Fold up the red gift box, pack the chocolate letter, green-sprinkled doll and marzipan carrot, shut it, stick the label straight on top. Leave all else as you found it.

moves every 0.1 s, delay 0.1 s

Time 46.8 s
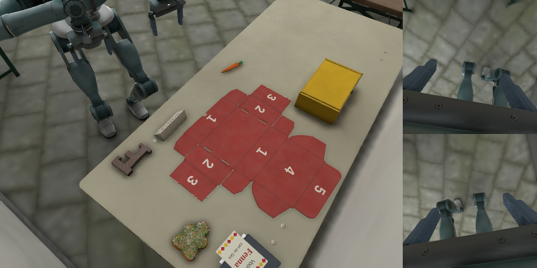C555 R403680460500600499419499441110e332635438 L468680505500600501419501441110e498634573

hold
R500498500 L500498500
R500492500e500492500 L500492500e500492500
R500483500e500483500 L500483500e500483500
R500476500e500477500 L500476500e500477500
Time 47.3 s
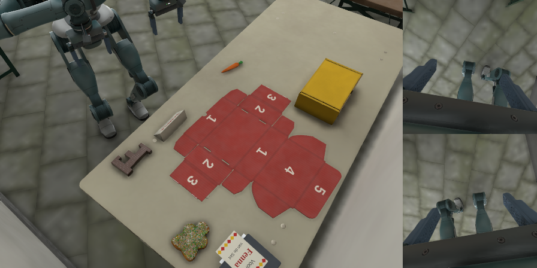C555 R403678459500600499419499441110e332634438 L468678505500600501419501441110e498633573

R500472500e500476500 L500473500e500476500
R500473500e500475500 L500473500e500476500
R500476500e500476500 L500476500e500476500
R500478500e500477500 L500478500e500477500
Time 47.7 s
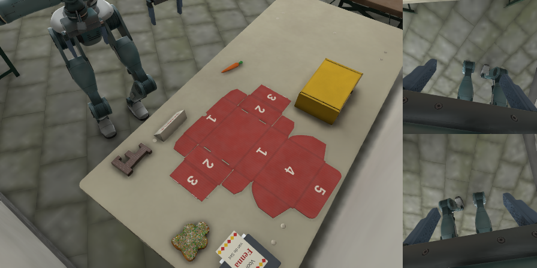C555 R403667459500600499419499441110e332624438 L468666505500600501419501441110e498623573

R500478500e500478500 L500478500e500477500
R500479500e500478500 L500478500e500478500
R500482500e500479500 L500482500e500479500
R500490500e500485500 L500490500e500485500
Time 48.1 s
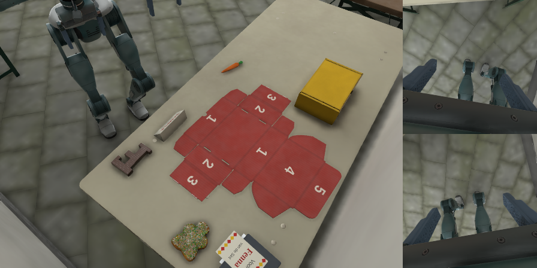C555 R403658459500600499419499441110e332614438 L468657505500600501419501441110e498613573

R500497500 L500497500
hold
hold
hold
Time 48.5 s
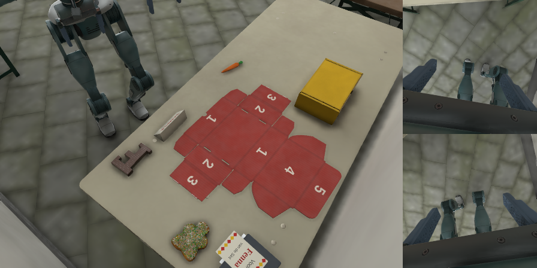C555 R403656459500600499419499441110e332611438 L468656505500600501419501441110e498609573

hold
B502500501
B509500503
B518500506
B529500509
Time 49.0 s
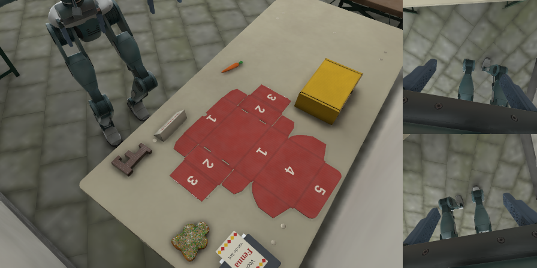C555 R405656458500600499420499440110e333611437 L469655504500600500420501440110e499609573

B539500512
B547500515
B554500518
B560501520
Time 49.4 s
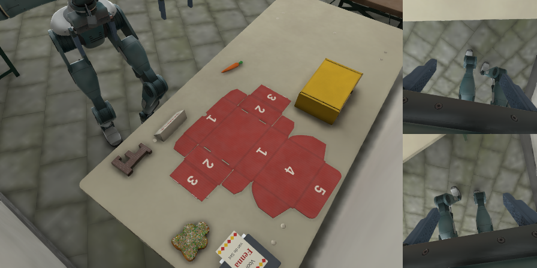C555 R419656446500600499422499437110e346611424 L482656494500600501422501437110e507609565

B565501521
B569501522
B571501523
B572501523
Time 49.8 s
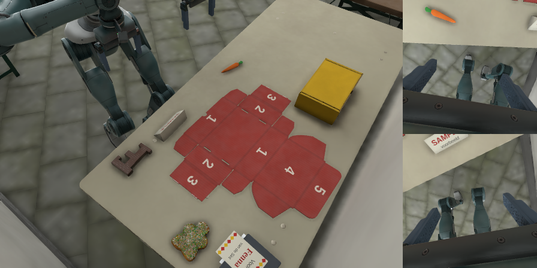C555 R442656428500600499426499433110e371611402 L502656480500600501426501433110e523609553

B571501523
B569501523
B566501522
B561501520
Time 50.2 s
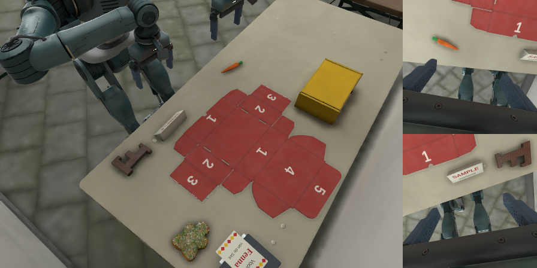C555 R469656409500600499431499428110e400611379 L526656466500600501431501428110e541609539

B555500518
B548500516
B539500512
B530500509
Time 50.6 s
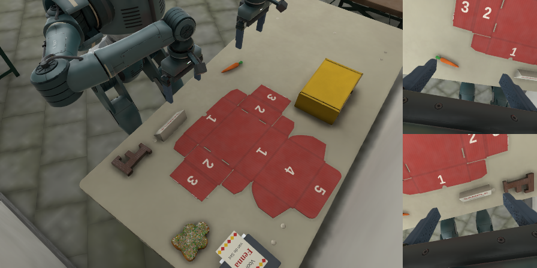C555 R490656397500600499434499424110e424611362 L544656456500600501434501425110e556609530

B520500507
B510500504
hold
hold
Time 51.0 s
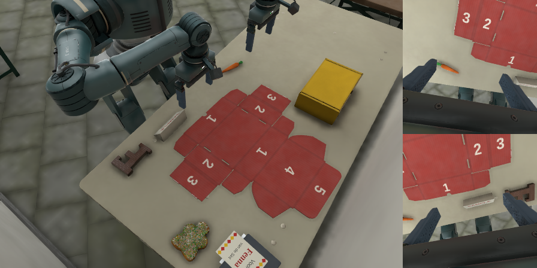C555 R497656393500600499436499423110e433611356 L550656453500600501436501423110e562609527

hold
hold
hold
hold
R501501502501500500500
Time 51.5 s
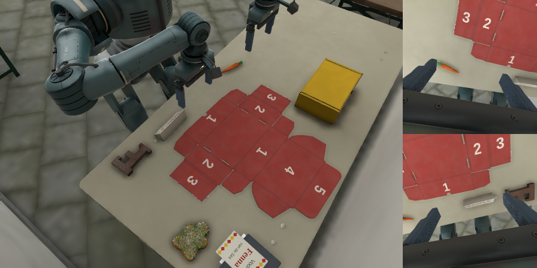C555 R497656393500600499436499423110e433611356 L549656453500600501436501423110e562609527

R502502506503500499500
R504504510506501499500
R505505514508502498500e499503499
R507505517510502498500e501502500
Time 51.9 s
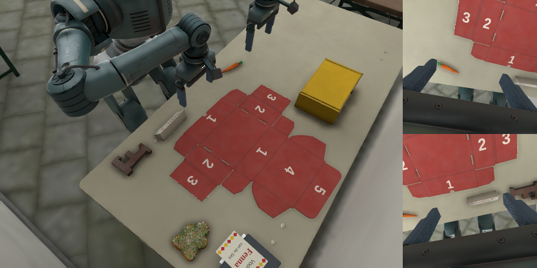C555 R498657396501600505435504424110e434612356 L549656453500600501436501423110e562609527

R508505521512502498500e500504499
R509505525515503497500e502506500
R511504528517505497500e501508499
R513502531519506497500e501508499
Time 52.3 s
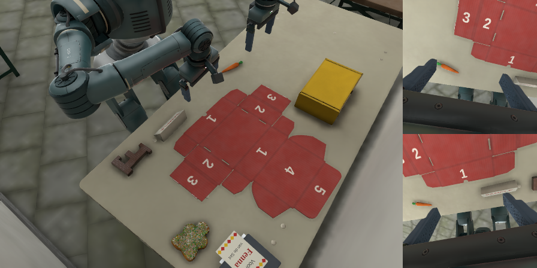C555 R502659406505597523433521429110e434613356 L549656453500600501436501423110e562609527

R515500533521507497500e501509499
R516498534523509497500e501512499
R518494535525511497500e501514499
R521490533526512497500e500512499
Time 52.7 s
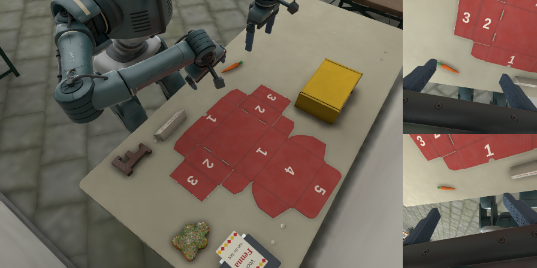C555 R508659419513585551427543447110e435617356 L549656453500600501436501423110e562609527

R525487531528515498500e502514500
R528484526529517499500e502515499
R531481520530520500500e501514500
R534482513531522501500e500514500
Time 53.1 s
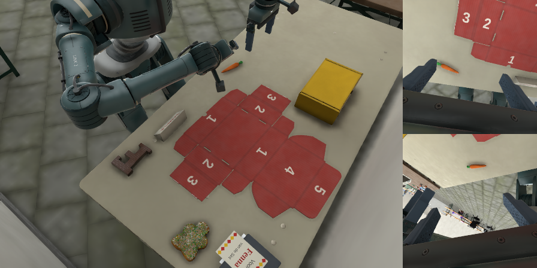C555 R518654432529559575420558486110e436623356 L549656453500600501436501423110e562609527

R537482505531524503500e501518501
R540484496531527505500e501517501
R541489485530528506500e499518501
R541497475530531508500e500519502
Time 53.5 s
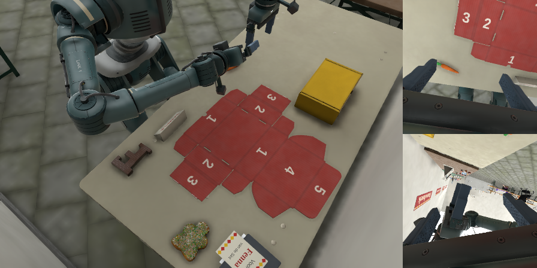C555 R534647433556527579422548539110e437629356 L549656453500600501436501423110e562609527

R541503469530532510500e502518503
R540506475533531514500
R539506484537529516500
R536507490541528515500e521524513
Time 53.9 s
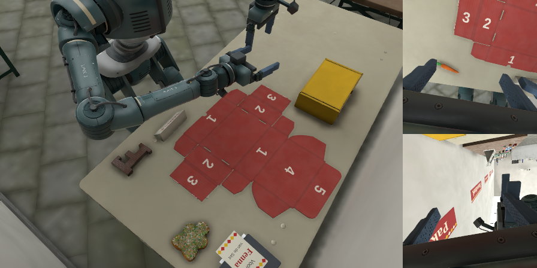C555 R551648423583508555445508583110e438636357 L549656453500600501436501423110e562609527

R532511489543528514500e522524515
R526514487544527512500e521524517
R520519486544527512500e520523518
R514523485544528510500e519523520
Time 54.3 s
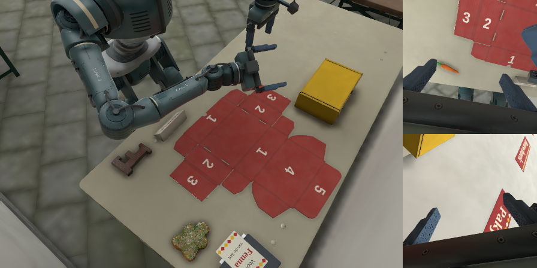C555 R563653418598503521484446583110e447646364 L549656453500600501436501423110e562609527

R508527486543529509500e518523521
R502530487542529507500e517522522
R496533489540530506500e516521523
R489534491538531505500e514521524
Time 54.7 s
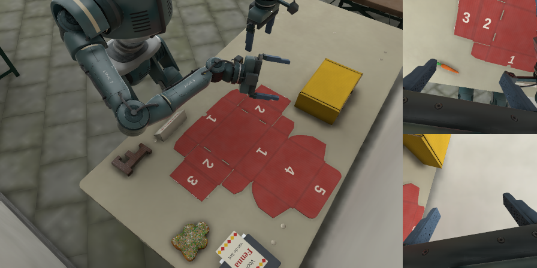C555 R566665413598514484519408535110e454656372 L549656453500600501436501423110e562609527

R485534487538532504500e512517521
R484535472542535505500e508511514
R483535462545538506500e506505509
R479536464544540506500e505502506
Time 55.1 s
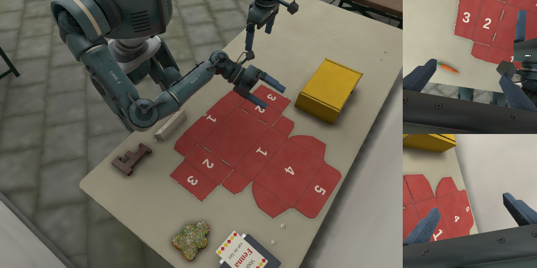C555 R560679404581539455526409468110e459663380 L549656453500600501436501423110e562609527

R475534473541540506500e504501505
R472531482537539506500e504501505
R470526490533538507500e504501505
R469523497530536508500e504501504
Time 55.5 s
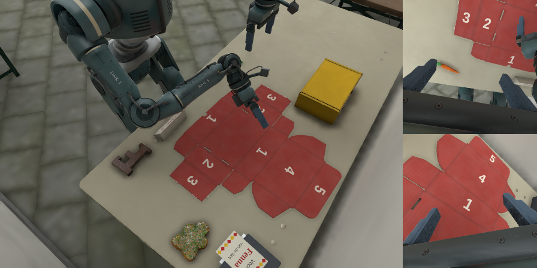C555 R550692394547573450497445416110e460663382 L549656453500600501436501423110e562609527

R470518502526534509500e503501504
R471515506523532510500e503501504
R474510508520528510500e503500503
R481504504518521508500e500498499
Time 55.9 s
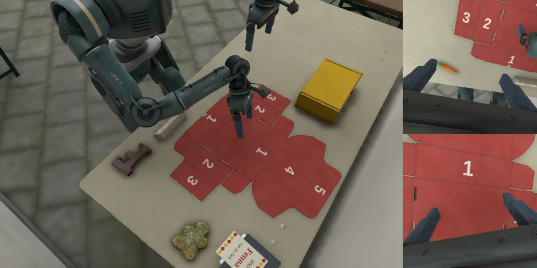C555 R537700395515593466459474412110e461664384 L549656453500600501436501423110e562609527

R489498500515514505500e498495495
R493496498514510503500e498494493
R495495499513508502500e498495493
R496494499511507502500e498496494
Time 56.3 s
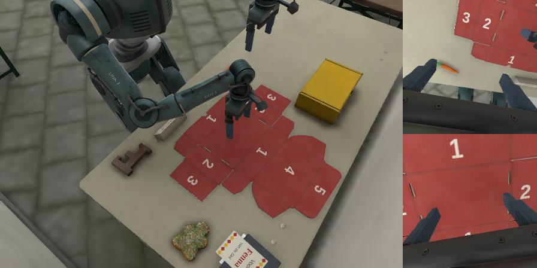C555 R532699395503599485443490419110e461663383 L549656453500600501436501423110e562609527

R497494499509506502500e499496495
R498495500507505501500e499497496
R499496500505503501500e499498498
R499497500504502500500e499499499
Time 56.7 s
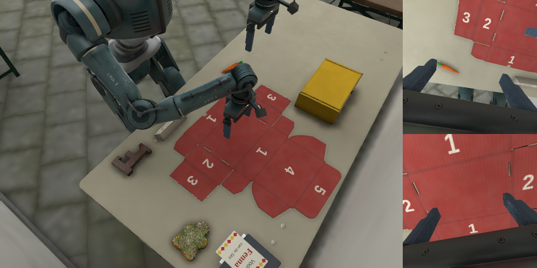C555 R531697395500600497436498423110e460661380 L549656453500600501436501423110e562610527

hold
hold
hold
L513516489500500500460
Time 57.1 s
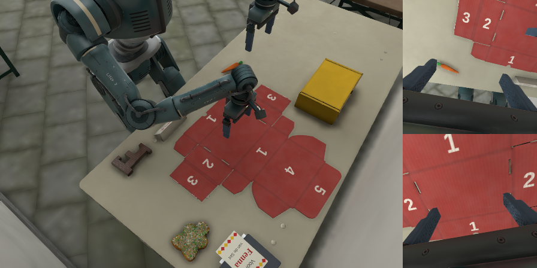C555 R531696395500600500435500424110e460661380 L549656453500600501436501423110e562609527

L526531478500500500460
L533541472500500500460
L532539472499500500460
L532539472499500500460
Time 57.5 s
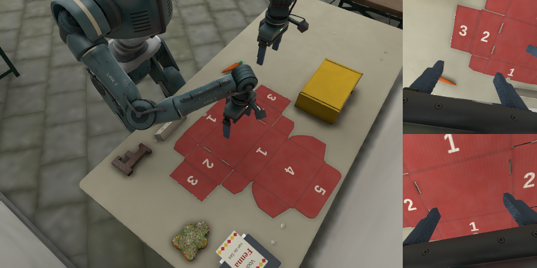C555 R531697395500600500435500424110e460661380 L560668445500600501436501424082e563614521

L533539472499500499460e500516471
L533539472500500499460e498515470
L533538471499500499460e497517467
L533539471499500499460e494518464
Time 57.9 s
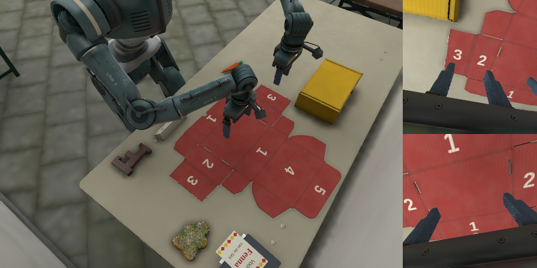C555 R531696395500600500436500424110e460661380 L571682435499600501435500424051e564621509

L530536473499500499460
L519523483499500499467
L508508493
hold
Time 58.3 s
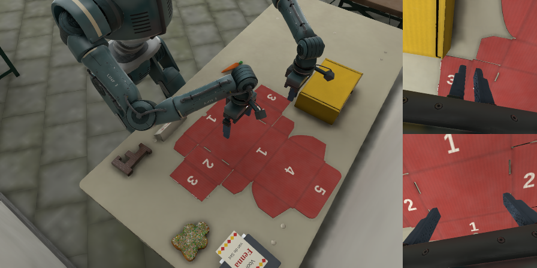C555 R531696395500600500435500424110e460661380 L582697425500600501435500424010e561628496

hold
hold
hold
R504519499 L503519497
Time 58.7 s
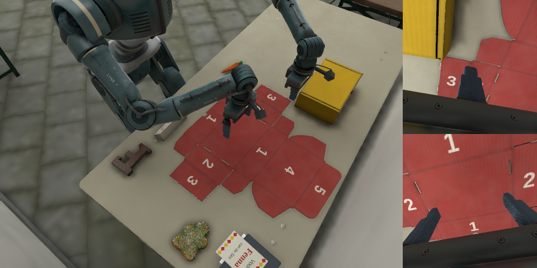C555 R531696395500600500435500424110e460661380 L583697425500600500435500424000e561628496

R507537498500500501500 L507538493
R507548498 L508550492
R505544499e498509509 L508545492
R502535500 L504534495
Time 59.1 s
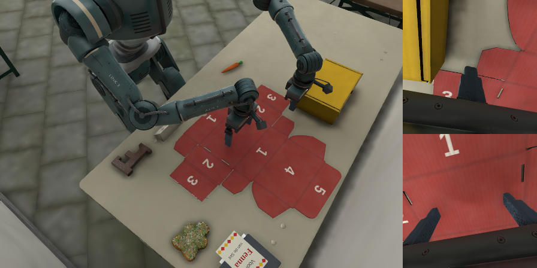C555 R533709394499600500436500424110e460665383 L585709423500600500435500424000e559635491

R501523500 L501521497
R500511500 L500510499
R500510500
hold
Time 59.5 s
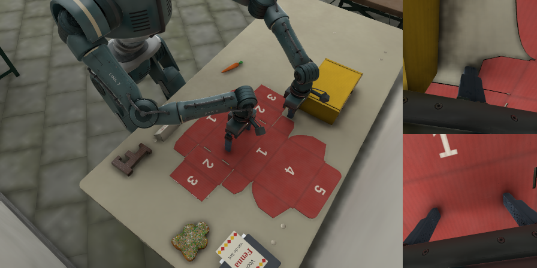C555 R534717394499600499436498423110e460666385 L585719422500600500435500424000e555641486

hold
L498502496
L495501493
L495498493
L497494495
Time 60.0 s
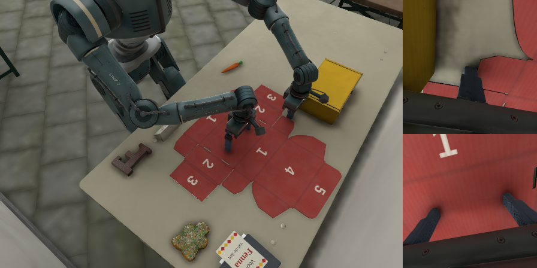C555 R534717394499600499436498423110e460666385 L584719421500600500435500424000e555641486

L498487496
L496484495
L495482493
L495486493
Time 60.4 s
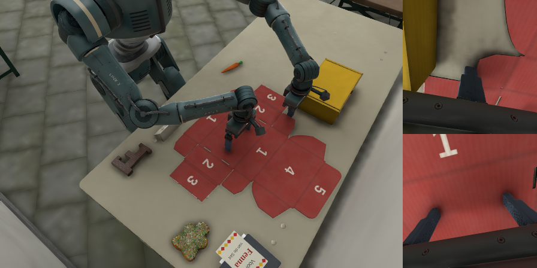C555 R534717394499600499436498423110e460666385 L584714420501600500436501423000e556639486

L501506500497501503500
L507525507495500505500
L505525504495500505500
L499509497495500504500
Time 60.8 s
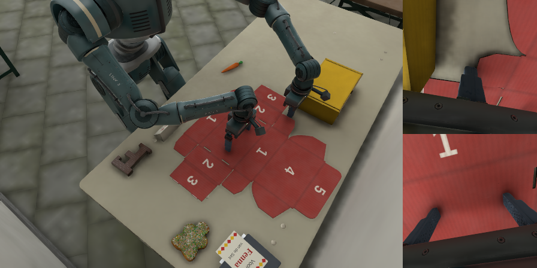C555 R534717394499600499436498424110e460666385 L584718421497600496435495424000e556640488

L495493492493500506500e504495505
L494484493491500508500e507494511
L491479489489501510500
L487478485489501510500
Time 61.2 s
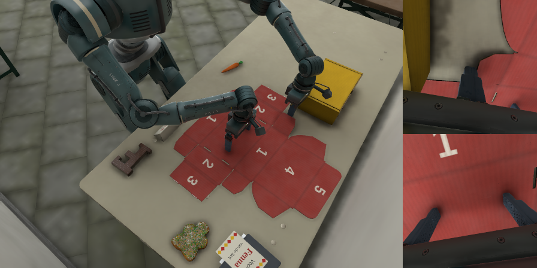C555 R534717394499600499436498424110e460666385 L583714419488598486436482425000e557640491

L482482479493500507500
L477486473496500504500
L475493471
L475499471
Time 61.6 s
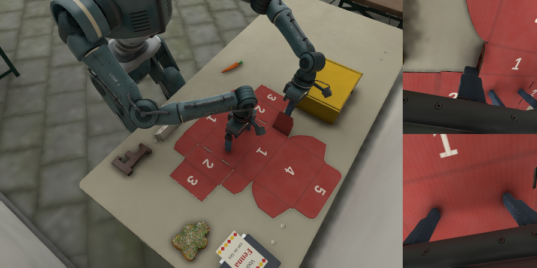C555 R534717394499600499436498424110e460666385 L576707410480595477438470428000e558640492

L477508472502500499500
L480516475503500498500e485503472
L485523480503500497500e484506475
L490525486503500497500e484509478
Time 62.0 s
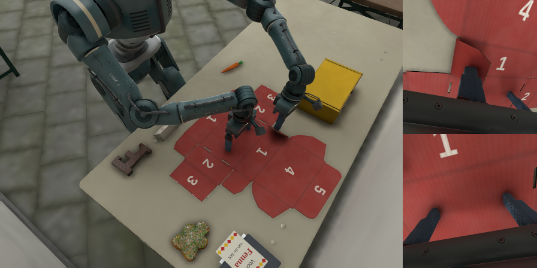C555 R534717394499600499436498424110e460666385 L566710400482596479438473427000e553640481

L494519492e489507486
L499505497501500499500
L504479503502500498500
L507457509504500497500
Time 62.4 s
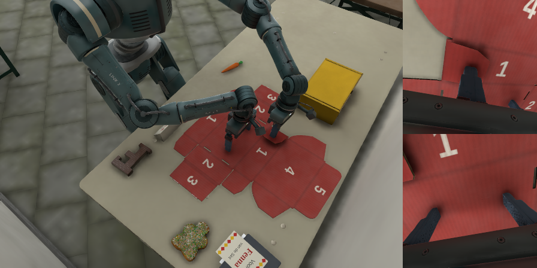C555 R534717394499600499436498424110e460666385 L564715397485597482437476426000e549643475

L510452522506500495500
L510461536508500494500
L509480550509499493500e522477540
L504496558509499494500e520484546
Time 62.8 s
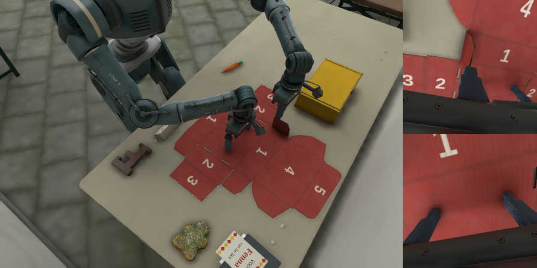C555 R534717394499600499436498424110e460666385 L568697408493599491435488425000e556632484

L494508560508500495500e516493549
L484512558506500497500e513497548
Re497505500 L474516554e509500546
L469518550502500500500e505503543
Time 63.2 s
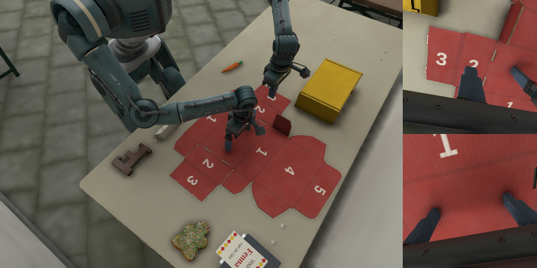C555 R534717394499600498436498424110e460666385 L563699432500600499435500424000e563627503

L466519548e502505539
L466524546e500508535
L471534538e499512528
L478541527
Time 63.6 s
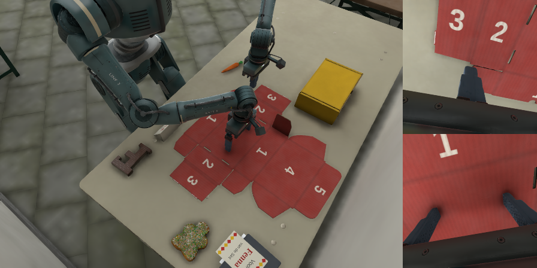C555 R534717394499600499436498424110e460666385 L549707452501600500435500424000e564630521

L488535514
L496523504
L500511499
hold
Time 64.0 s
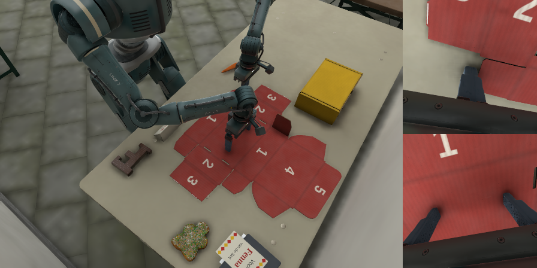C555 R534717394499600498436498424110e460666385 L544718457501600500435500424000e563635524

hold
L498503496
L495501494
L495497493
L497493495
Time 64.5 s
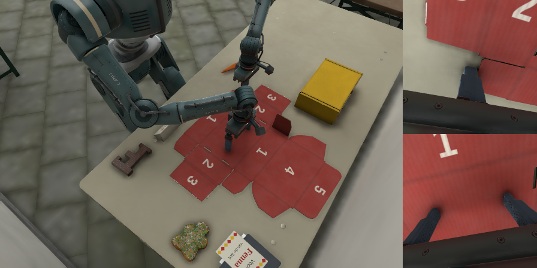C555 R534717394499600499436498424110e460666385 L544718456501600500435501424000e563635523

L498487496
L497483495
L495482493
L495486493
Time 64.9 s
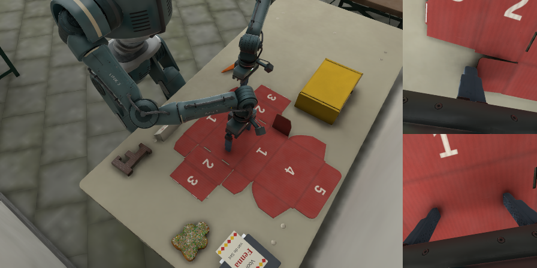C555 R534717394499600499436498423110e460666385 L543714455501600501435501424000e563634523

R499510500 L502505500497501503500
L508524506495500505500
L506524504495500505500
L499509497495500504500
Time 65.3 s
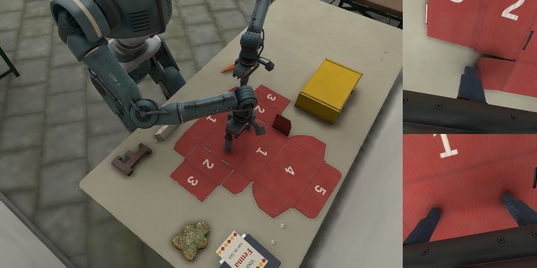C555 R534717394499600498436498423110e460666385 L543715456498600497435496424000e563635526

L496492492493500505500e500494509
L495483492491500508500e499493515
L492478489489500510500e498495517
L488478485489500510500e498498512
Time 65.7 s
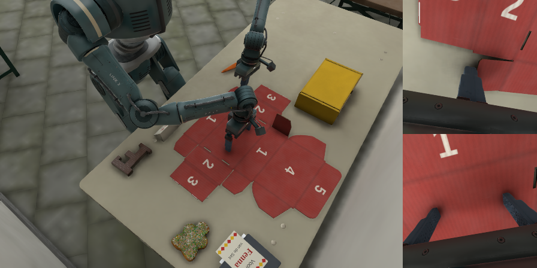C555 R534717394499600498436498423110e460666385 L542714455490599488436485425000e562634530

L483480478492500507500e501497498
L478485473495500504500
L476492471
L475499471
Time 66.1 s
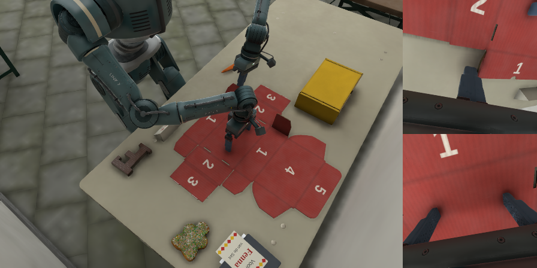C555 R534717394499600498436498423110e460666385 L536706447480595477438470427000e562633530

L477508472501500499500
L479516475503500498500
L484523481504500497500
L489525486504500497500e496509471
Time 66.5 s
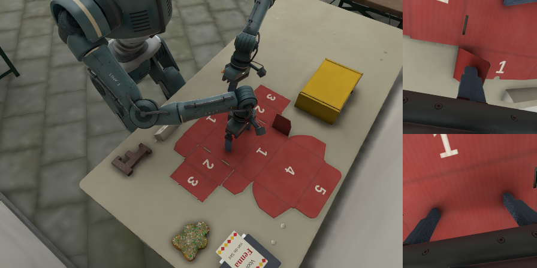C555 R534717394499600498436498423110e460666385 L526708436482596478438472427000e563637516

L495518493
L499504497501500499500
L504476503502500498500
L510452509504500497500
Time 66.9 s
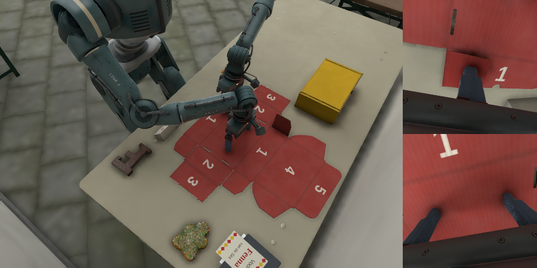C555 R534717394499600498436498423110e460666385 L523715432485597482437476426000e562639508

L525450518507500494500
L539464524510500492500e504471516
L552484527510500492500e503479522
L560500528508500493500e501490523
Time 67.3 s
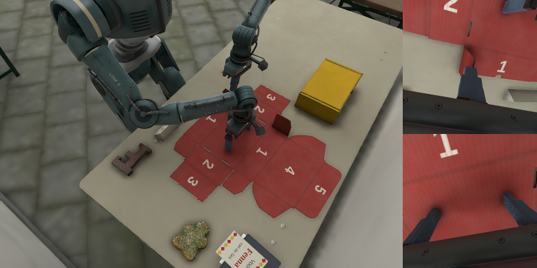C555 R534717394499600498436498423110e460666385 L532697439493599491436488424000e564628513

L564512526506500495500e500500525
R499510500502501500500 L564516522e499504521
L562519519e499505518
L561523518
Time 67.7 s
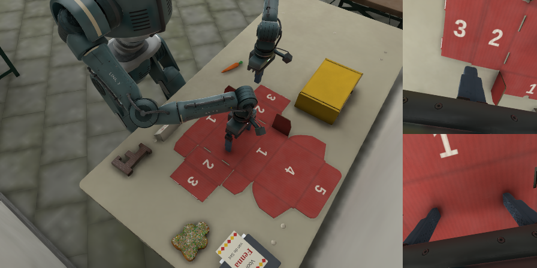C555 R534717394499600499436498423110e460665385 L557699450500600500435499424000e564626523

L550533513
L537541509
L520537505
L507524500500500499500
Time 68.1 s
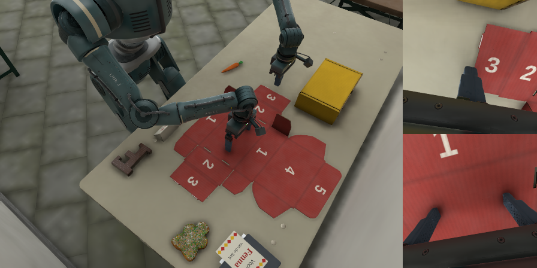C555 R534717394499600499436498423110e460666385 L578712457499600500435499424000e563631525

L500511498
hold
L500501499
hold
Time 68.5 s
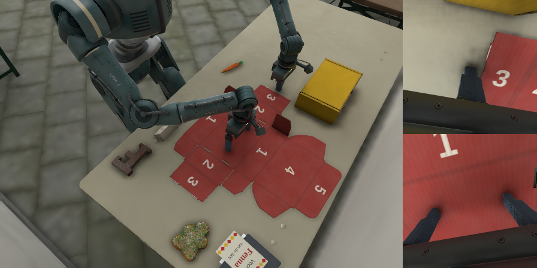C555 R534717394499600499436498423110e460666385 L579718457500600500435500424000e563634524

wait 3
L500502498
hold
hold
L501501500
hold
L498501498
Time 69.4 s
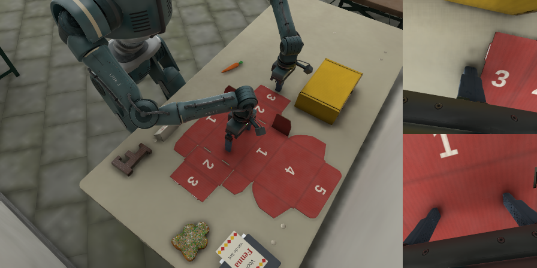C555 R534717394499600499436498423110e460666385 L579719457500600500435500424000e563634524

L492501494500499500500
L491498492
L495494495
L498489497e501491500
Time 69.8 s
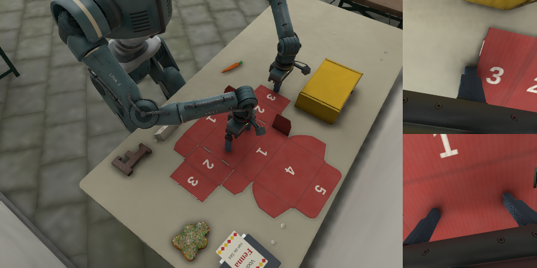C555 R534717394499600499436498423110e460666385 L577718455501600500436500423000e563635523

L497483496500500501500
L495480493
L492478491
L490479488
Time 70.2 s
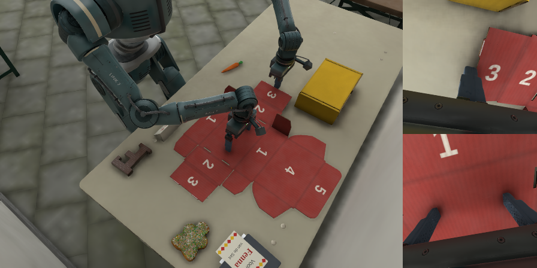C555 R534717394499600499436498423110e460666385 L576711454501600501436501423000e564631523

L487480485
L494493493
L509512509
L517530518499500502500
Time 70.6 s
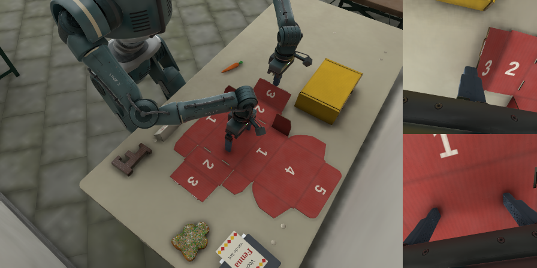C555 R534717394499600499436498423110e460666385 L574705451501600500436501423000e564628522

L513538513496500503500
L504531504495500504500
L498516496494500505500e499506503
L495499492490500508500
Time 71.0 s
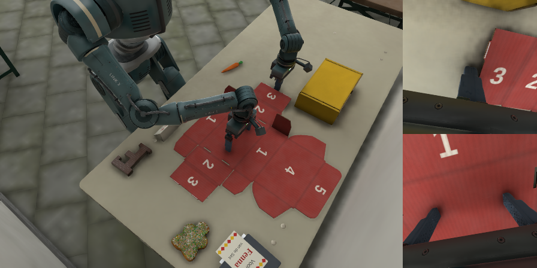C555 R534717394499600499436498423110e460666385 L577718456496600495436494423000e563634526

L495489492484500514500
L495481493479500519500
L494477492477500519500
L493474491479500517500
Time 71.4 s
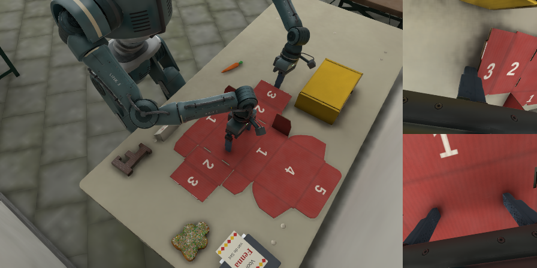C555 R534717394499600499436498423110e460666385 L575712453476593472441463428000e562636532

L492473489483500514500
L489471485488501511500
L483467479491500508500e501494500
L478466473495500505500
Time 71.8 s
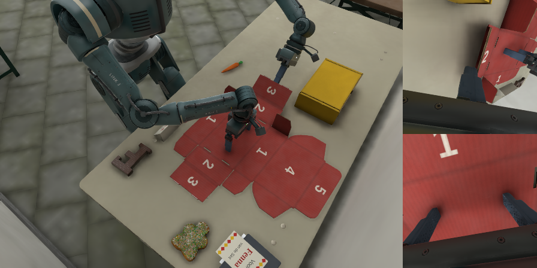C555 R534717394499600499436498423110e460666385 L571700448460578452450438440000e560638538

L475470470498500502500
L473477467500500500500
L472484466502500498500
L472490466504500497500
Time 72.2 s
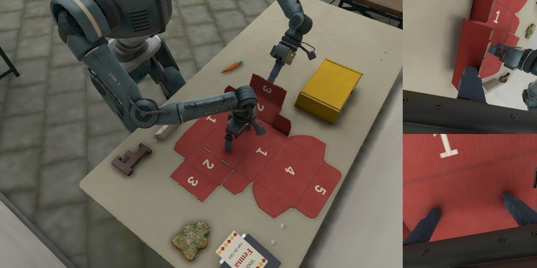C555 R534717394499600499436498423110e460666385 L561688435459576450451435442000e561634535

L473495467504500497500e505492470
L474500469504500498500e504491468
L477504471504500497500e502495469
L486500482506500496500e501492475
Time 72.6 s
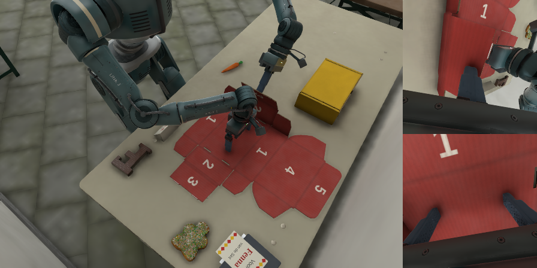C555 R534717394499600499436498423110e460666385 L549686422462580454449441438000e564631523

L500491499508500493500
L510481510511500490500
L511475512514500488500
L507479507513500490500
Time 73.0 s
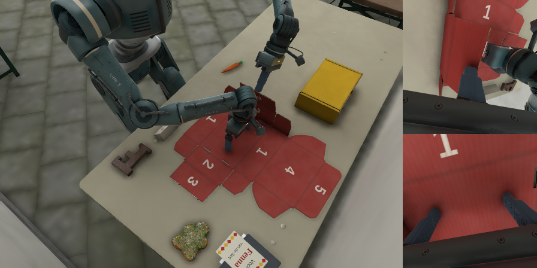C555 R534717394499600499436498423110e460667385 L549681422472589465443455431000e564625516

L504489503
hold
L501501499500500500500
hold
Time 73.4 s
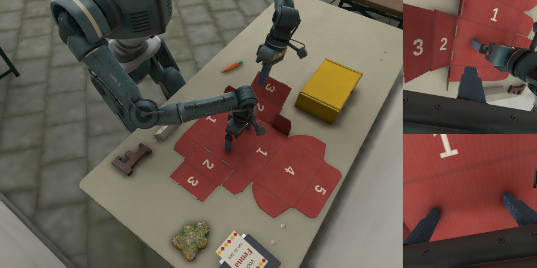C555 R534717394499600499436498423110e460667385 L551676423478594474440466428000e564619513

hold
R497489490501500499460 L501501500500500500540
R495471479501500499460 L501501500500500500540
R493466466501500499460 L501500500500500500540
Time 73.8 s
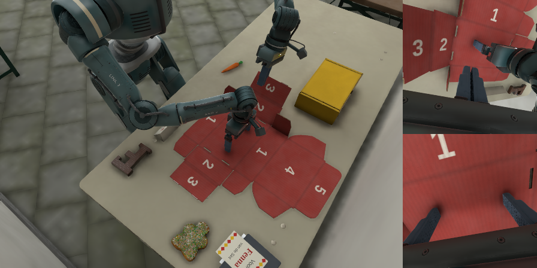C555 R533714391499600499436498423105e460666384 L551677423478594474440466428006e564619513

R489479460501500500460 L498500497501500499540
R488491456501500500460 L491505482507500494540
R488497455500500500460 L482510466514500489540
R487499454500500500460 L477516459517500486540e478489423
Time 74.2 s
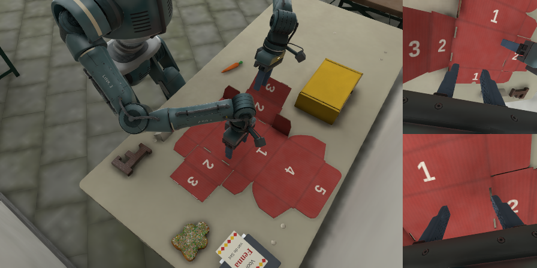C555 R529706375500600500436500423069e455661376 L548678419483596480438474426042e563618508

R487499455500500500460 L478523462515500487540e472495427
R488499455500500500460 L483534469510500491540
R488499456499500500460 L487544477506500495540
R488501457499500500462 L490552483503500497536
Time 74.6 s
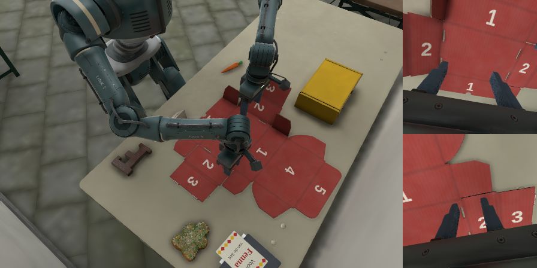C555 R524706356499600500436500423033e451658371 L540689404498600499436498423078e554617480

R489505461 L492553487
R493513473 L495554491e488530487
R496520486 L497553494499500500500e488528489
R499522496 L499541497
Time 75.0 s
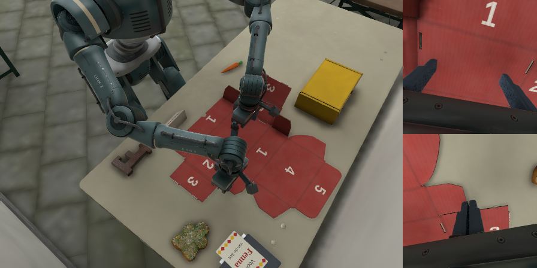C555 R520709342499600500436500423000e450655369 L537711399500600501436501423110e547630470

R500519499 L500525499
R501517501 L500511500
R501516500
R501511500
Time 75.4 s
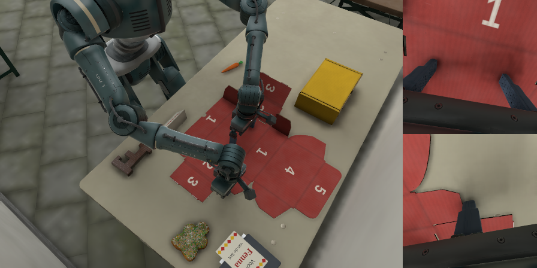C555 R520716342499600500436499423000e451657371 L537718398500600500436500423109e545635468

R501504500
hold
hold
R501502504
R502501507
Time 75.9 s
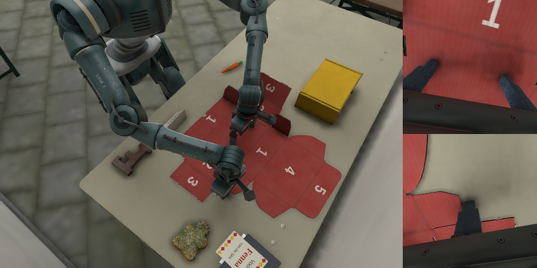C555 R520718342499600499436499423000e451657371 L537718398500600500436500423109e545635468

R502497506
R502493503
R503487504
R504484505
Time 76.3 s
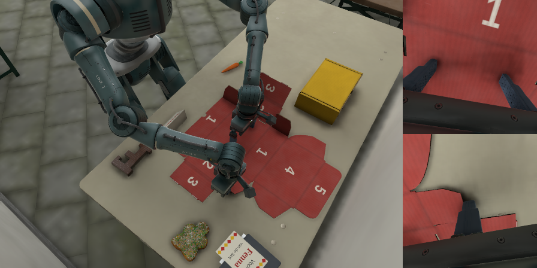C555 R520716343499600499436498423000e451658371 L537718398500600500436500423109e545635468

R505483507
R505486506502500499500e500494496
R499506499504500498500e495500497
R494525492505500496500
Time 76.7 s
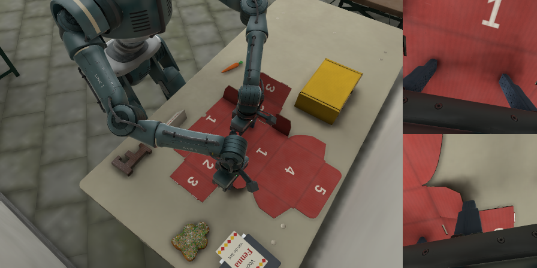C555 R521710345500600499436500423000e451656370 L537718398500600500436500423109e545635468

R496524496505500496500
R502509502505500496500
R507492505507500494500
R507483506510500492500
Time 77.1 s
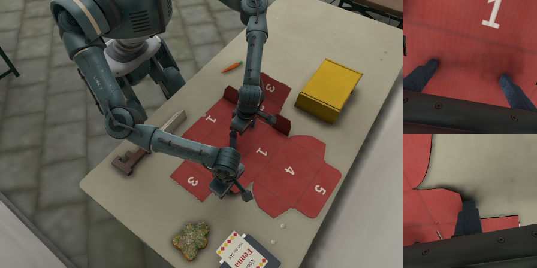C555 R520716344505600507436509424000e448658370 L537718398500600500436500423109e545636468

R510478510511500490500
R514479514511500491500
R519481520508499493500
R523486526505499496500
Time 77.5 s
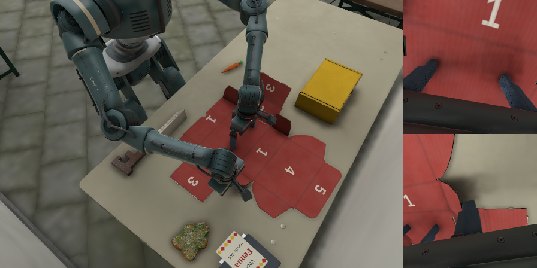C555 R522709347516597519437525426000e446658368 L537718398500600500436500423109e545636468

R525492528
R525499529
R524508527499500502500
R522516524497500503500
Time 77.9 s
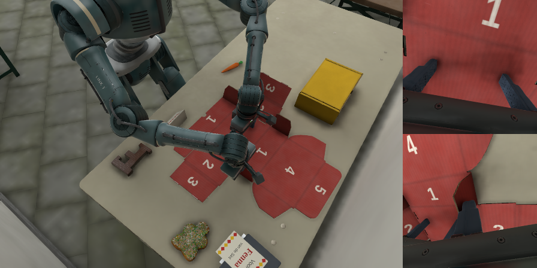C555 R533705360519595523439530427000e452658372 L537718398500600500436500423109e545636468

R517523518496500503500
R512526513497500503500
R506519507
R502505501499500501500
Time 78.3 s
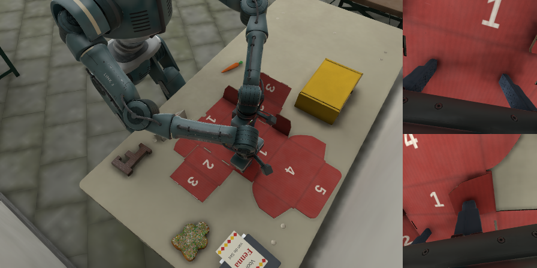C555 R539714367515597519438524425000e459659378 L537718398500600500436500423109e545636468

R498479496498500501500
R492456491496500503500e495483485
R480450486494500505500e487482479
R466462484493500507500
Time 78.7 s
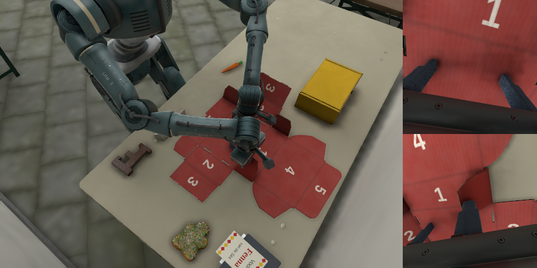C555 R537702365513598514437519425000e459656376 L537718398500600500436500423109e545635468

R452481484492500508500
R444496487492500508500
R440507496494500507500
R440511506496500505500e446513486
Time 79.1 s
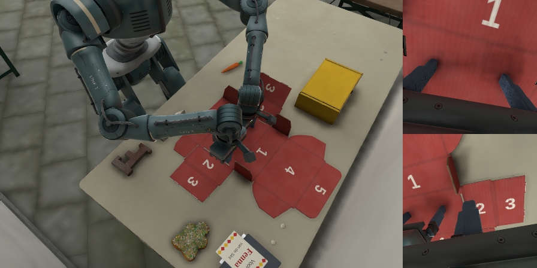C555 R517695360503600502436504423000e446656367 L537718398500600500436500423109e545635468

R443514517e444506486
R445517524e444503490
R448519527500500501500
R449523527
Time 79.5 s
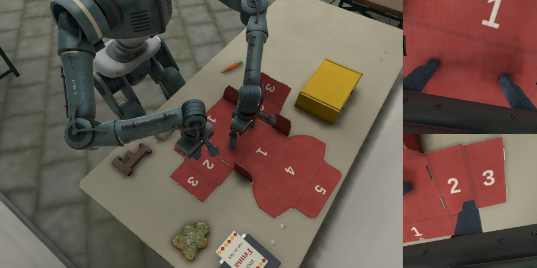C555 R497699365500600499436500423000e423659361 L537718398500600500436500423109e545636468

R457533524
R469541518
R484536511
R495524504
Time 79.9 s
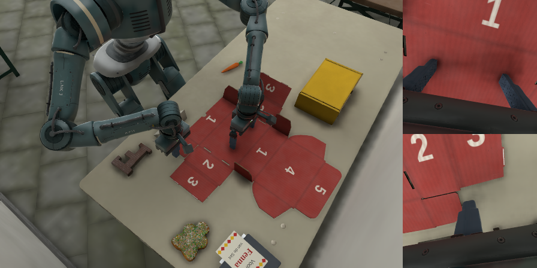C555 R478714376500600499436499423000e405662363 L537718398500600500436500423109e545636468

R501512500
hold
hold
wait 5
R504501504
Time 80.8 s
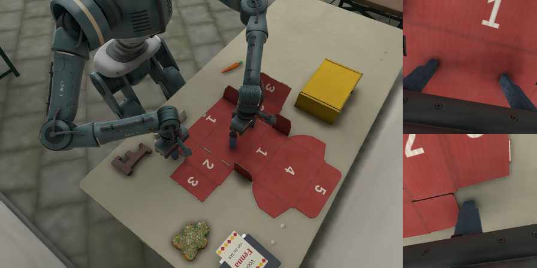C555 R477718376500600499436500423000e404664364 L537718398500600500436500423109e545635468

R508501509
R507497508
R503493503
R503488503
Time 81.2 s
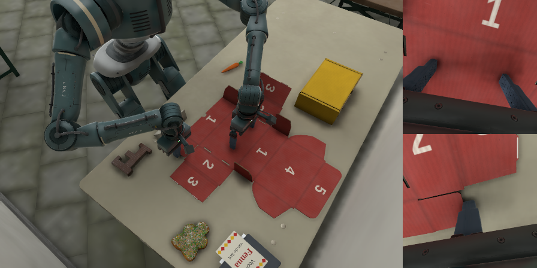C555 R479717378499600499436499423000e406665364 L537718398500600500436500423109e545635468

R504484504
R506483506
R505487505
R500506499504500498500
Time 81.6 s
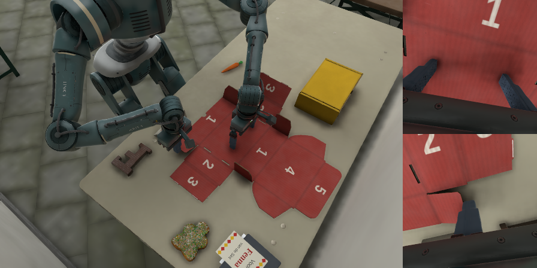C555 R480711380499600499436498423000e408664364 L537718398500600500436500423109e545635468

R494525492506500496500
R496524495506500495500
R502509501504500496500
R507492505506500494500
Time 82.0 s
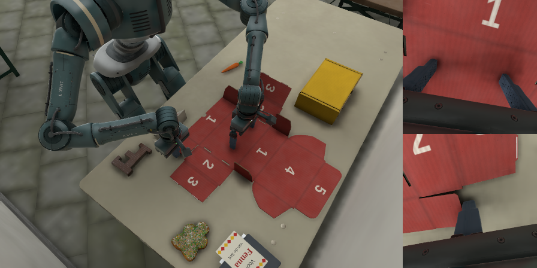C555 R479717378504600505436507424000e403664364 L537718398500600500436500423109e545635468

R507483506510500492500
R510478510512500490500
R513478514511500490500
R518481520508500493500
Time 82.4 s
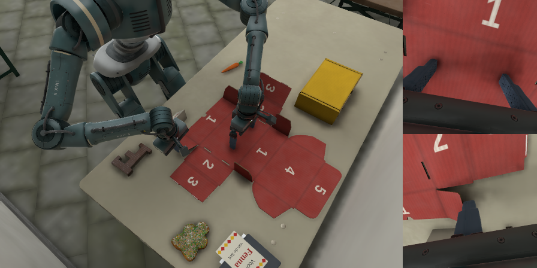C555 R481710381515597518437523426000e399663364 L537718398500600500436500423109e545635468

R522486525
R525492527502500499500e527509501
R525499528
R524508527499500501500
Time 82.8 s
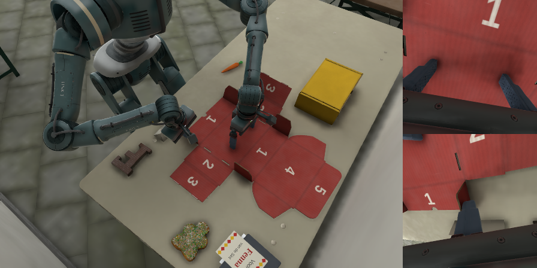C555 R490705392519595524439531427000e405665364 L537718398500600500436500423109e545635468

R522516525497500503500
R516522518496500503500
R512525513497500503500
R506518506
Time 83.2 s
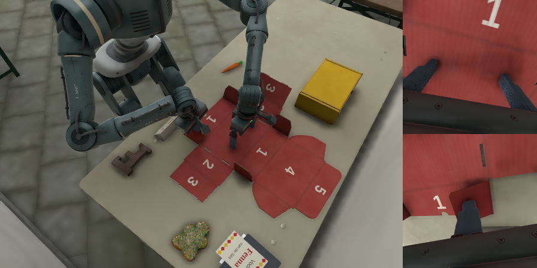C555 R498711401516597519438525426000e418670368 L537718398500600500436500423109e545635468

R502505502499500501500
R498477496498499502500
R493453489496499504500
R487450472493500506500
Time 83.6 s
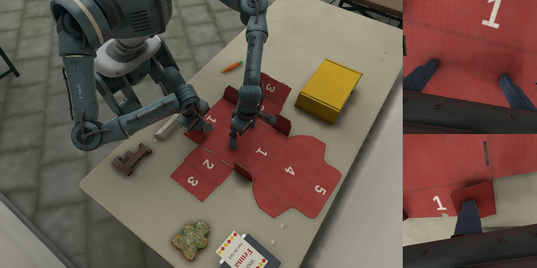C555 R498708401513598517438521425000e421671369 L537718398500600500436500423109e545635468

R481464456490500508500e497466478
R480484443490500509500e486465478
R482500436492500508500e480474485
R485512434495500505500e478485492
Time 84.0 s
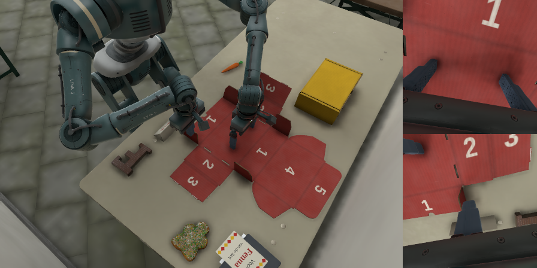C555 R491695383503600503436505423000e420659361 L537718398500600500436500423109e545636468

R488517434497500502500
R491520436
R492523438
R494533448
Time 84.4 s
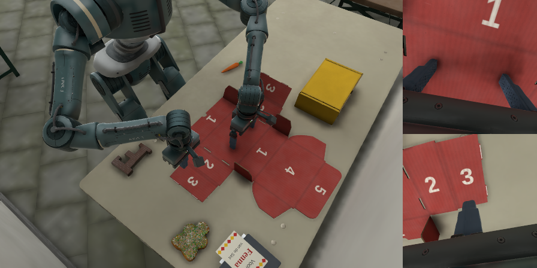C555 R486702356500600500436500423000e412654358 L537718398500600500436500423109e545636468

R496542463
R498538480
R501524494
R502512501
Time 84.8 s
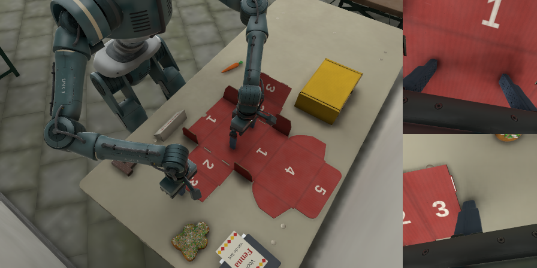C555 R484716342500600500436500423000e411656359 L537718398500600500436500423109e545635468

hold
hold
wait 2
R504501504
R506500508
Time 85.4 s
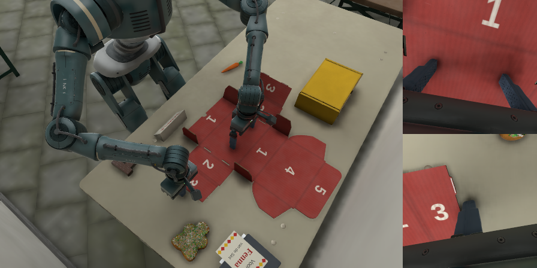C555 R484718343500600499436499423000e412657360 L537718398500600500436500423109e545636468

R506497507
R503492502
R503486503
R505480505
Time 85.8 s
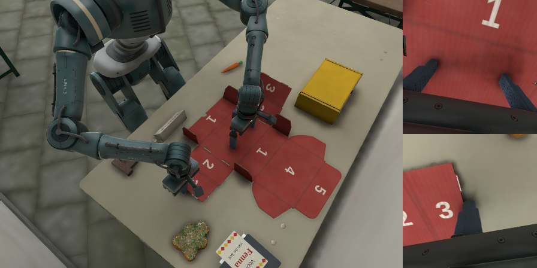C555 R485716345499600499436499423000e412657360 L537718398500600500436500423109e545635468

R507478507501500500500
R509478510
R512479513
R511485513
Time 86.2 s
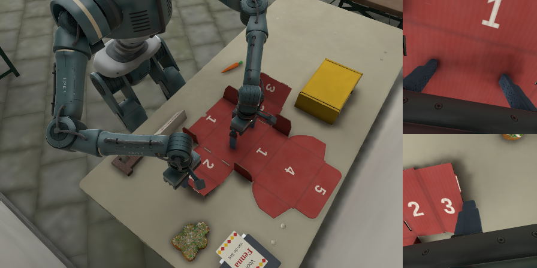C555 R487707346499600499435498424000e414655359 L537718398500600500436500423109e545636468

R500502499
R487521484
R485535482503500498500
R492537489505500496500
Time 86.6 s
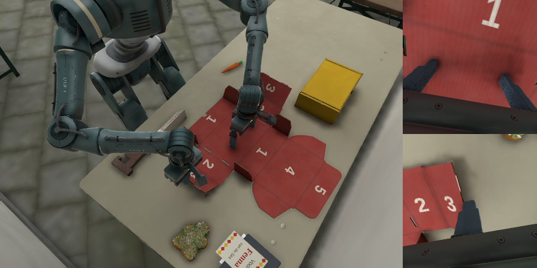C555 R487707346499600499436499423000e413655359 L537718398500600500436500423109e545636468

R501525499506500495500
R506507504507500494500
R508492507512500489500
R506484506519500483500
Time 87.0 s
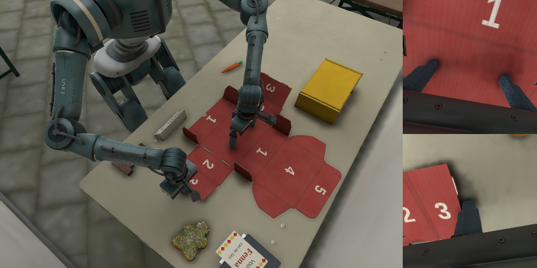C555 R485717345506600508436510424000e410658360 L537718398500600500436500423109e545635468

R507479507523500480500
R507475507523500481500
R508474508518500484500
R510473510514500488500
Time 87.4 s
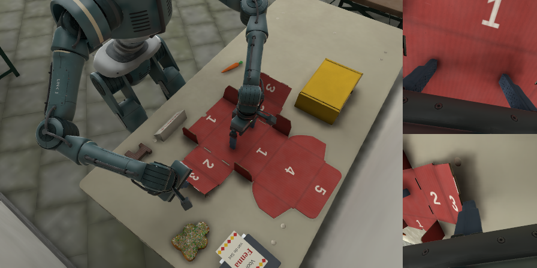C555 R488709348530588536443547432000e404659361 L537718398500600500436500423109e545636468

R515469517510500492500
R521466523507500494500
R525468528504500497500
R527473531
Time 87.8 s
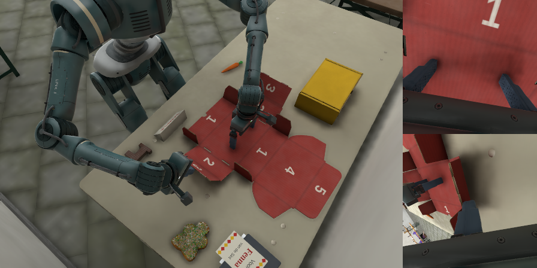C555 R494696355541577549451564441000e404659361 L537718398500600500436500423109e545635468

R528480532499500502500
R529486532498499503500
R529492533497499503500
R528498532497500503500e525500500
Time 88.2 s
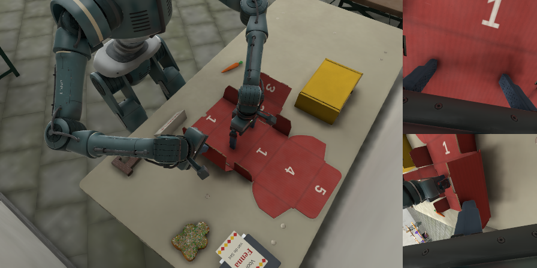C555 R505686368540578548450563441000e412659360 L537718398500600500436500423109e545636468

R525503529496500503500
R521503523496500504500
R508496508494500506500
R496486493491500508500
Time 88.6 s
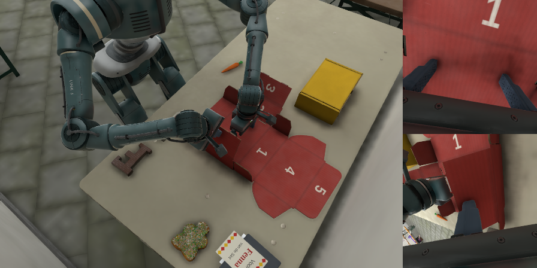C555 R515686380537582544447557437000e422659361 L537718398500600500436500423109e545636468

R491478487487500511500
R492476489486500512500
R496484494490500509500
hold
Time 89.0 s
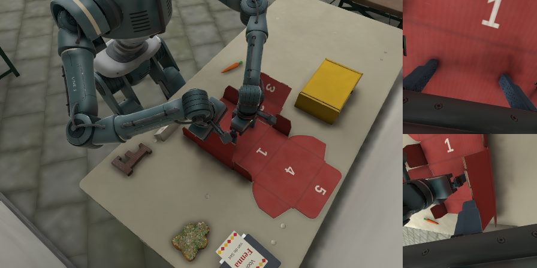C555 R512677377525592529440538429000e428651359 L537718398500600500436500423109e545636468

hold
R501501499
R498502501500499501500
R479507509494499505500
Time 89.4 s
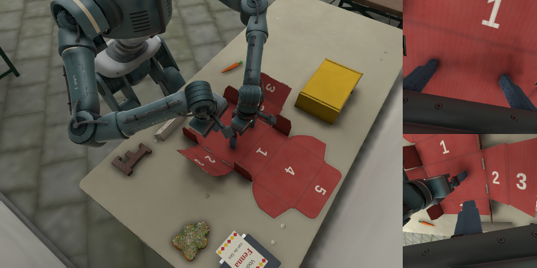C555 R512676376522594525439533428000e430649358 L537718398500600500436500423109e545636468

R459513519488500511500
R449517524485500513500
R451519527486500513500e484492495
R457525531489500510500e488495497
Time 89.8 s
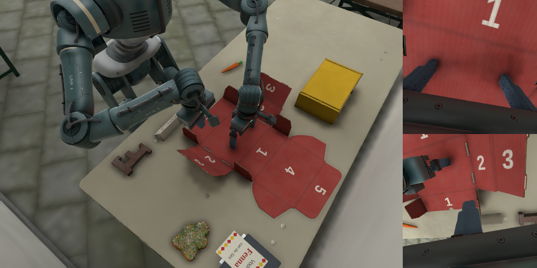C555 R498680383510599512437516424000e424650357 L537718398500600500436500423109e545636468

R465530534493500507500e493501500
R474538535497500504500e497507503
R484544531499500502500e499513505
R492552520
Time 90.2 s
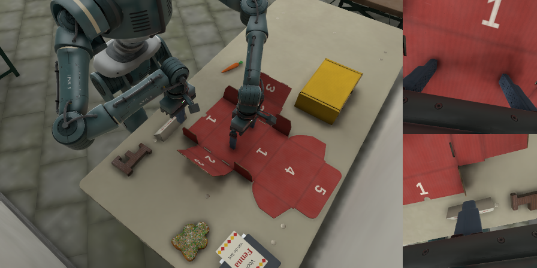C555 R483692396500600500436500423000e420649357 L537718398500600500436500423109e545636468

R498552507
R504535497
R509512493
R510495492501500499500
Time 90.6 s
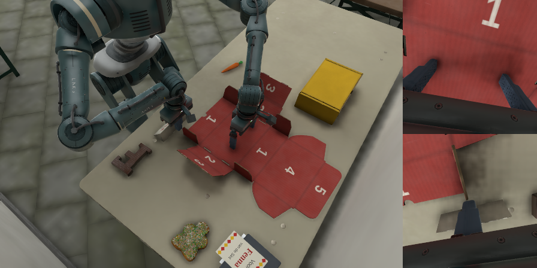C555 R481711401499600500436499423000e419657360 L537718398500600500436500423109e545635468

R509487492
R510483490502501498500
R513482488
R516482485501500498500
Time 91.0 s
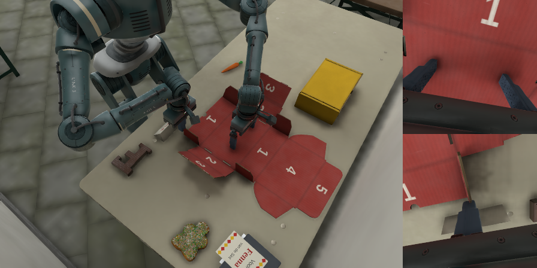C555 R484707399500600502436502423000e420655359 L537718398500600500436500423109e545635468

R520483482502500498500
R523486481502500497500
R526489481502500497500
R529495480501500497500
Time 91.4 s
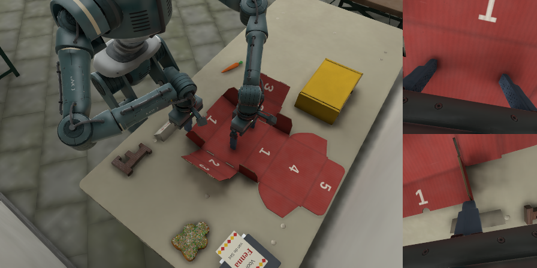C555 R490700393502600505436505423000e422652358 L537718398501600500436500423109e545635468

R530501480501500497500
R528509481502500498500
R525510481
R516494483498500503500e517490500
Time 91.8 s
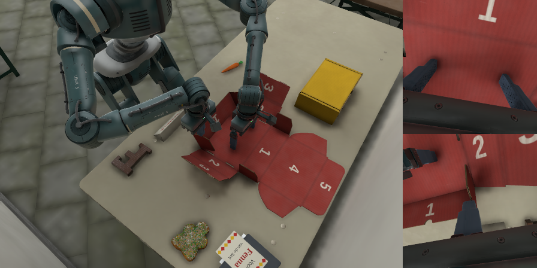C555 R502697385506600506436508423000e428651359 L537718398501600500436500423109e545635468

R511476482493500506500
R522475474494500505500
R537490467
R546501462
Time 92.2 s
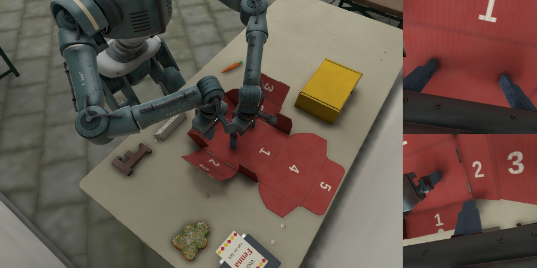C555 R509691377500600500436500423000e437645359 L537718398501600500436500423109e545636468

R547504462499500499500
R548505461497500497500
R549508461495500494500
R547517462490500487500
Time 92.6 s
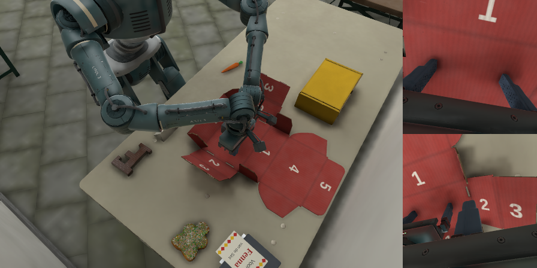C555 R528691362500600499436499423000e453642366 L537718398501600500436500423109e545635468

R541527466485500482500
R527542476487500486500
R513549489494500493500
R504542497498500497500
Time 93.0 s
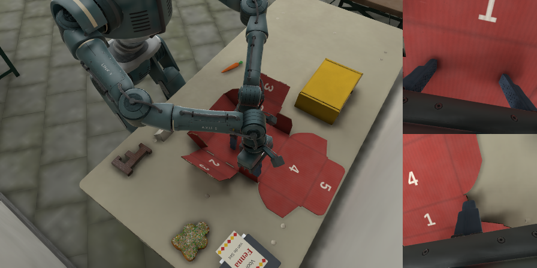C555 R543700349518597484436499423000e460644371 L537718398501600500436500423109e545636468

R499527502
R498514504
hold
hold
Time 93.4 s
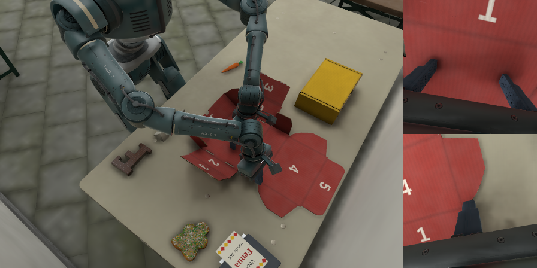C555 R545708347522596481436500423000e460648373 L537718398501600500436500423109e545636468

R498511506502496502500
R498509507502493502500
R495503509
R492497509503498501500
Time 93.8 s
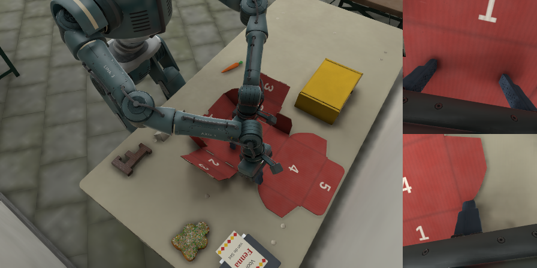C555 R546708347523596482439499420000e460648373 L537718398500600500436500423109e545636468

R488491510504499501500
R486487511505499501500
R482486513504500501500
R480486515504500501500e477496485
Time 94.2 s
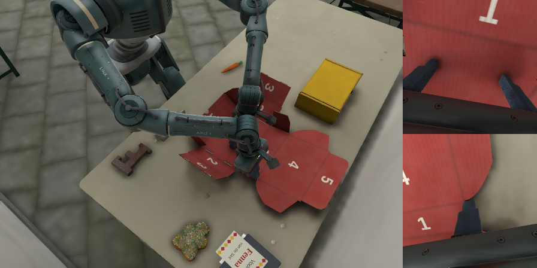C555 R542704351523596486441502419000e455648369 L537718398500600500435500424109e545636468

R477489518505500501500
R477492520505500501500
R476497523505500501500
R475504525504499502500
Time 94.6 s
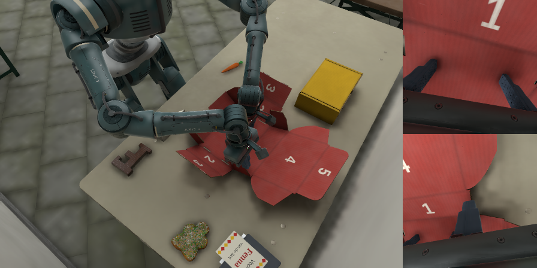C555 R534697357524597490441506420000e446647364 L536718398500600500435500424109e545636468

R475512524504499502500
R477519522505499502500
R484520514504500502500
hold
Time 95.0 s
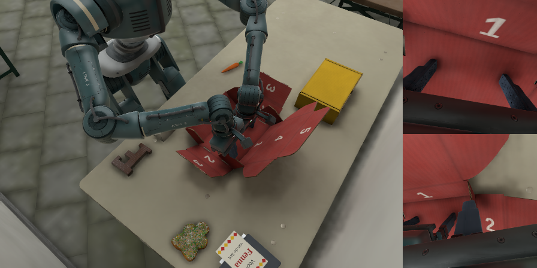C555 R525697365524597494442509419000e438649361 L536718398500600500435500424109e545636468

R499515501
hold
R500514500
R498514503501504501500
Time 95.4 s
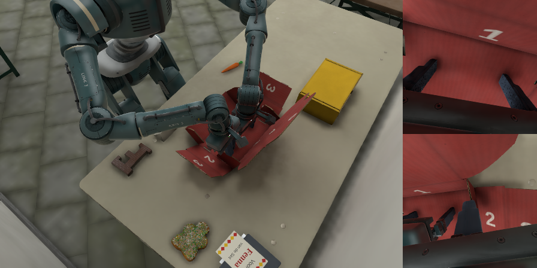C555 R523698367523597495441510420000e437650361 L536718398500600500435500424109e545636468

R495513507501507501500
R493514508501506501500
R493512507
R493513506
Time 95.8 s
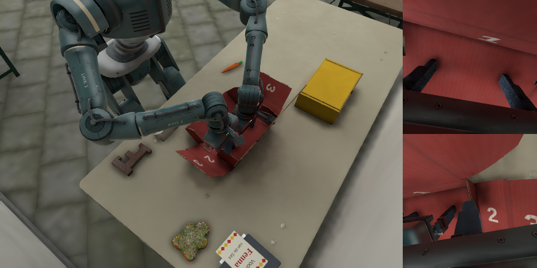C555 R522698370523597494436510424000e436651361 L536718398500600500435500424109e545636468

R494512505
R496511503
hold
R499507500
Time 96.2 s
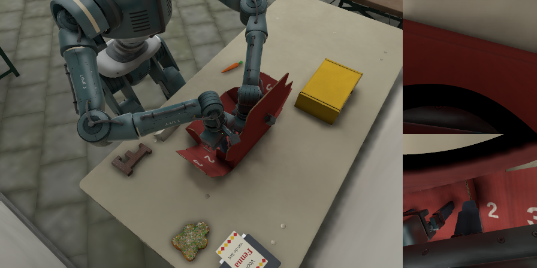C555 R519701372522597494436510424000e434652361 L536718398500600500435500424109e545636468

hold
L502505502500499500460
L502486506500500500460
L501463513500502500460e516473514
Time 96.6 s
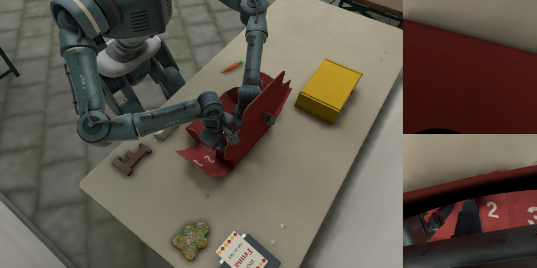C555 R519701372522597494436510424000e434652361 L536718399500600500435500424105e545636468

L500449518499511499460
L500455524500522499461
L501468526500530498500
L501478525500533498500
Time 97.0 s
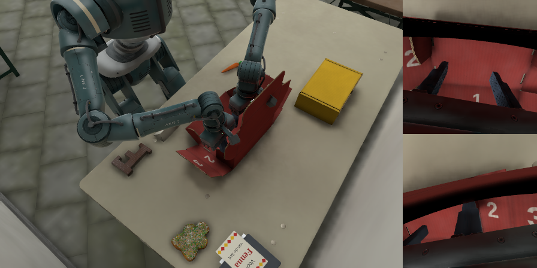C555 R519701372522597494436510424000e434652360 L537700407502600499421501439069e552624476

L501484524500534497500e511484522
L501486524501535497500
L500488525501535497500
L500491526500534496500
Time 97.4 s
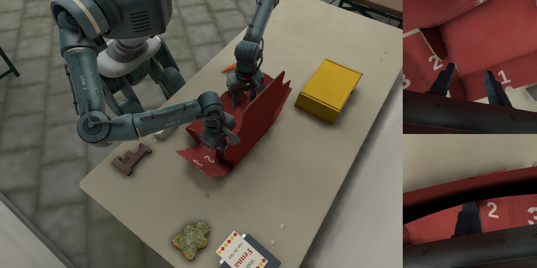C555 R519701372522597494436510424000e434652360 L537693417505600497401505484052e557617486

L499493526500534495500
L498497528500534494500e507490525
L497500529500534493500
L496504528500533493500
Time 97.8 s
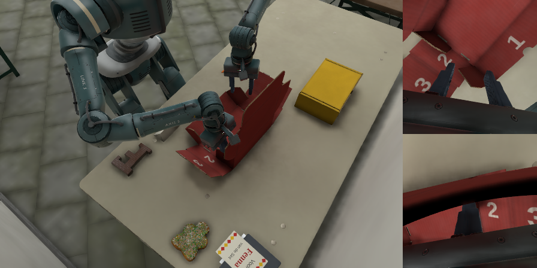C555 R519701372522597494436510424000e434652360 L536690429510599492406512532052e561614497

L496511523501527494500
L498519517501519496500
L500524509500510498500
L502522502500503500500
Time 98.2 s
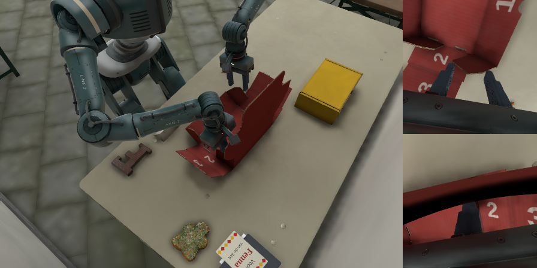C555 R519701372522597494436510424000e434652360 L535695438514598488424519563052e562614505

L508513493504500503500
L515502486507500507500e498498490
L521499482508500510500
L521501481508499510500
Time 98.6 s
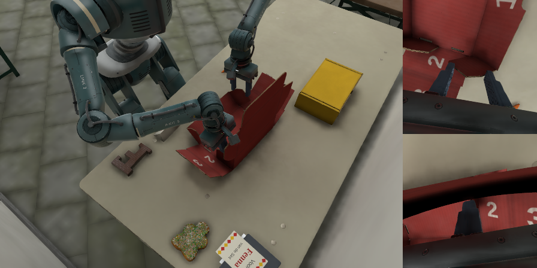C555 R519701372522597494436510424000e434652360 L538698435508600494425510565053e562617503

L520505482505499506500
L519509483
L519513485
L517516486
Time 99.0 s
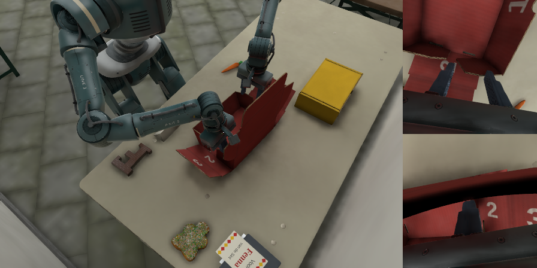C555 R519701372523597494436510424000e434652360 L546698428500600501424499565052e561618498

L513518490
L508518495
L503516499
L500514502500500500500
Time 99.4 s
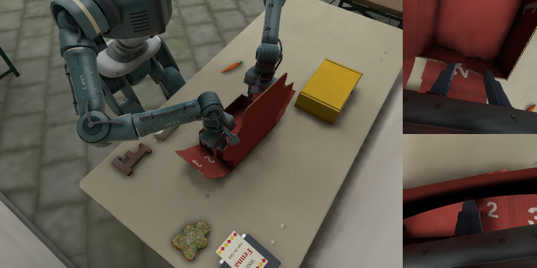C555 R519701372523597494436510424000e434652360 L551701423500600500424500565051e560621494

hold
hold
R494483496499503498540e491490494 L500513502501501499509
R487462491497505494540 L501513501501502499500
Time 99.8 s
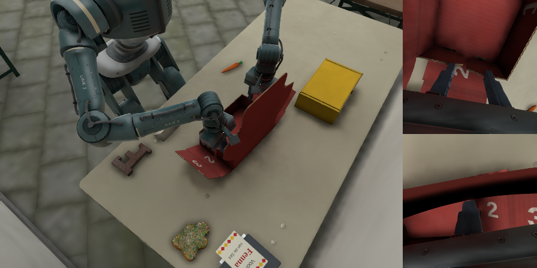C555 R519701372523597494436510424000e434652360 L551701423499600500424500565051e560621494

R477454484499505487540 L501513501500503499500
R467466479502504483539 L500513500500503499500
R463482469504503482500 L498513498
R463496462504502485500 L496514496501501500500
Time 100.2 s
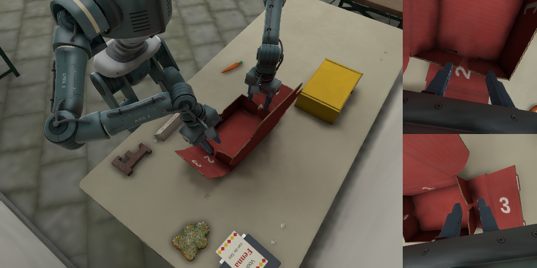C555 R508684365541591492434523429033e417647356 L552701423500600500426501567058e560621494

R464506457504502488500 L494514494
R465511456504502490500 L493514494
R467515457505502490500 L493514493
R472520462506501489500 L494514494e496503489
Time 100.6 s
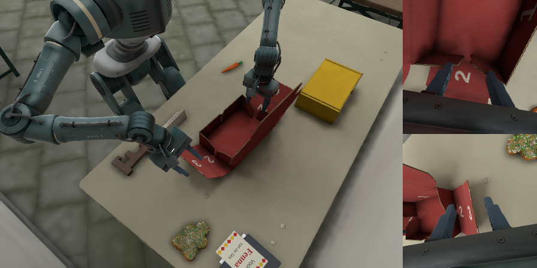C555 R493686348556583496437539432050e390642358 L549701420500600500427501568058e559622491

R490533483509501488500 L495513497e497502492
R506542502511501488500e497511504 Le499504496
R511532509508501492500
R505512503503501497500 L500512499
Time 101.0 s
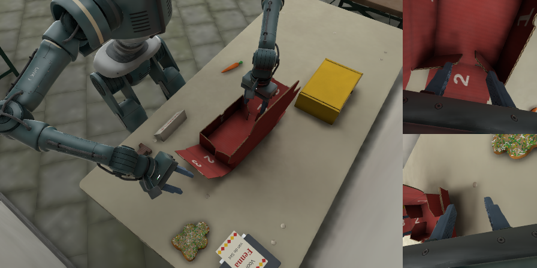C555 R489700343568573505444557440050e382642361 L548701419500600501427499568060e558621489

hold
hold
hold
hold
R507499509503500497500 L498512500503499503493
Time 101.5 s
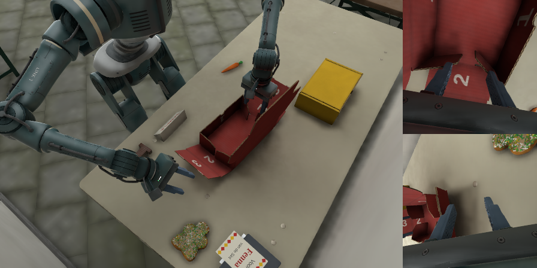C555 R490701343569572506445558440050e382643361 L548701419500600501427499568060e558621489

R513497519506500495500 L497513501505500506500
R520495525 L498512501504500505500
R525494526502500499500
R527495528501500499500
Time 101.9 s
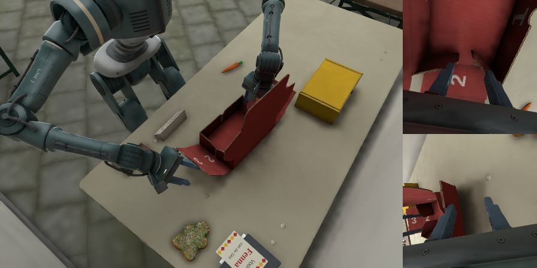C555 R495699351573568509447564444050e383645361 L547702420493600507428491569053e558623487

R528499529502500499500
R527503526502500498500
R526505525
R526503526
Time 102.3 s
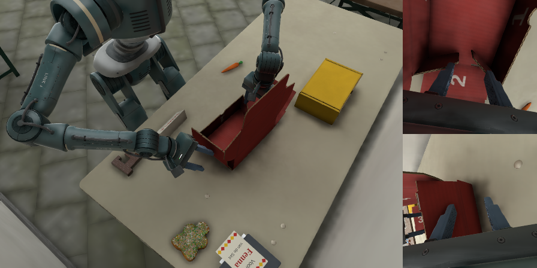C555 R506698362574566511449566445050e391650360 L547702419493600506428491569053e558623487

R526499527499500502500
R523499524496500505500
R521500522492499508500
R516506517484499516500e542505497
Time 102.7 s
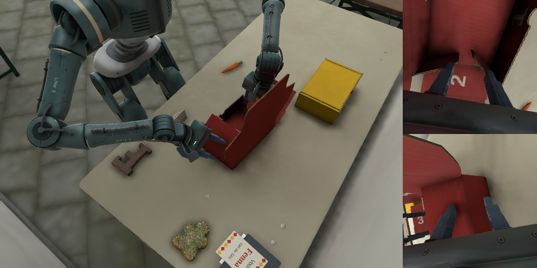C555 R515698372571570507446562443049e401656360 L547702419494600506428491569053e558623487

R510511511478499522500
R505511504478500522500
R502511501482500518500
R501513500484500516500
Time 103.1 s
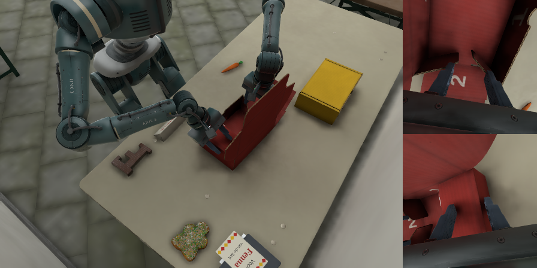C555 R519700376552584486435528430049e418657360 L547702419494600506428491569053e558623487

R501515500485500516500
R499517499489500513500
R497520497493500509500
R495522495
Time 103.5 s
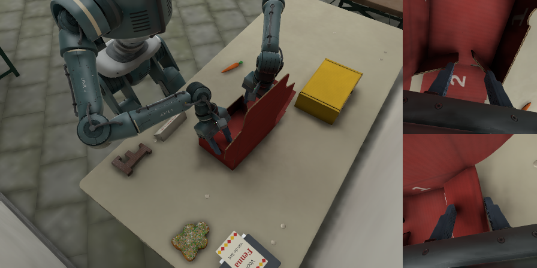C555 R519704377537588470432503427050e431658362 L547702420493600506428491569054e558623487

R495519494
R496513495
hold
hold
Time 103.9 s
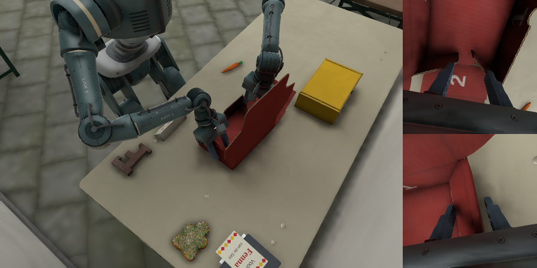C555 R518710375535588468432501427050e430660363 L547702420493600506428491568054e558623487

hold
R498504493494499504463
R495506488489499506500
R496506489487499508500
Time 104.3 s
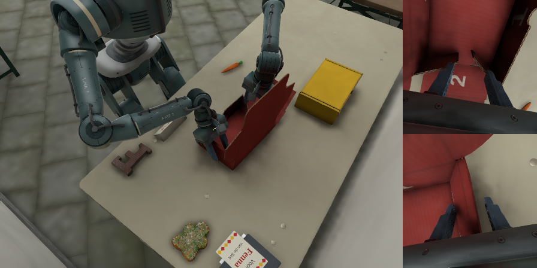C555 R517710374533588466432497427050e431660363 L547702420493600506428491568054e558623487

R497505493489500509500
R499504496493500506500
R500504498
hold
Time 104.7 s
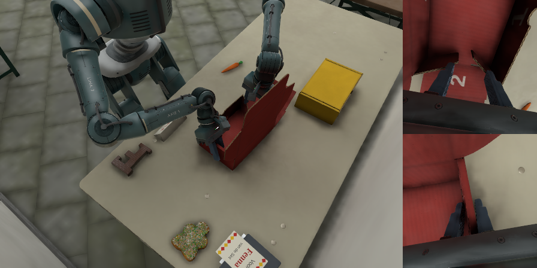C555 R516712372525585453434480428019e435659365 L547702419493600506428491568053e558623487

hold
R499500497e503496499
R499497497499501502500
hold
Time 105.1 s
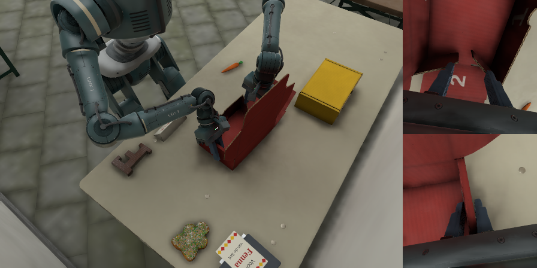C555 R516711372526585454434481427018e435659364 L547702419493600506428491568053e558623487

hold
R500504497
R500508497499501501500
R500511497498501501500
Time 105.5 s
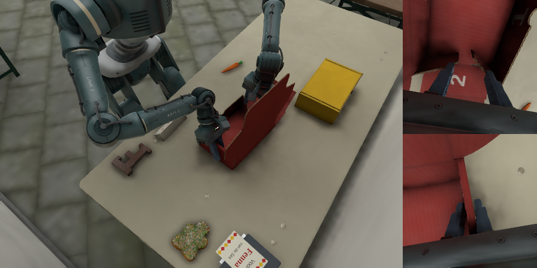C555 R516712372526585454434481427018e435658364 L547702419493600506428491568053e558623487

R500513498
R500517497498500501500
R500520498
R499519498
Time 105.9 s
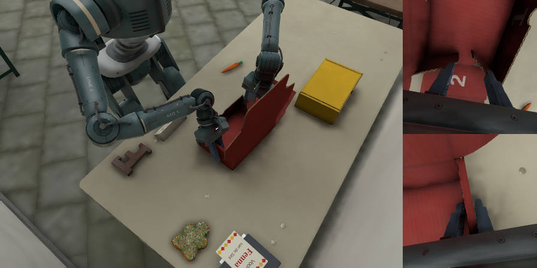C555 R516712372528584453434481427019e435659364 L547702419494600506428491568053e558623487

R499517499499501503500
hold
hold
R499520499498501503520
R499522499498501502500
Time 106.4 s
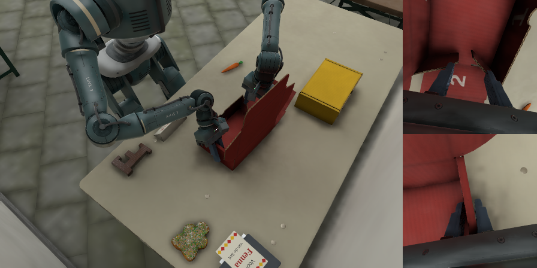C555 R516713371528584453434481427018e435660364 L547702419494600506427491568053e558623487

R499523499
R500520499
hold
hold
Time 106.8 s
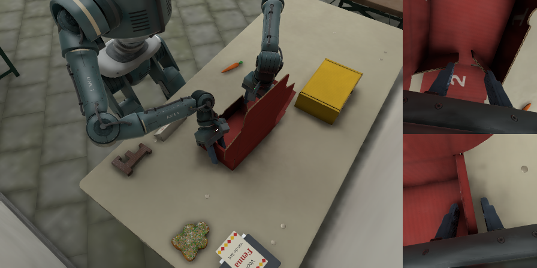C555 R516714372526585454434481427038e435660365 L547702419494600506427491568053e558623487

R500515499498501501500
R500512499499501501500
hold
R501511498
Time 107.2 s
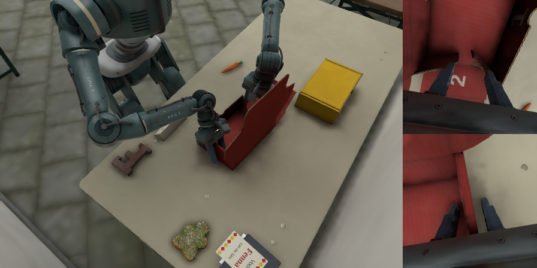C555 R516714372524586455435480427038e435660365 L547702419493600506427491568053e558623487

hold
hold
R500504498498501500462
R499499497
R500498497
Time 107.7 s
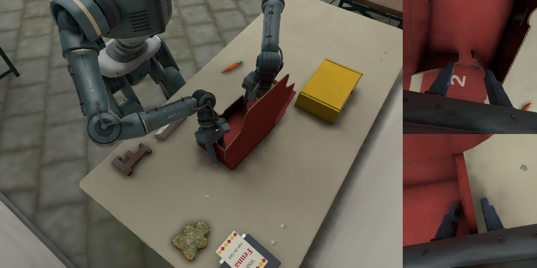C555 R516714372524586454434479427038e436660365 L547702419493600506427491568053e558623487

hold
hold
R500500497
hold
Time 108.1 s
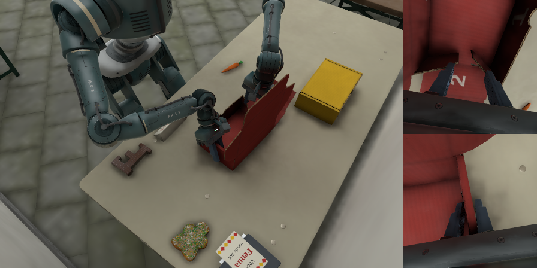C555 R516713372525586455434481427018e435659364 L547702419493600506427491568053e558623487

L500511500
hold
hold
R499506496496501501500
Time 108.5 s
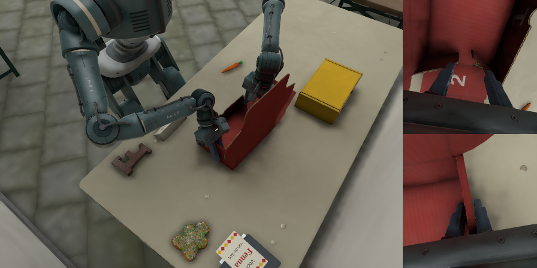C555 R516713372526586456434482427017e434659364 L547702419493600506428491568053e558623487

R499510496
R499512496495501501500
R499515495
R499516495
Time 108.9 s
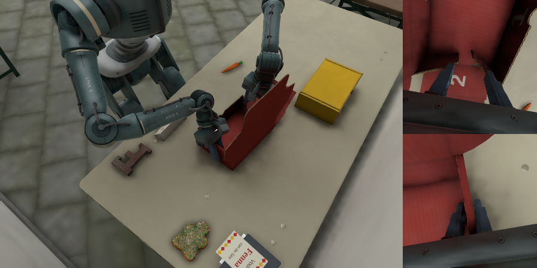C555 R516713372527586457434483426017e434660364 L547702419493600506428491568053e558623487

hold
hold
R499518495494501502504
R499520495
R499521495e504505504
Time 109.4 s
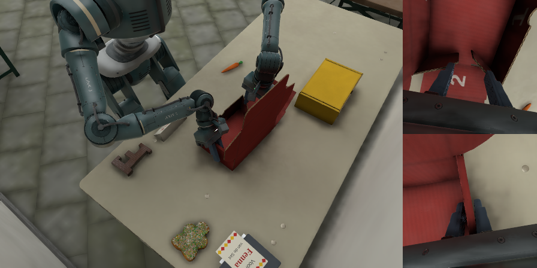C555 R516713372528585456434483426017e434660364 L547702419494600506428491568053e558623487

R499520496496502501504e503504503
hold
hold
hold
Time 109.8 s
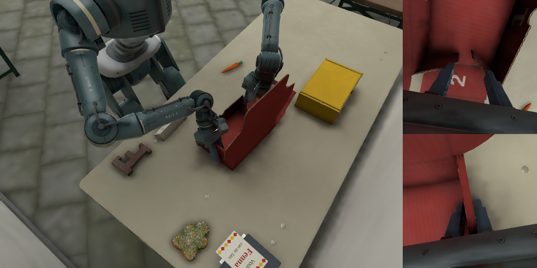C555 R516713372528585455434483427017e434659364 L547702419494600506427491568053e558623487

R499520496496501502507
R499521496
hold
hold
hold
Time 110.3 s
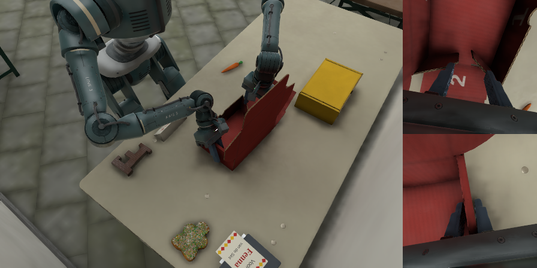C555 R516713372528584454435482426018e434659364 L547702419494600506427491568053e558623487

hold
R499520496497502502500
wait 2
R499512496497502502504 L501511500500500500504
R499504496
R499503496 L500510501502499501500
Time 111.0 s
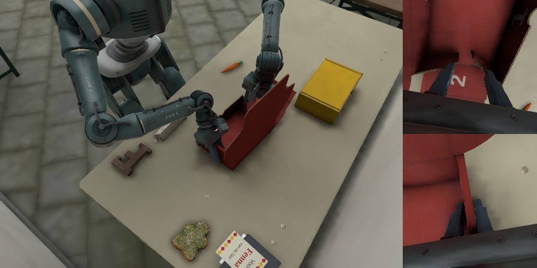C555 R516714372528584454435482426018e434659364 L547702419493600505428491569054e558623487

R499502496 L500510503503499501500
hold
R499503496
R499507496
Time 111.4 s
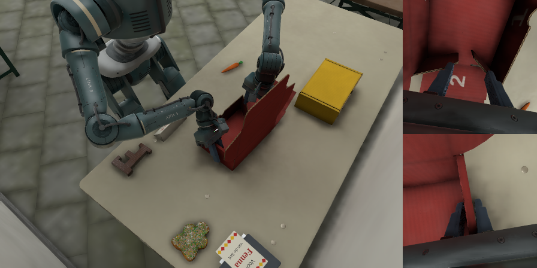C555 R516713372528585455435482427018e434659364 L547702419492599507428490568055e558624486

R499511496
R499516496
R499520496
L500510502502500501500
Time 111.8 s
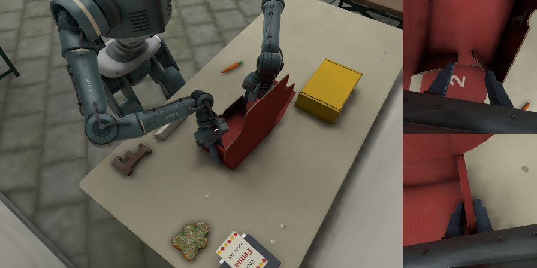C555 R516713372528585455434482427018e434660364 L547702419493600506427490568055e558623486

R499520496
hold
hold
R498520496496501501520
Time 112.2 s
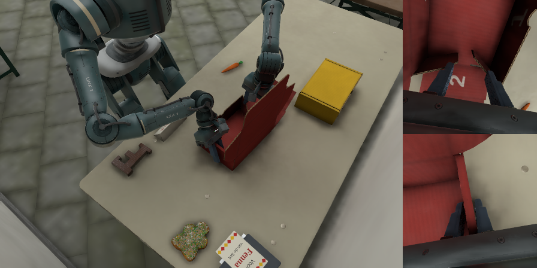C555 R516714372527585454434482427018e434660364 L547702419492599507427490568055e557624486

hold
R499519496497501501500
R499518496
hold
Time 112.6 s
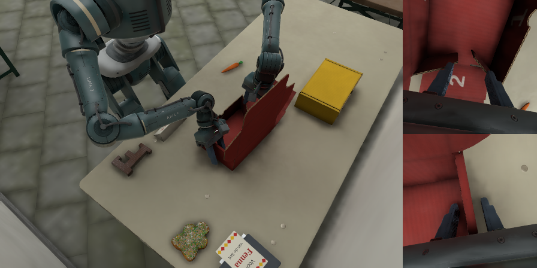C555 R516715371526585454434480427038e435660365 L547702419492599507427490568055e557624486

R500517496
R499513497498501500500
R499509497499501501500
R499508498
hold
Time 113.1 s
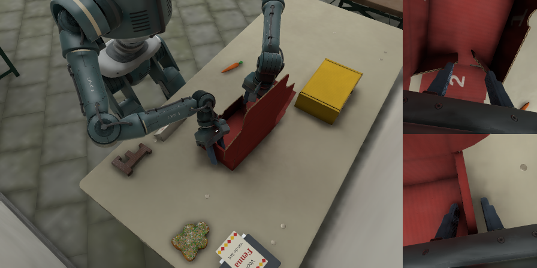C555 R515714371524586454434479428038e435660365 L547702419492599507428489568056e557624486

hold
L509488503495493496494
L518468504488486494500
L523463506485476496500e513478542
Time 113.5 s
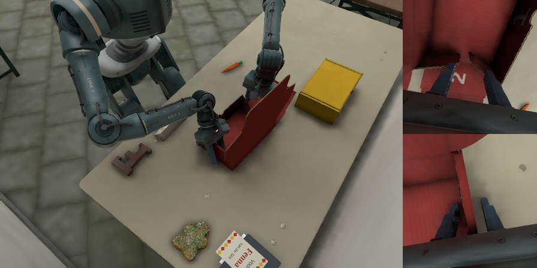C555 R515714371524585453434479428038e435660365 L549698420495600502423495564050e558622488

L523475511486469502500e511487544
L525486515487466506500e509494546
L527491518487466509500
L527498521487466511500
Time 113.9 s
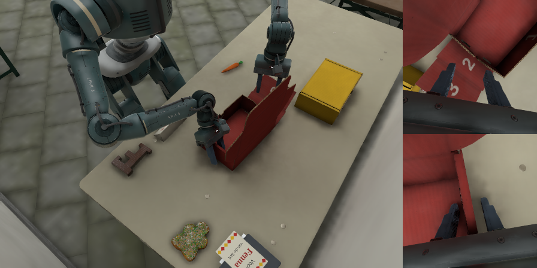C555 R515714371524585453434479428038e435660365 L559688425497598480403502525050e563616507

L529503524487466512500
L531506527487467513500
L532507528487468513500
L533507529487467513500e491510546
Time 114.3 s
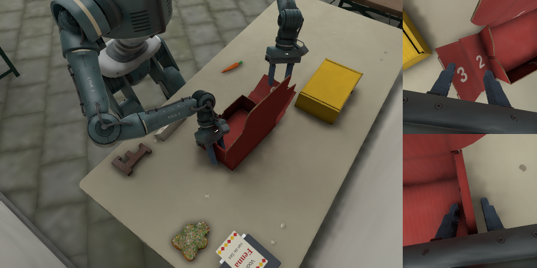C555 R515714371524585453434479428038e435660365 L571688436496592460403486478050e563621528

L533507529487467513500e489507542
L532509528487468514500
L528515524486470515500
L512530507486479515500
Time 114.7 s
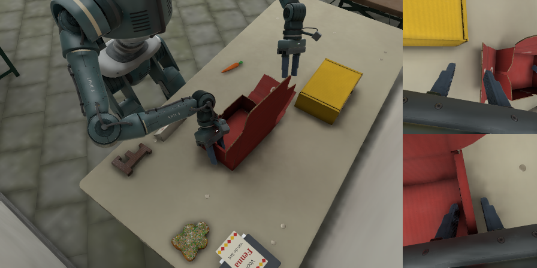C555 R515714371524585453434479428038e435660365 L584692448502582443428462442050e559624546

L497543492486489514500
L493533489491496509500
L497514495
hold
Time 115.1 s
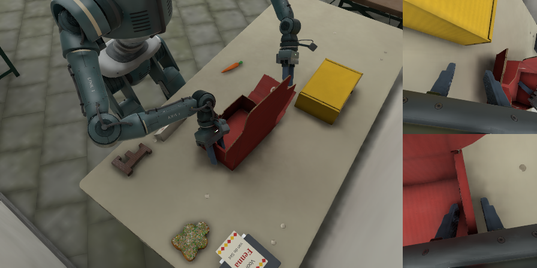C555 R515714371524585453434479428038e435660365 L584704447499572430446441440050e557633548

hold
L494498491497501503500
L487494483495501505500
L480491476496500504500e504496491
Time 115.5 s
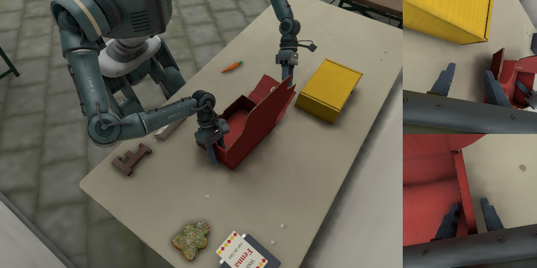C555 R515714371524585453434479428038e435660365 L582703445497570428447438442050e557634548

L474489472
L472491469499500501500
L468497468
L471506469499501502500
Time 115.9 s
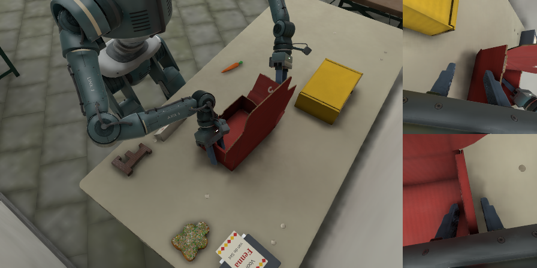C555 R515714371524585453434479428038e435660365 L572699434495567426449435444050e560631543

L476505472
L476504474
L474498473502500499500
L476498475505500496500
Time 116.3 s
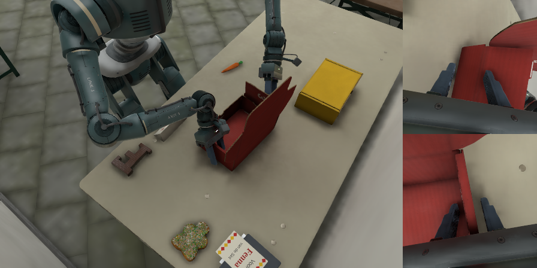C555 R515714371524585453434479428038e435660365 L561700422494566425449434445049e563629532

L479500478509500492500
R501509500 L481507483517501486500e502496462
L489510489523500479500e500489452
L496510495523500479500e497488452
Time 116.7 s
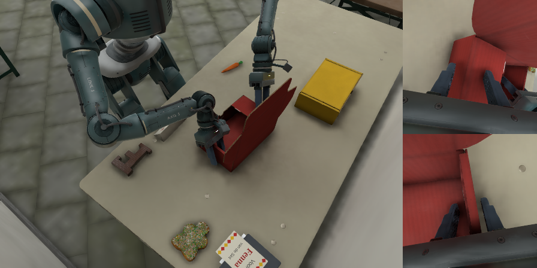C555 R515714371524585453434479428038e435660365 L554700414505578437440452436050e564628519

L500510498519499482500e495490459
L501510500517499485500
L501511500515500486500
L502514500512500489500
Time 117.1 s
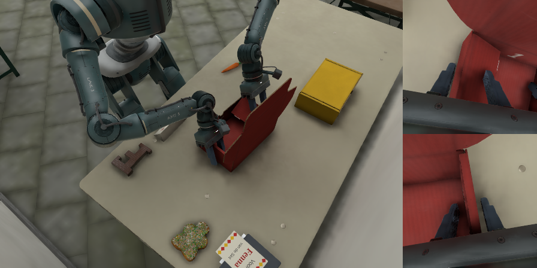C555 R515714371524585453434479428038e435660365 L553703413527588460433487427050e562624502

L503518502508500493500
L505520504
L506517505
L505512504
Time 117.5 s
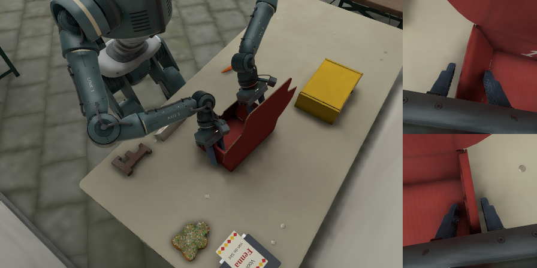C555 R515714371524585453434479428038e435660365 L554709414535588467432500427050e560626494

hold
hold
hold
L506503500504501495462
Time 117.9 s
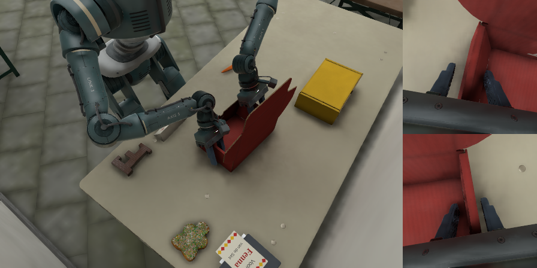C555 R515714371524585453434479428038e435660365 L554711415534588467432500427050e560627495

L510505501507502489500e494498483
L510506501509501487500e492498479
L511507505510499489500e492498480
Re499502500 L511509506508499493500
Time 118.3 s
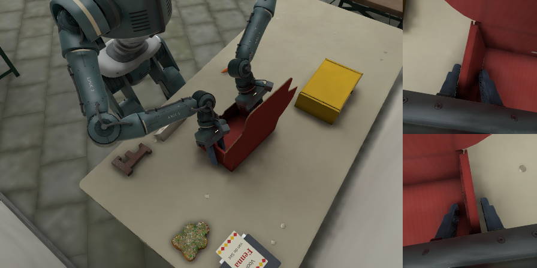C555 R516714371524585453434479428038e435660365 L555711414544586473430513429033e559626489

L511510507506498495500
hold
L510511506
hold
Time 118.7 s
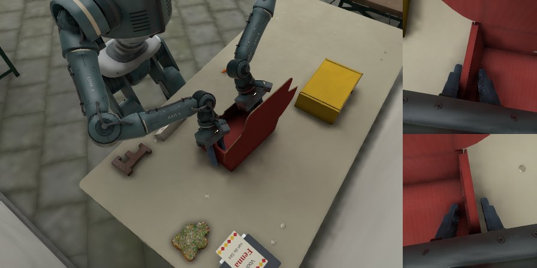C555 R516714371524585453434479428038e436659365 L556711415545585474430516430027e558625487

hold
hold
hold
hold
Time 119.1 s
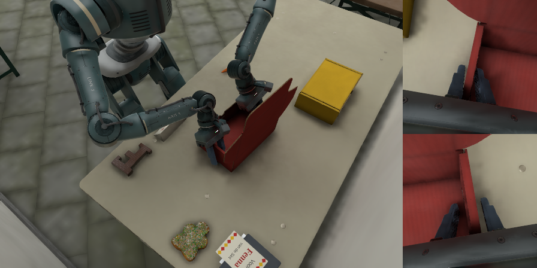C555 R515714371524585453434479428038e436659365 L557712416547585476431518430018e558625487

L504514501502499498500
L504519501502499498505
L504523501502499498500
L504524501502498497505
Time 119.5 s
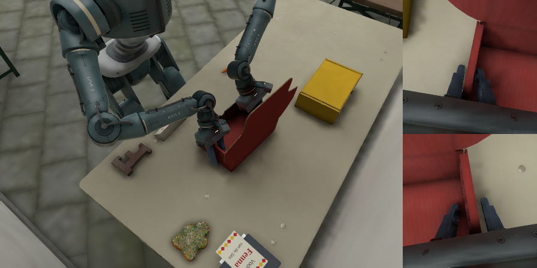C555 R515714371524585453434479428038e436659365 L557713415547585475431518430020e558626487

L503521501
L503518501502498498505
hold
hold
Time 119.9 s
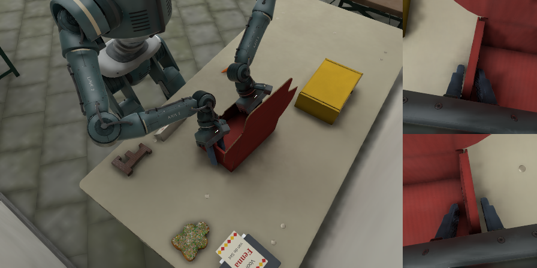C555 R515714371524585453434479428038e436659365 L557715415548585476431519430021e558627487

hold
hold
L503517501501498497517
hold
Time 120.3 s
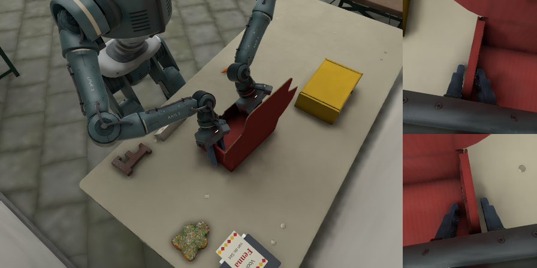C555 R515714371524585453434479428038e436659365 L558715415547585476431519430024e558628487

L502513500501498498500
L501509500501498499500
L501508499500499499500
L501508499
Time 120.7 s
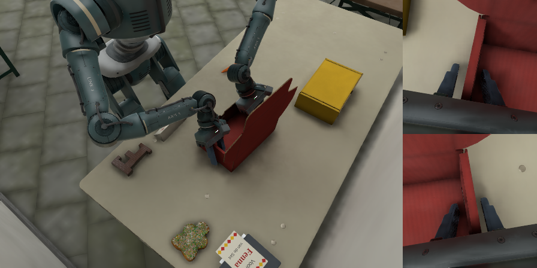C555 R515714371524585453434479428038e436660365 L557715416547586479431520430038e557628486

hold
hold
R497482501507502500540 L497482500501498506500
R494457503515503502500 L493456502502497515500
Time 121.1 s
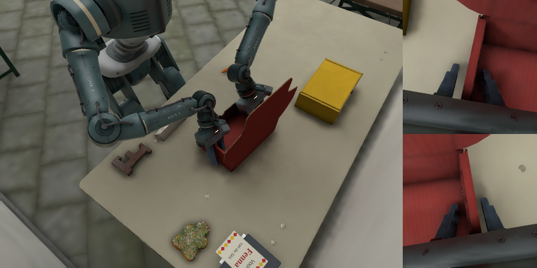C555 R515714371523586454434479428038e435659365 L557715416547586479431520430038e557628486

R490439507522500505500e494486492 L489437504504496524500e509464525
R481443513526494508500e488473486 L484440507507497529500
R466463509520482508500 L488461503505499521500
R452481502510470504500 L494485500502500509500
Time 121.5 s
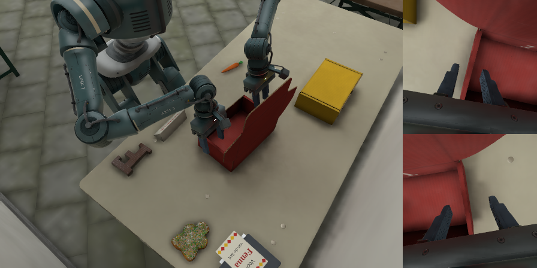C555 R509692374515597483437497422069e432652360 L553692418516598488431502428038e560616494

R444496500504463502500
R442499499501461500500 L500500500
R443501500500461500500
R442501499500461500500
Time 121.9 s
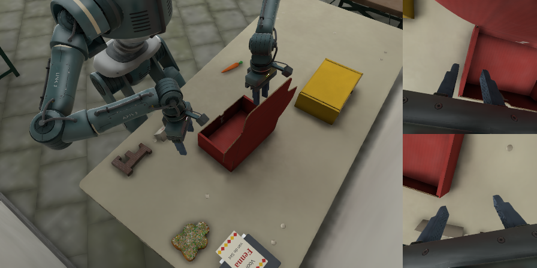C555 R486690374517598497484500401078e409645355 L552691418513599488431500428038e560615495

R442501498500462500500
R442500498500462500500
R442500498500461500500
R443502498500461500500
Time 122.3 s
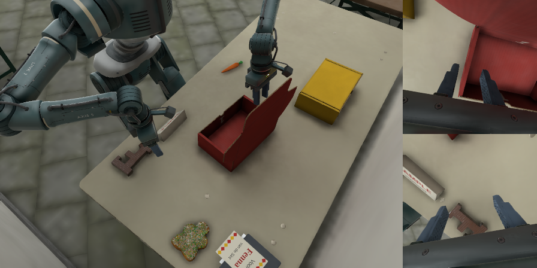C555 R462690373516598507538500407078e382635360 L552691418513598488431500428038e560615495

R445511499499463500500
R451522500499466500500
R469541502500477501500
R488552503500489501500
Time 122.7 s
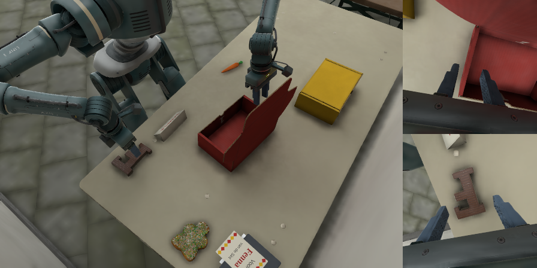C555 R441696372511599513578500437078e364621370 L552691418513598488431500428038e560615495

R498539503
R500516501
hold
hold
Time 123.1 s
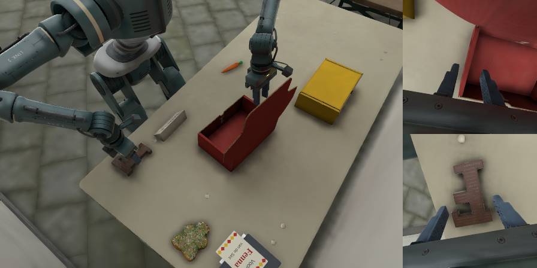C555 R439709373509599514581500441078e366624368 L552691418513598488431501428038e560615495

hold
hold
R500499501
L499500501
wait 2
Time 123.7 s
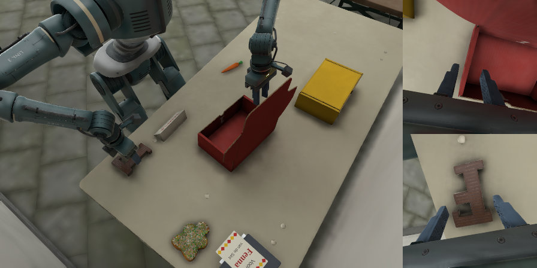C555 R439708374509599514581500441078e365624368 L552691418513598488431500428038e560615496

hold
R502511504500500500489
R503522508
R503526507
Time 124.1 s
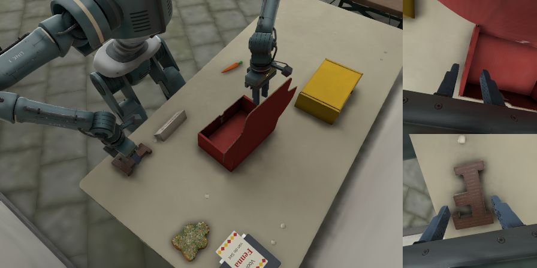C555 R440711375509599514581500441068e366625368 L552691418513598488431501428038e560615496

R501523503
R500514500
hold
hold
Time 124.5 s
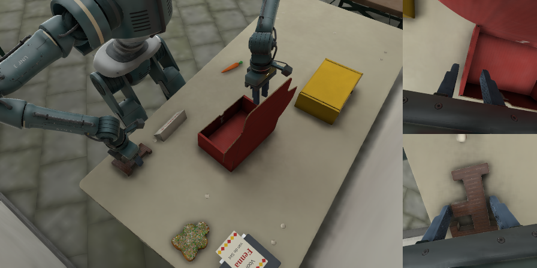C555 R440717376509599513581500441067e369629366 L552691419513598488431500428038e560615496

hold
R499503500501500500497
R499500500
hold
R499500501500500500497
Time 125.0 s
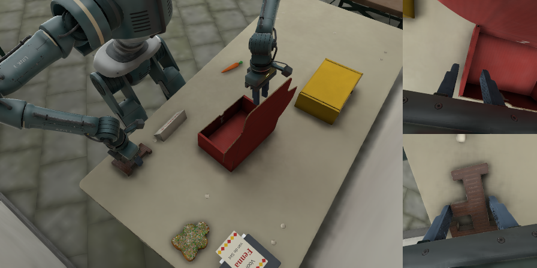C555 R440717376510599514581500441064e368629366 L552691418513598488431501428038e560615496

hold
R500500500500500500497
R500500500
R500500500500500500497
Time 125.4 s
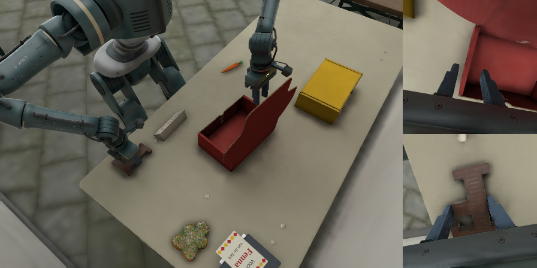C555 R440717376510599514581500441058e368629367 L552691418513598488431501428038e560615496

hold
R500500500500500500497
hold
R500500500500500500497
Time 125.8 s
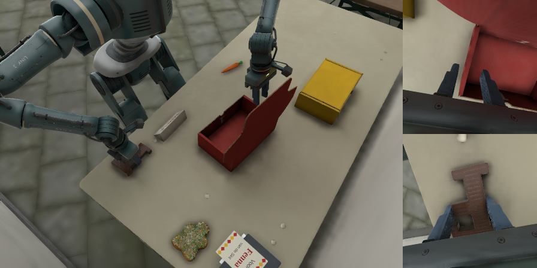C555 R440717376510599514581500441054e368629367 L552691418513598488431501428038e560615496

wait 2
R500486500 L507500521501499501500
R500470500500500500497 L514499542501498502500
R501453500 L518498553501498503500
R503445501500502500500 L517499552502498503500e505497548
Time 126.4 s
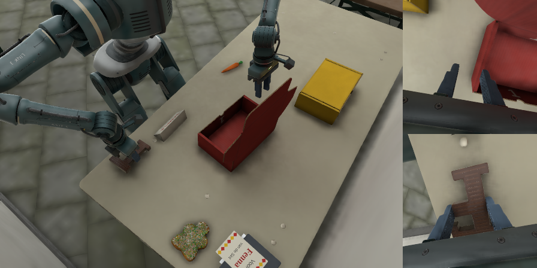C555 R440709376510599514581500441053e367626368 L556690429511599489432500427038e562615504

R517449503500510500500 L517500552503497502500
R535462506501519500500 L517499552503497502500
R551480509501527500500e539533474 L517499551502498502500
R560493509501533501500e556539470 L516500548502498503500
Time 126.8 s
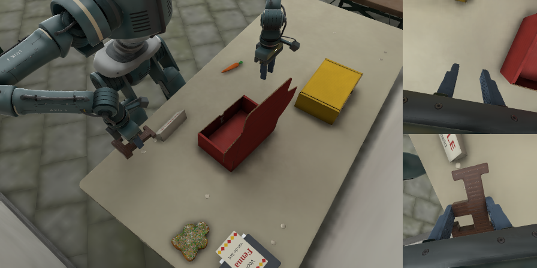C555 R450691377512599512569500427053e367625367 L563690451508599493435500424038e563615525

R563500510500536501500e565537472 L510500531
R563502510500536500500
R563502509500536499500
R562501509500536500500 L500500499
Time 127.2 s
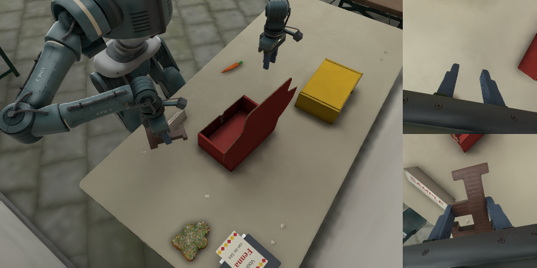C555 R476691382516599504525500403053e392640357 L566690462506600494436500423038e561616538

R562501510500536500500
R562501511500536500500
R561501510501536500500
R562501510501536500500
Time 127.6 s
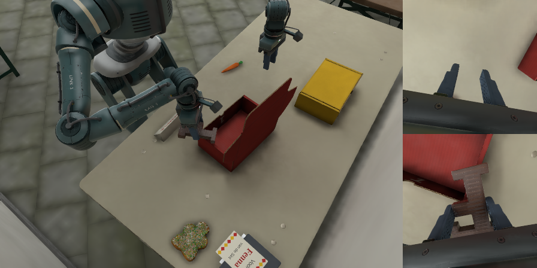C555 R502691386516599495474499403053e422649357 L566690462507600495436500423038e561616538

R562502510500535500500
R557502511500533500500
R536501507500521499500
R514500502500509499500
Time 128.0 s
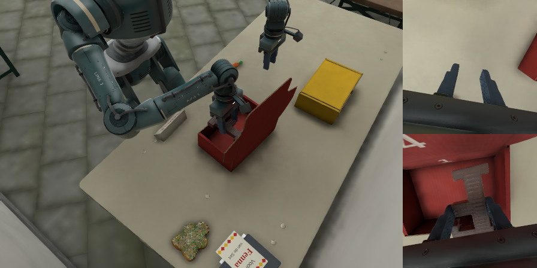C555 R526692390511599489433499426053e449652367 L566690462507600495436500423038e561616538

hold
R499500500
R499504500
R499522499
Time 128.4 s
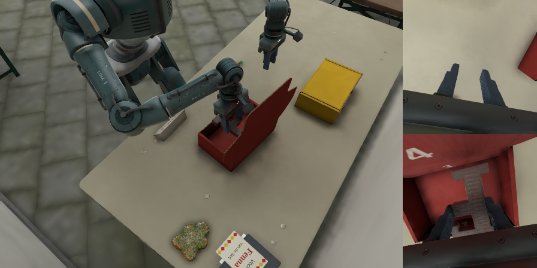C555 R527692390512599488430500428053e452652369 L566690462507600495436500423038e561616538

R498542499
R498552499
R499549499e493517506
R500536500
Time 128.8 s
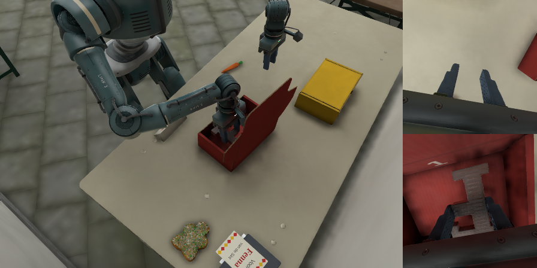C555 R526709390512599488430499428053e450658371 L566690462507600495436500423038e561616538

R500522500
R500510500
hold
hold
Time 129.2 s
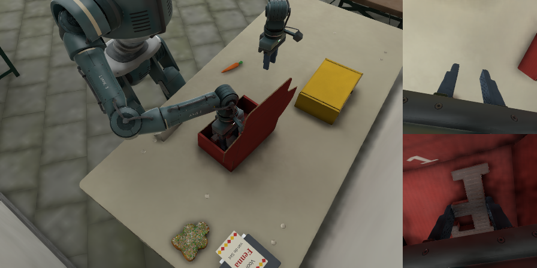C555 R526717390512599488430499428053e449662372 L566690462507600494436500423038e561616538

R500502500500500500513 L500500500
hold
hold
hold
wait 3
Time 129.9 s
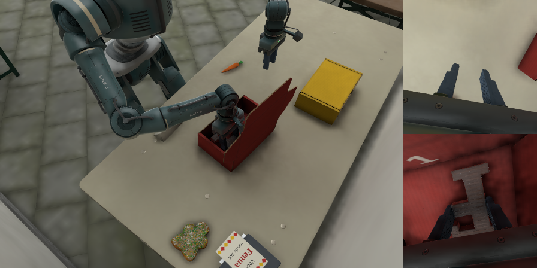C555 R526717390512599488431499428057e449662372 L566690462507600494436500423038e561616538

hold
R498495499
R499483499
R501468500
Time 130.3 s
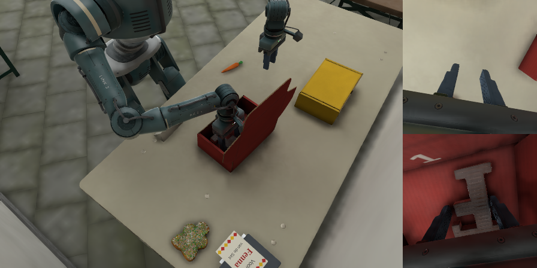C555 R526716390512599488430499428066e449661372 L566690462507600494436500423038e561616538

R501458501
R501453501
R501451500
R501462501e507481495
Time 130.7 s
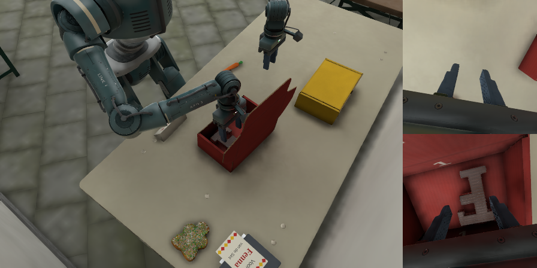C555 R527700390512598488430500428066e451656370 L566690462507600494436500423038e561616538

R501481501
R500496500
hold
hold
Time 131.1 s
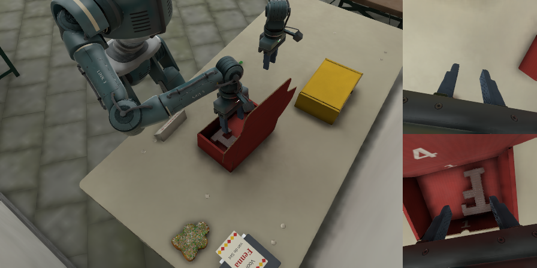C555 R527690390512599488430499428066e453651369 L566690462507600495436500423038e561616538

B499499497
B498498490
B496496479
B494493467
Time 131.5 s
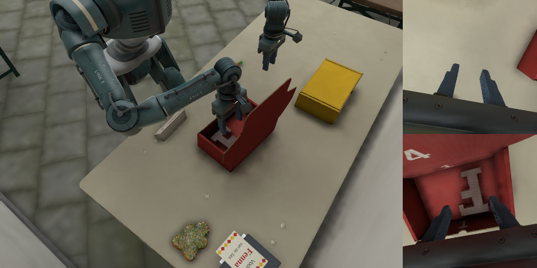C555 R524690389512599487429499430066e451651368 L565690459506600494434500425038e561616536

B492491456
B490489446
B489487437
B487486429
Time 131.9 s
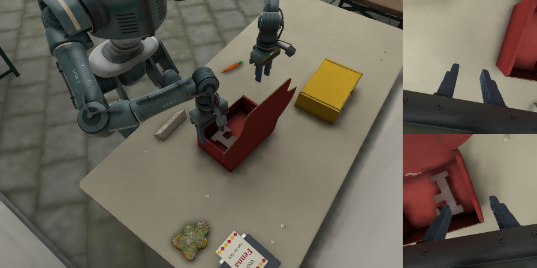C555 R506691378510599486420499440066e433651367 L555690442505600494425500434038e562616521

B486485425
B485484420
B485484418
B485484417
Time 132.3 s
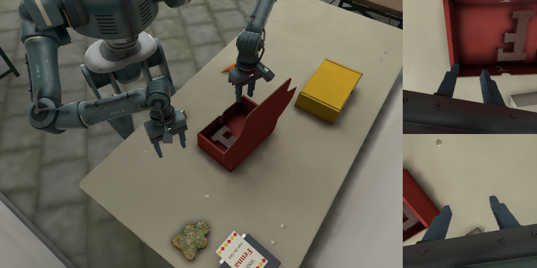C555 R473690365507599484409500459066e400651371 L535690417504600493412500452038e559616493

B485484420
B486485422
B486486426
B488487433
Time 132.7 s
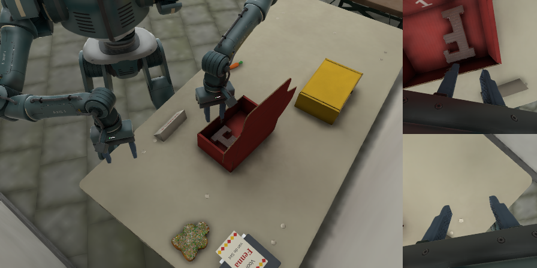C555 R435690360503599483402500481066e366651383 L508690396502600492403500474038e550616464

B489488442
B491490450
B493492460
B495494471
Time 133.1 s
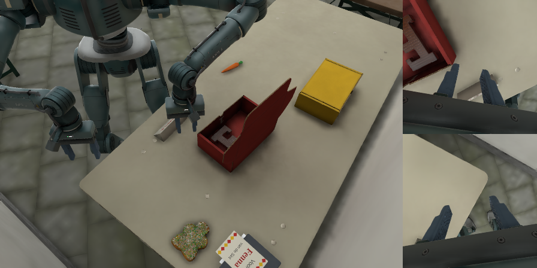C555 R409690361500599483400500498066e343651397 L487690385501600492401500490038e538616444

B497496483
B500499491
B503504487
B507510472
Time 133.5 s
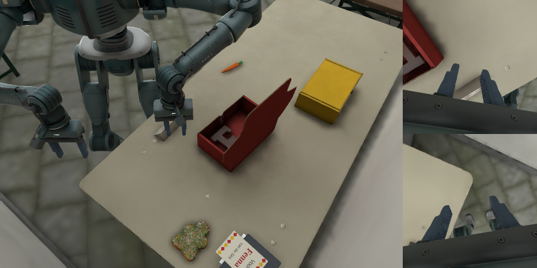C555 R402690363499599483400500502066e336651402 L481690382501600491400500495038e533616438

B511516454
B514520441
B516523432
B517524430
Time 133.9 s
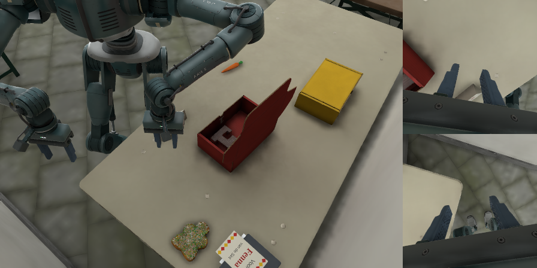C555 R392690360497599483401499516066e332651407 L473690369499600491400500509038e533616420

B516522435
B513518445
B510514458
B505508476
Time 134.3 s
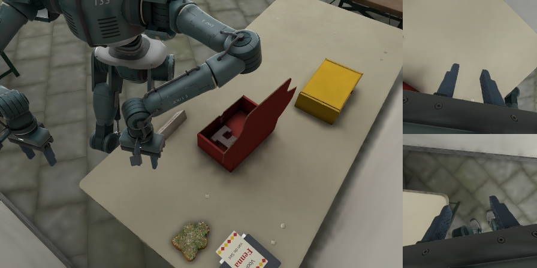C555 R378691359494599484406500533066e328651417 L459690354498600492404500526038e527616392

hold
hold
hold
hold
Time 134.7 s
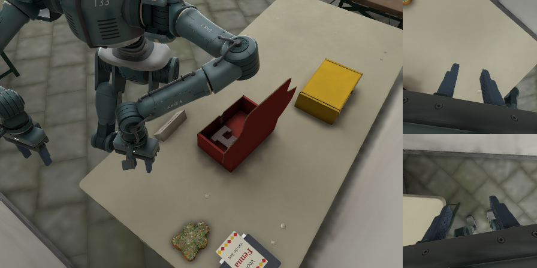C555 R376690360493599484407500536066e327651420 L457690352498600492404500529038e525616386

hold
L516500483501505500540
L532501466502511499540
L541502458502514499540
L540501458501514499540
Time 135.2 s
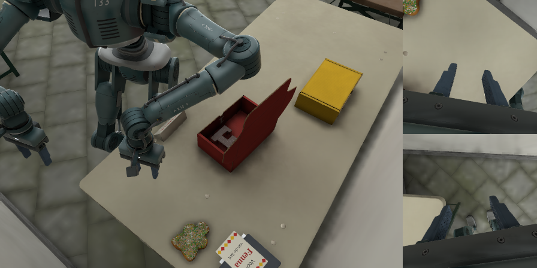C555 R376690360493599484407500536066e327651420 L463690346497600494407500536050e527617388

L539500458501514498540e498502498
L540501458502514498540e493501494
L540502457502514498533e489500492
L538504459501513499500
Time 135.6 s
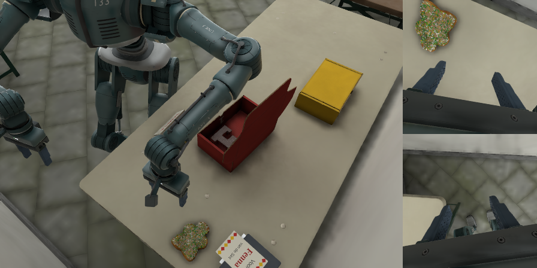C555 R376690360493599484407500536066e327651420 L480691328498600497416500554086e527618387

L534513461501512499500
L528527466501510498500
L515542476500507498500
L504549487
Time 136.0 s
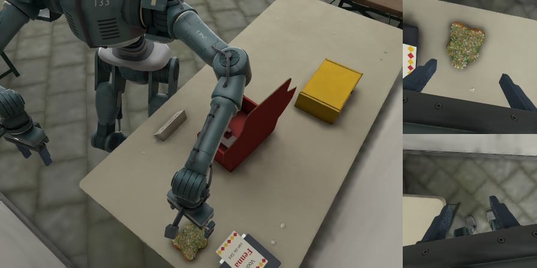C555 R376690360493599484407499536066e327651420 L495696313499600501426499567110e519622381

L498534496
L498514499
hold
hold
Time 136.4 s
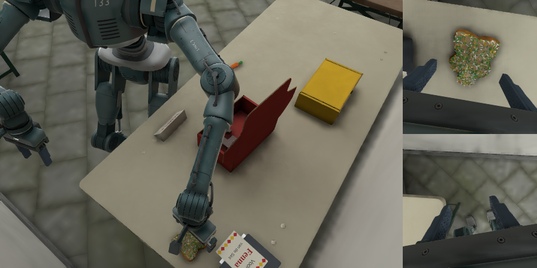C555 R376690360493599484407499536066e327651420 L496710310500600500428500569110e513630378

hold
hold
L501511502500501500490
L501522503500502500500
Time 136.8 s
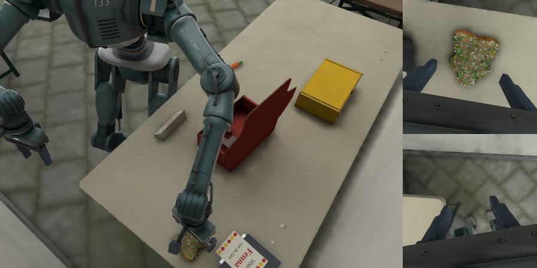C555 R376690360493599484407499536066e327651420 L495710310500600500428500569110e513630378

L501527503
L500523500e492509498
L499513500
L500506500
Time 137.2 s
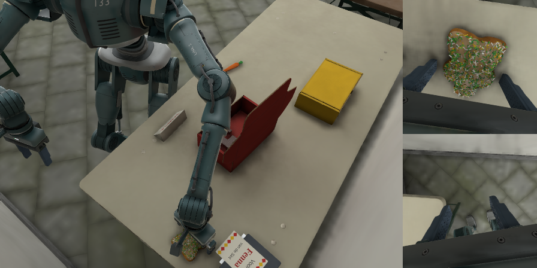C555 R376690360493599484407500536066e327651420 L496719311500600501429500570106e511634378

hold
L501506499
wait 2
L501503499499500500497
L501500499
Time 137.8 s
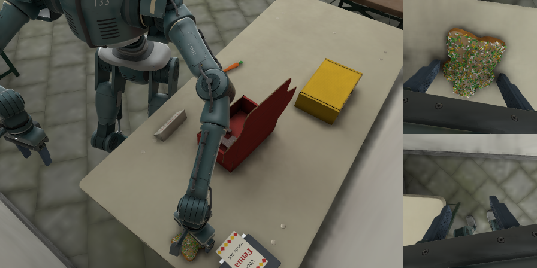C555 R376690360493599484407500536066e327651420 L495719311500600501429500570100e510634378

L501500499499500500497
L501500499500500500497
L501500499500500500497
L500500500500500500497
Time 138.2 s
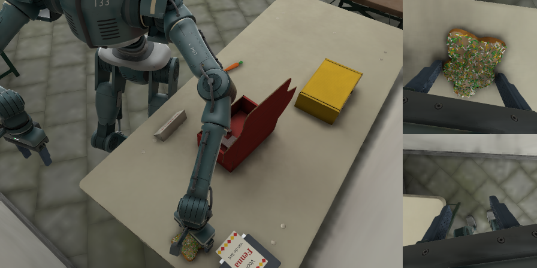C555 R376690360493599484407499536066e327651420 L496719311500600500429500570094e511634378

L500500500499500500497
L500500500500500500497
L500500500500500500497
L500500500500500500497
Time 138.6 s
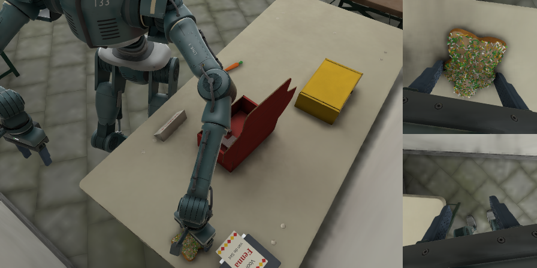C555 R376690360493599484407499536066e327651420 L496719311500600500429500570088e511634378

L500500500500500500497
hold
L499500500500500500497
L500500500500500500497
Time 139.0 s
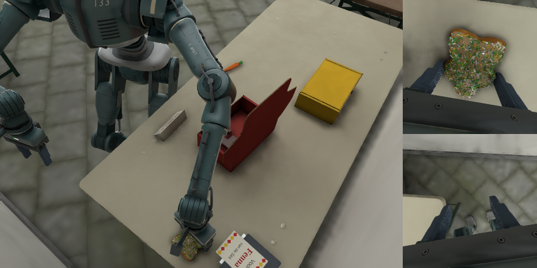C555 R376690360493599484407499536066e327651420 L496719311500600500429500570085e511634378

L500498500500500500497
L500485500
L500469500500500500497
L500452501
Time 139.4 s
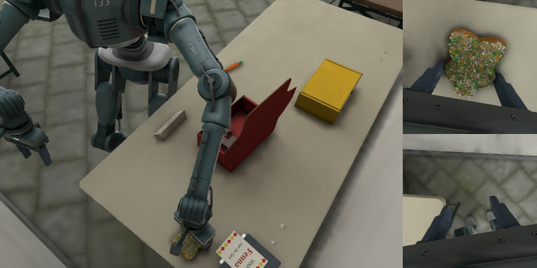C555 R376691360493599484407499536066e327651420 L496717311500600500429500570085e512633378

L498443505500499500500e518471508
Re500500500 L491449519500496501500e525470515
L483463536499493501497
L477481550499490501500
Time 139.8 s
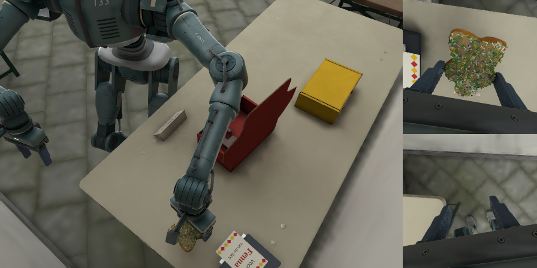C555 R376690360493599484407499536066e327651420 L494696313500600499427500569085e520621382

L473493556499488501500
L472500559499487501500
L471501559499487502500
L472500559499487502500
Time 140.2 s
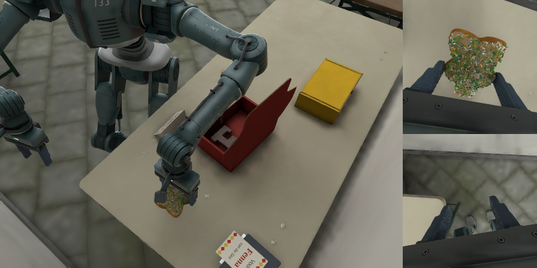C555 R376690360493599484407499536066e327651420 L483691335499600496417502556085e532618392

L473500555500488502500e511499512
L482500537500493501500
hold
hold
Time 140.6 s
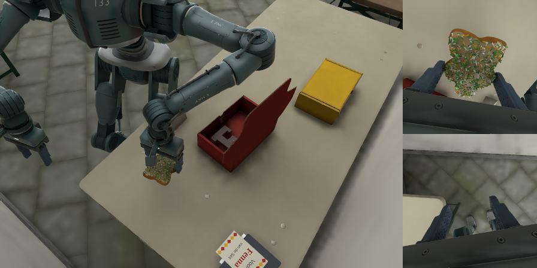C555 R376690360493599484407499536066e327651420 L473690356498600493410501543085e537618398

L500501500
hold
B500500504
B500500512
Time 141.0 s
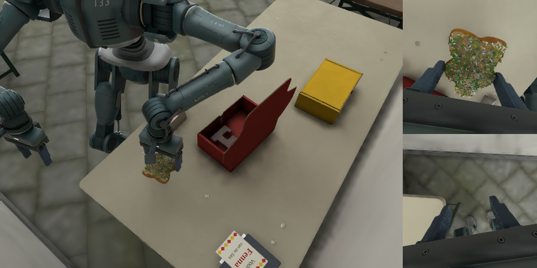C555 R376690360493599484407499536066e327651419 L473690356498600494410501543085e537618398

B500500521
B500500530
B499501538
B499501546
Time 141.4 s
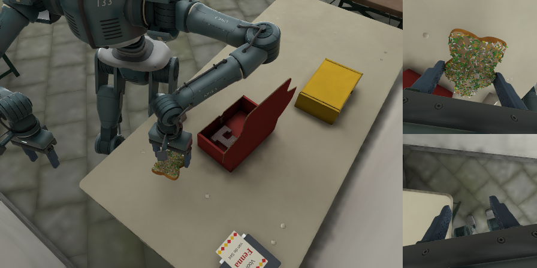C555 R384690357494599484405500530066e330651414 L481690360498600494407500537085e541618404

B499501553
B500501559
B500501565
B499501572
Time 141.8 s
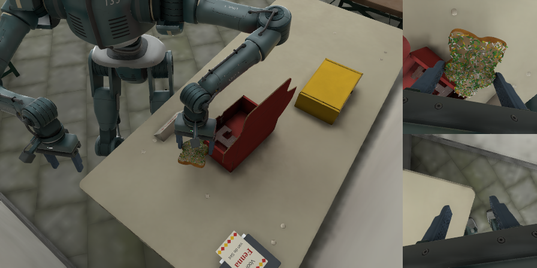C555 R404691352497599483401499514066e341651401 L499690370499600494402500521085e551618422

B499501577
B499502580
B499502582
B499501585
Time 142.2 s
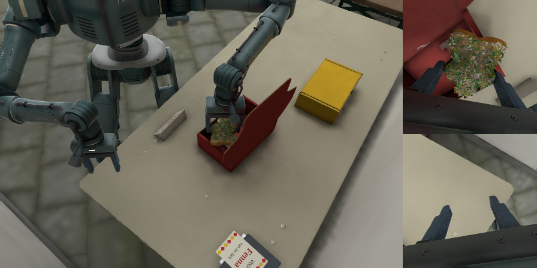C555 R432691350501599483400499492066e359651384 L521690389500600494400500499085e560618450

B499501586
B499501587
B499502586
B499501585
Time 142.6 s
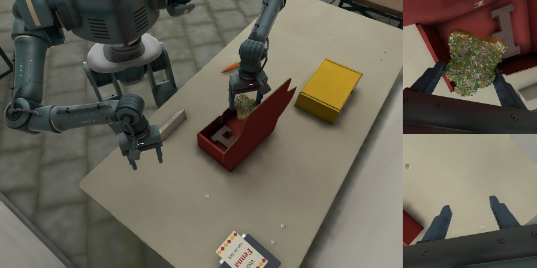C555 R464691356505599484405499468066e384651371 L540690416502600494403500475085e563618484

B499501582
B499501579
B500502575
B500501569
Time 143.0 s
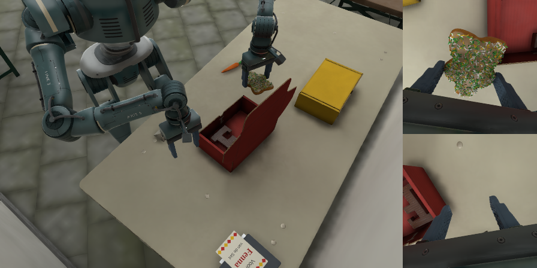C555 R491690368509599485416499446066e411651364 L552690444503600495412500453085e557618517

B500501563
B499501557
B499501550
B499501542
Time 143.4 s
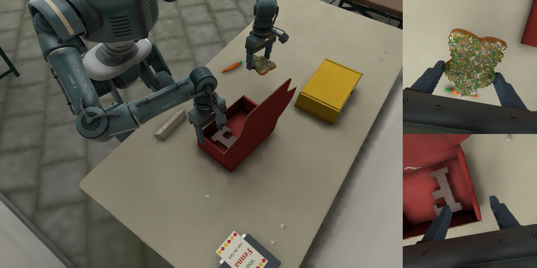C555 R510690382511599487427499432066e433651364 L556690467504600495422500438085e548618541

B500500534
B500500526
B500500518
B500501509
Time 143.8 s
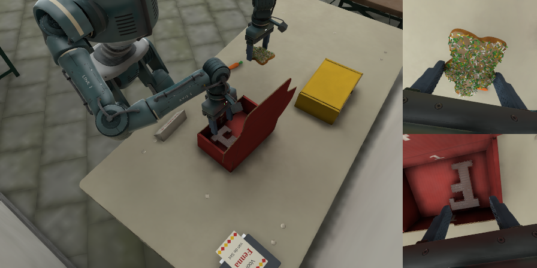C555 R519691390512599488433499426066e445651365 L556690479505600496428500431085e541618553

hold
hold
hold
hold
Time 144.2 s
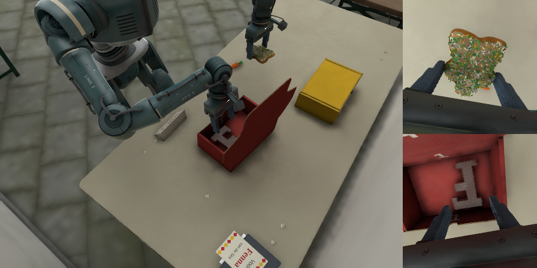C555 R520690391512599488434499425066e446651365 L556690481505600496429500430085e540618555

hold
R479499484501499501500 L492500476
R458499469501498502500 L483501451501500501500
R447499459502497502500 L477501437
R448499461502497502500 L478501439501499501500e517492436
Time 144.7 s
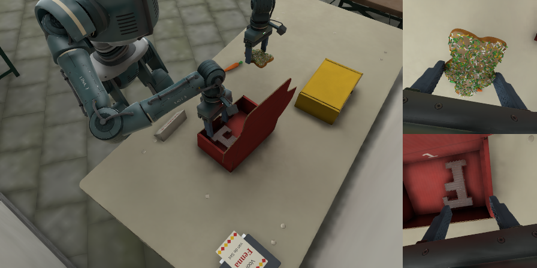C555 R511690385511599489435499424066e438651360 L553691471504600496429500430085e544617546

R449498463502497502500 L479501441
R448498462502497502500e441488484 L479501440
R448498461502498503500 L478501439501500501500
R452498464501498503500 L479501439
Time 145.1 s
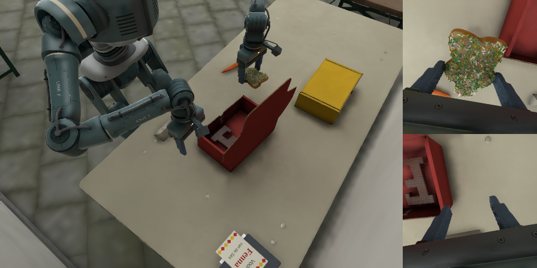C555 R490690369509599493438500421066e414649352 L544691446503600497429500429085e550615519

R470499478 L479501440500499501500e490503438
R488500492 L479501440500499501500e485504440
L479501440e480506441
L479502440500500501500e475510442
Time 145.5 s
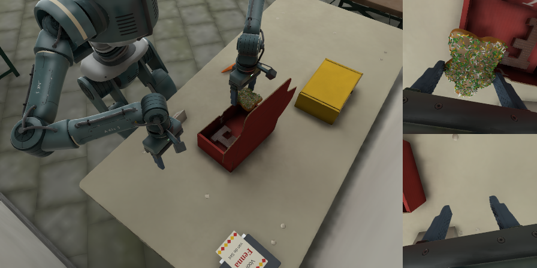C555 R477689359507600494440500420066e400645350 L536692420501600499430500429085e546617493

L479501440e469509443
L480501443500500500500
L487500464500500500500
L495500487
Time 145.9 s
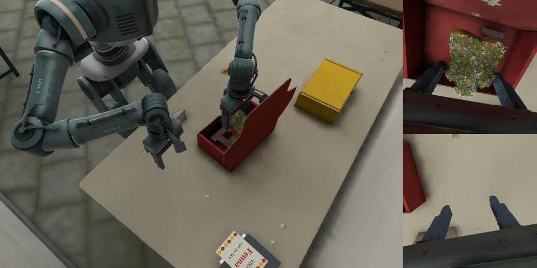C555 R477689359507600494440499420066e400645350 L527693395500600500430500428085e534621469

hold
L502500501
hold
hold
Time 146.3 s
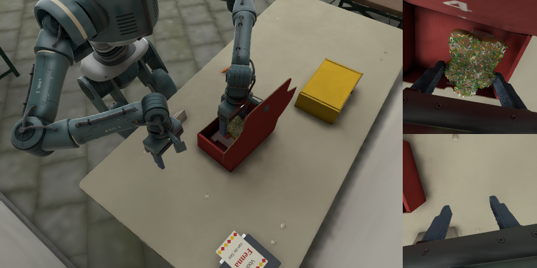C555 R477689359507600494440499420066e400645350 L526693392500600500430500428085e532622466

hold
L501500500
hold
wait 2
L500519499
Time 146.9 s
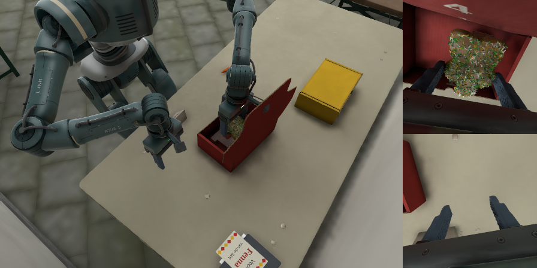C555 R477689359507600494440499420066e400645350 L526693392500600500430500428085e532622466

L500538499
L500545499
L501539499
L501529500
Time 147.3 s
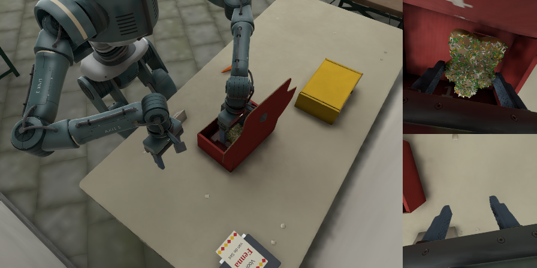C555 R477689359507600494440499420066e400645350 L526705392500600500430500428085e530629464

L500519500e496507497
Le499502500
L500502500
hold
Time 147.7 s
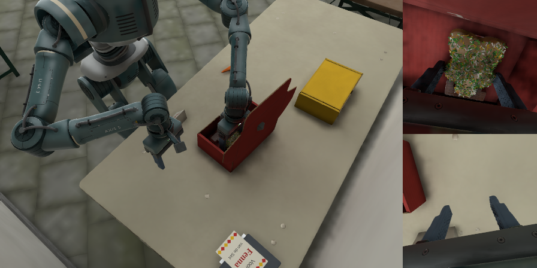C555 R477689359507600494440499420066e400645350 L526714392500600500430500428085e528634463

hold
L500500500500500500514
hold
hold
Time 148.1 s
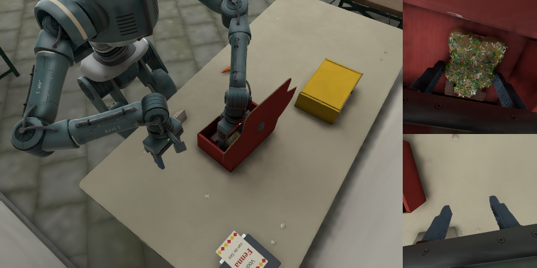C555 R477689359507600494440499420066e400645350 L526714392500600500430500428090e529634463

hold
L500497500
L500482500
L500464501e507477504
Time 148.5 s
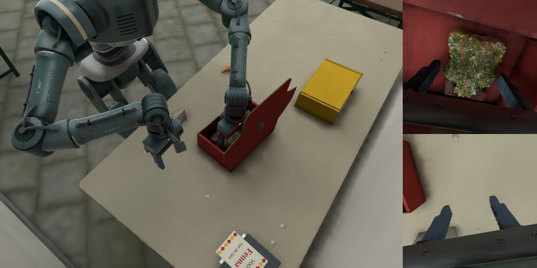C555 R477689359507600494440499420066e400645350 L526714392500600500430500428099e529634463

L500448501e508468505
L500446501e506468506
L500463500
L500486501
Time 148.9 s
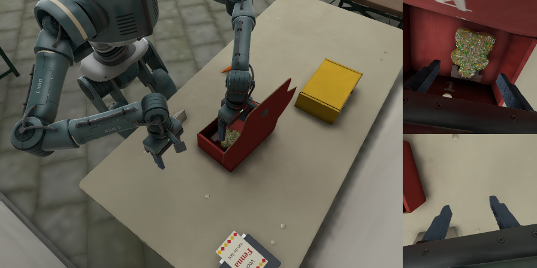C555 R477689359507600494440499420066e400645350 L526695392500600500430500428099e532623465

hold
hold
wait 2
L500501499
L499501499
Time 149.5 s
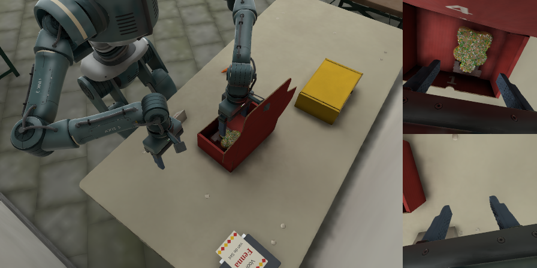C555 R477689359507600494440499420066e400645350 L526691392500600500430500428099e532621466

hold
hold
hold
L503501524499512500460
L506501549497525500460
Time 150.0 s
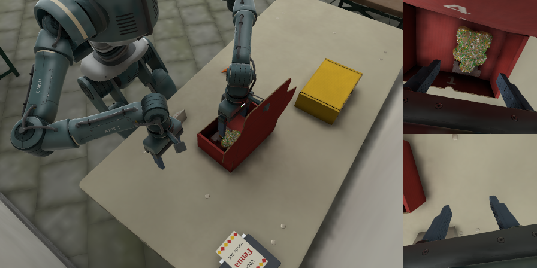C555 R477689359507600494440499420066e400645350 L526692392500600500430500428099e532621466

L509499562496531500460e538490563
L508499562497532501460e530492562
L507500561498532501468e523494561
L507500562497532500500
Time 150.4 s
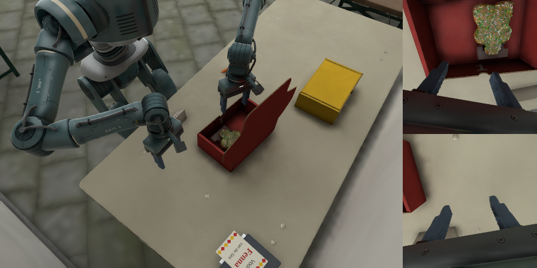C555 R477689359507600494440499420066e400645350 L529691414499600495408497460069e545618488

L507500563497532500500
L507500562497532500500
L507500561497532501500
L507500561497532501500e494501566
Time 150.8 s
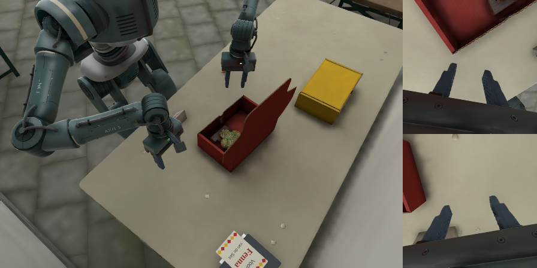C555 R477689359507600494440499420066e400645350 L531691439496600491400496505046e550618515

Re500498500 L507500561497532500500e488501566
L506500562497532500500
L506500562497531500500
L506503560497531500500
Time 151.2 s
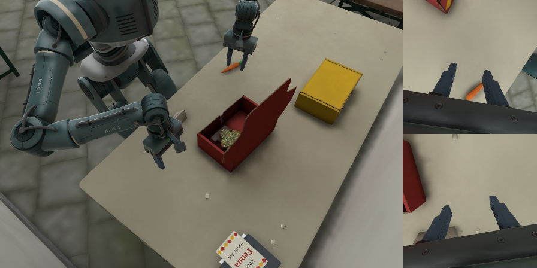C555 R477689359507600494440499420066e400645350 L534691464491599489413497549046e545619543

L505511556497530500500
L503524547498526500500
L501541529499516500500
L499550510500507500500
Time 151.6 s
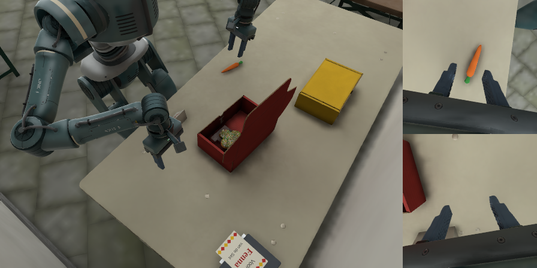C555 R477689359507600494440499420066e400645350 L535696487486598490440500580046e533624566

L498537500
L499514499
hold
hold
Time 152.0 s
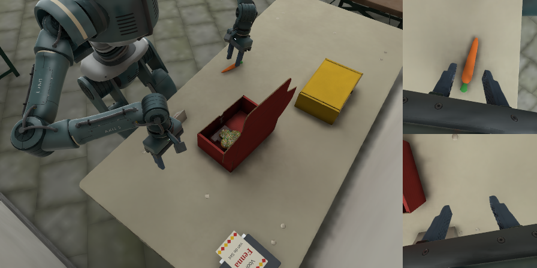C555 R477689359507600494440499420066e400645350 L535710490485598490445500583046e534626564

hold
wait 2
L500499500
hold
hold
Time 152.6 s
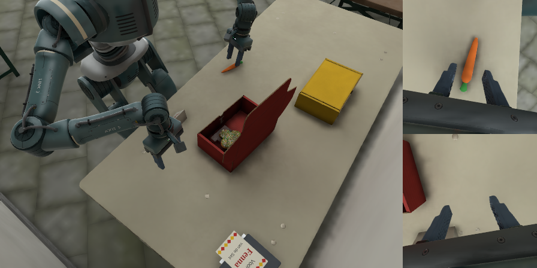C555 R477689359507600494440499420066e400645350 L535709490485598490445500583046e534626564

hold
L500511499500501500489
L500522498500502500500
L500526499e509503487
L500523499
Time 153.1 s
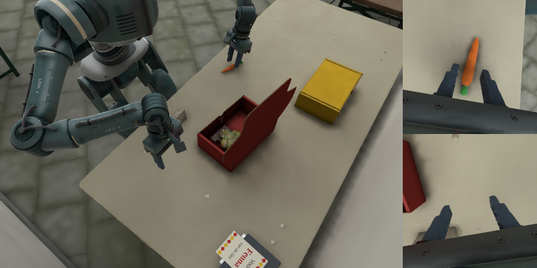C555 R477689359507600494440499420066e400645350 L535714490485598491446500584034e535627562

L501513500
hold
L500509500
hold
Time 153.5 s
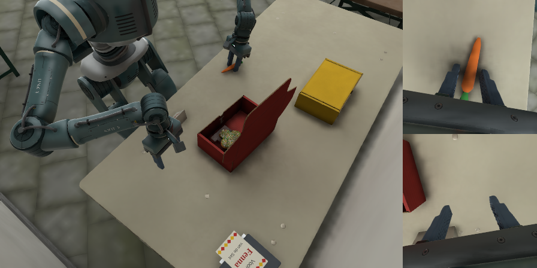C555 R476689359507600494440499420066e400645350 L534718489485598491446499584035e537627560

L500508500499500500497
L500504500
L500500500
R501499500 L500499500499500500497
L501499499499500500497
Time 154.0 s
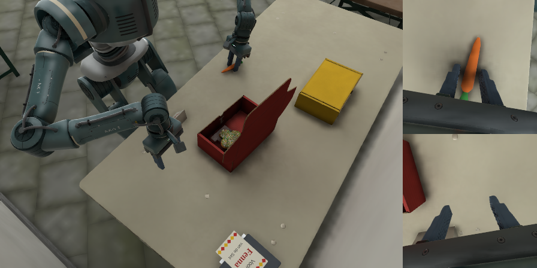C555 R477689359507600494440499420066e400645350 L534718490485598491446499584032e536627560

L500500500499500500497
L500500500500500500497
L500500500500500500497
L500500499500500500497
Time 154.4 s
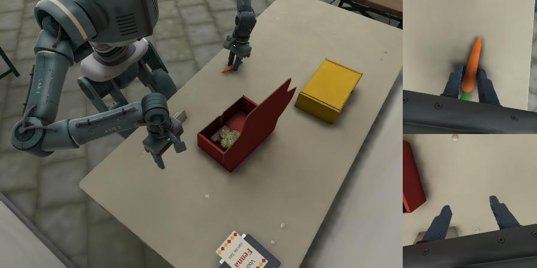C555 R477689359507600494440499420066e400645350 L535718490485598491446500584026e536628561

L500500500500500500497
L500500500500500500497
L500500500500500500497
L500500500500500500497
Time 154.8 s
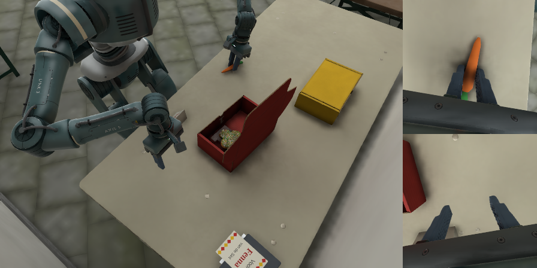C555 R477689359507600494440499420066e400645350 L535718489485598491446500584020e536627561

L500500500500500500497
hold
L500497500500500500497
L500485500
L500471500500500500497
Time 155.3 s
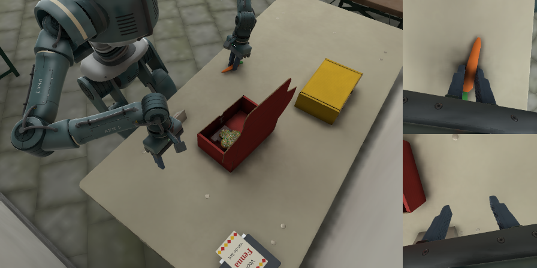C555 R477689359507600494440499420066e400645350 L535717489485598491446500584018e536627561

L499454500
L499445496500498500500
L500450481500489500500
L502463464500478500500
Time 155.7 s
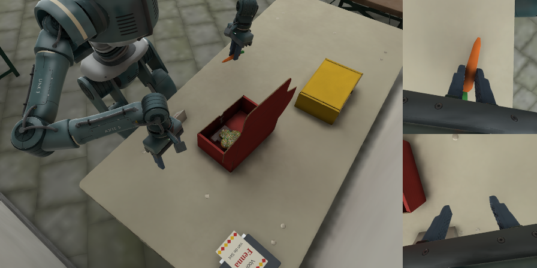C555 R477689359507600494440499420066e400645350 L535700489486598490445500584018e532625566

L503480449500469501500e526487461
L504494442500465501500
L504501440500463501500
L504502440500462500500
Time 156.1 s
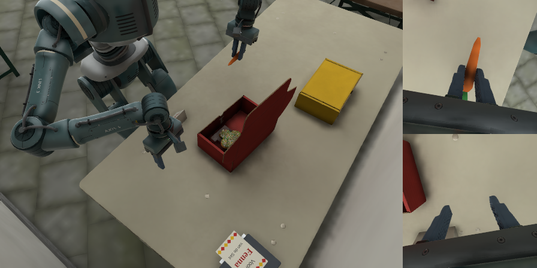C555 R477689359507600494440499420066e400645350 L536690470490598486418500557018e541620552

L504501439500462500500
L504501440499463500500e512496440
L505502441499463500500e507497440
L505501441499463500500e502498440
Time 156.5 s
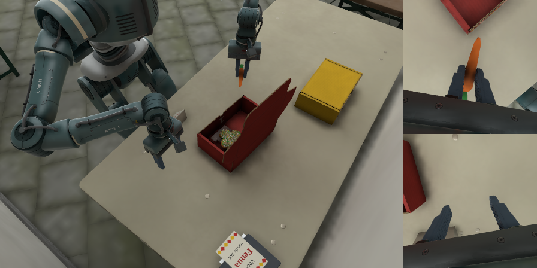C555 R477689359507600494440499420066e400645350 L538691445499599483400500507018e549619527

L504501441500463500500e497501439
R500500500501500500500 L505501441500462500500e491500437
L505501442499463500500
L504501446499465500500
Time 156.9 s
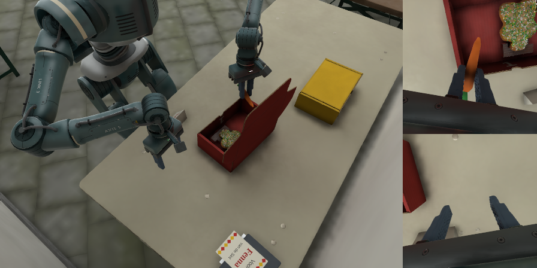C555 R477689359507600494440500420066e400645350 L540692421507599485411500455018e549618501

R500500500 L502501466499478500500
hold
L502500500
hold
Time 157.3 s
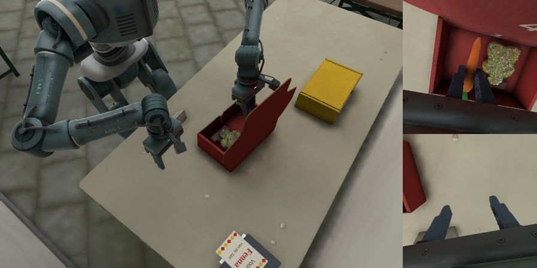C555 R477689359507600495440500420066e400645350 L541692406512599488430500429018e544620485

L501500500
hold
L501512500500499500500
L502533499
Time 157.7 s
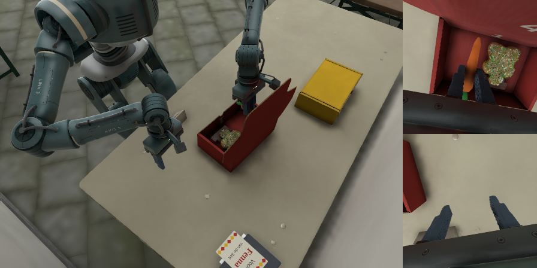C555 R477689359507600495440500420066e400645350 L541692406512598487430500429018e544620486

L502549499
L502552499e495526491
L501544500
L501530500
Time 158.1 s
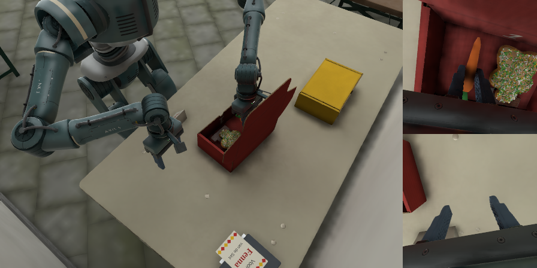C555 R477689359507600495440500420066e400645350 L542712406512599488430500428018e543629483

L500516500
L500506500
hold
hold
L500500500500500500516
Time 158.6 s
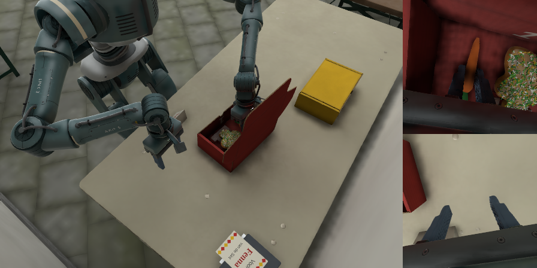C555 R477689359507600495440500420066e400645350 L542717406512598487430499428018e542634482

hold
hold
hold
hold
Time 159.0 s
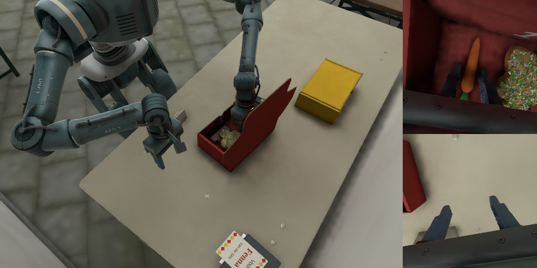C555 R477689359507600495440500420066e400645350 L542718406512598488430499428034e542634482

hold
L500493500
L500481500
L500468500
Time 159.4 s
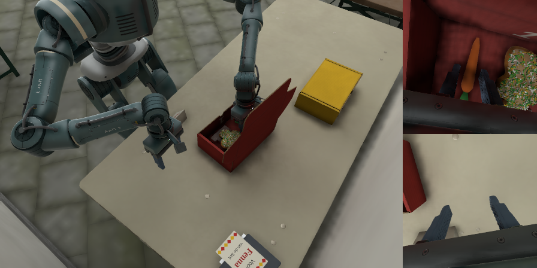C555 R477689359507600495440500420066e400645350 L542717406512598488430499428034e542633482

L498459501e504474504
L498453501e504472505
L499451501e503473507
L498463501
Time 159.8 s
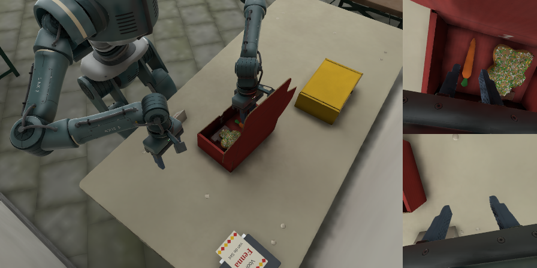C555 R477689359507600495440500420066e400644350 L541701406512598487430500428034e544624484

L499481500
hold
hold
hold
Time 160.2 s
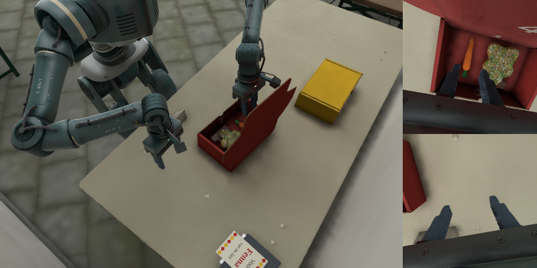C555 R477689359507600495440500420066e400645350 L541691406512598487430499428034e544619486

hold
R510495495500486499467 L512491515500515500500
R521489489500473498500 L524481529500529500500
R527486488500467497500 L531476537500536500500
R526487488500467497500 L529478536500536500500e510493543
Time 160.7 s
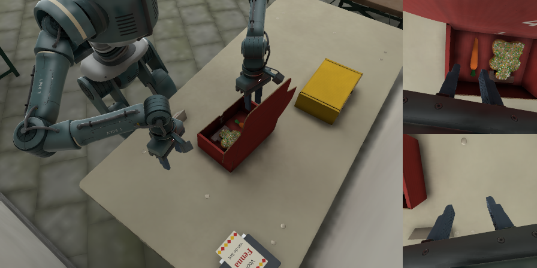C555 R481687356509600497456501410052e403644350 L546687412510598485418500443034e547618494

R525487487500467497500 L528478533500537500500e506492538
R526487487500466498500 L530479529500537500500
R526487488500466498500 L532482523501537500500
R525487488500467497500 L534484514500536500500
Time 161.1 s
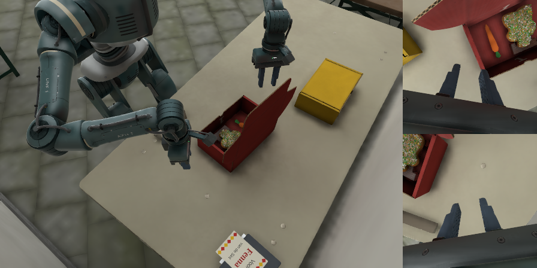C555 R492681351512599503502502400033e412643349 L558678426500598482400499492034e550616510

R524487488500467497500 L536489502500536499500
R524487488500467497500 L538493492500536499500
R521489489500472498500 L534498485501531499500
R517492491500477498500 L528499483500526499500
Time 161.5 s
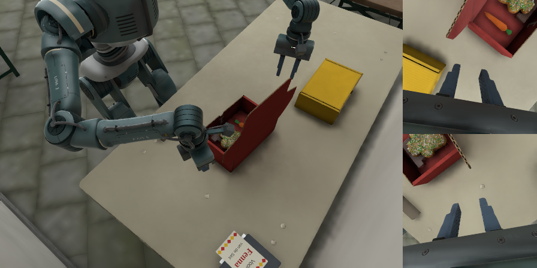C555 R502676347512599510548503412033e423640351 L573673428491598484409499542034e549617506

R515493493500480498500e518488504 L525500482500523499500
R511495495499485498500e513491503 L518499487500516499500
R505497497499493499500 L508500493
L502500499500502499500
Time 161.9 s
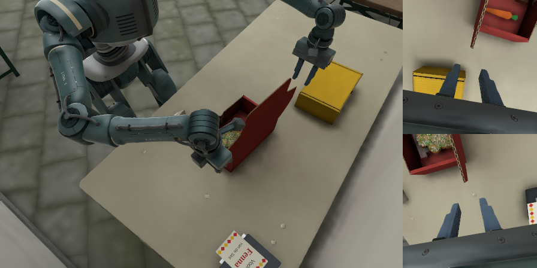C555 R508673343511598513571502429033e431635353 L583673422486598488427498568034e545619488

L501501500
hold
hold
R501500502500500500490 L498500498500500500490
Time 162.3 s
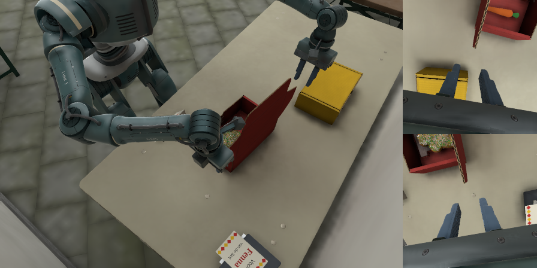C555 R509672343511598513572501430033e431635353 L584673422487598488428499570034e545619487

R510500511500501500500 L489499490
R520500521 L480500480
R526500527500501500500 L475500475e495497488
R524500525500501500500 L476500477e495497488
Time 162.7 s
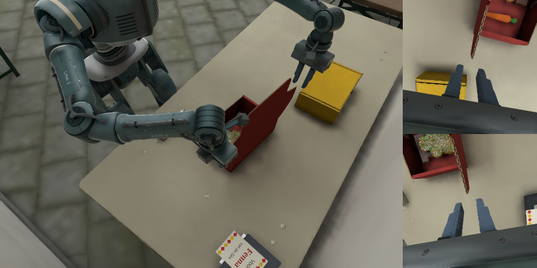C555 R513673348511598513571501430023e435636354 L580673417487598488428499570024e544619485

R515500516 L484499485e496496494
L494500494e498499498
R500500500
hold
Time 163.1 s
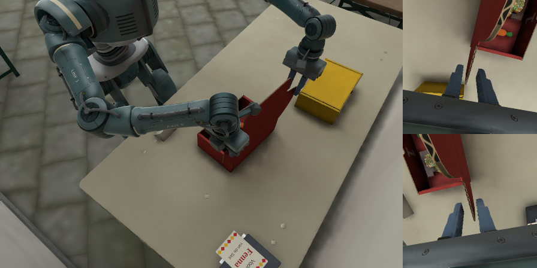C555 R519673355511599513571501429023e440636357 L573673411487598488428499570024e542618482

R500500500500500500476 L500500500500500500476
hold
hold
hold
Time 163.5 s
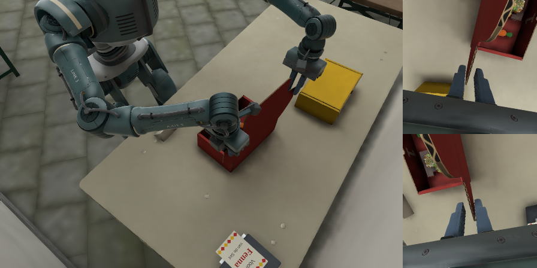C555 R519673355511599513571501429013e440636357 L573673411487598488428499570012e542618482

hold
hold
hold
hold
R496500505500515501500 L496500504500485500500
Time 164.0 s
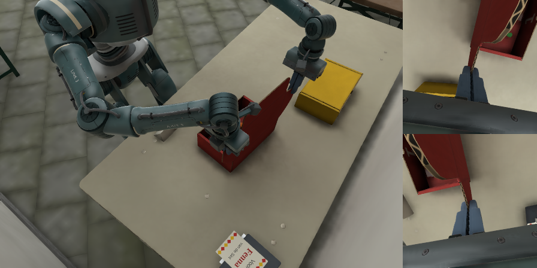C555 R519673355512599513571501429002e440636357 L573673411487598488428498570002e542618482

R493500509500530501500 L491500507500469500500
R493500512500537501500 L488500507500462500500
R495500512501537501500 L488501505500462500500
R497500513501538502500 L488501503500462501500e504490518
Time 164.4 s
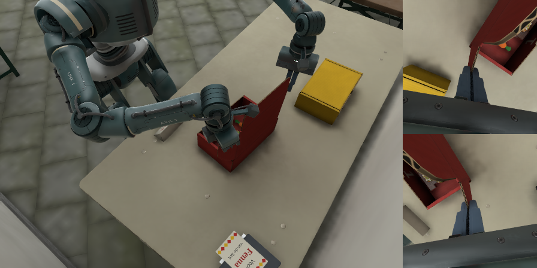C555 R517673358516599506537500407002e436638355 L570673413493599484407499536002e546617491

R498500514501539502500e499501500 L487501502500461501500e502489512
R500500514501538502500 L487501500500461501500
R501500513501538501500 L487501498500461501500
R503501513501538501500 L488501497500461501500
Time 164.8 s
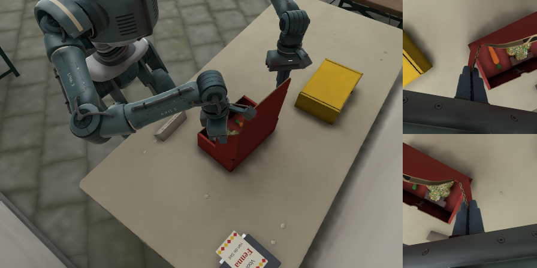C555 R516672364517599497484500401002e436639355 L564673413502599484402499482002e547613496

R505501512501538502500 L489501495500461500500
R507500511501539502500 L490501493500461500500e495492488
R506502510500536500500 L491502494499463499500e495492488
R498506512494524492500 L490507503492475493500e502493510
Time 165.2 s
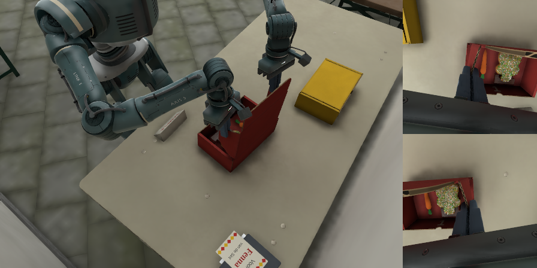C555 R519672369513598488436499423002e441640358 L559672411511599488424500435002e546610493

R488512514487511485500 L488513513485489485500e508493532
R482516515482503481500 L487518519481497481500
R482520514481501480500 L488521519481498480500e506500530
R483523512480501479500 L489525518480498479500e505509521
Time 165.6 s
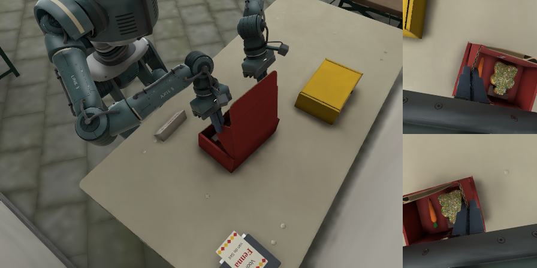C555 R515677375532589466426501433002e436645357 L552677415534589468434498425002e547608502

R485524511481502479500 L491526516481498480500
R487526510481502479500 L492528514481498480500
R489527507481501479500 L495529511481498480500
R490528505480501479500e487526509 L497530509480498480500e500551495
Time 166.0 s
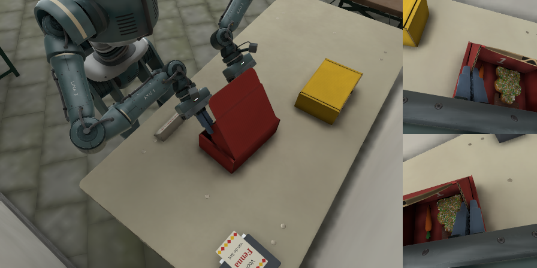C555 R509686380555562444427503432003e428655357 L547687420556561445433496426002e550616508

R492523504485501483500e491520509 L498524507484498484500e498541493
R495512503492500490500 L500513505491497492500
L503504503498497498500
hold
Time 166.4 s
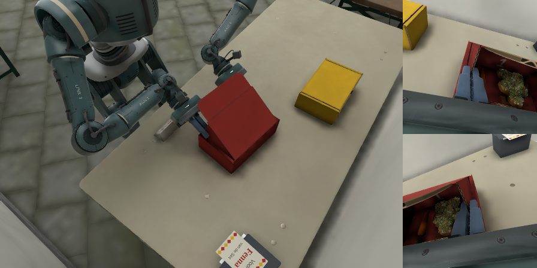C555 R507694382565539435428505431003e424663361 L544694422566539435432494427002e549632507

hold
R498501499501500499513 L505501502500498500514
hold
R499500500 L503500501
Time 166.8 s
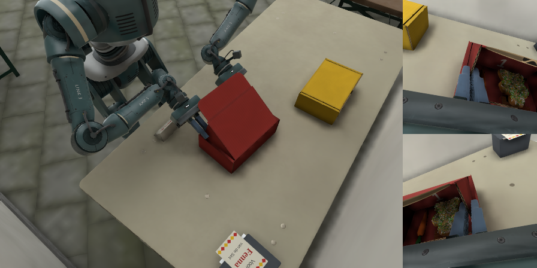C555 R507694382565539435428505431011e424663361 L545694422566539436432494427008e549632507

hold
R497498504501500501500 L497497503502499501500
R490493510504500504500 L490493510504500504500
R483489516506499508500 L484490516507501506500
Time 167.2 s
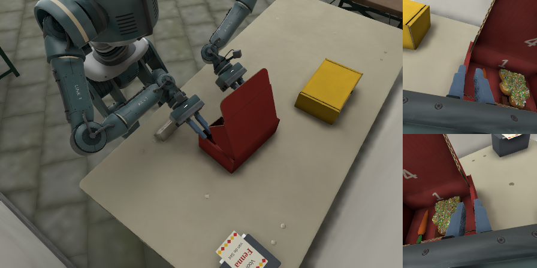C555 R506693383565541436428506431016e424663361 L544693423566541437433494426016e549632507

R479488519507497511500e501495497 L481489520510502507500e502480511
R481485518508497513500e505492496 L482485519513502508500e502472511
R486479512509497514500e507488495 L488478515514502509500e500466512
R491479507507498511500e507488496 L493479509511502508500e499470511
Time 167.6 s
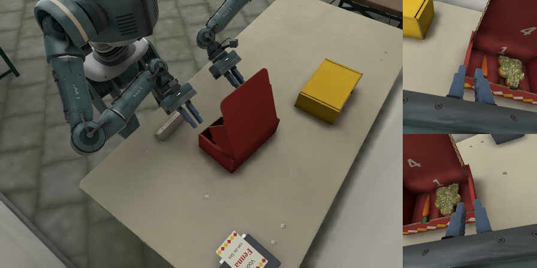C555 R498687390559557443429502429016e424661359 L537688431559557443431498427016e550624512

R496489502503499506500 L497489504506502504500
hold
R501500499500500500500
hold
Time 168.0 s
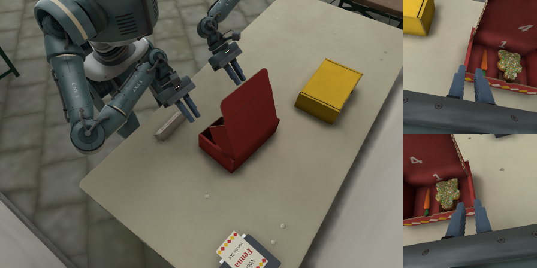C555 R496683391555564446430499428016e426658358 L536683433555564446430500429016e550616515

R497500496501494504540 L497492499505505499526
R492501490503482511540 L492478498515515498500
R488501484505474516540 L488466496523523496500
R486500483506471517540 L487463496525526496500
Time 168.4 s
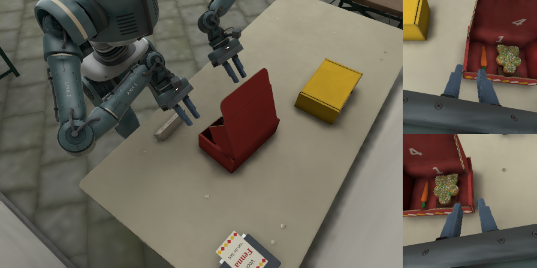C555 R495683388555571457443495418032e420655355 L534678432549570448421511440030e549611515

R489500483506470517540 L489464495525526495500e483450498
R493501484505469516535 L490465492523528494500e481456495
R499502485504468513500 L491466487520529492500e483466493
R505504485503467511500 L494468483517531490500e486475492
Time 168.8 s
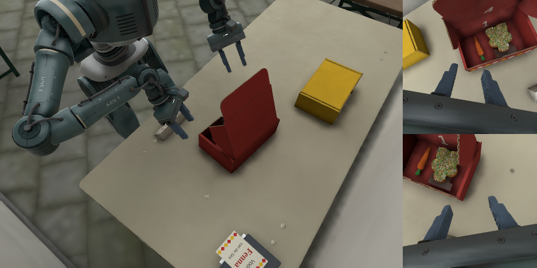C555 R491684381548586486484493402068e402642349 L530663429537583458407532481042e543590515

R512506486503466508500 L496470479514533489500e489482490
R518508487502465505500 L498472475512534489500
R523509488502465503500 L500474473510533489500
R526510489501465502500 L502475471509534488500
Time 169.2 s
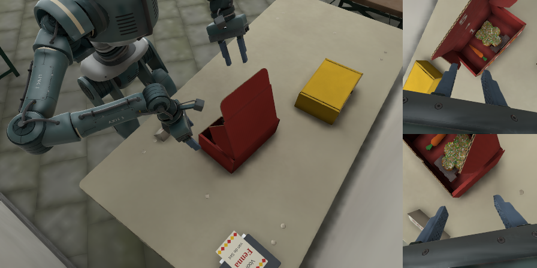C555 R496686375540591511532497405080e402639348 L529650420530586459416545531042e538582511

R528516493501468500500 L509486468508529492500
R530527500501474500500 L519505465509519499500e503514471
R524528503501483500500 L525528467507509502500e505521469
R513516502 L524546473e506526471
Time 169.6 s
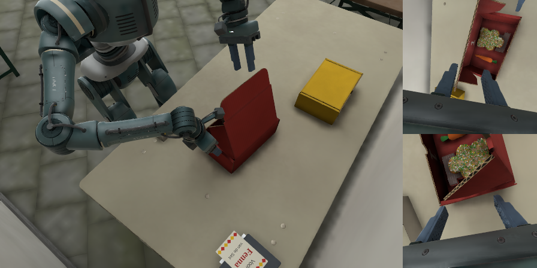C555 R508695374530591528568501426080e415643350 L534648406522589461435543563042e538584502

L516543484501501500500e506523481
R499500500499500500500 L507523494e503511491
hold
hold
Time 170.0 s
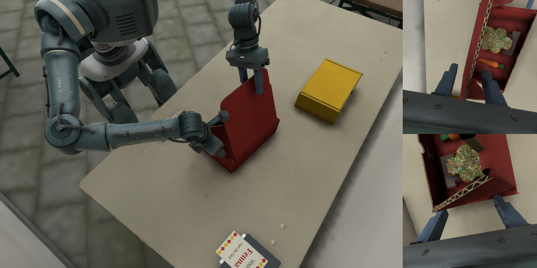C555 R510697374529591529570500429080e419644351 L540662400520590462436542565042e540593494

hold
hold
L500500500500500500470
hold
hold
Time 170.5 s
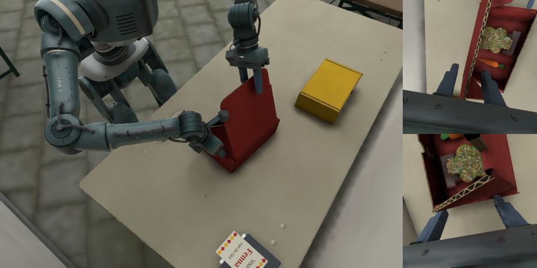C555 R510697374529591529570500429080e419644351 L539662401521590462436542565035e540592494

hold
hold
hold
R500501500 L500500500498500499500
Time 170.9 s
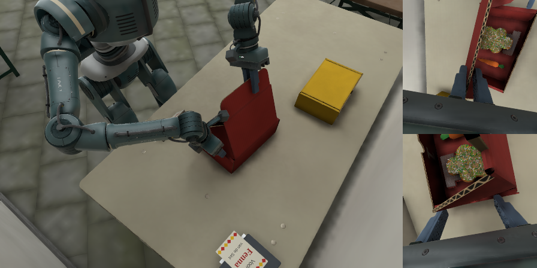C555 R510697374529591529570500429080e419644351 L539662401521590462436542565012e540592494

R500509499 L501501500493500493500
R500517498500501500500 L502501500487500487500
R500514498 L501502501484500484500
L500503501483500483500
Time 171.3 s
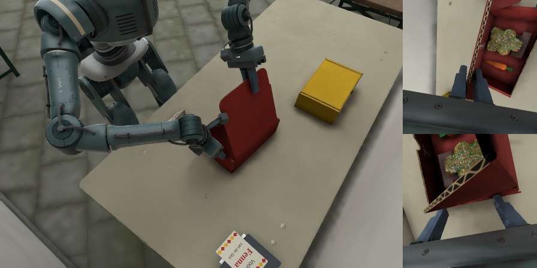C555 R510700373530591529570500429079e419646352 L540662400531581451442557558012e540591496

L501504501482500481500
L501505500480500480500
L502506500478500479500
R500509499 L503507499477500477500
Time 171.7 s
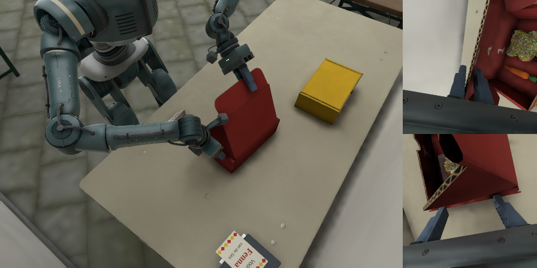C555 R510700373530591529570500429079e419646352 L539662401550554432462584539014e542595497

L504508498476500476500
L503508498476500477500e506556487
L503508498476500477500e504560490
Re502502501 L503507498476500476500e500566495
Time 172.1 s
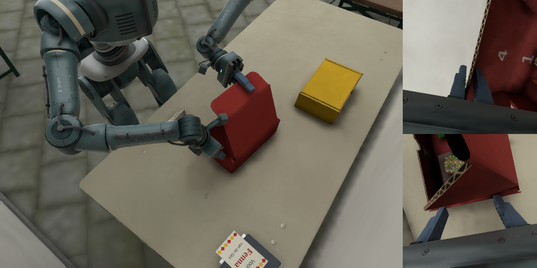C555 R510700373530591529570500428079e419646352 L538664401560510420492599507013e546613494

L504507497476499476500e496567499
L504508498476499477500e491563498
L504507499484499483500
L503504499493499492500
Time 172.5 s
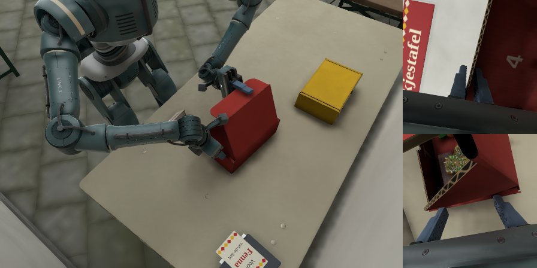C555 R510700373530591529570500428079e419646352 L539666401556465425523594474013e545639492

hold
hold
L503502499510499509540
L502501500520499518540
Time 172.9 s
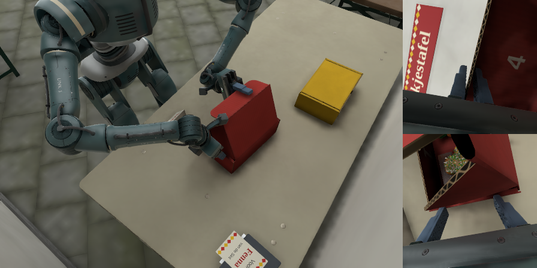C555 R510700373530591529570500428079e419646352 L539666401555462426526593472014e544642491

L498498504524499523540e512469520
L492497509524500523540e509466517
L483492518522500521540e507465516
Re502498500 L476487526520500519540
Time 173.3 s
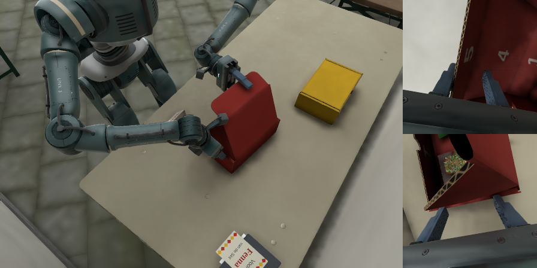C555 R510700373530591529570500428079e419646352 L536664404561507421495600505050e548631498

L473482528517500517540
L476476524516500515536
L487473514518499516500e501478513
L498470503520499519500e500489510
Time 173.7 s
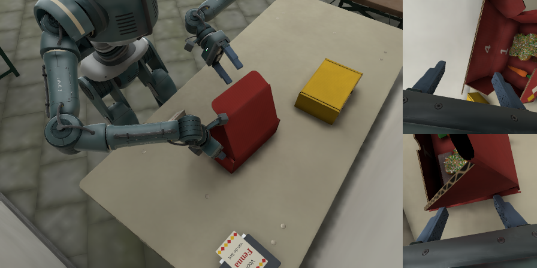C555 R510700373530591529570500428079e419645351 L526656415555540426472592529086e549618505

L505471494520496523500e499492499
L507477486518490526500e495488480
L508486478515482528500e491487465
L510496471511475527500
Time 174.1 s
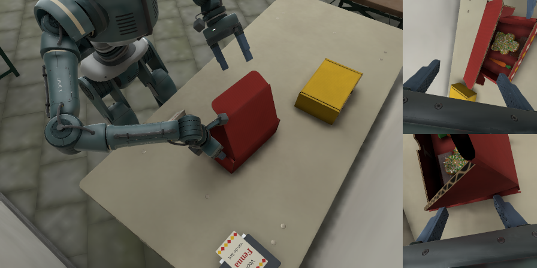C555 R510700373530591529570500428079e419645351 L528644411541573446441567546100e549613504

L511504469508471525500
L512507467506469524500
L510507473505475518500
L506504485503486509500
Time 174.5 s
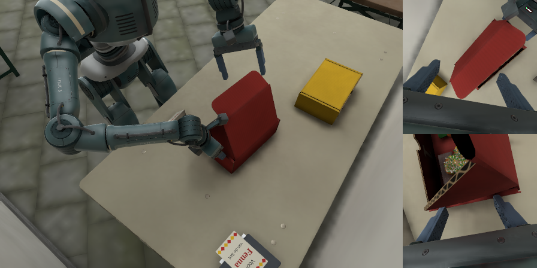C555 R510700373530591529570500428079e419645351 L532646399528591470409535520100e543611486

hold
L502501499499500500500
L502501499
hold
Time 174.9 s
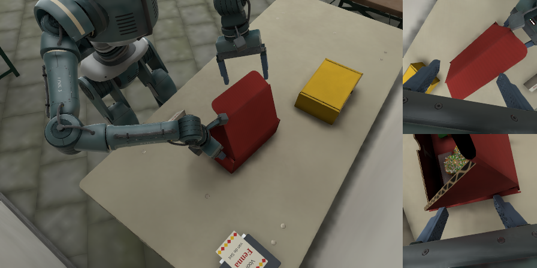C555 R510700373530591529570500428079e419645351 L533646397526593473406531514100e541612481

hold
hold
L502502498
hold
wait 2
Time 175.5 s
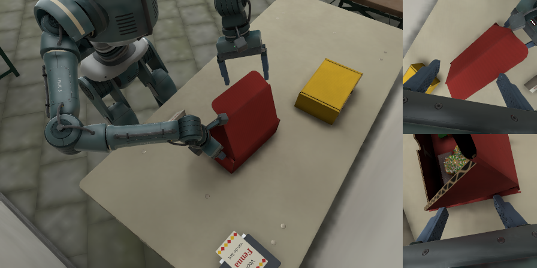C555 R510700373530591529570500428079e419645351 L533646396526593473406531514100e541612481

L500508500501500501500
L499516501502500502500
L499520502502500502500
L499521502502500502500
L497524503506500506500
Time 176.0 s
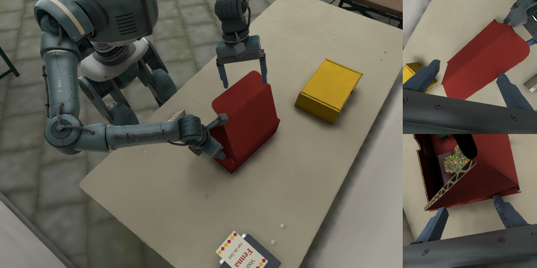C555 R510700373530591529570500428079e419645351 L532651397525594475405529515100e541615481

L496528503510500510500
L498531501513500512500e494512488
L500533500513500512500e492512484
L500532499511500511500e492514485
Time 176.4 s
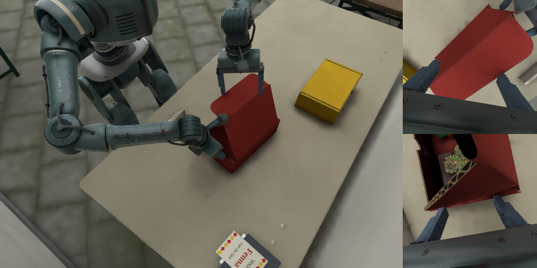C555 R510700373530591529570500428079e419645351 L531662399513598487403515518100e540620478

L499533501509499508500e494516490
Re503503501 L497534504501499500500e502516504
L494538507493500493500
L496536506490500491500
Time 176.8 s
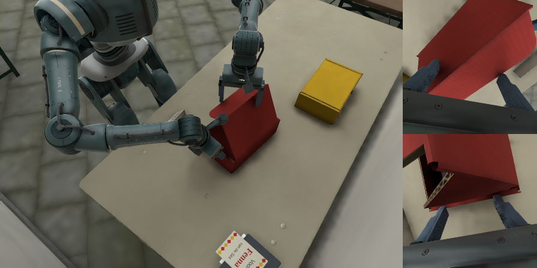C555 R510700373530591529570500428079e419645351 L530674400503600498402503519100e539625475

L499531503492499492500
L502526499494499494500
L503523498495500496500
L504514498
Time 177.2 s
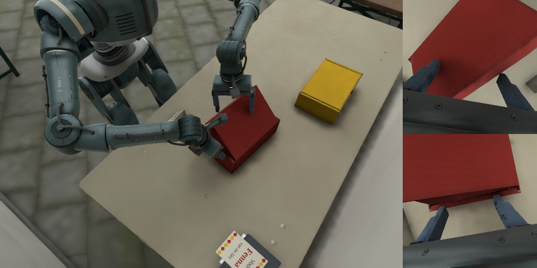C555 R510700373530591529570500428079e419645351 L528686402514598486403516518100e542632481

L503507498499499499500
hold
hold
L503507499502499502500
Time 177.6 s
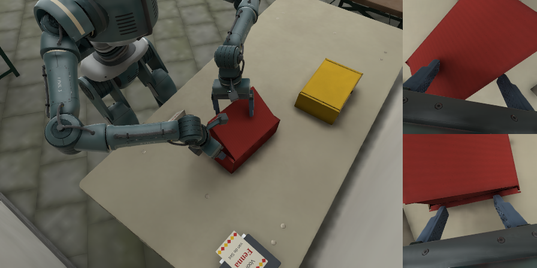C555 R510700373530591529570500428079e419645351 L528689401516597484403519518100e542633482

L504512499504499504500
L503514501506499506500
L502514502506499508500
L499513504507499509500
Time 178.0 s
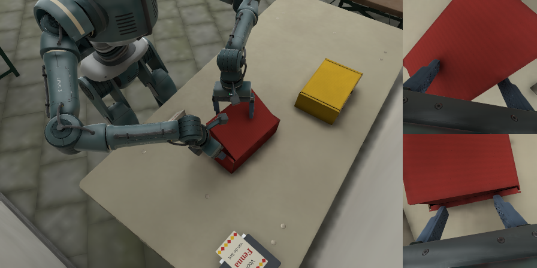C555 R510700373530591529570500428079e419645351 L528692401512599489403514519100e541635480

L497514506508499509500
L496516507508499509500
L496516506506499507500
L497514504504499504500
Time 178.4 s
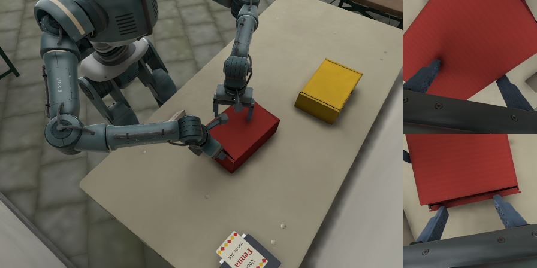C555 R510700373530591529570500428079e419645351 L527696403501600499402502519100e539637478

L498510502
hold
hold
R493485494496503505460 L499480501e503487501
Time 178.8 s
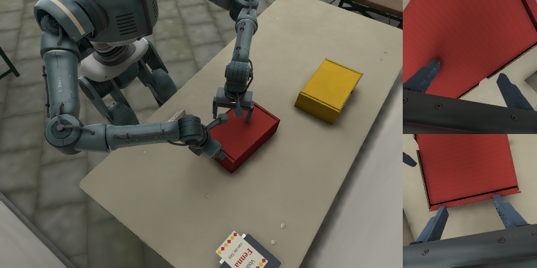C555 R510700373530591529570500428080e419645351 L526700404499600502402499519100e538639477

R487464487492507507460 L499459501e505476502
R490457469483508500460 L500462500
R493471451475506492466 L499485501
R498484439470505486500
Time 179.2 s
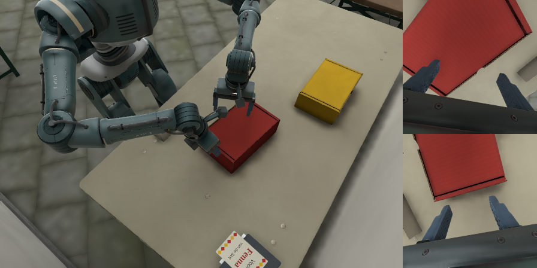C555 R507689367528595516564493424061e417638349 L526688405498600502402498519100e539633477

R501491436469504483500
R501493436468503482500
R501492437468503482500
R500491437468503482500
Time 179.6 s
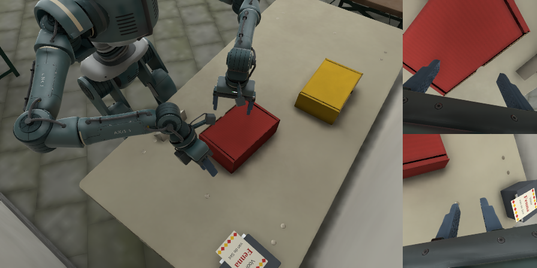C555 R506683341549583474553448433036e405636348 L526688405498600503402497519100e539632477

R500493438469503482500
R501501440471503483500
R503513446474503485500e500524506
R507533461483502490500
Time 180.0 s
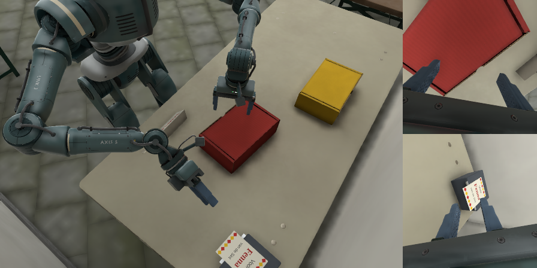C555 R507681316564550442533414462036e398641349 L526688405498600503402497519100e539632477

R509548478493500495500
R507539490498500499500
R502518497
hold
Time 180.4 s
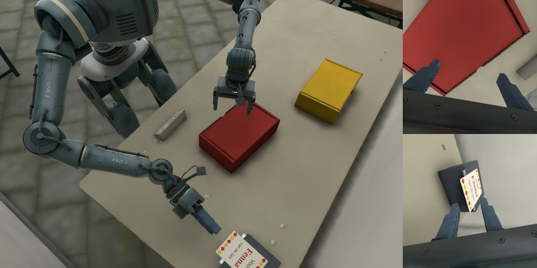C555 R510695305568535435525406476036e402652352 L526688404498600503402497518100e539632477

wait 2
R501501500
hold
L499500501
hold
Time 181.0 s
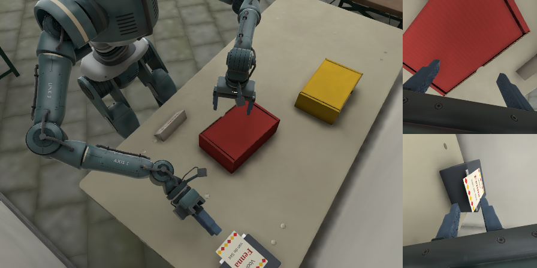C555 R510696305568535435525406476036e403653352 L526688405498600503402497518100e539632477

hold
L500500500
hold
R504502496500500499490
R514504488
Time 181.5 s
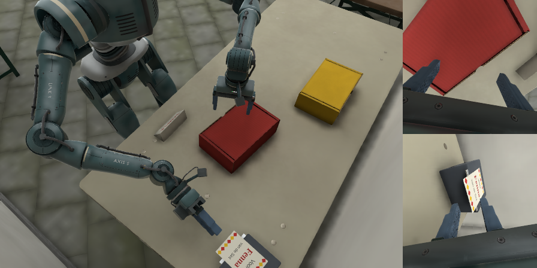C555 R510696305568535435525406476036e403653352 L526688405498600503402497519100e540632477

R520506483500500500500
R520505484
R513504489
R506502495
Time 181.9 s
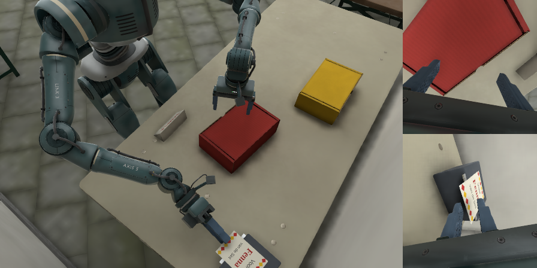C555 R517698299568534435525406477026e411655354 L526688405498600503402497518100e540632477

R501500498
hold
hold
hold
R500500500500500500474
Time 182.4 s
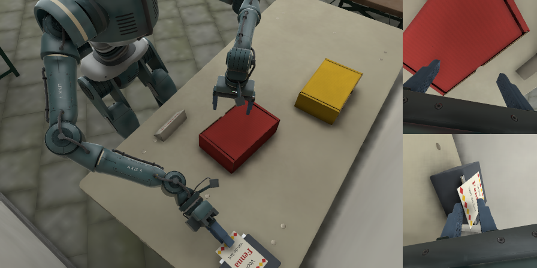C555 R518698298568534435525406477026e413655354 L526688405498600503402497519100e540632477

hold
hold
hold
hold
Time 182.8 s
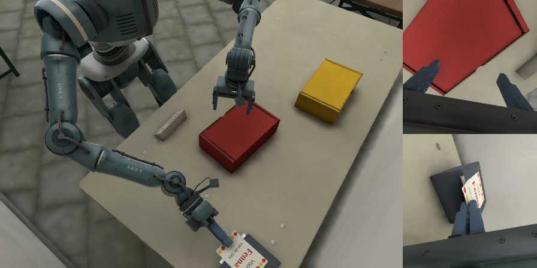C555 R518698298568534435525406477002e413655354 L526688405498600503402497519100e540632477

hold
hold
hold
R496498504
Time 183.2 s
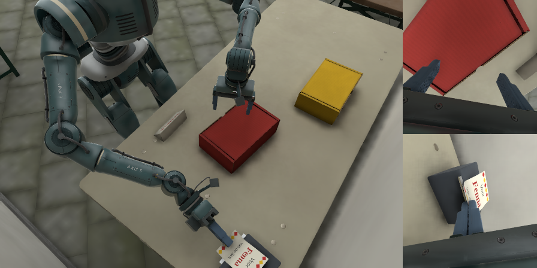C555 R519697298568533435524406477000e413655354 L526688405498600503402498519100e540632477

R493490507
R488481511
R484477515
R482473518e474481493
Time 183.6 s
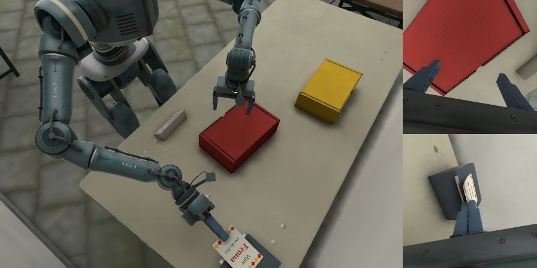C555 R515692301568534435525406477000e409652352 L526688405498600503402497519100e540632477

R482470517
R482461517
R483457516
R490470511
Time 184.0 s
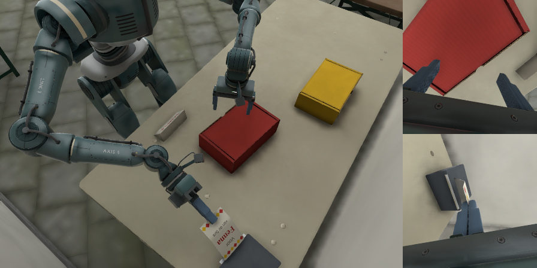C555 R507678308568534435525406476000e398644350 L526688405498600503402497519100e540632477

R497488504
R500499500500499500500
hold
hold
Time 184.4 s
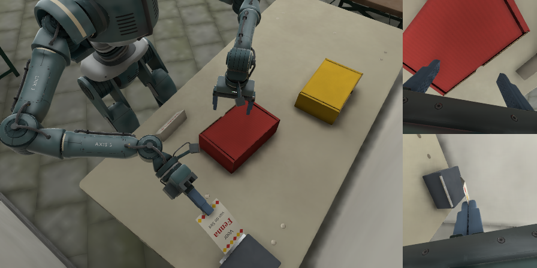C555 R505673310568534435525406476000e394641349 L526688405498600503402497518100e540632477

R507501524 L519499506497487499460
R513503549500501500500 L538499512494473498460
R518503564 L548499516493466498460
R517504563e527513502 L548499516493466498460
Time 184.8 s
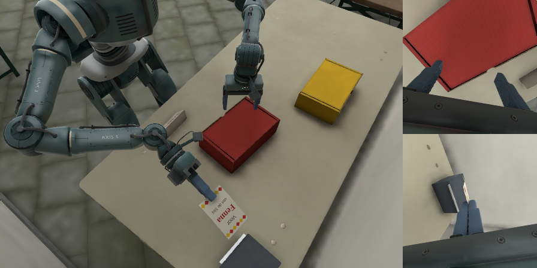C555 R509674323568534435525406476000e397643350 L535688408500600497400500494087e542633483

R516504561500501500500e532513503 L548499515494467497460
R516504561 L548499515494467497461
R516504561 L548499516493467497500
R516504561500501501500 L545499515493469497500
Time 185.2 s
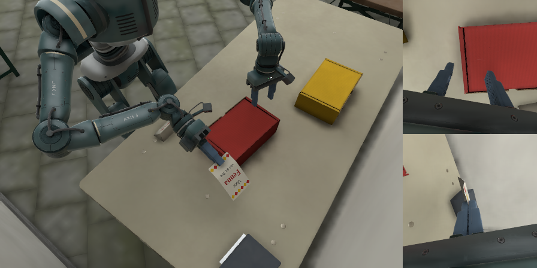C555 R515675349567534434524406476000e409649351 L555687415507599490414501449051e547633494

R516503561 L529499510496480498500
R516504560e547517521
R515505561e548516526 L501500500
R516503561500501500500e548516531
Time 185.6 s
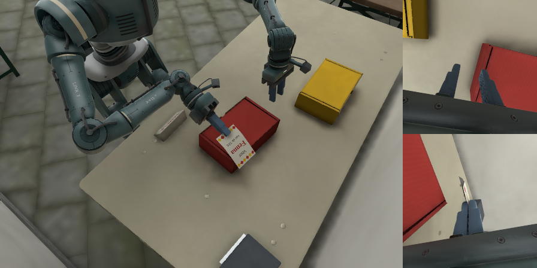C555 R522677374567534434524406476000e427658359 L565687418512598487429500430034e548634499

R516504561e546515536
R515503557e541513537
R509502535e525507524
R503501514
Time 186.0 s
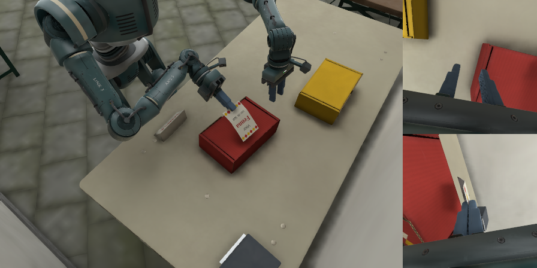C555 R528678398566534433524406476000e446664373 L565687418512598487429500430034e548634499

hold
hold
hold
hold
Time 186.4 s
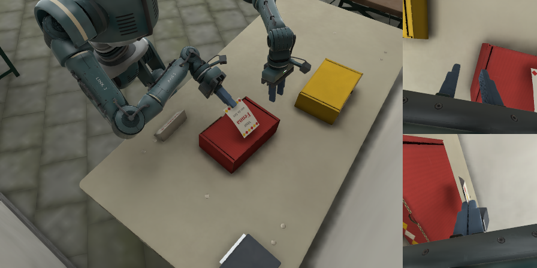C555 R528678400566534433524406476000e449664375 L565687418512598487429500430034e548634499

R504512499
R506524499
R503527502500501500500
R498522504 L497500497
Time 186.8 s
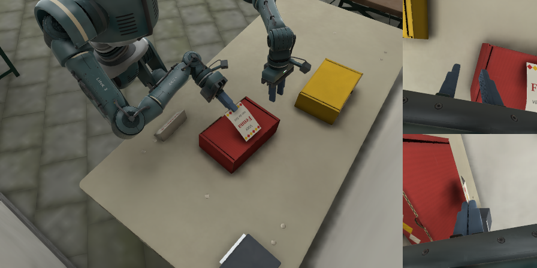C555 R529684399566534433524406476000e448666376 L565687418512598487429500430034e548634499

R494521506 L481502480e495498481
R494521505 L464505461e489498464
R495519504 L455506451
R496515504 L455508451
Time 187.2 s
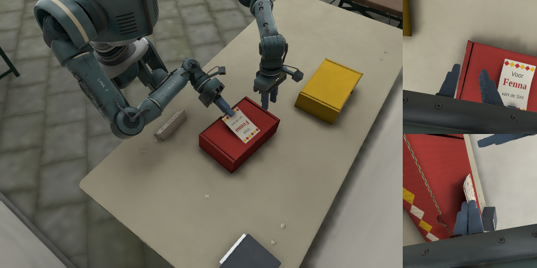C555 R527692401566534432524406476000e446670379 L558688410512598487429500430034e546633492

R498507503 L460516457
R499503501 L467525464
L481524479
R500500500 L493516492
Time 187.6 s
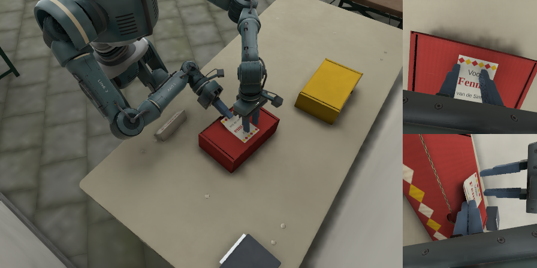C555 R526696402566534433524406476000e445672380 L540696390512599488429500430034e536637474

L500510500
L501509500
hold
L501507500
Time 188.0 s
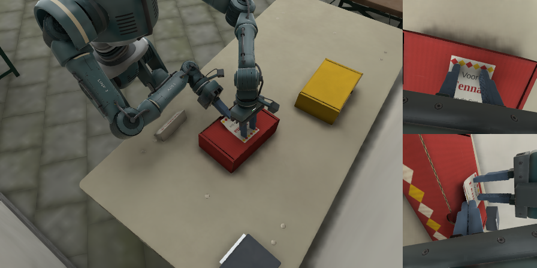C555 R526695402566534433524406476000e445672380 L539699390513598487429500430034e534639472

hold
hold
R500500500501500500512
hold
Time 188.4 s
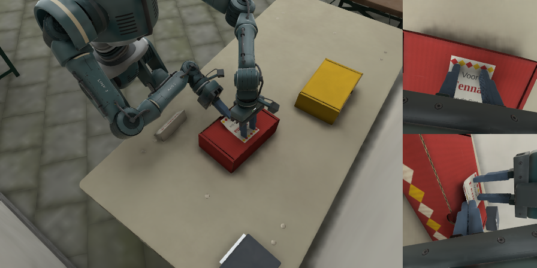C555 R526696402566534433524406476000e446672380 L539699390512598487429500430034e534639472

hold
hold
R498500502
R494498506
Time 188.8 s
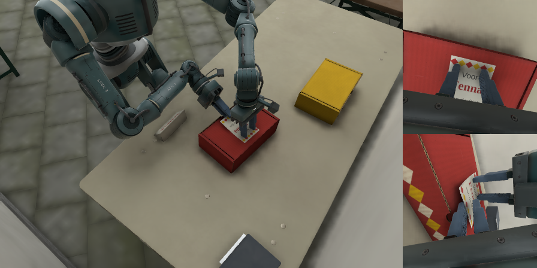C555 R526695402566534433524406476012e445672380 L539699390512598487429500430034e534639472

R482494508
R466489505e488500490
R454488492e477496478
R450488475
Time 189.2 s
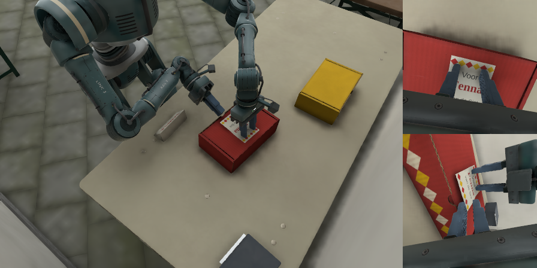C555 R516692405566534433524406475012e443672378 L539699390512598487429500430034e534639472

R450488462 L500502501
R451488458499500500500 L499494502
R451488457e441475465 L493490508e507493507
R450488459e436468469 L484492517e511494515
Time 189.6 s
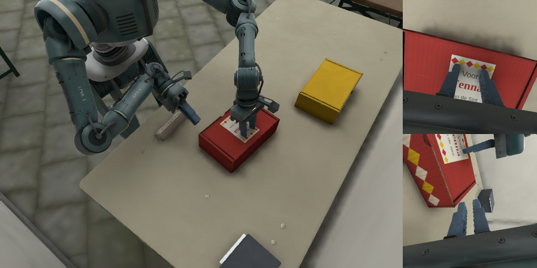C555 R496687390566534433524406476012e425668364 L539698390512598488429500430034e535639472

R460490467 L483500519
R480495484 L490507512
L497510504
L499511501
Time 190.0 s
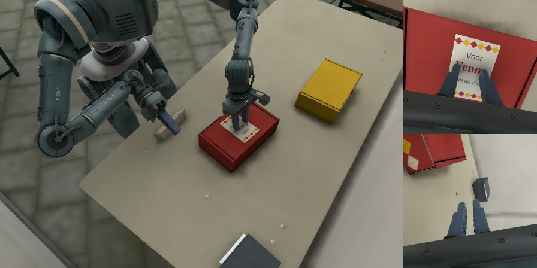C555 R482684379566534433524406476012e404657354 L534698396512598487429500430034e538639477

L499504502
L497494502
L492490509
L482492519
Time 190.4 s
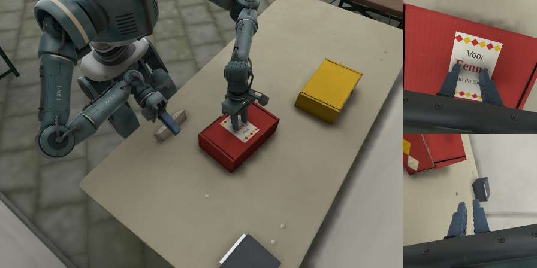C555 R483684379566534433524406476012e404658355 L533698397512598487429500430034e538639478

L480500521
L488507513
L496510504
L499511501
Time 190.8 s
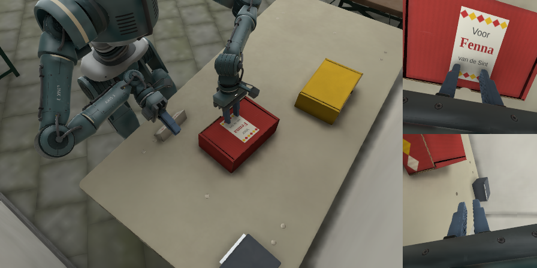C555 R483684379566534433524406476012e404658355 L527698403512598487429500430034e541640483

L499508500
hold
hold
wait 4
R501501498
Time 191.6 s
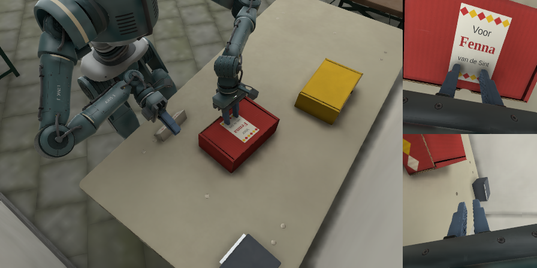C555 R483684379566534433524406476012e404658355 L526699403513598487429500430034e541641483

hold
hold
hold
R500500500500500500528 L501483507
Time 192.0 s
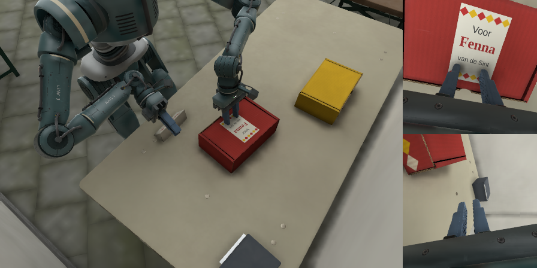C555 R483684379566534433524406476012e404657355 L526699403513598487429500430034e541641483

L504464516e511480514
L512461532500500500500e517479530
L518477548e519486546
L523485556
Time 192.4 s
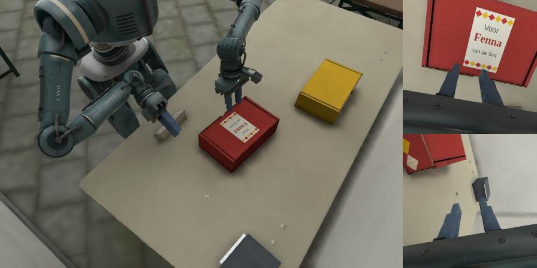C555 R483684379566534433524406476037e404657355 L529688413513598487429500430034e544636489

L523487557
L522487557
L521489554
L514493534
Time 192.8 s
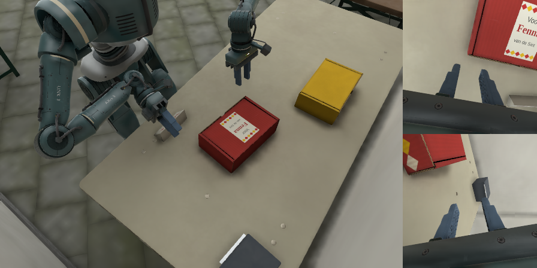C555 R483684379566534433524406476040e404658354 L538682436513598487429500430034e550633513

hold
L500500501
hold
hold
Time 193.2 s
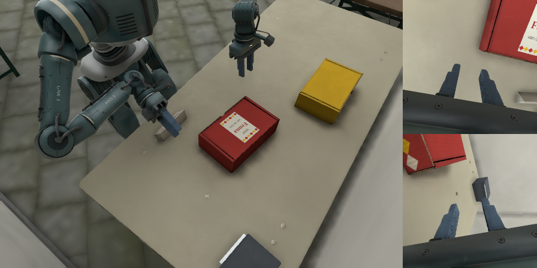C555 R483684379566534433524406476040e404658355 L541681442512598488429500430034e550632522

hold
hold
R500500501
hold
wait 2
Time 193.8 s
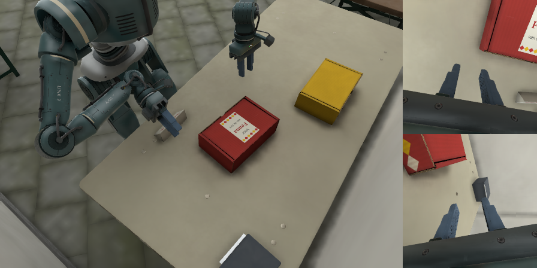C555 R483684379566534433524406476040e404658355 L541681442513598488429500430034e550632522

hold
hold
hold
hold
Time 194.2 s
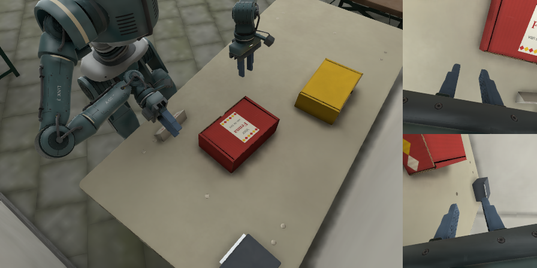C555 R483684379566534433524406476040e404658355 L541681442513598488429500430034e550632522

hold
hold
hold
hold
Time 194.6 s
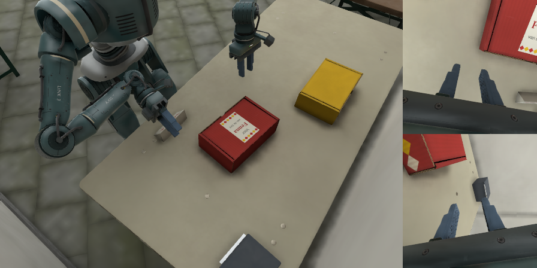C555 R483684379566534433524406476040e404658355 L541681442513598488429500430034e550632522

done
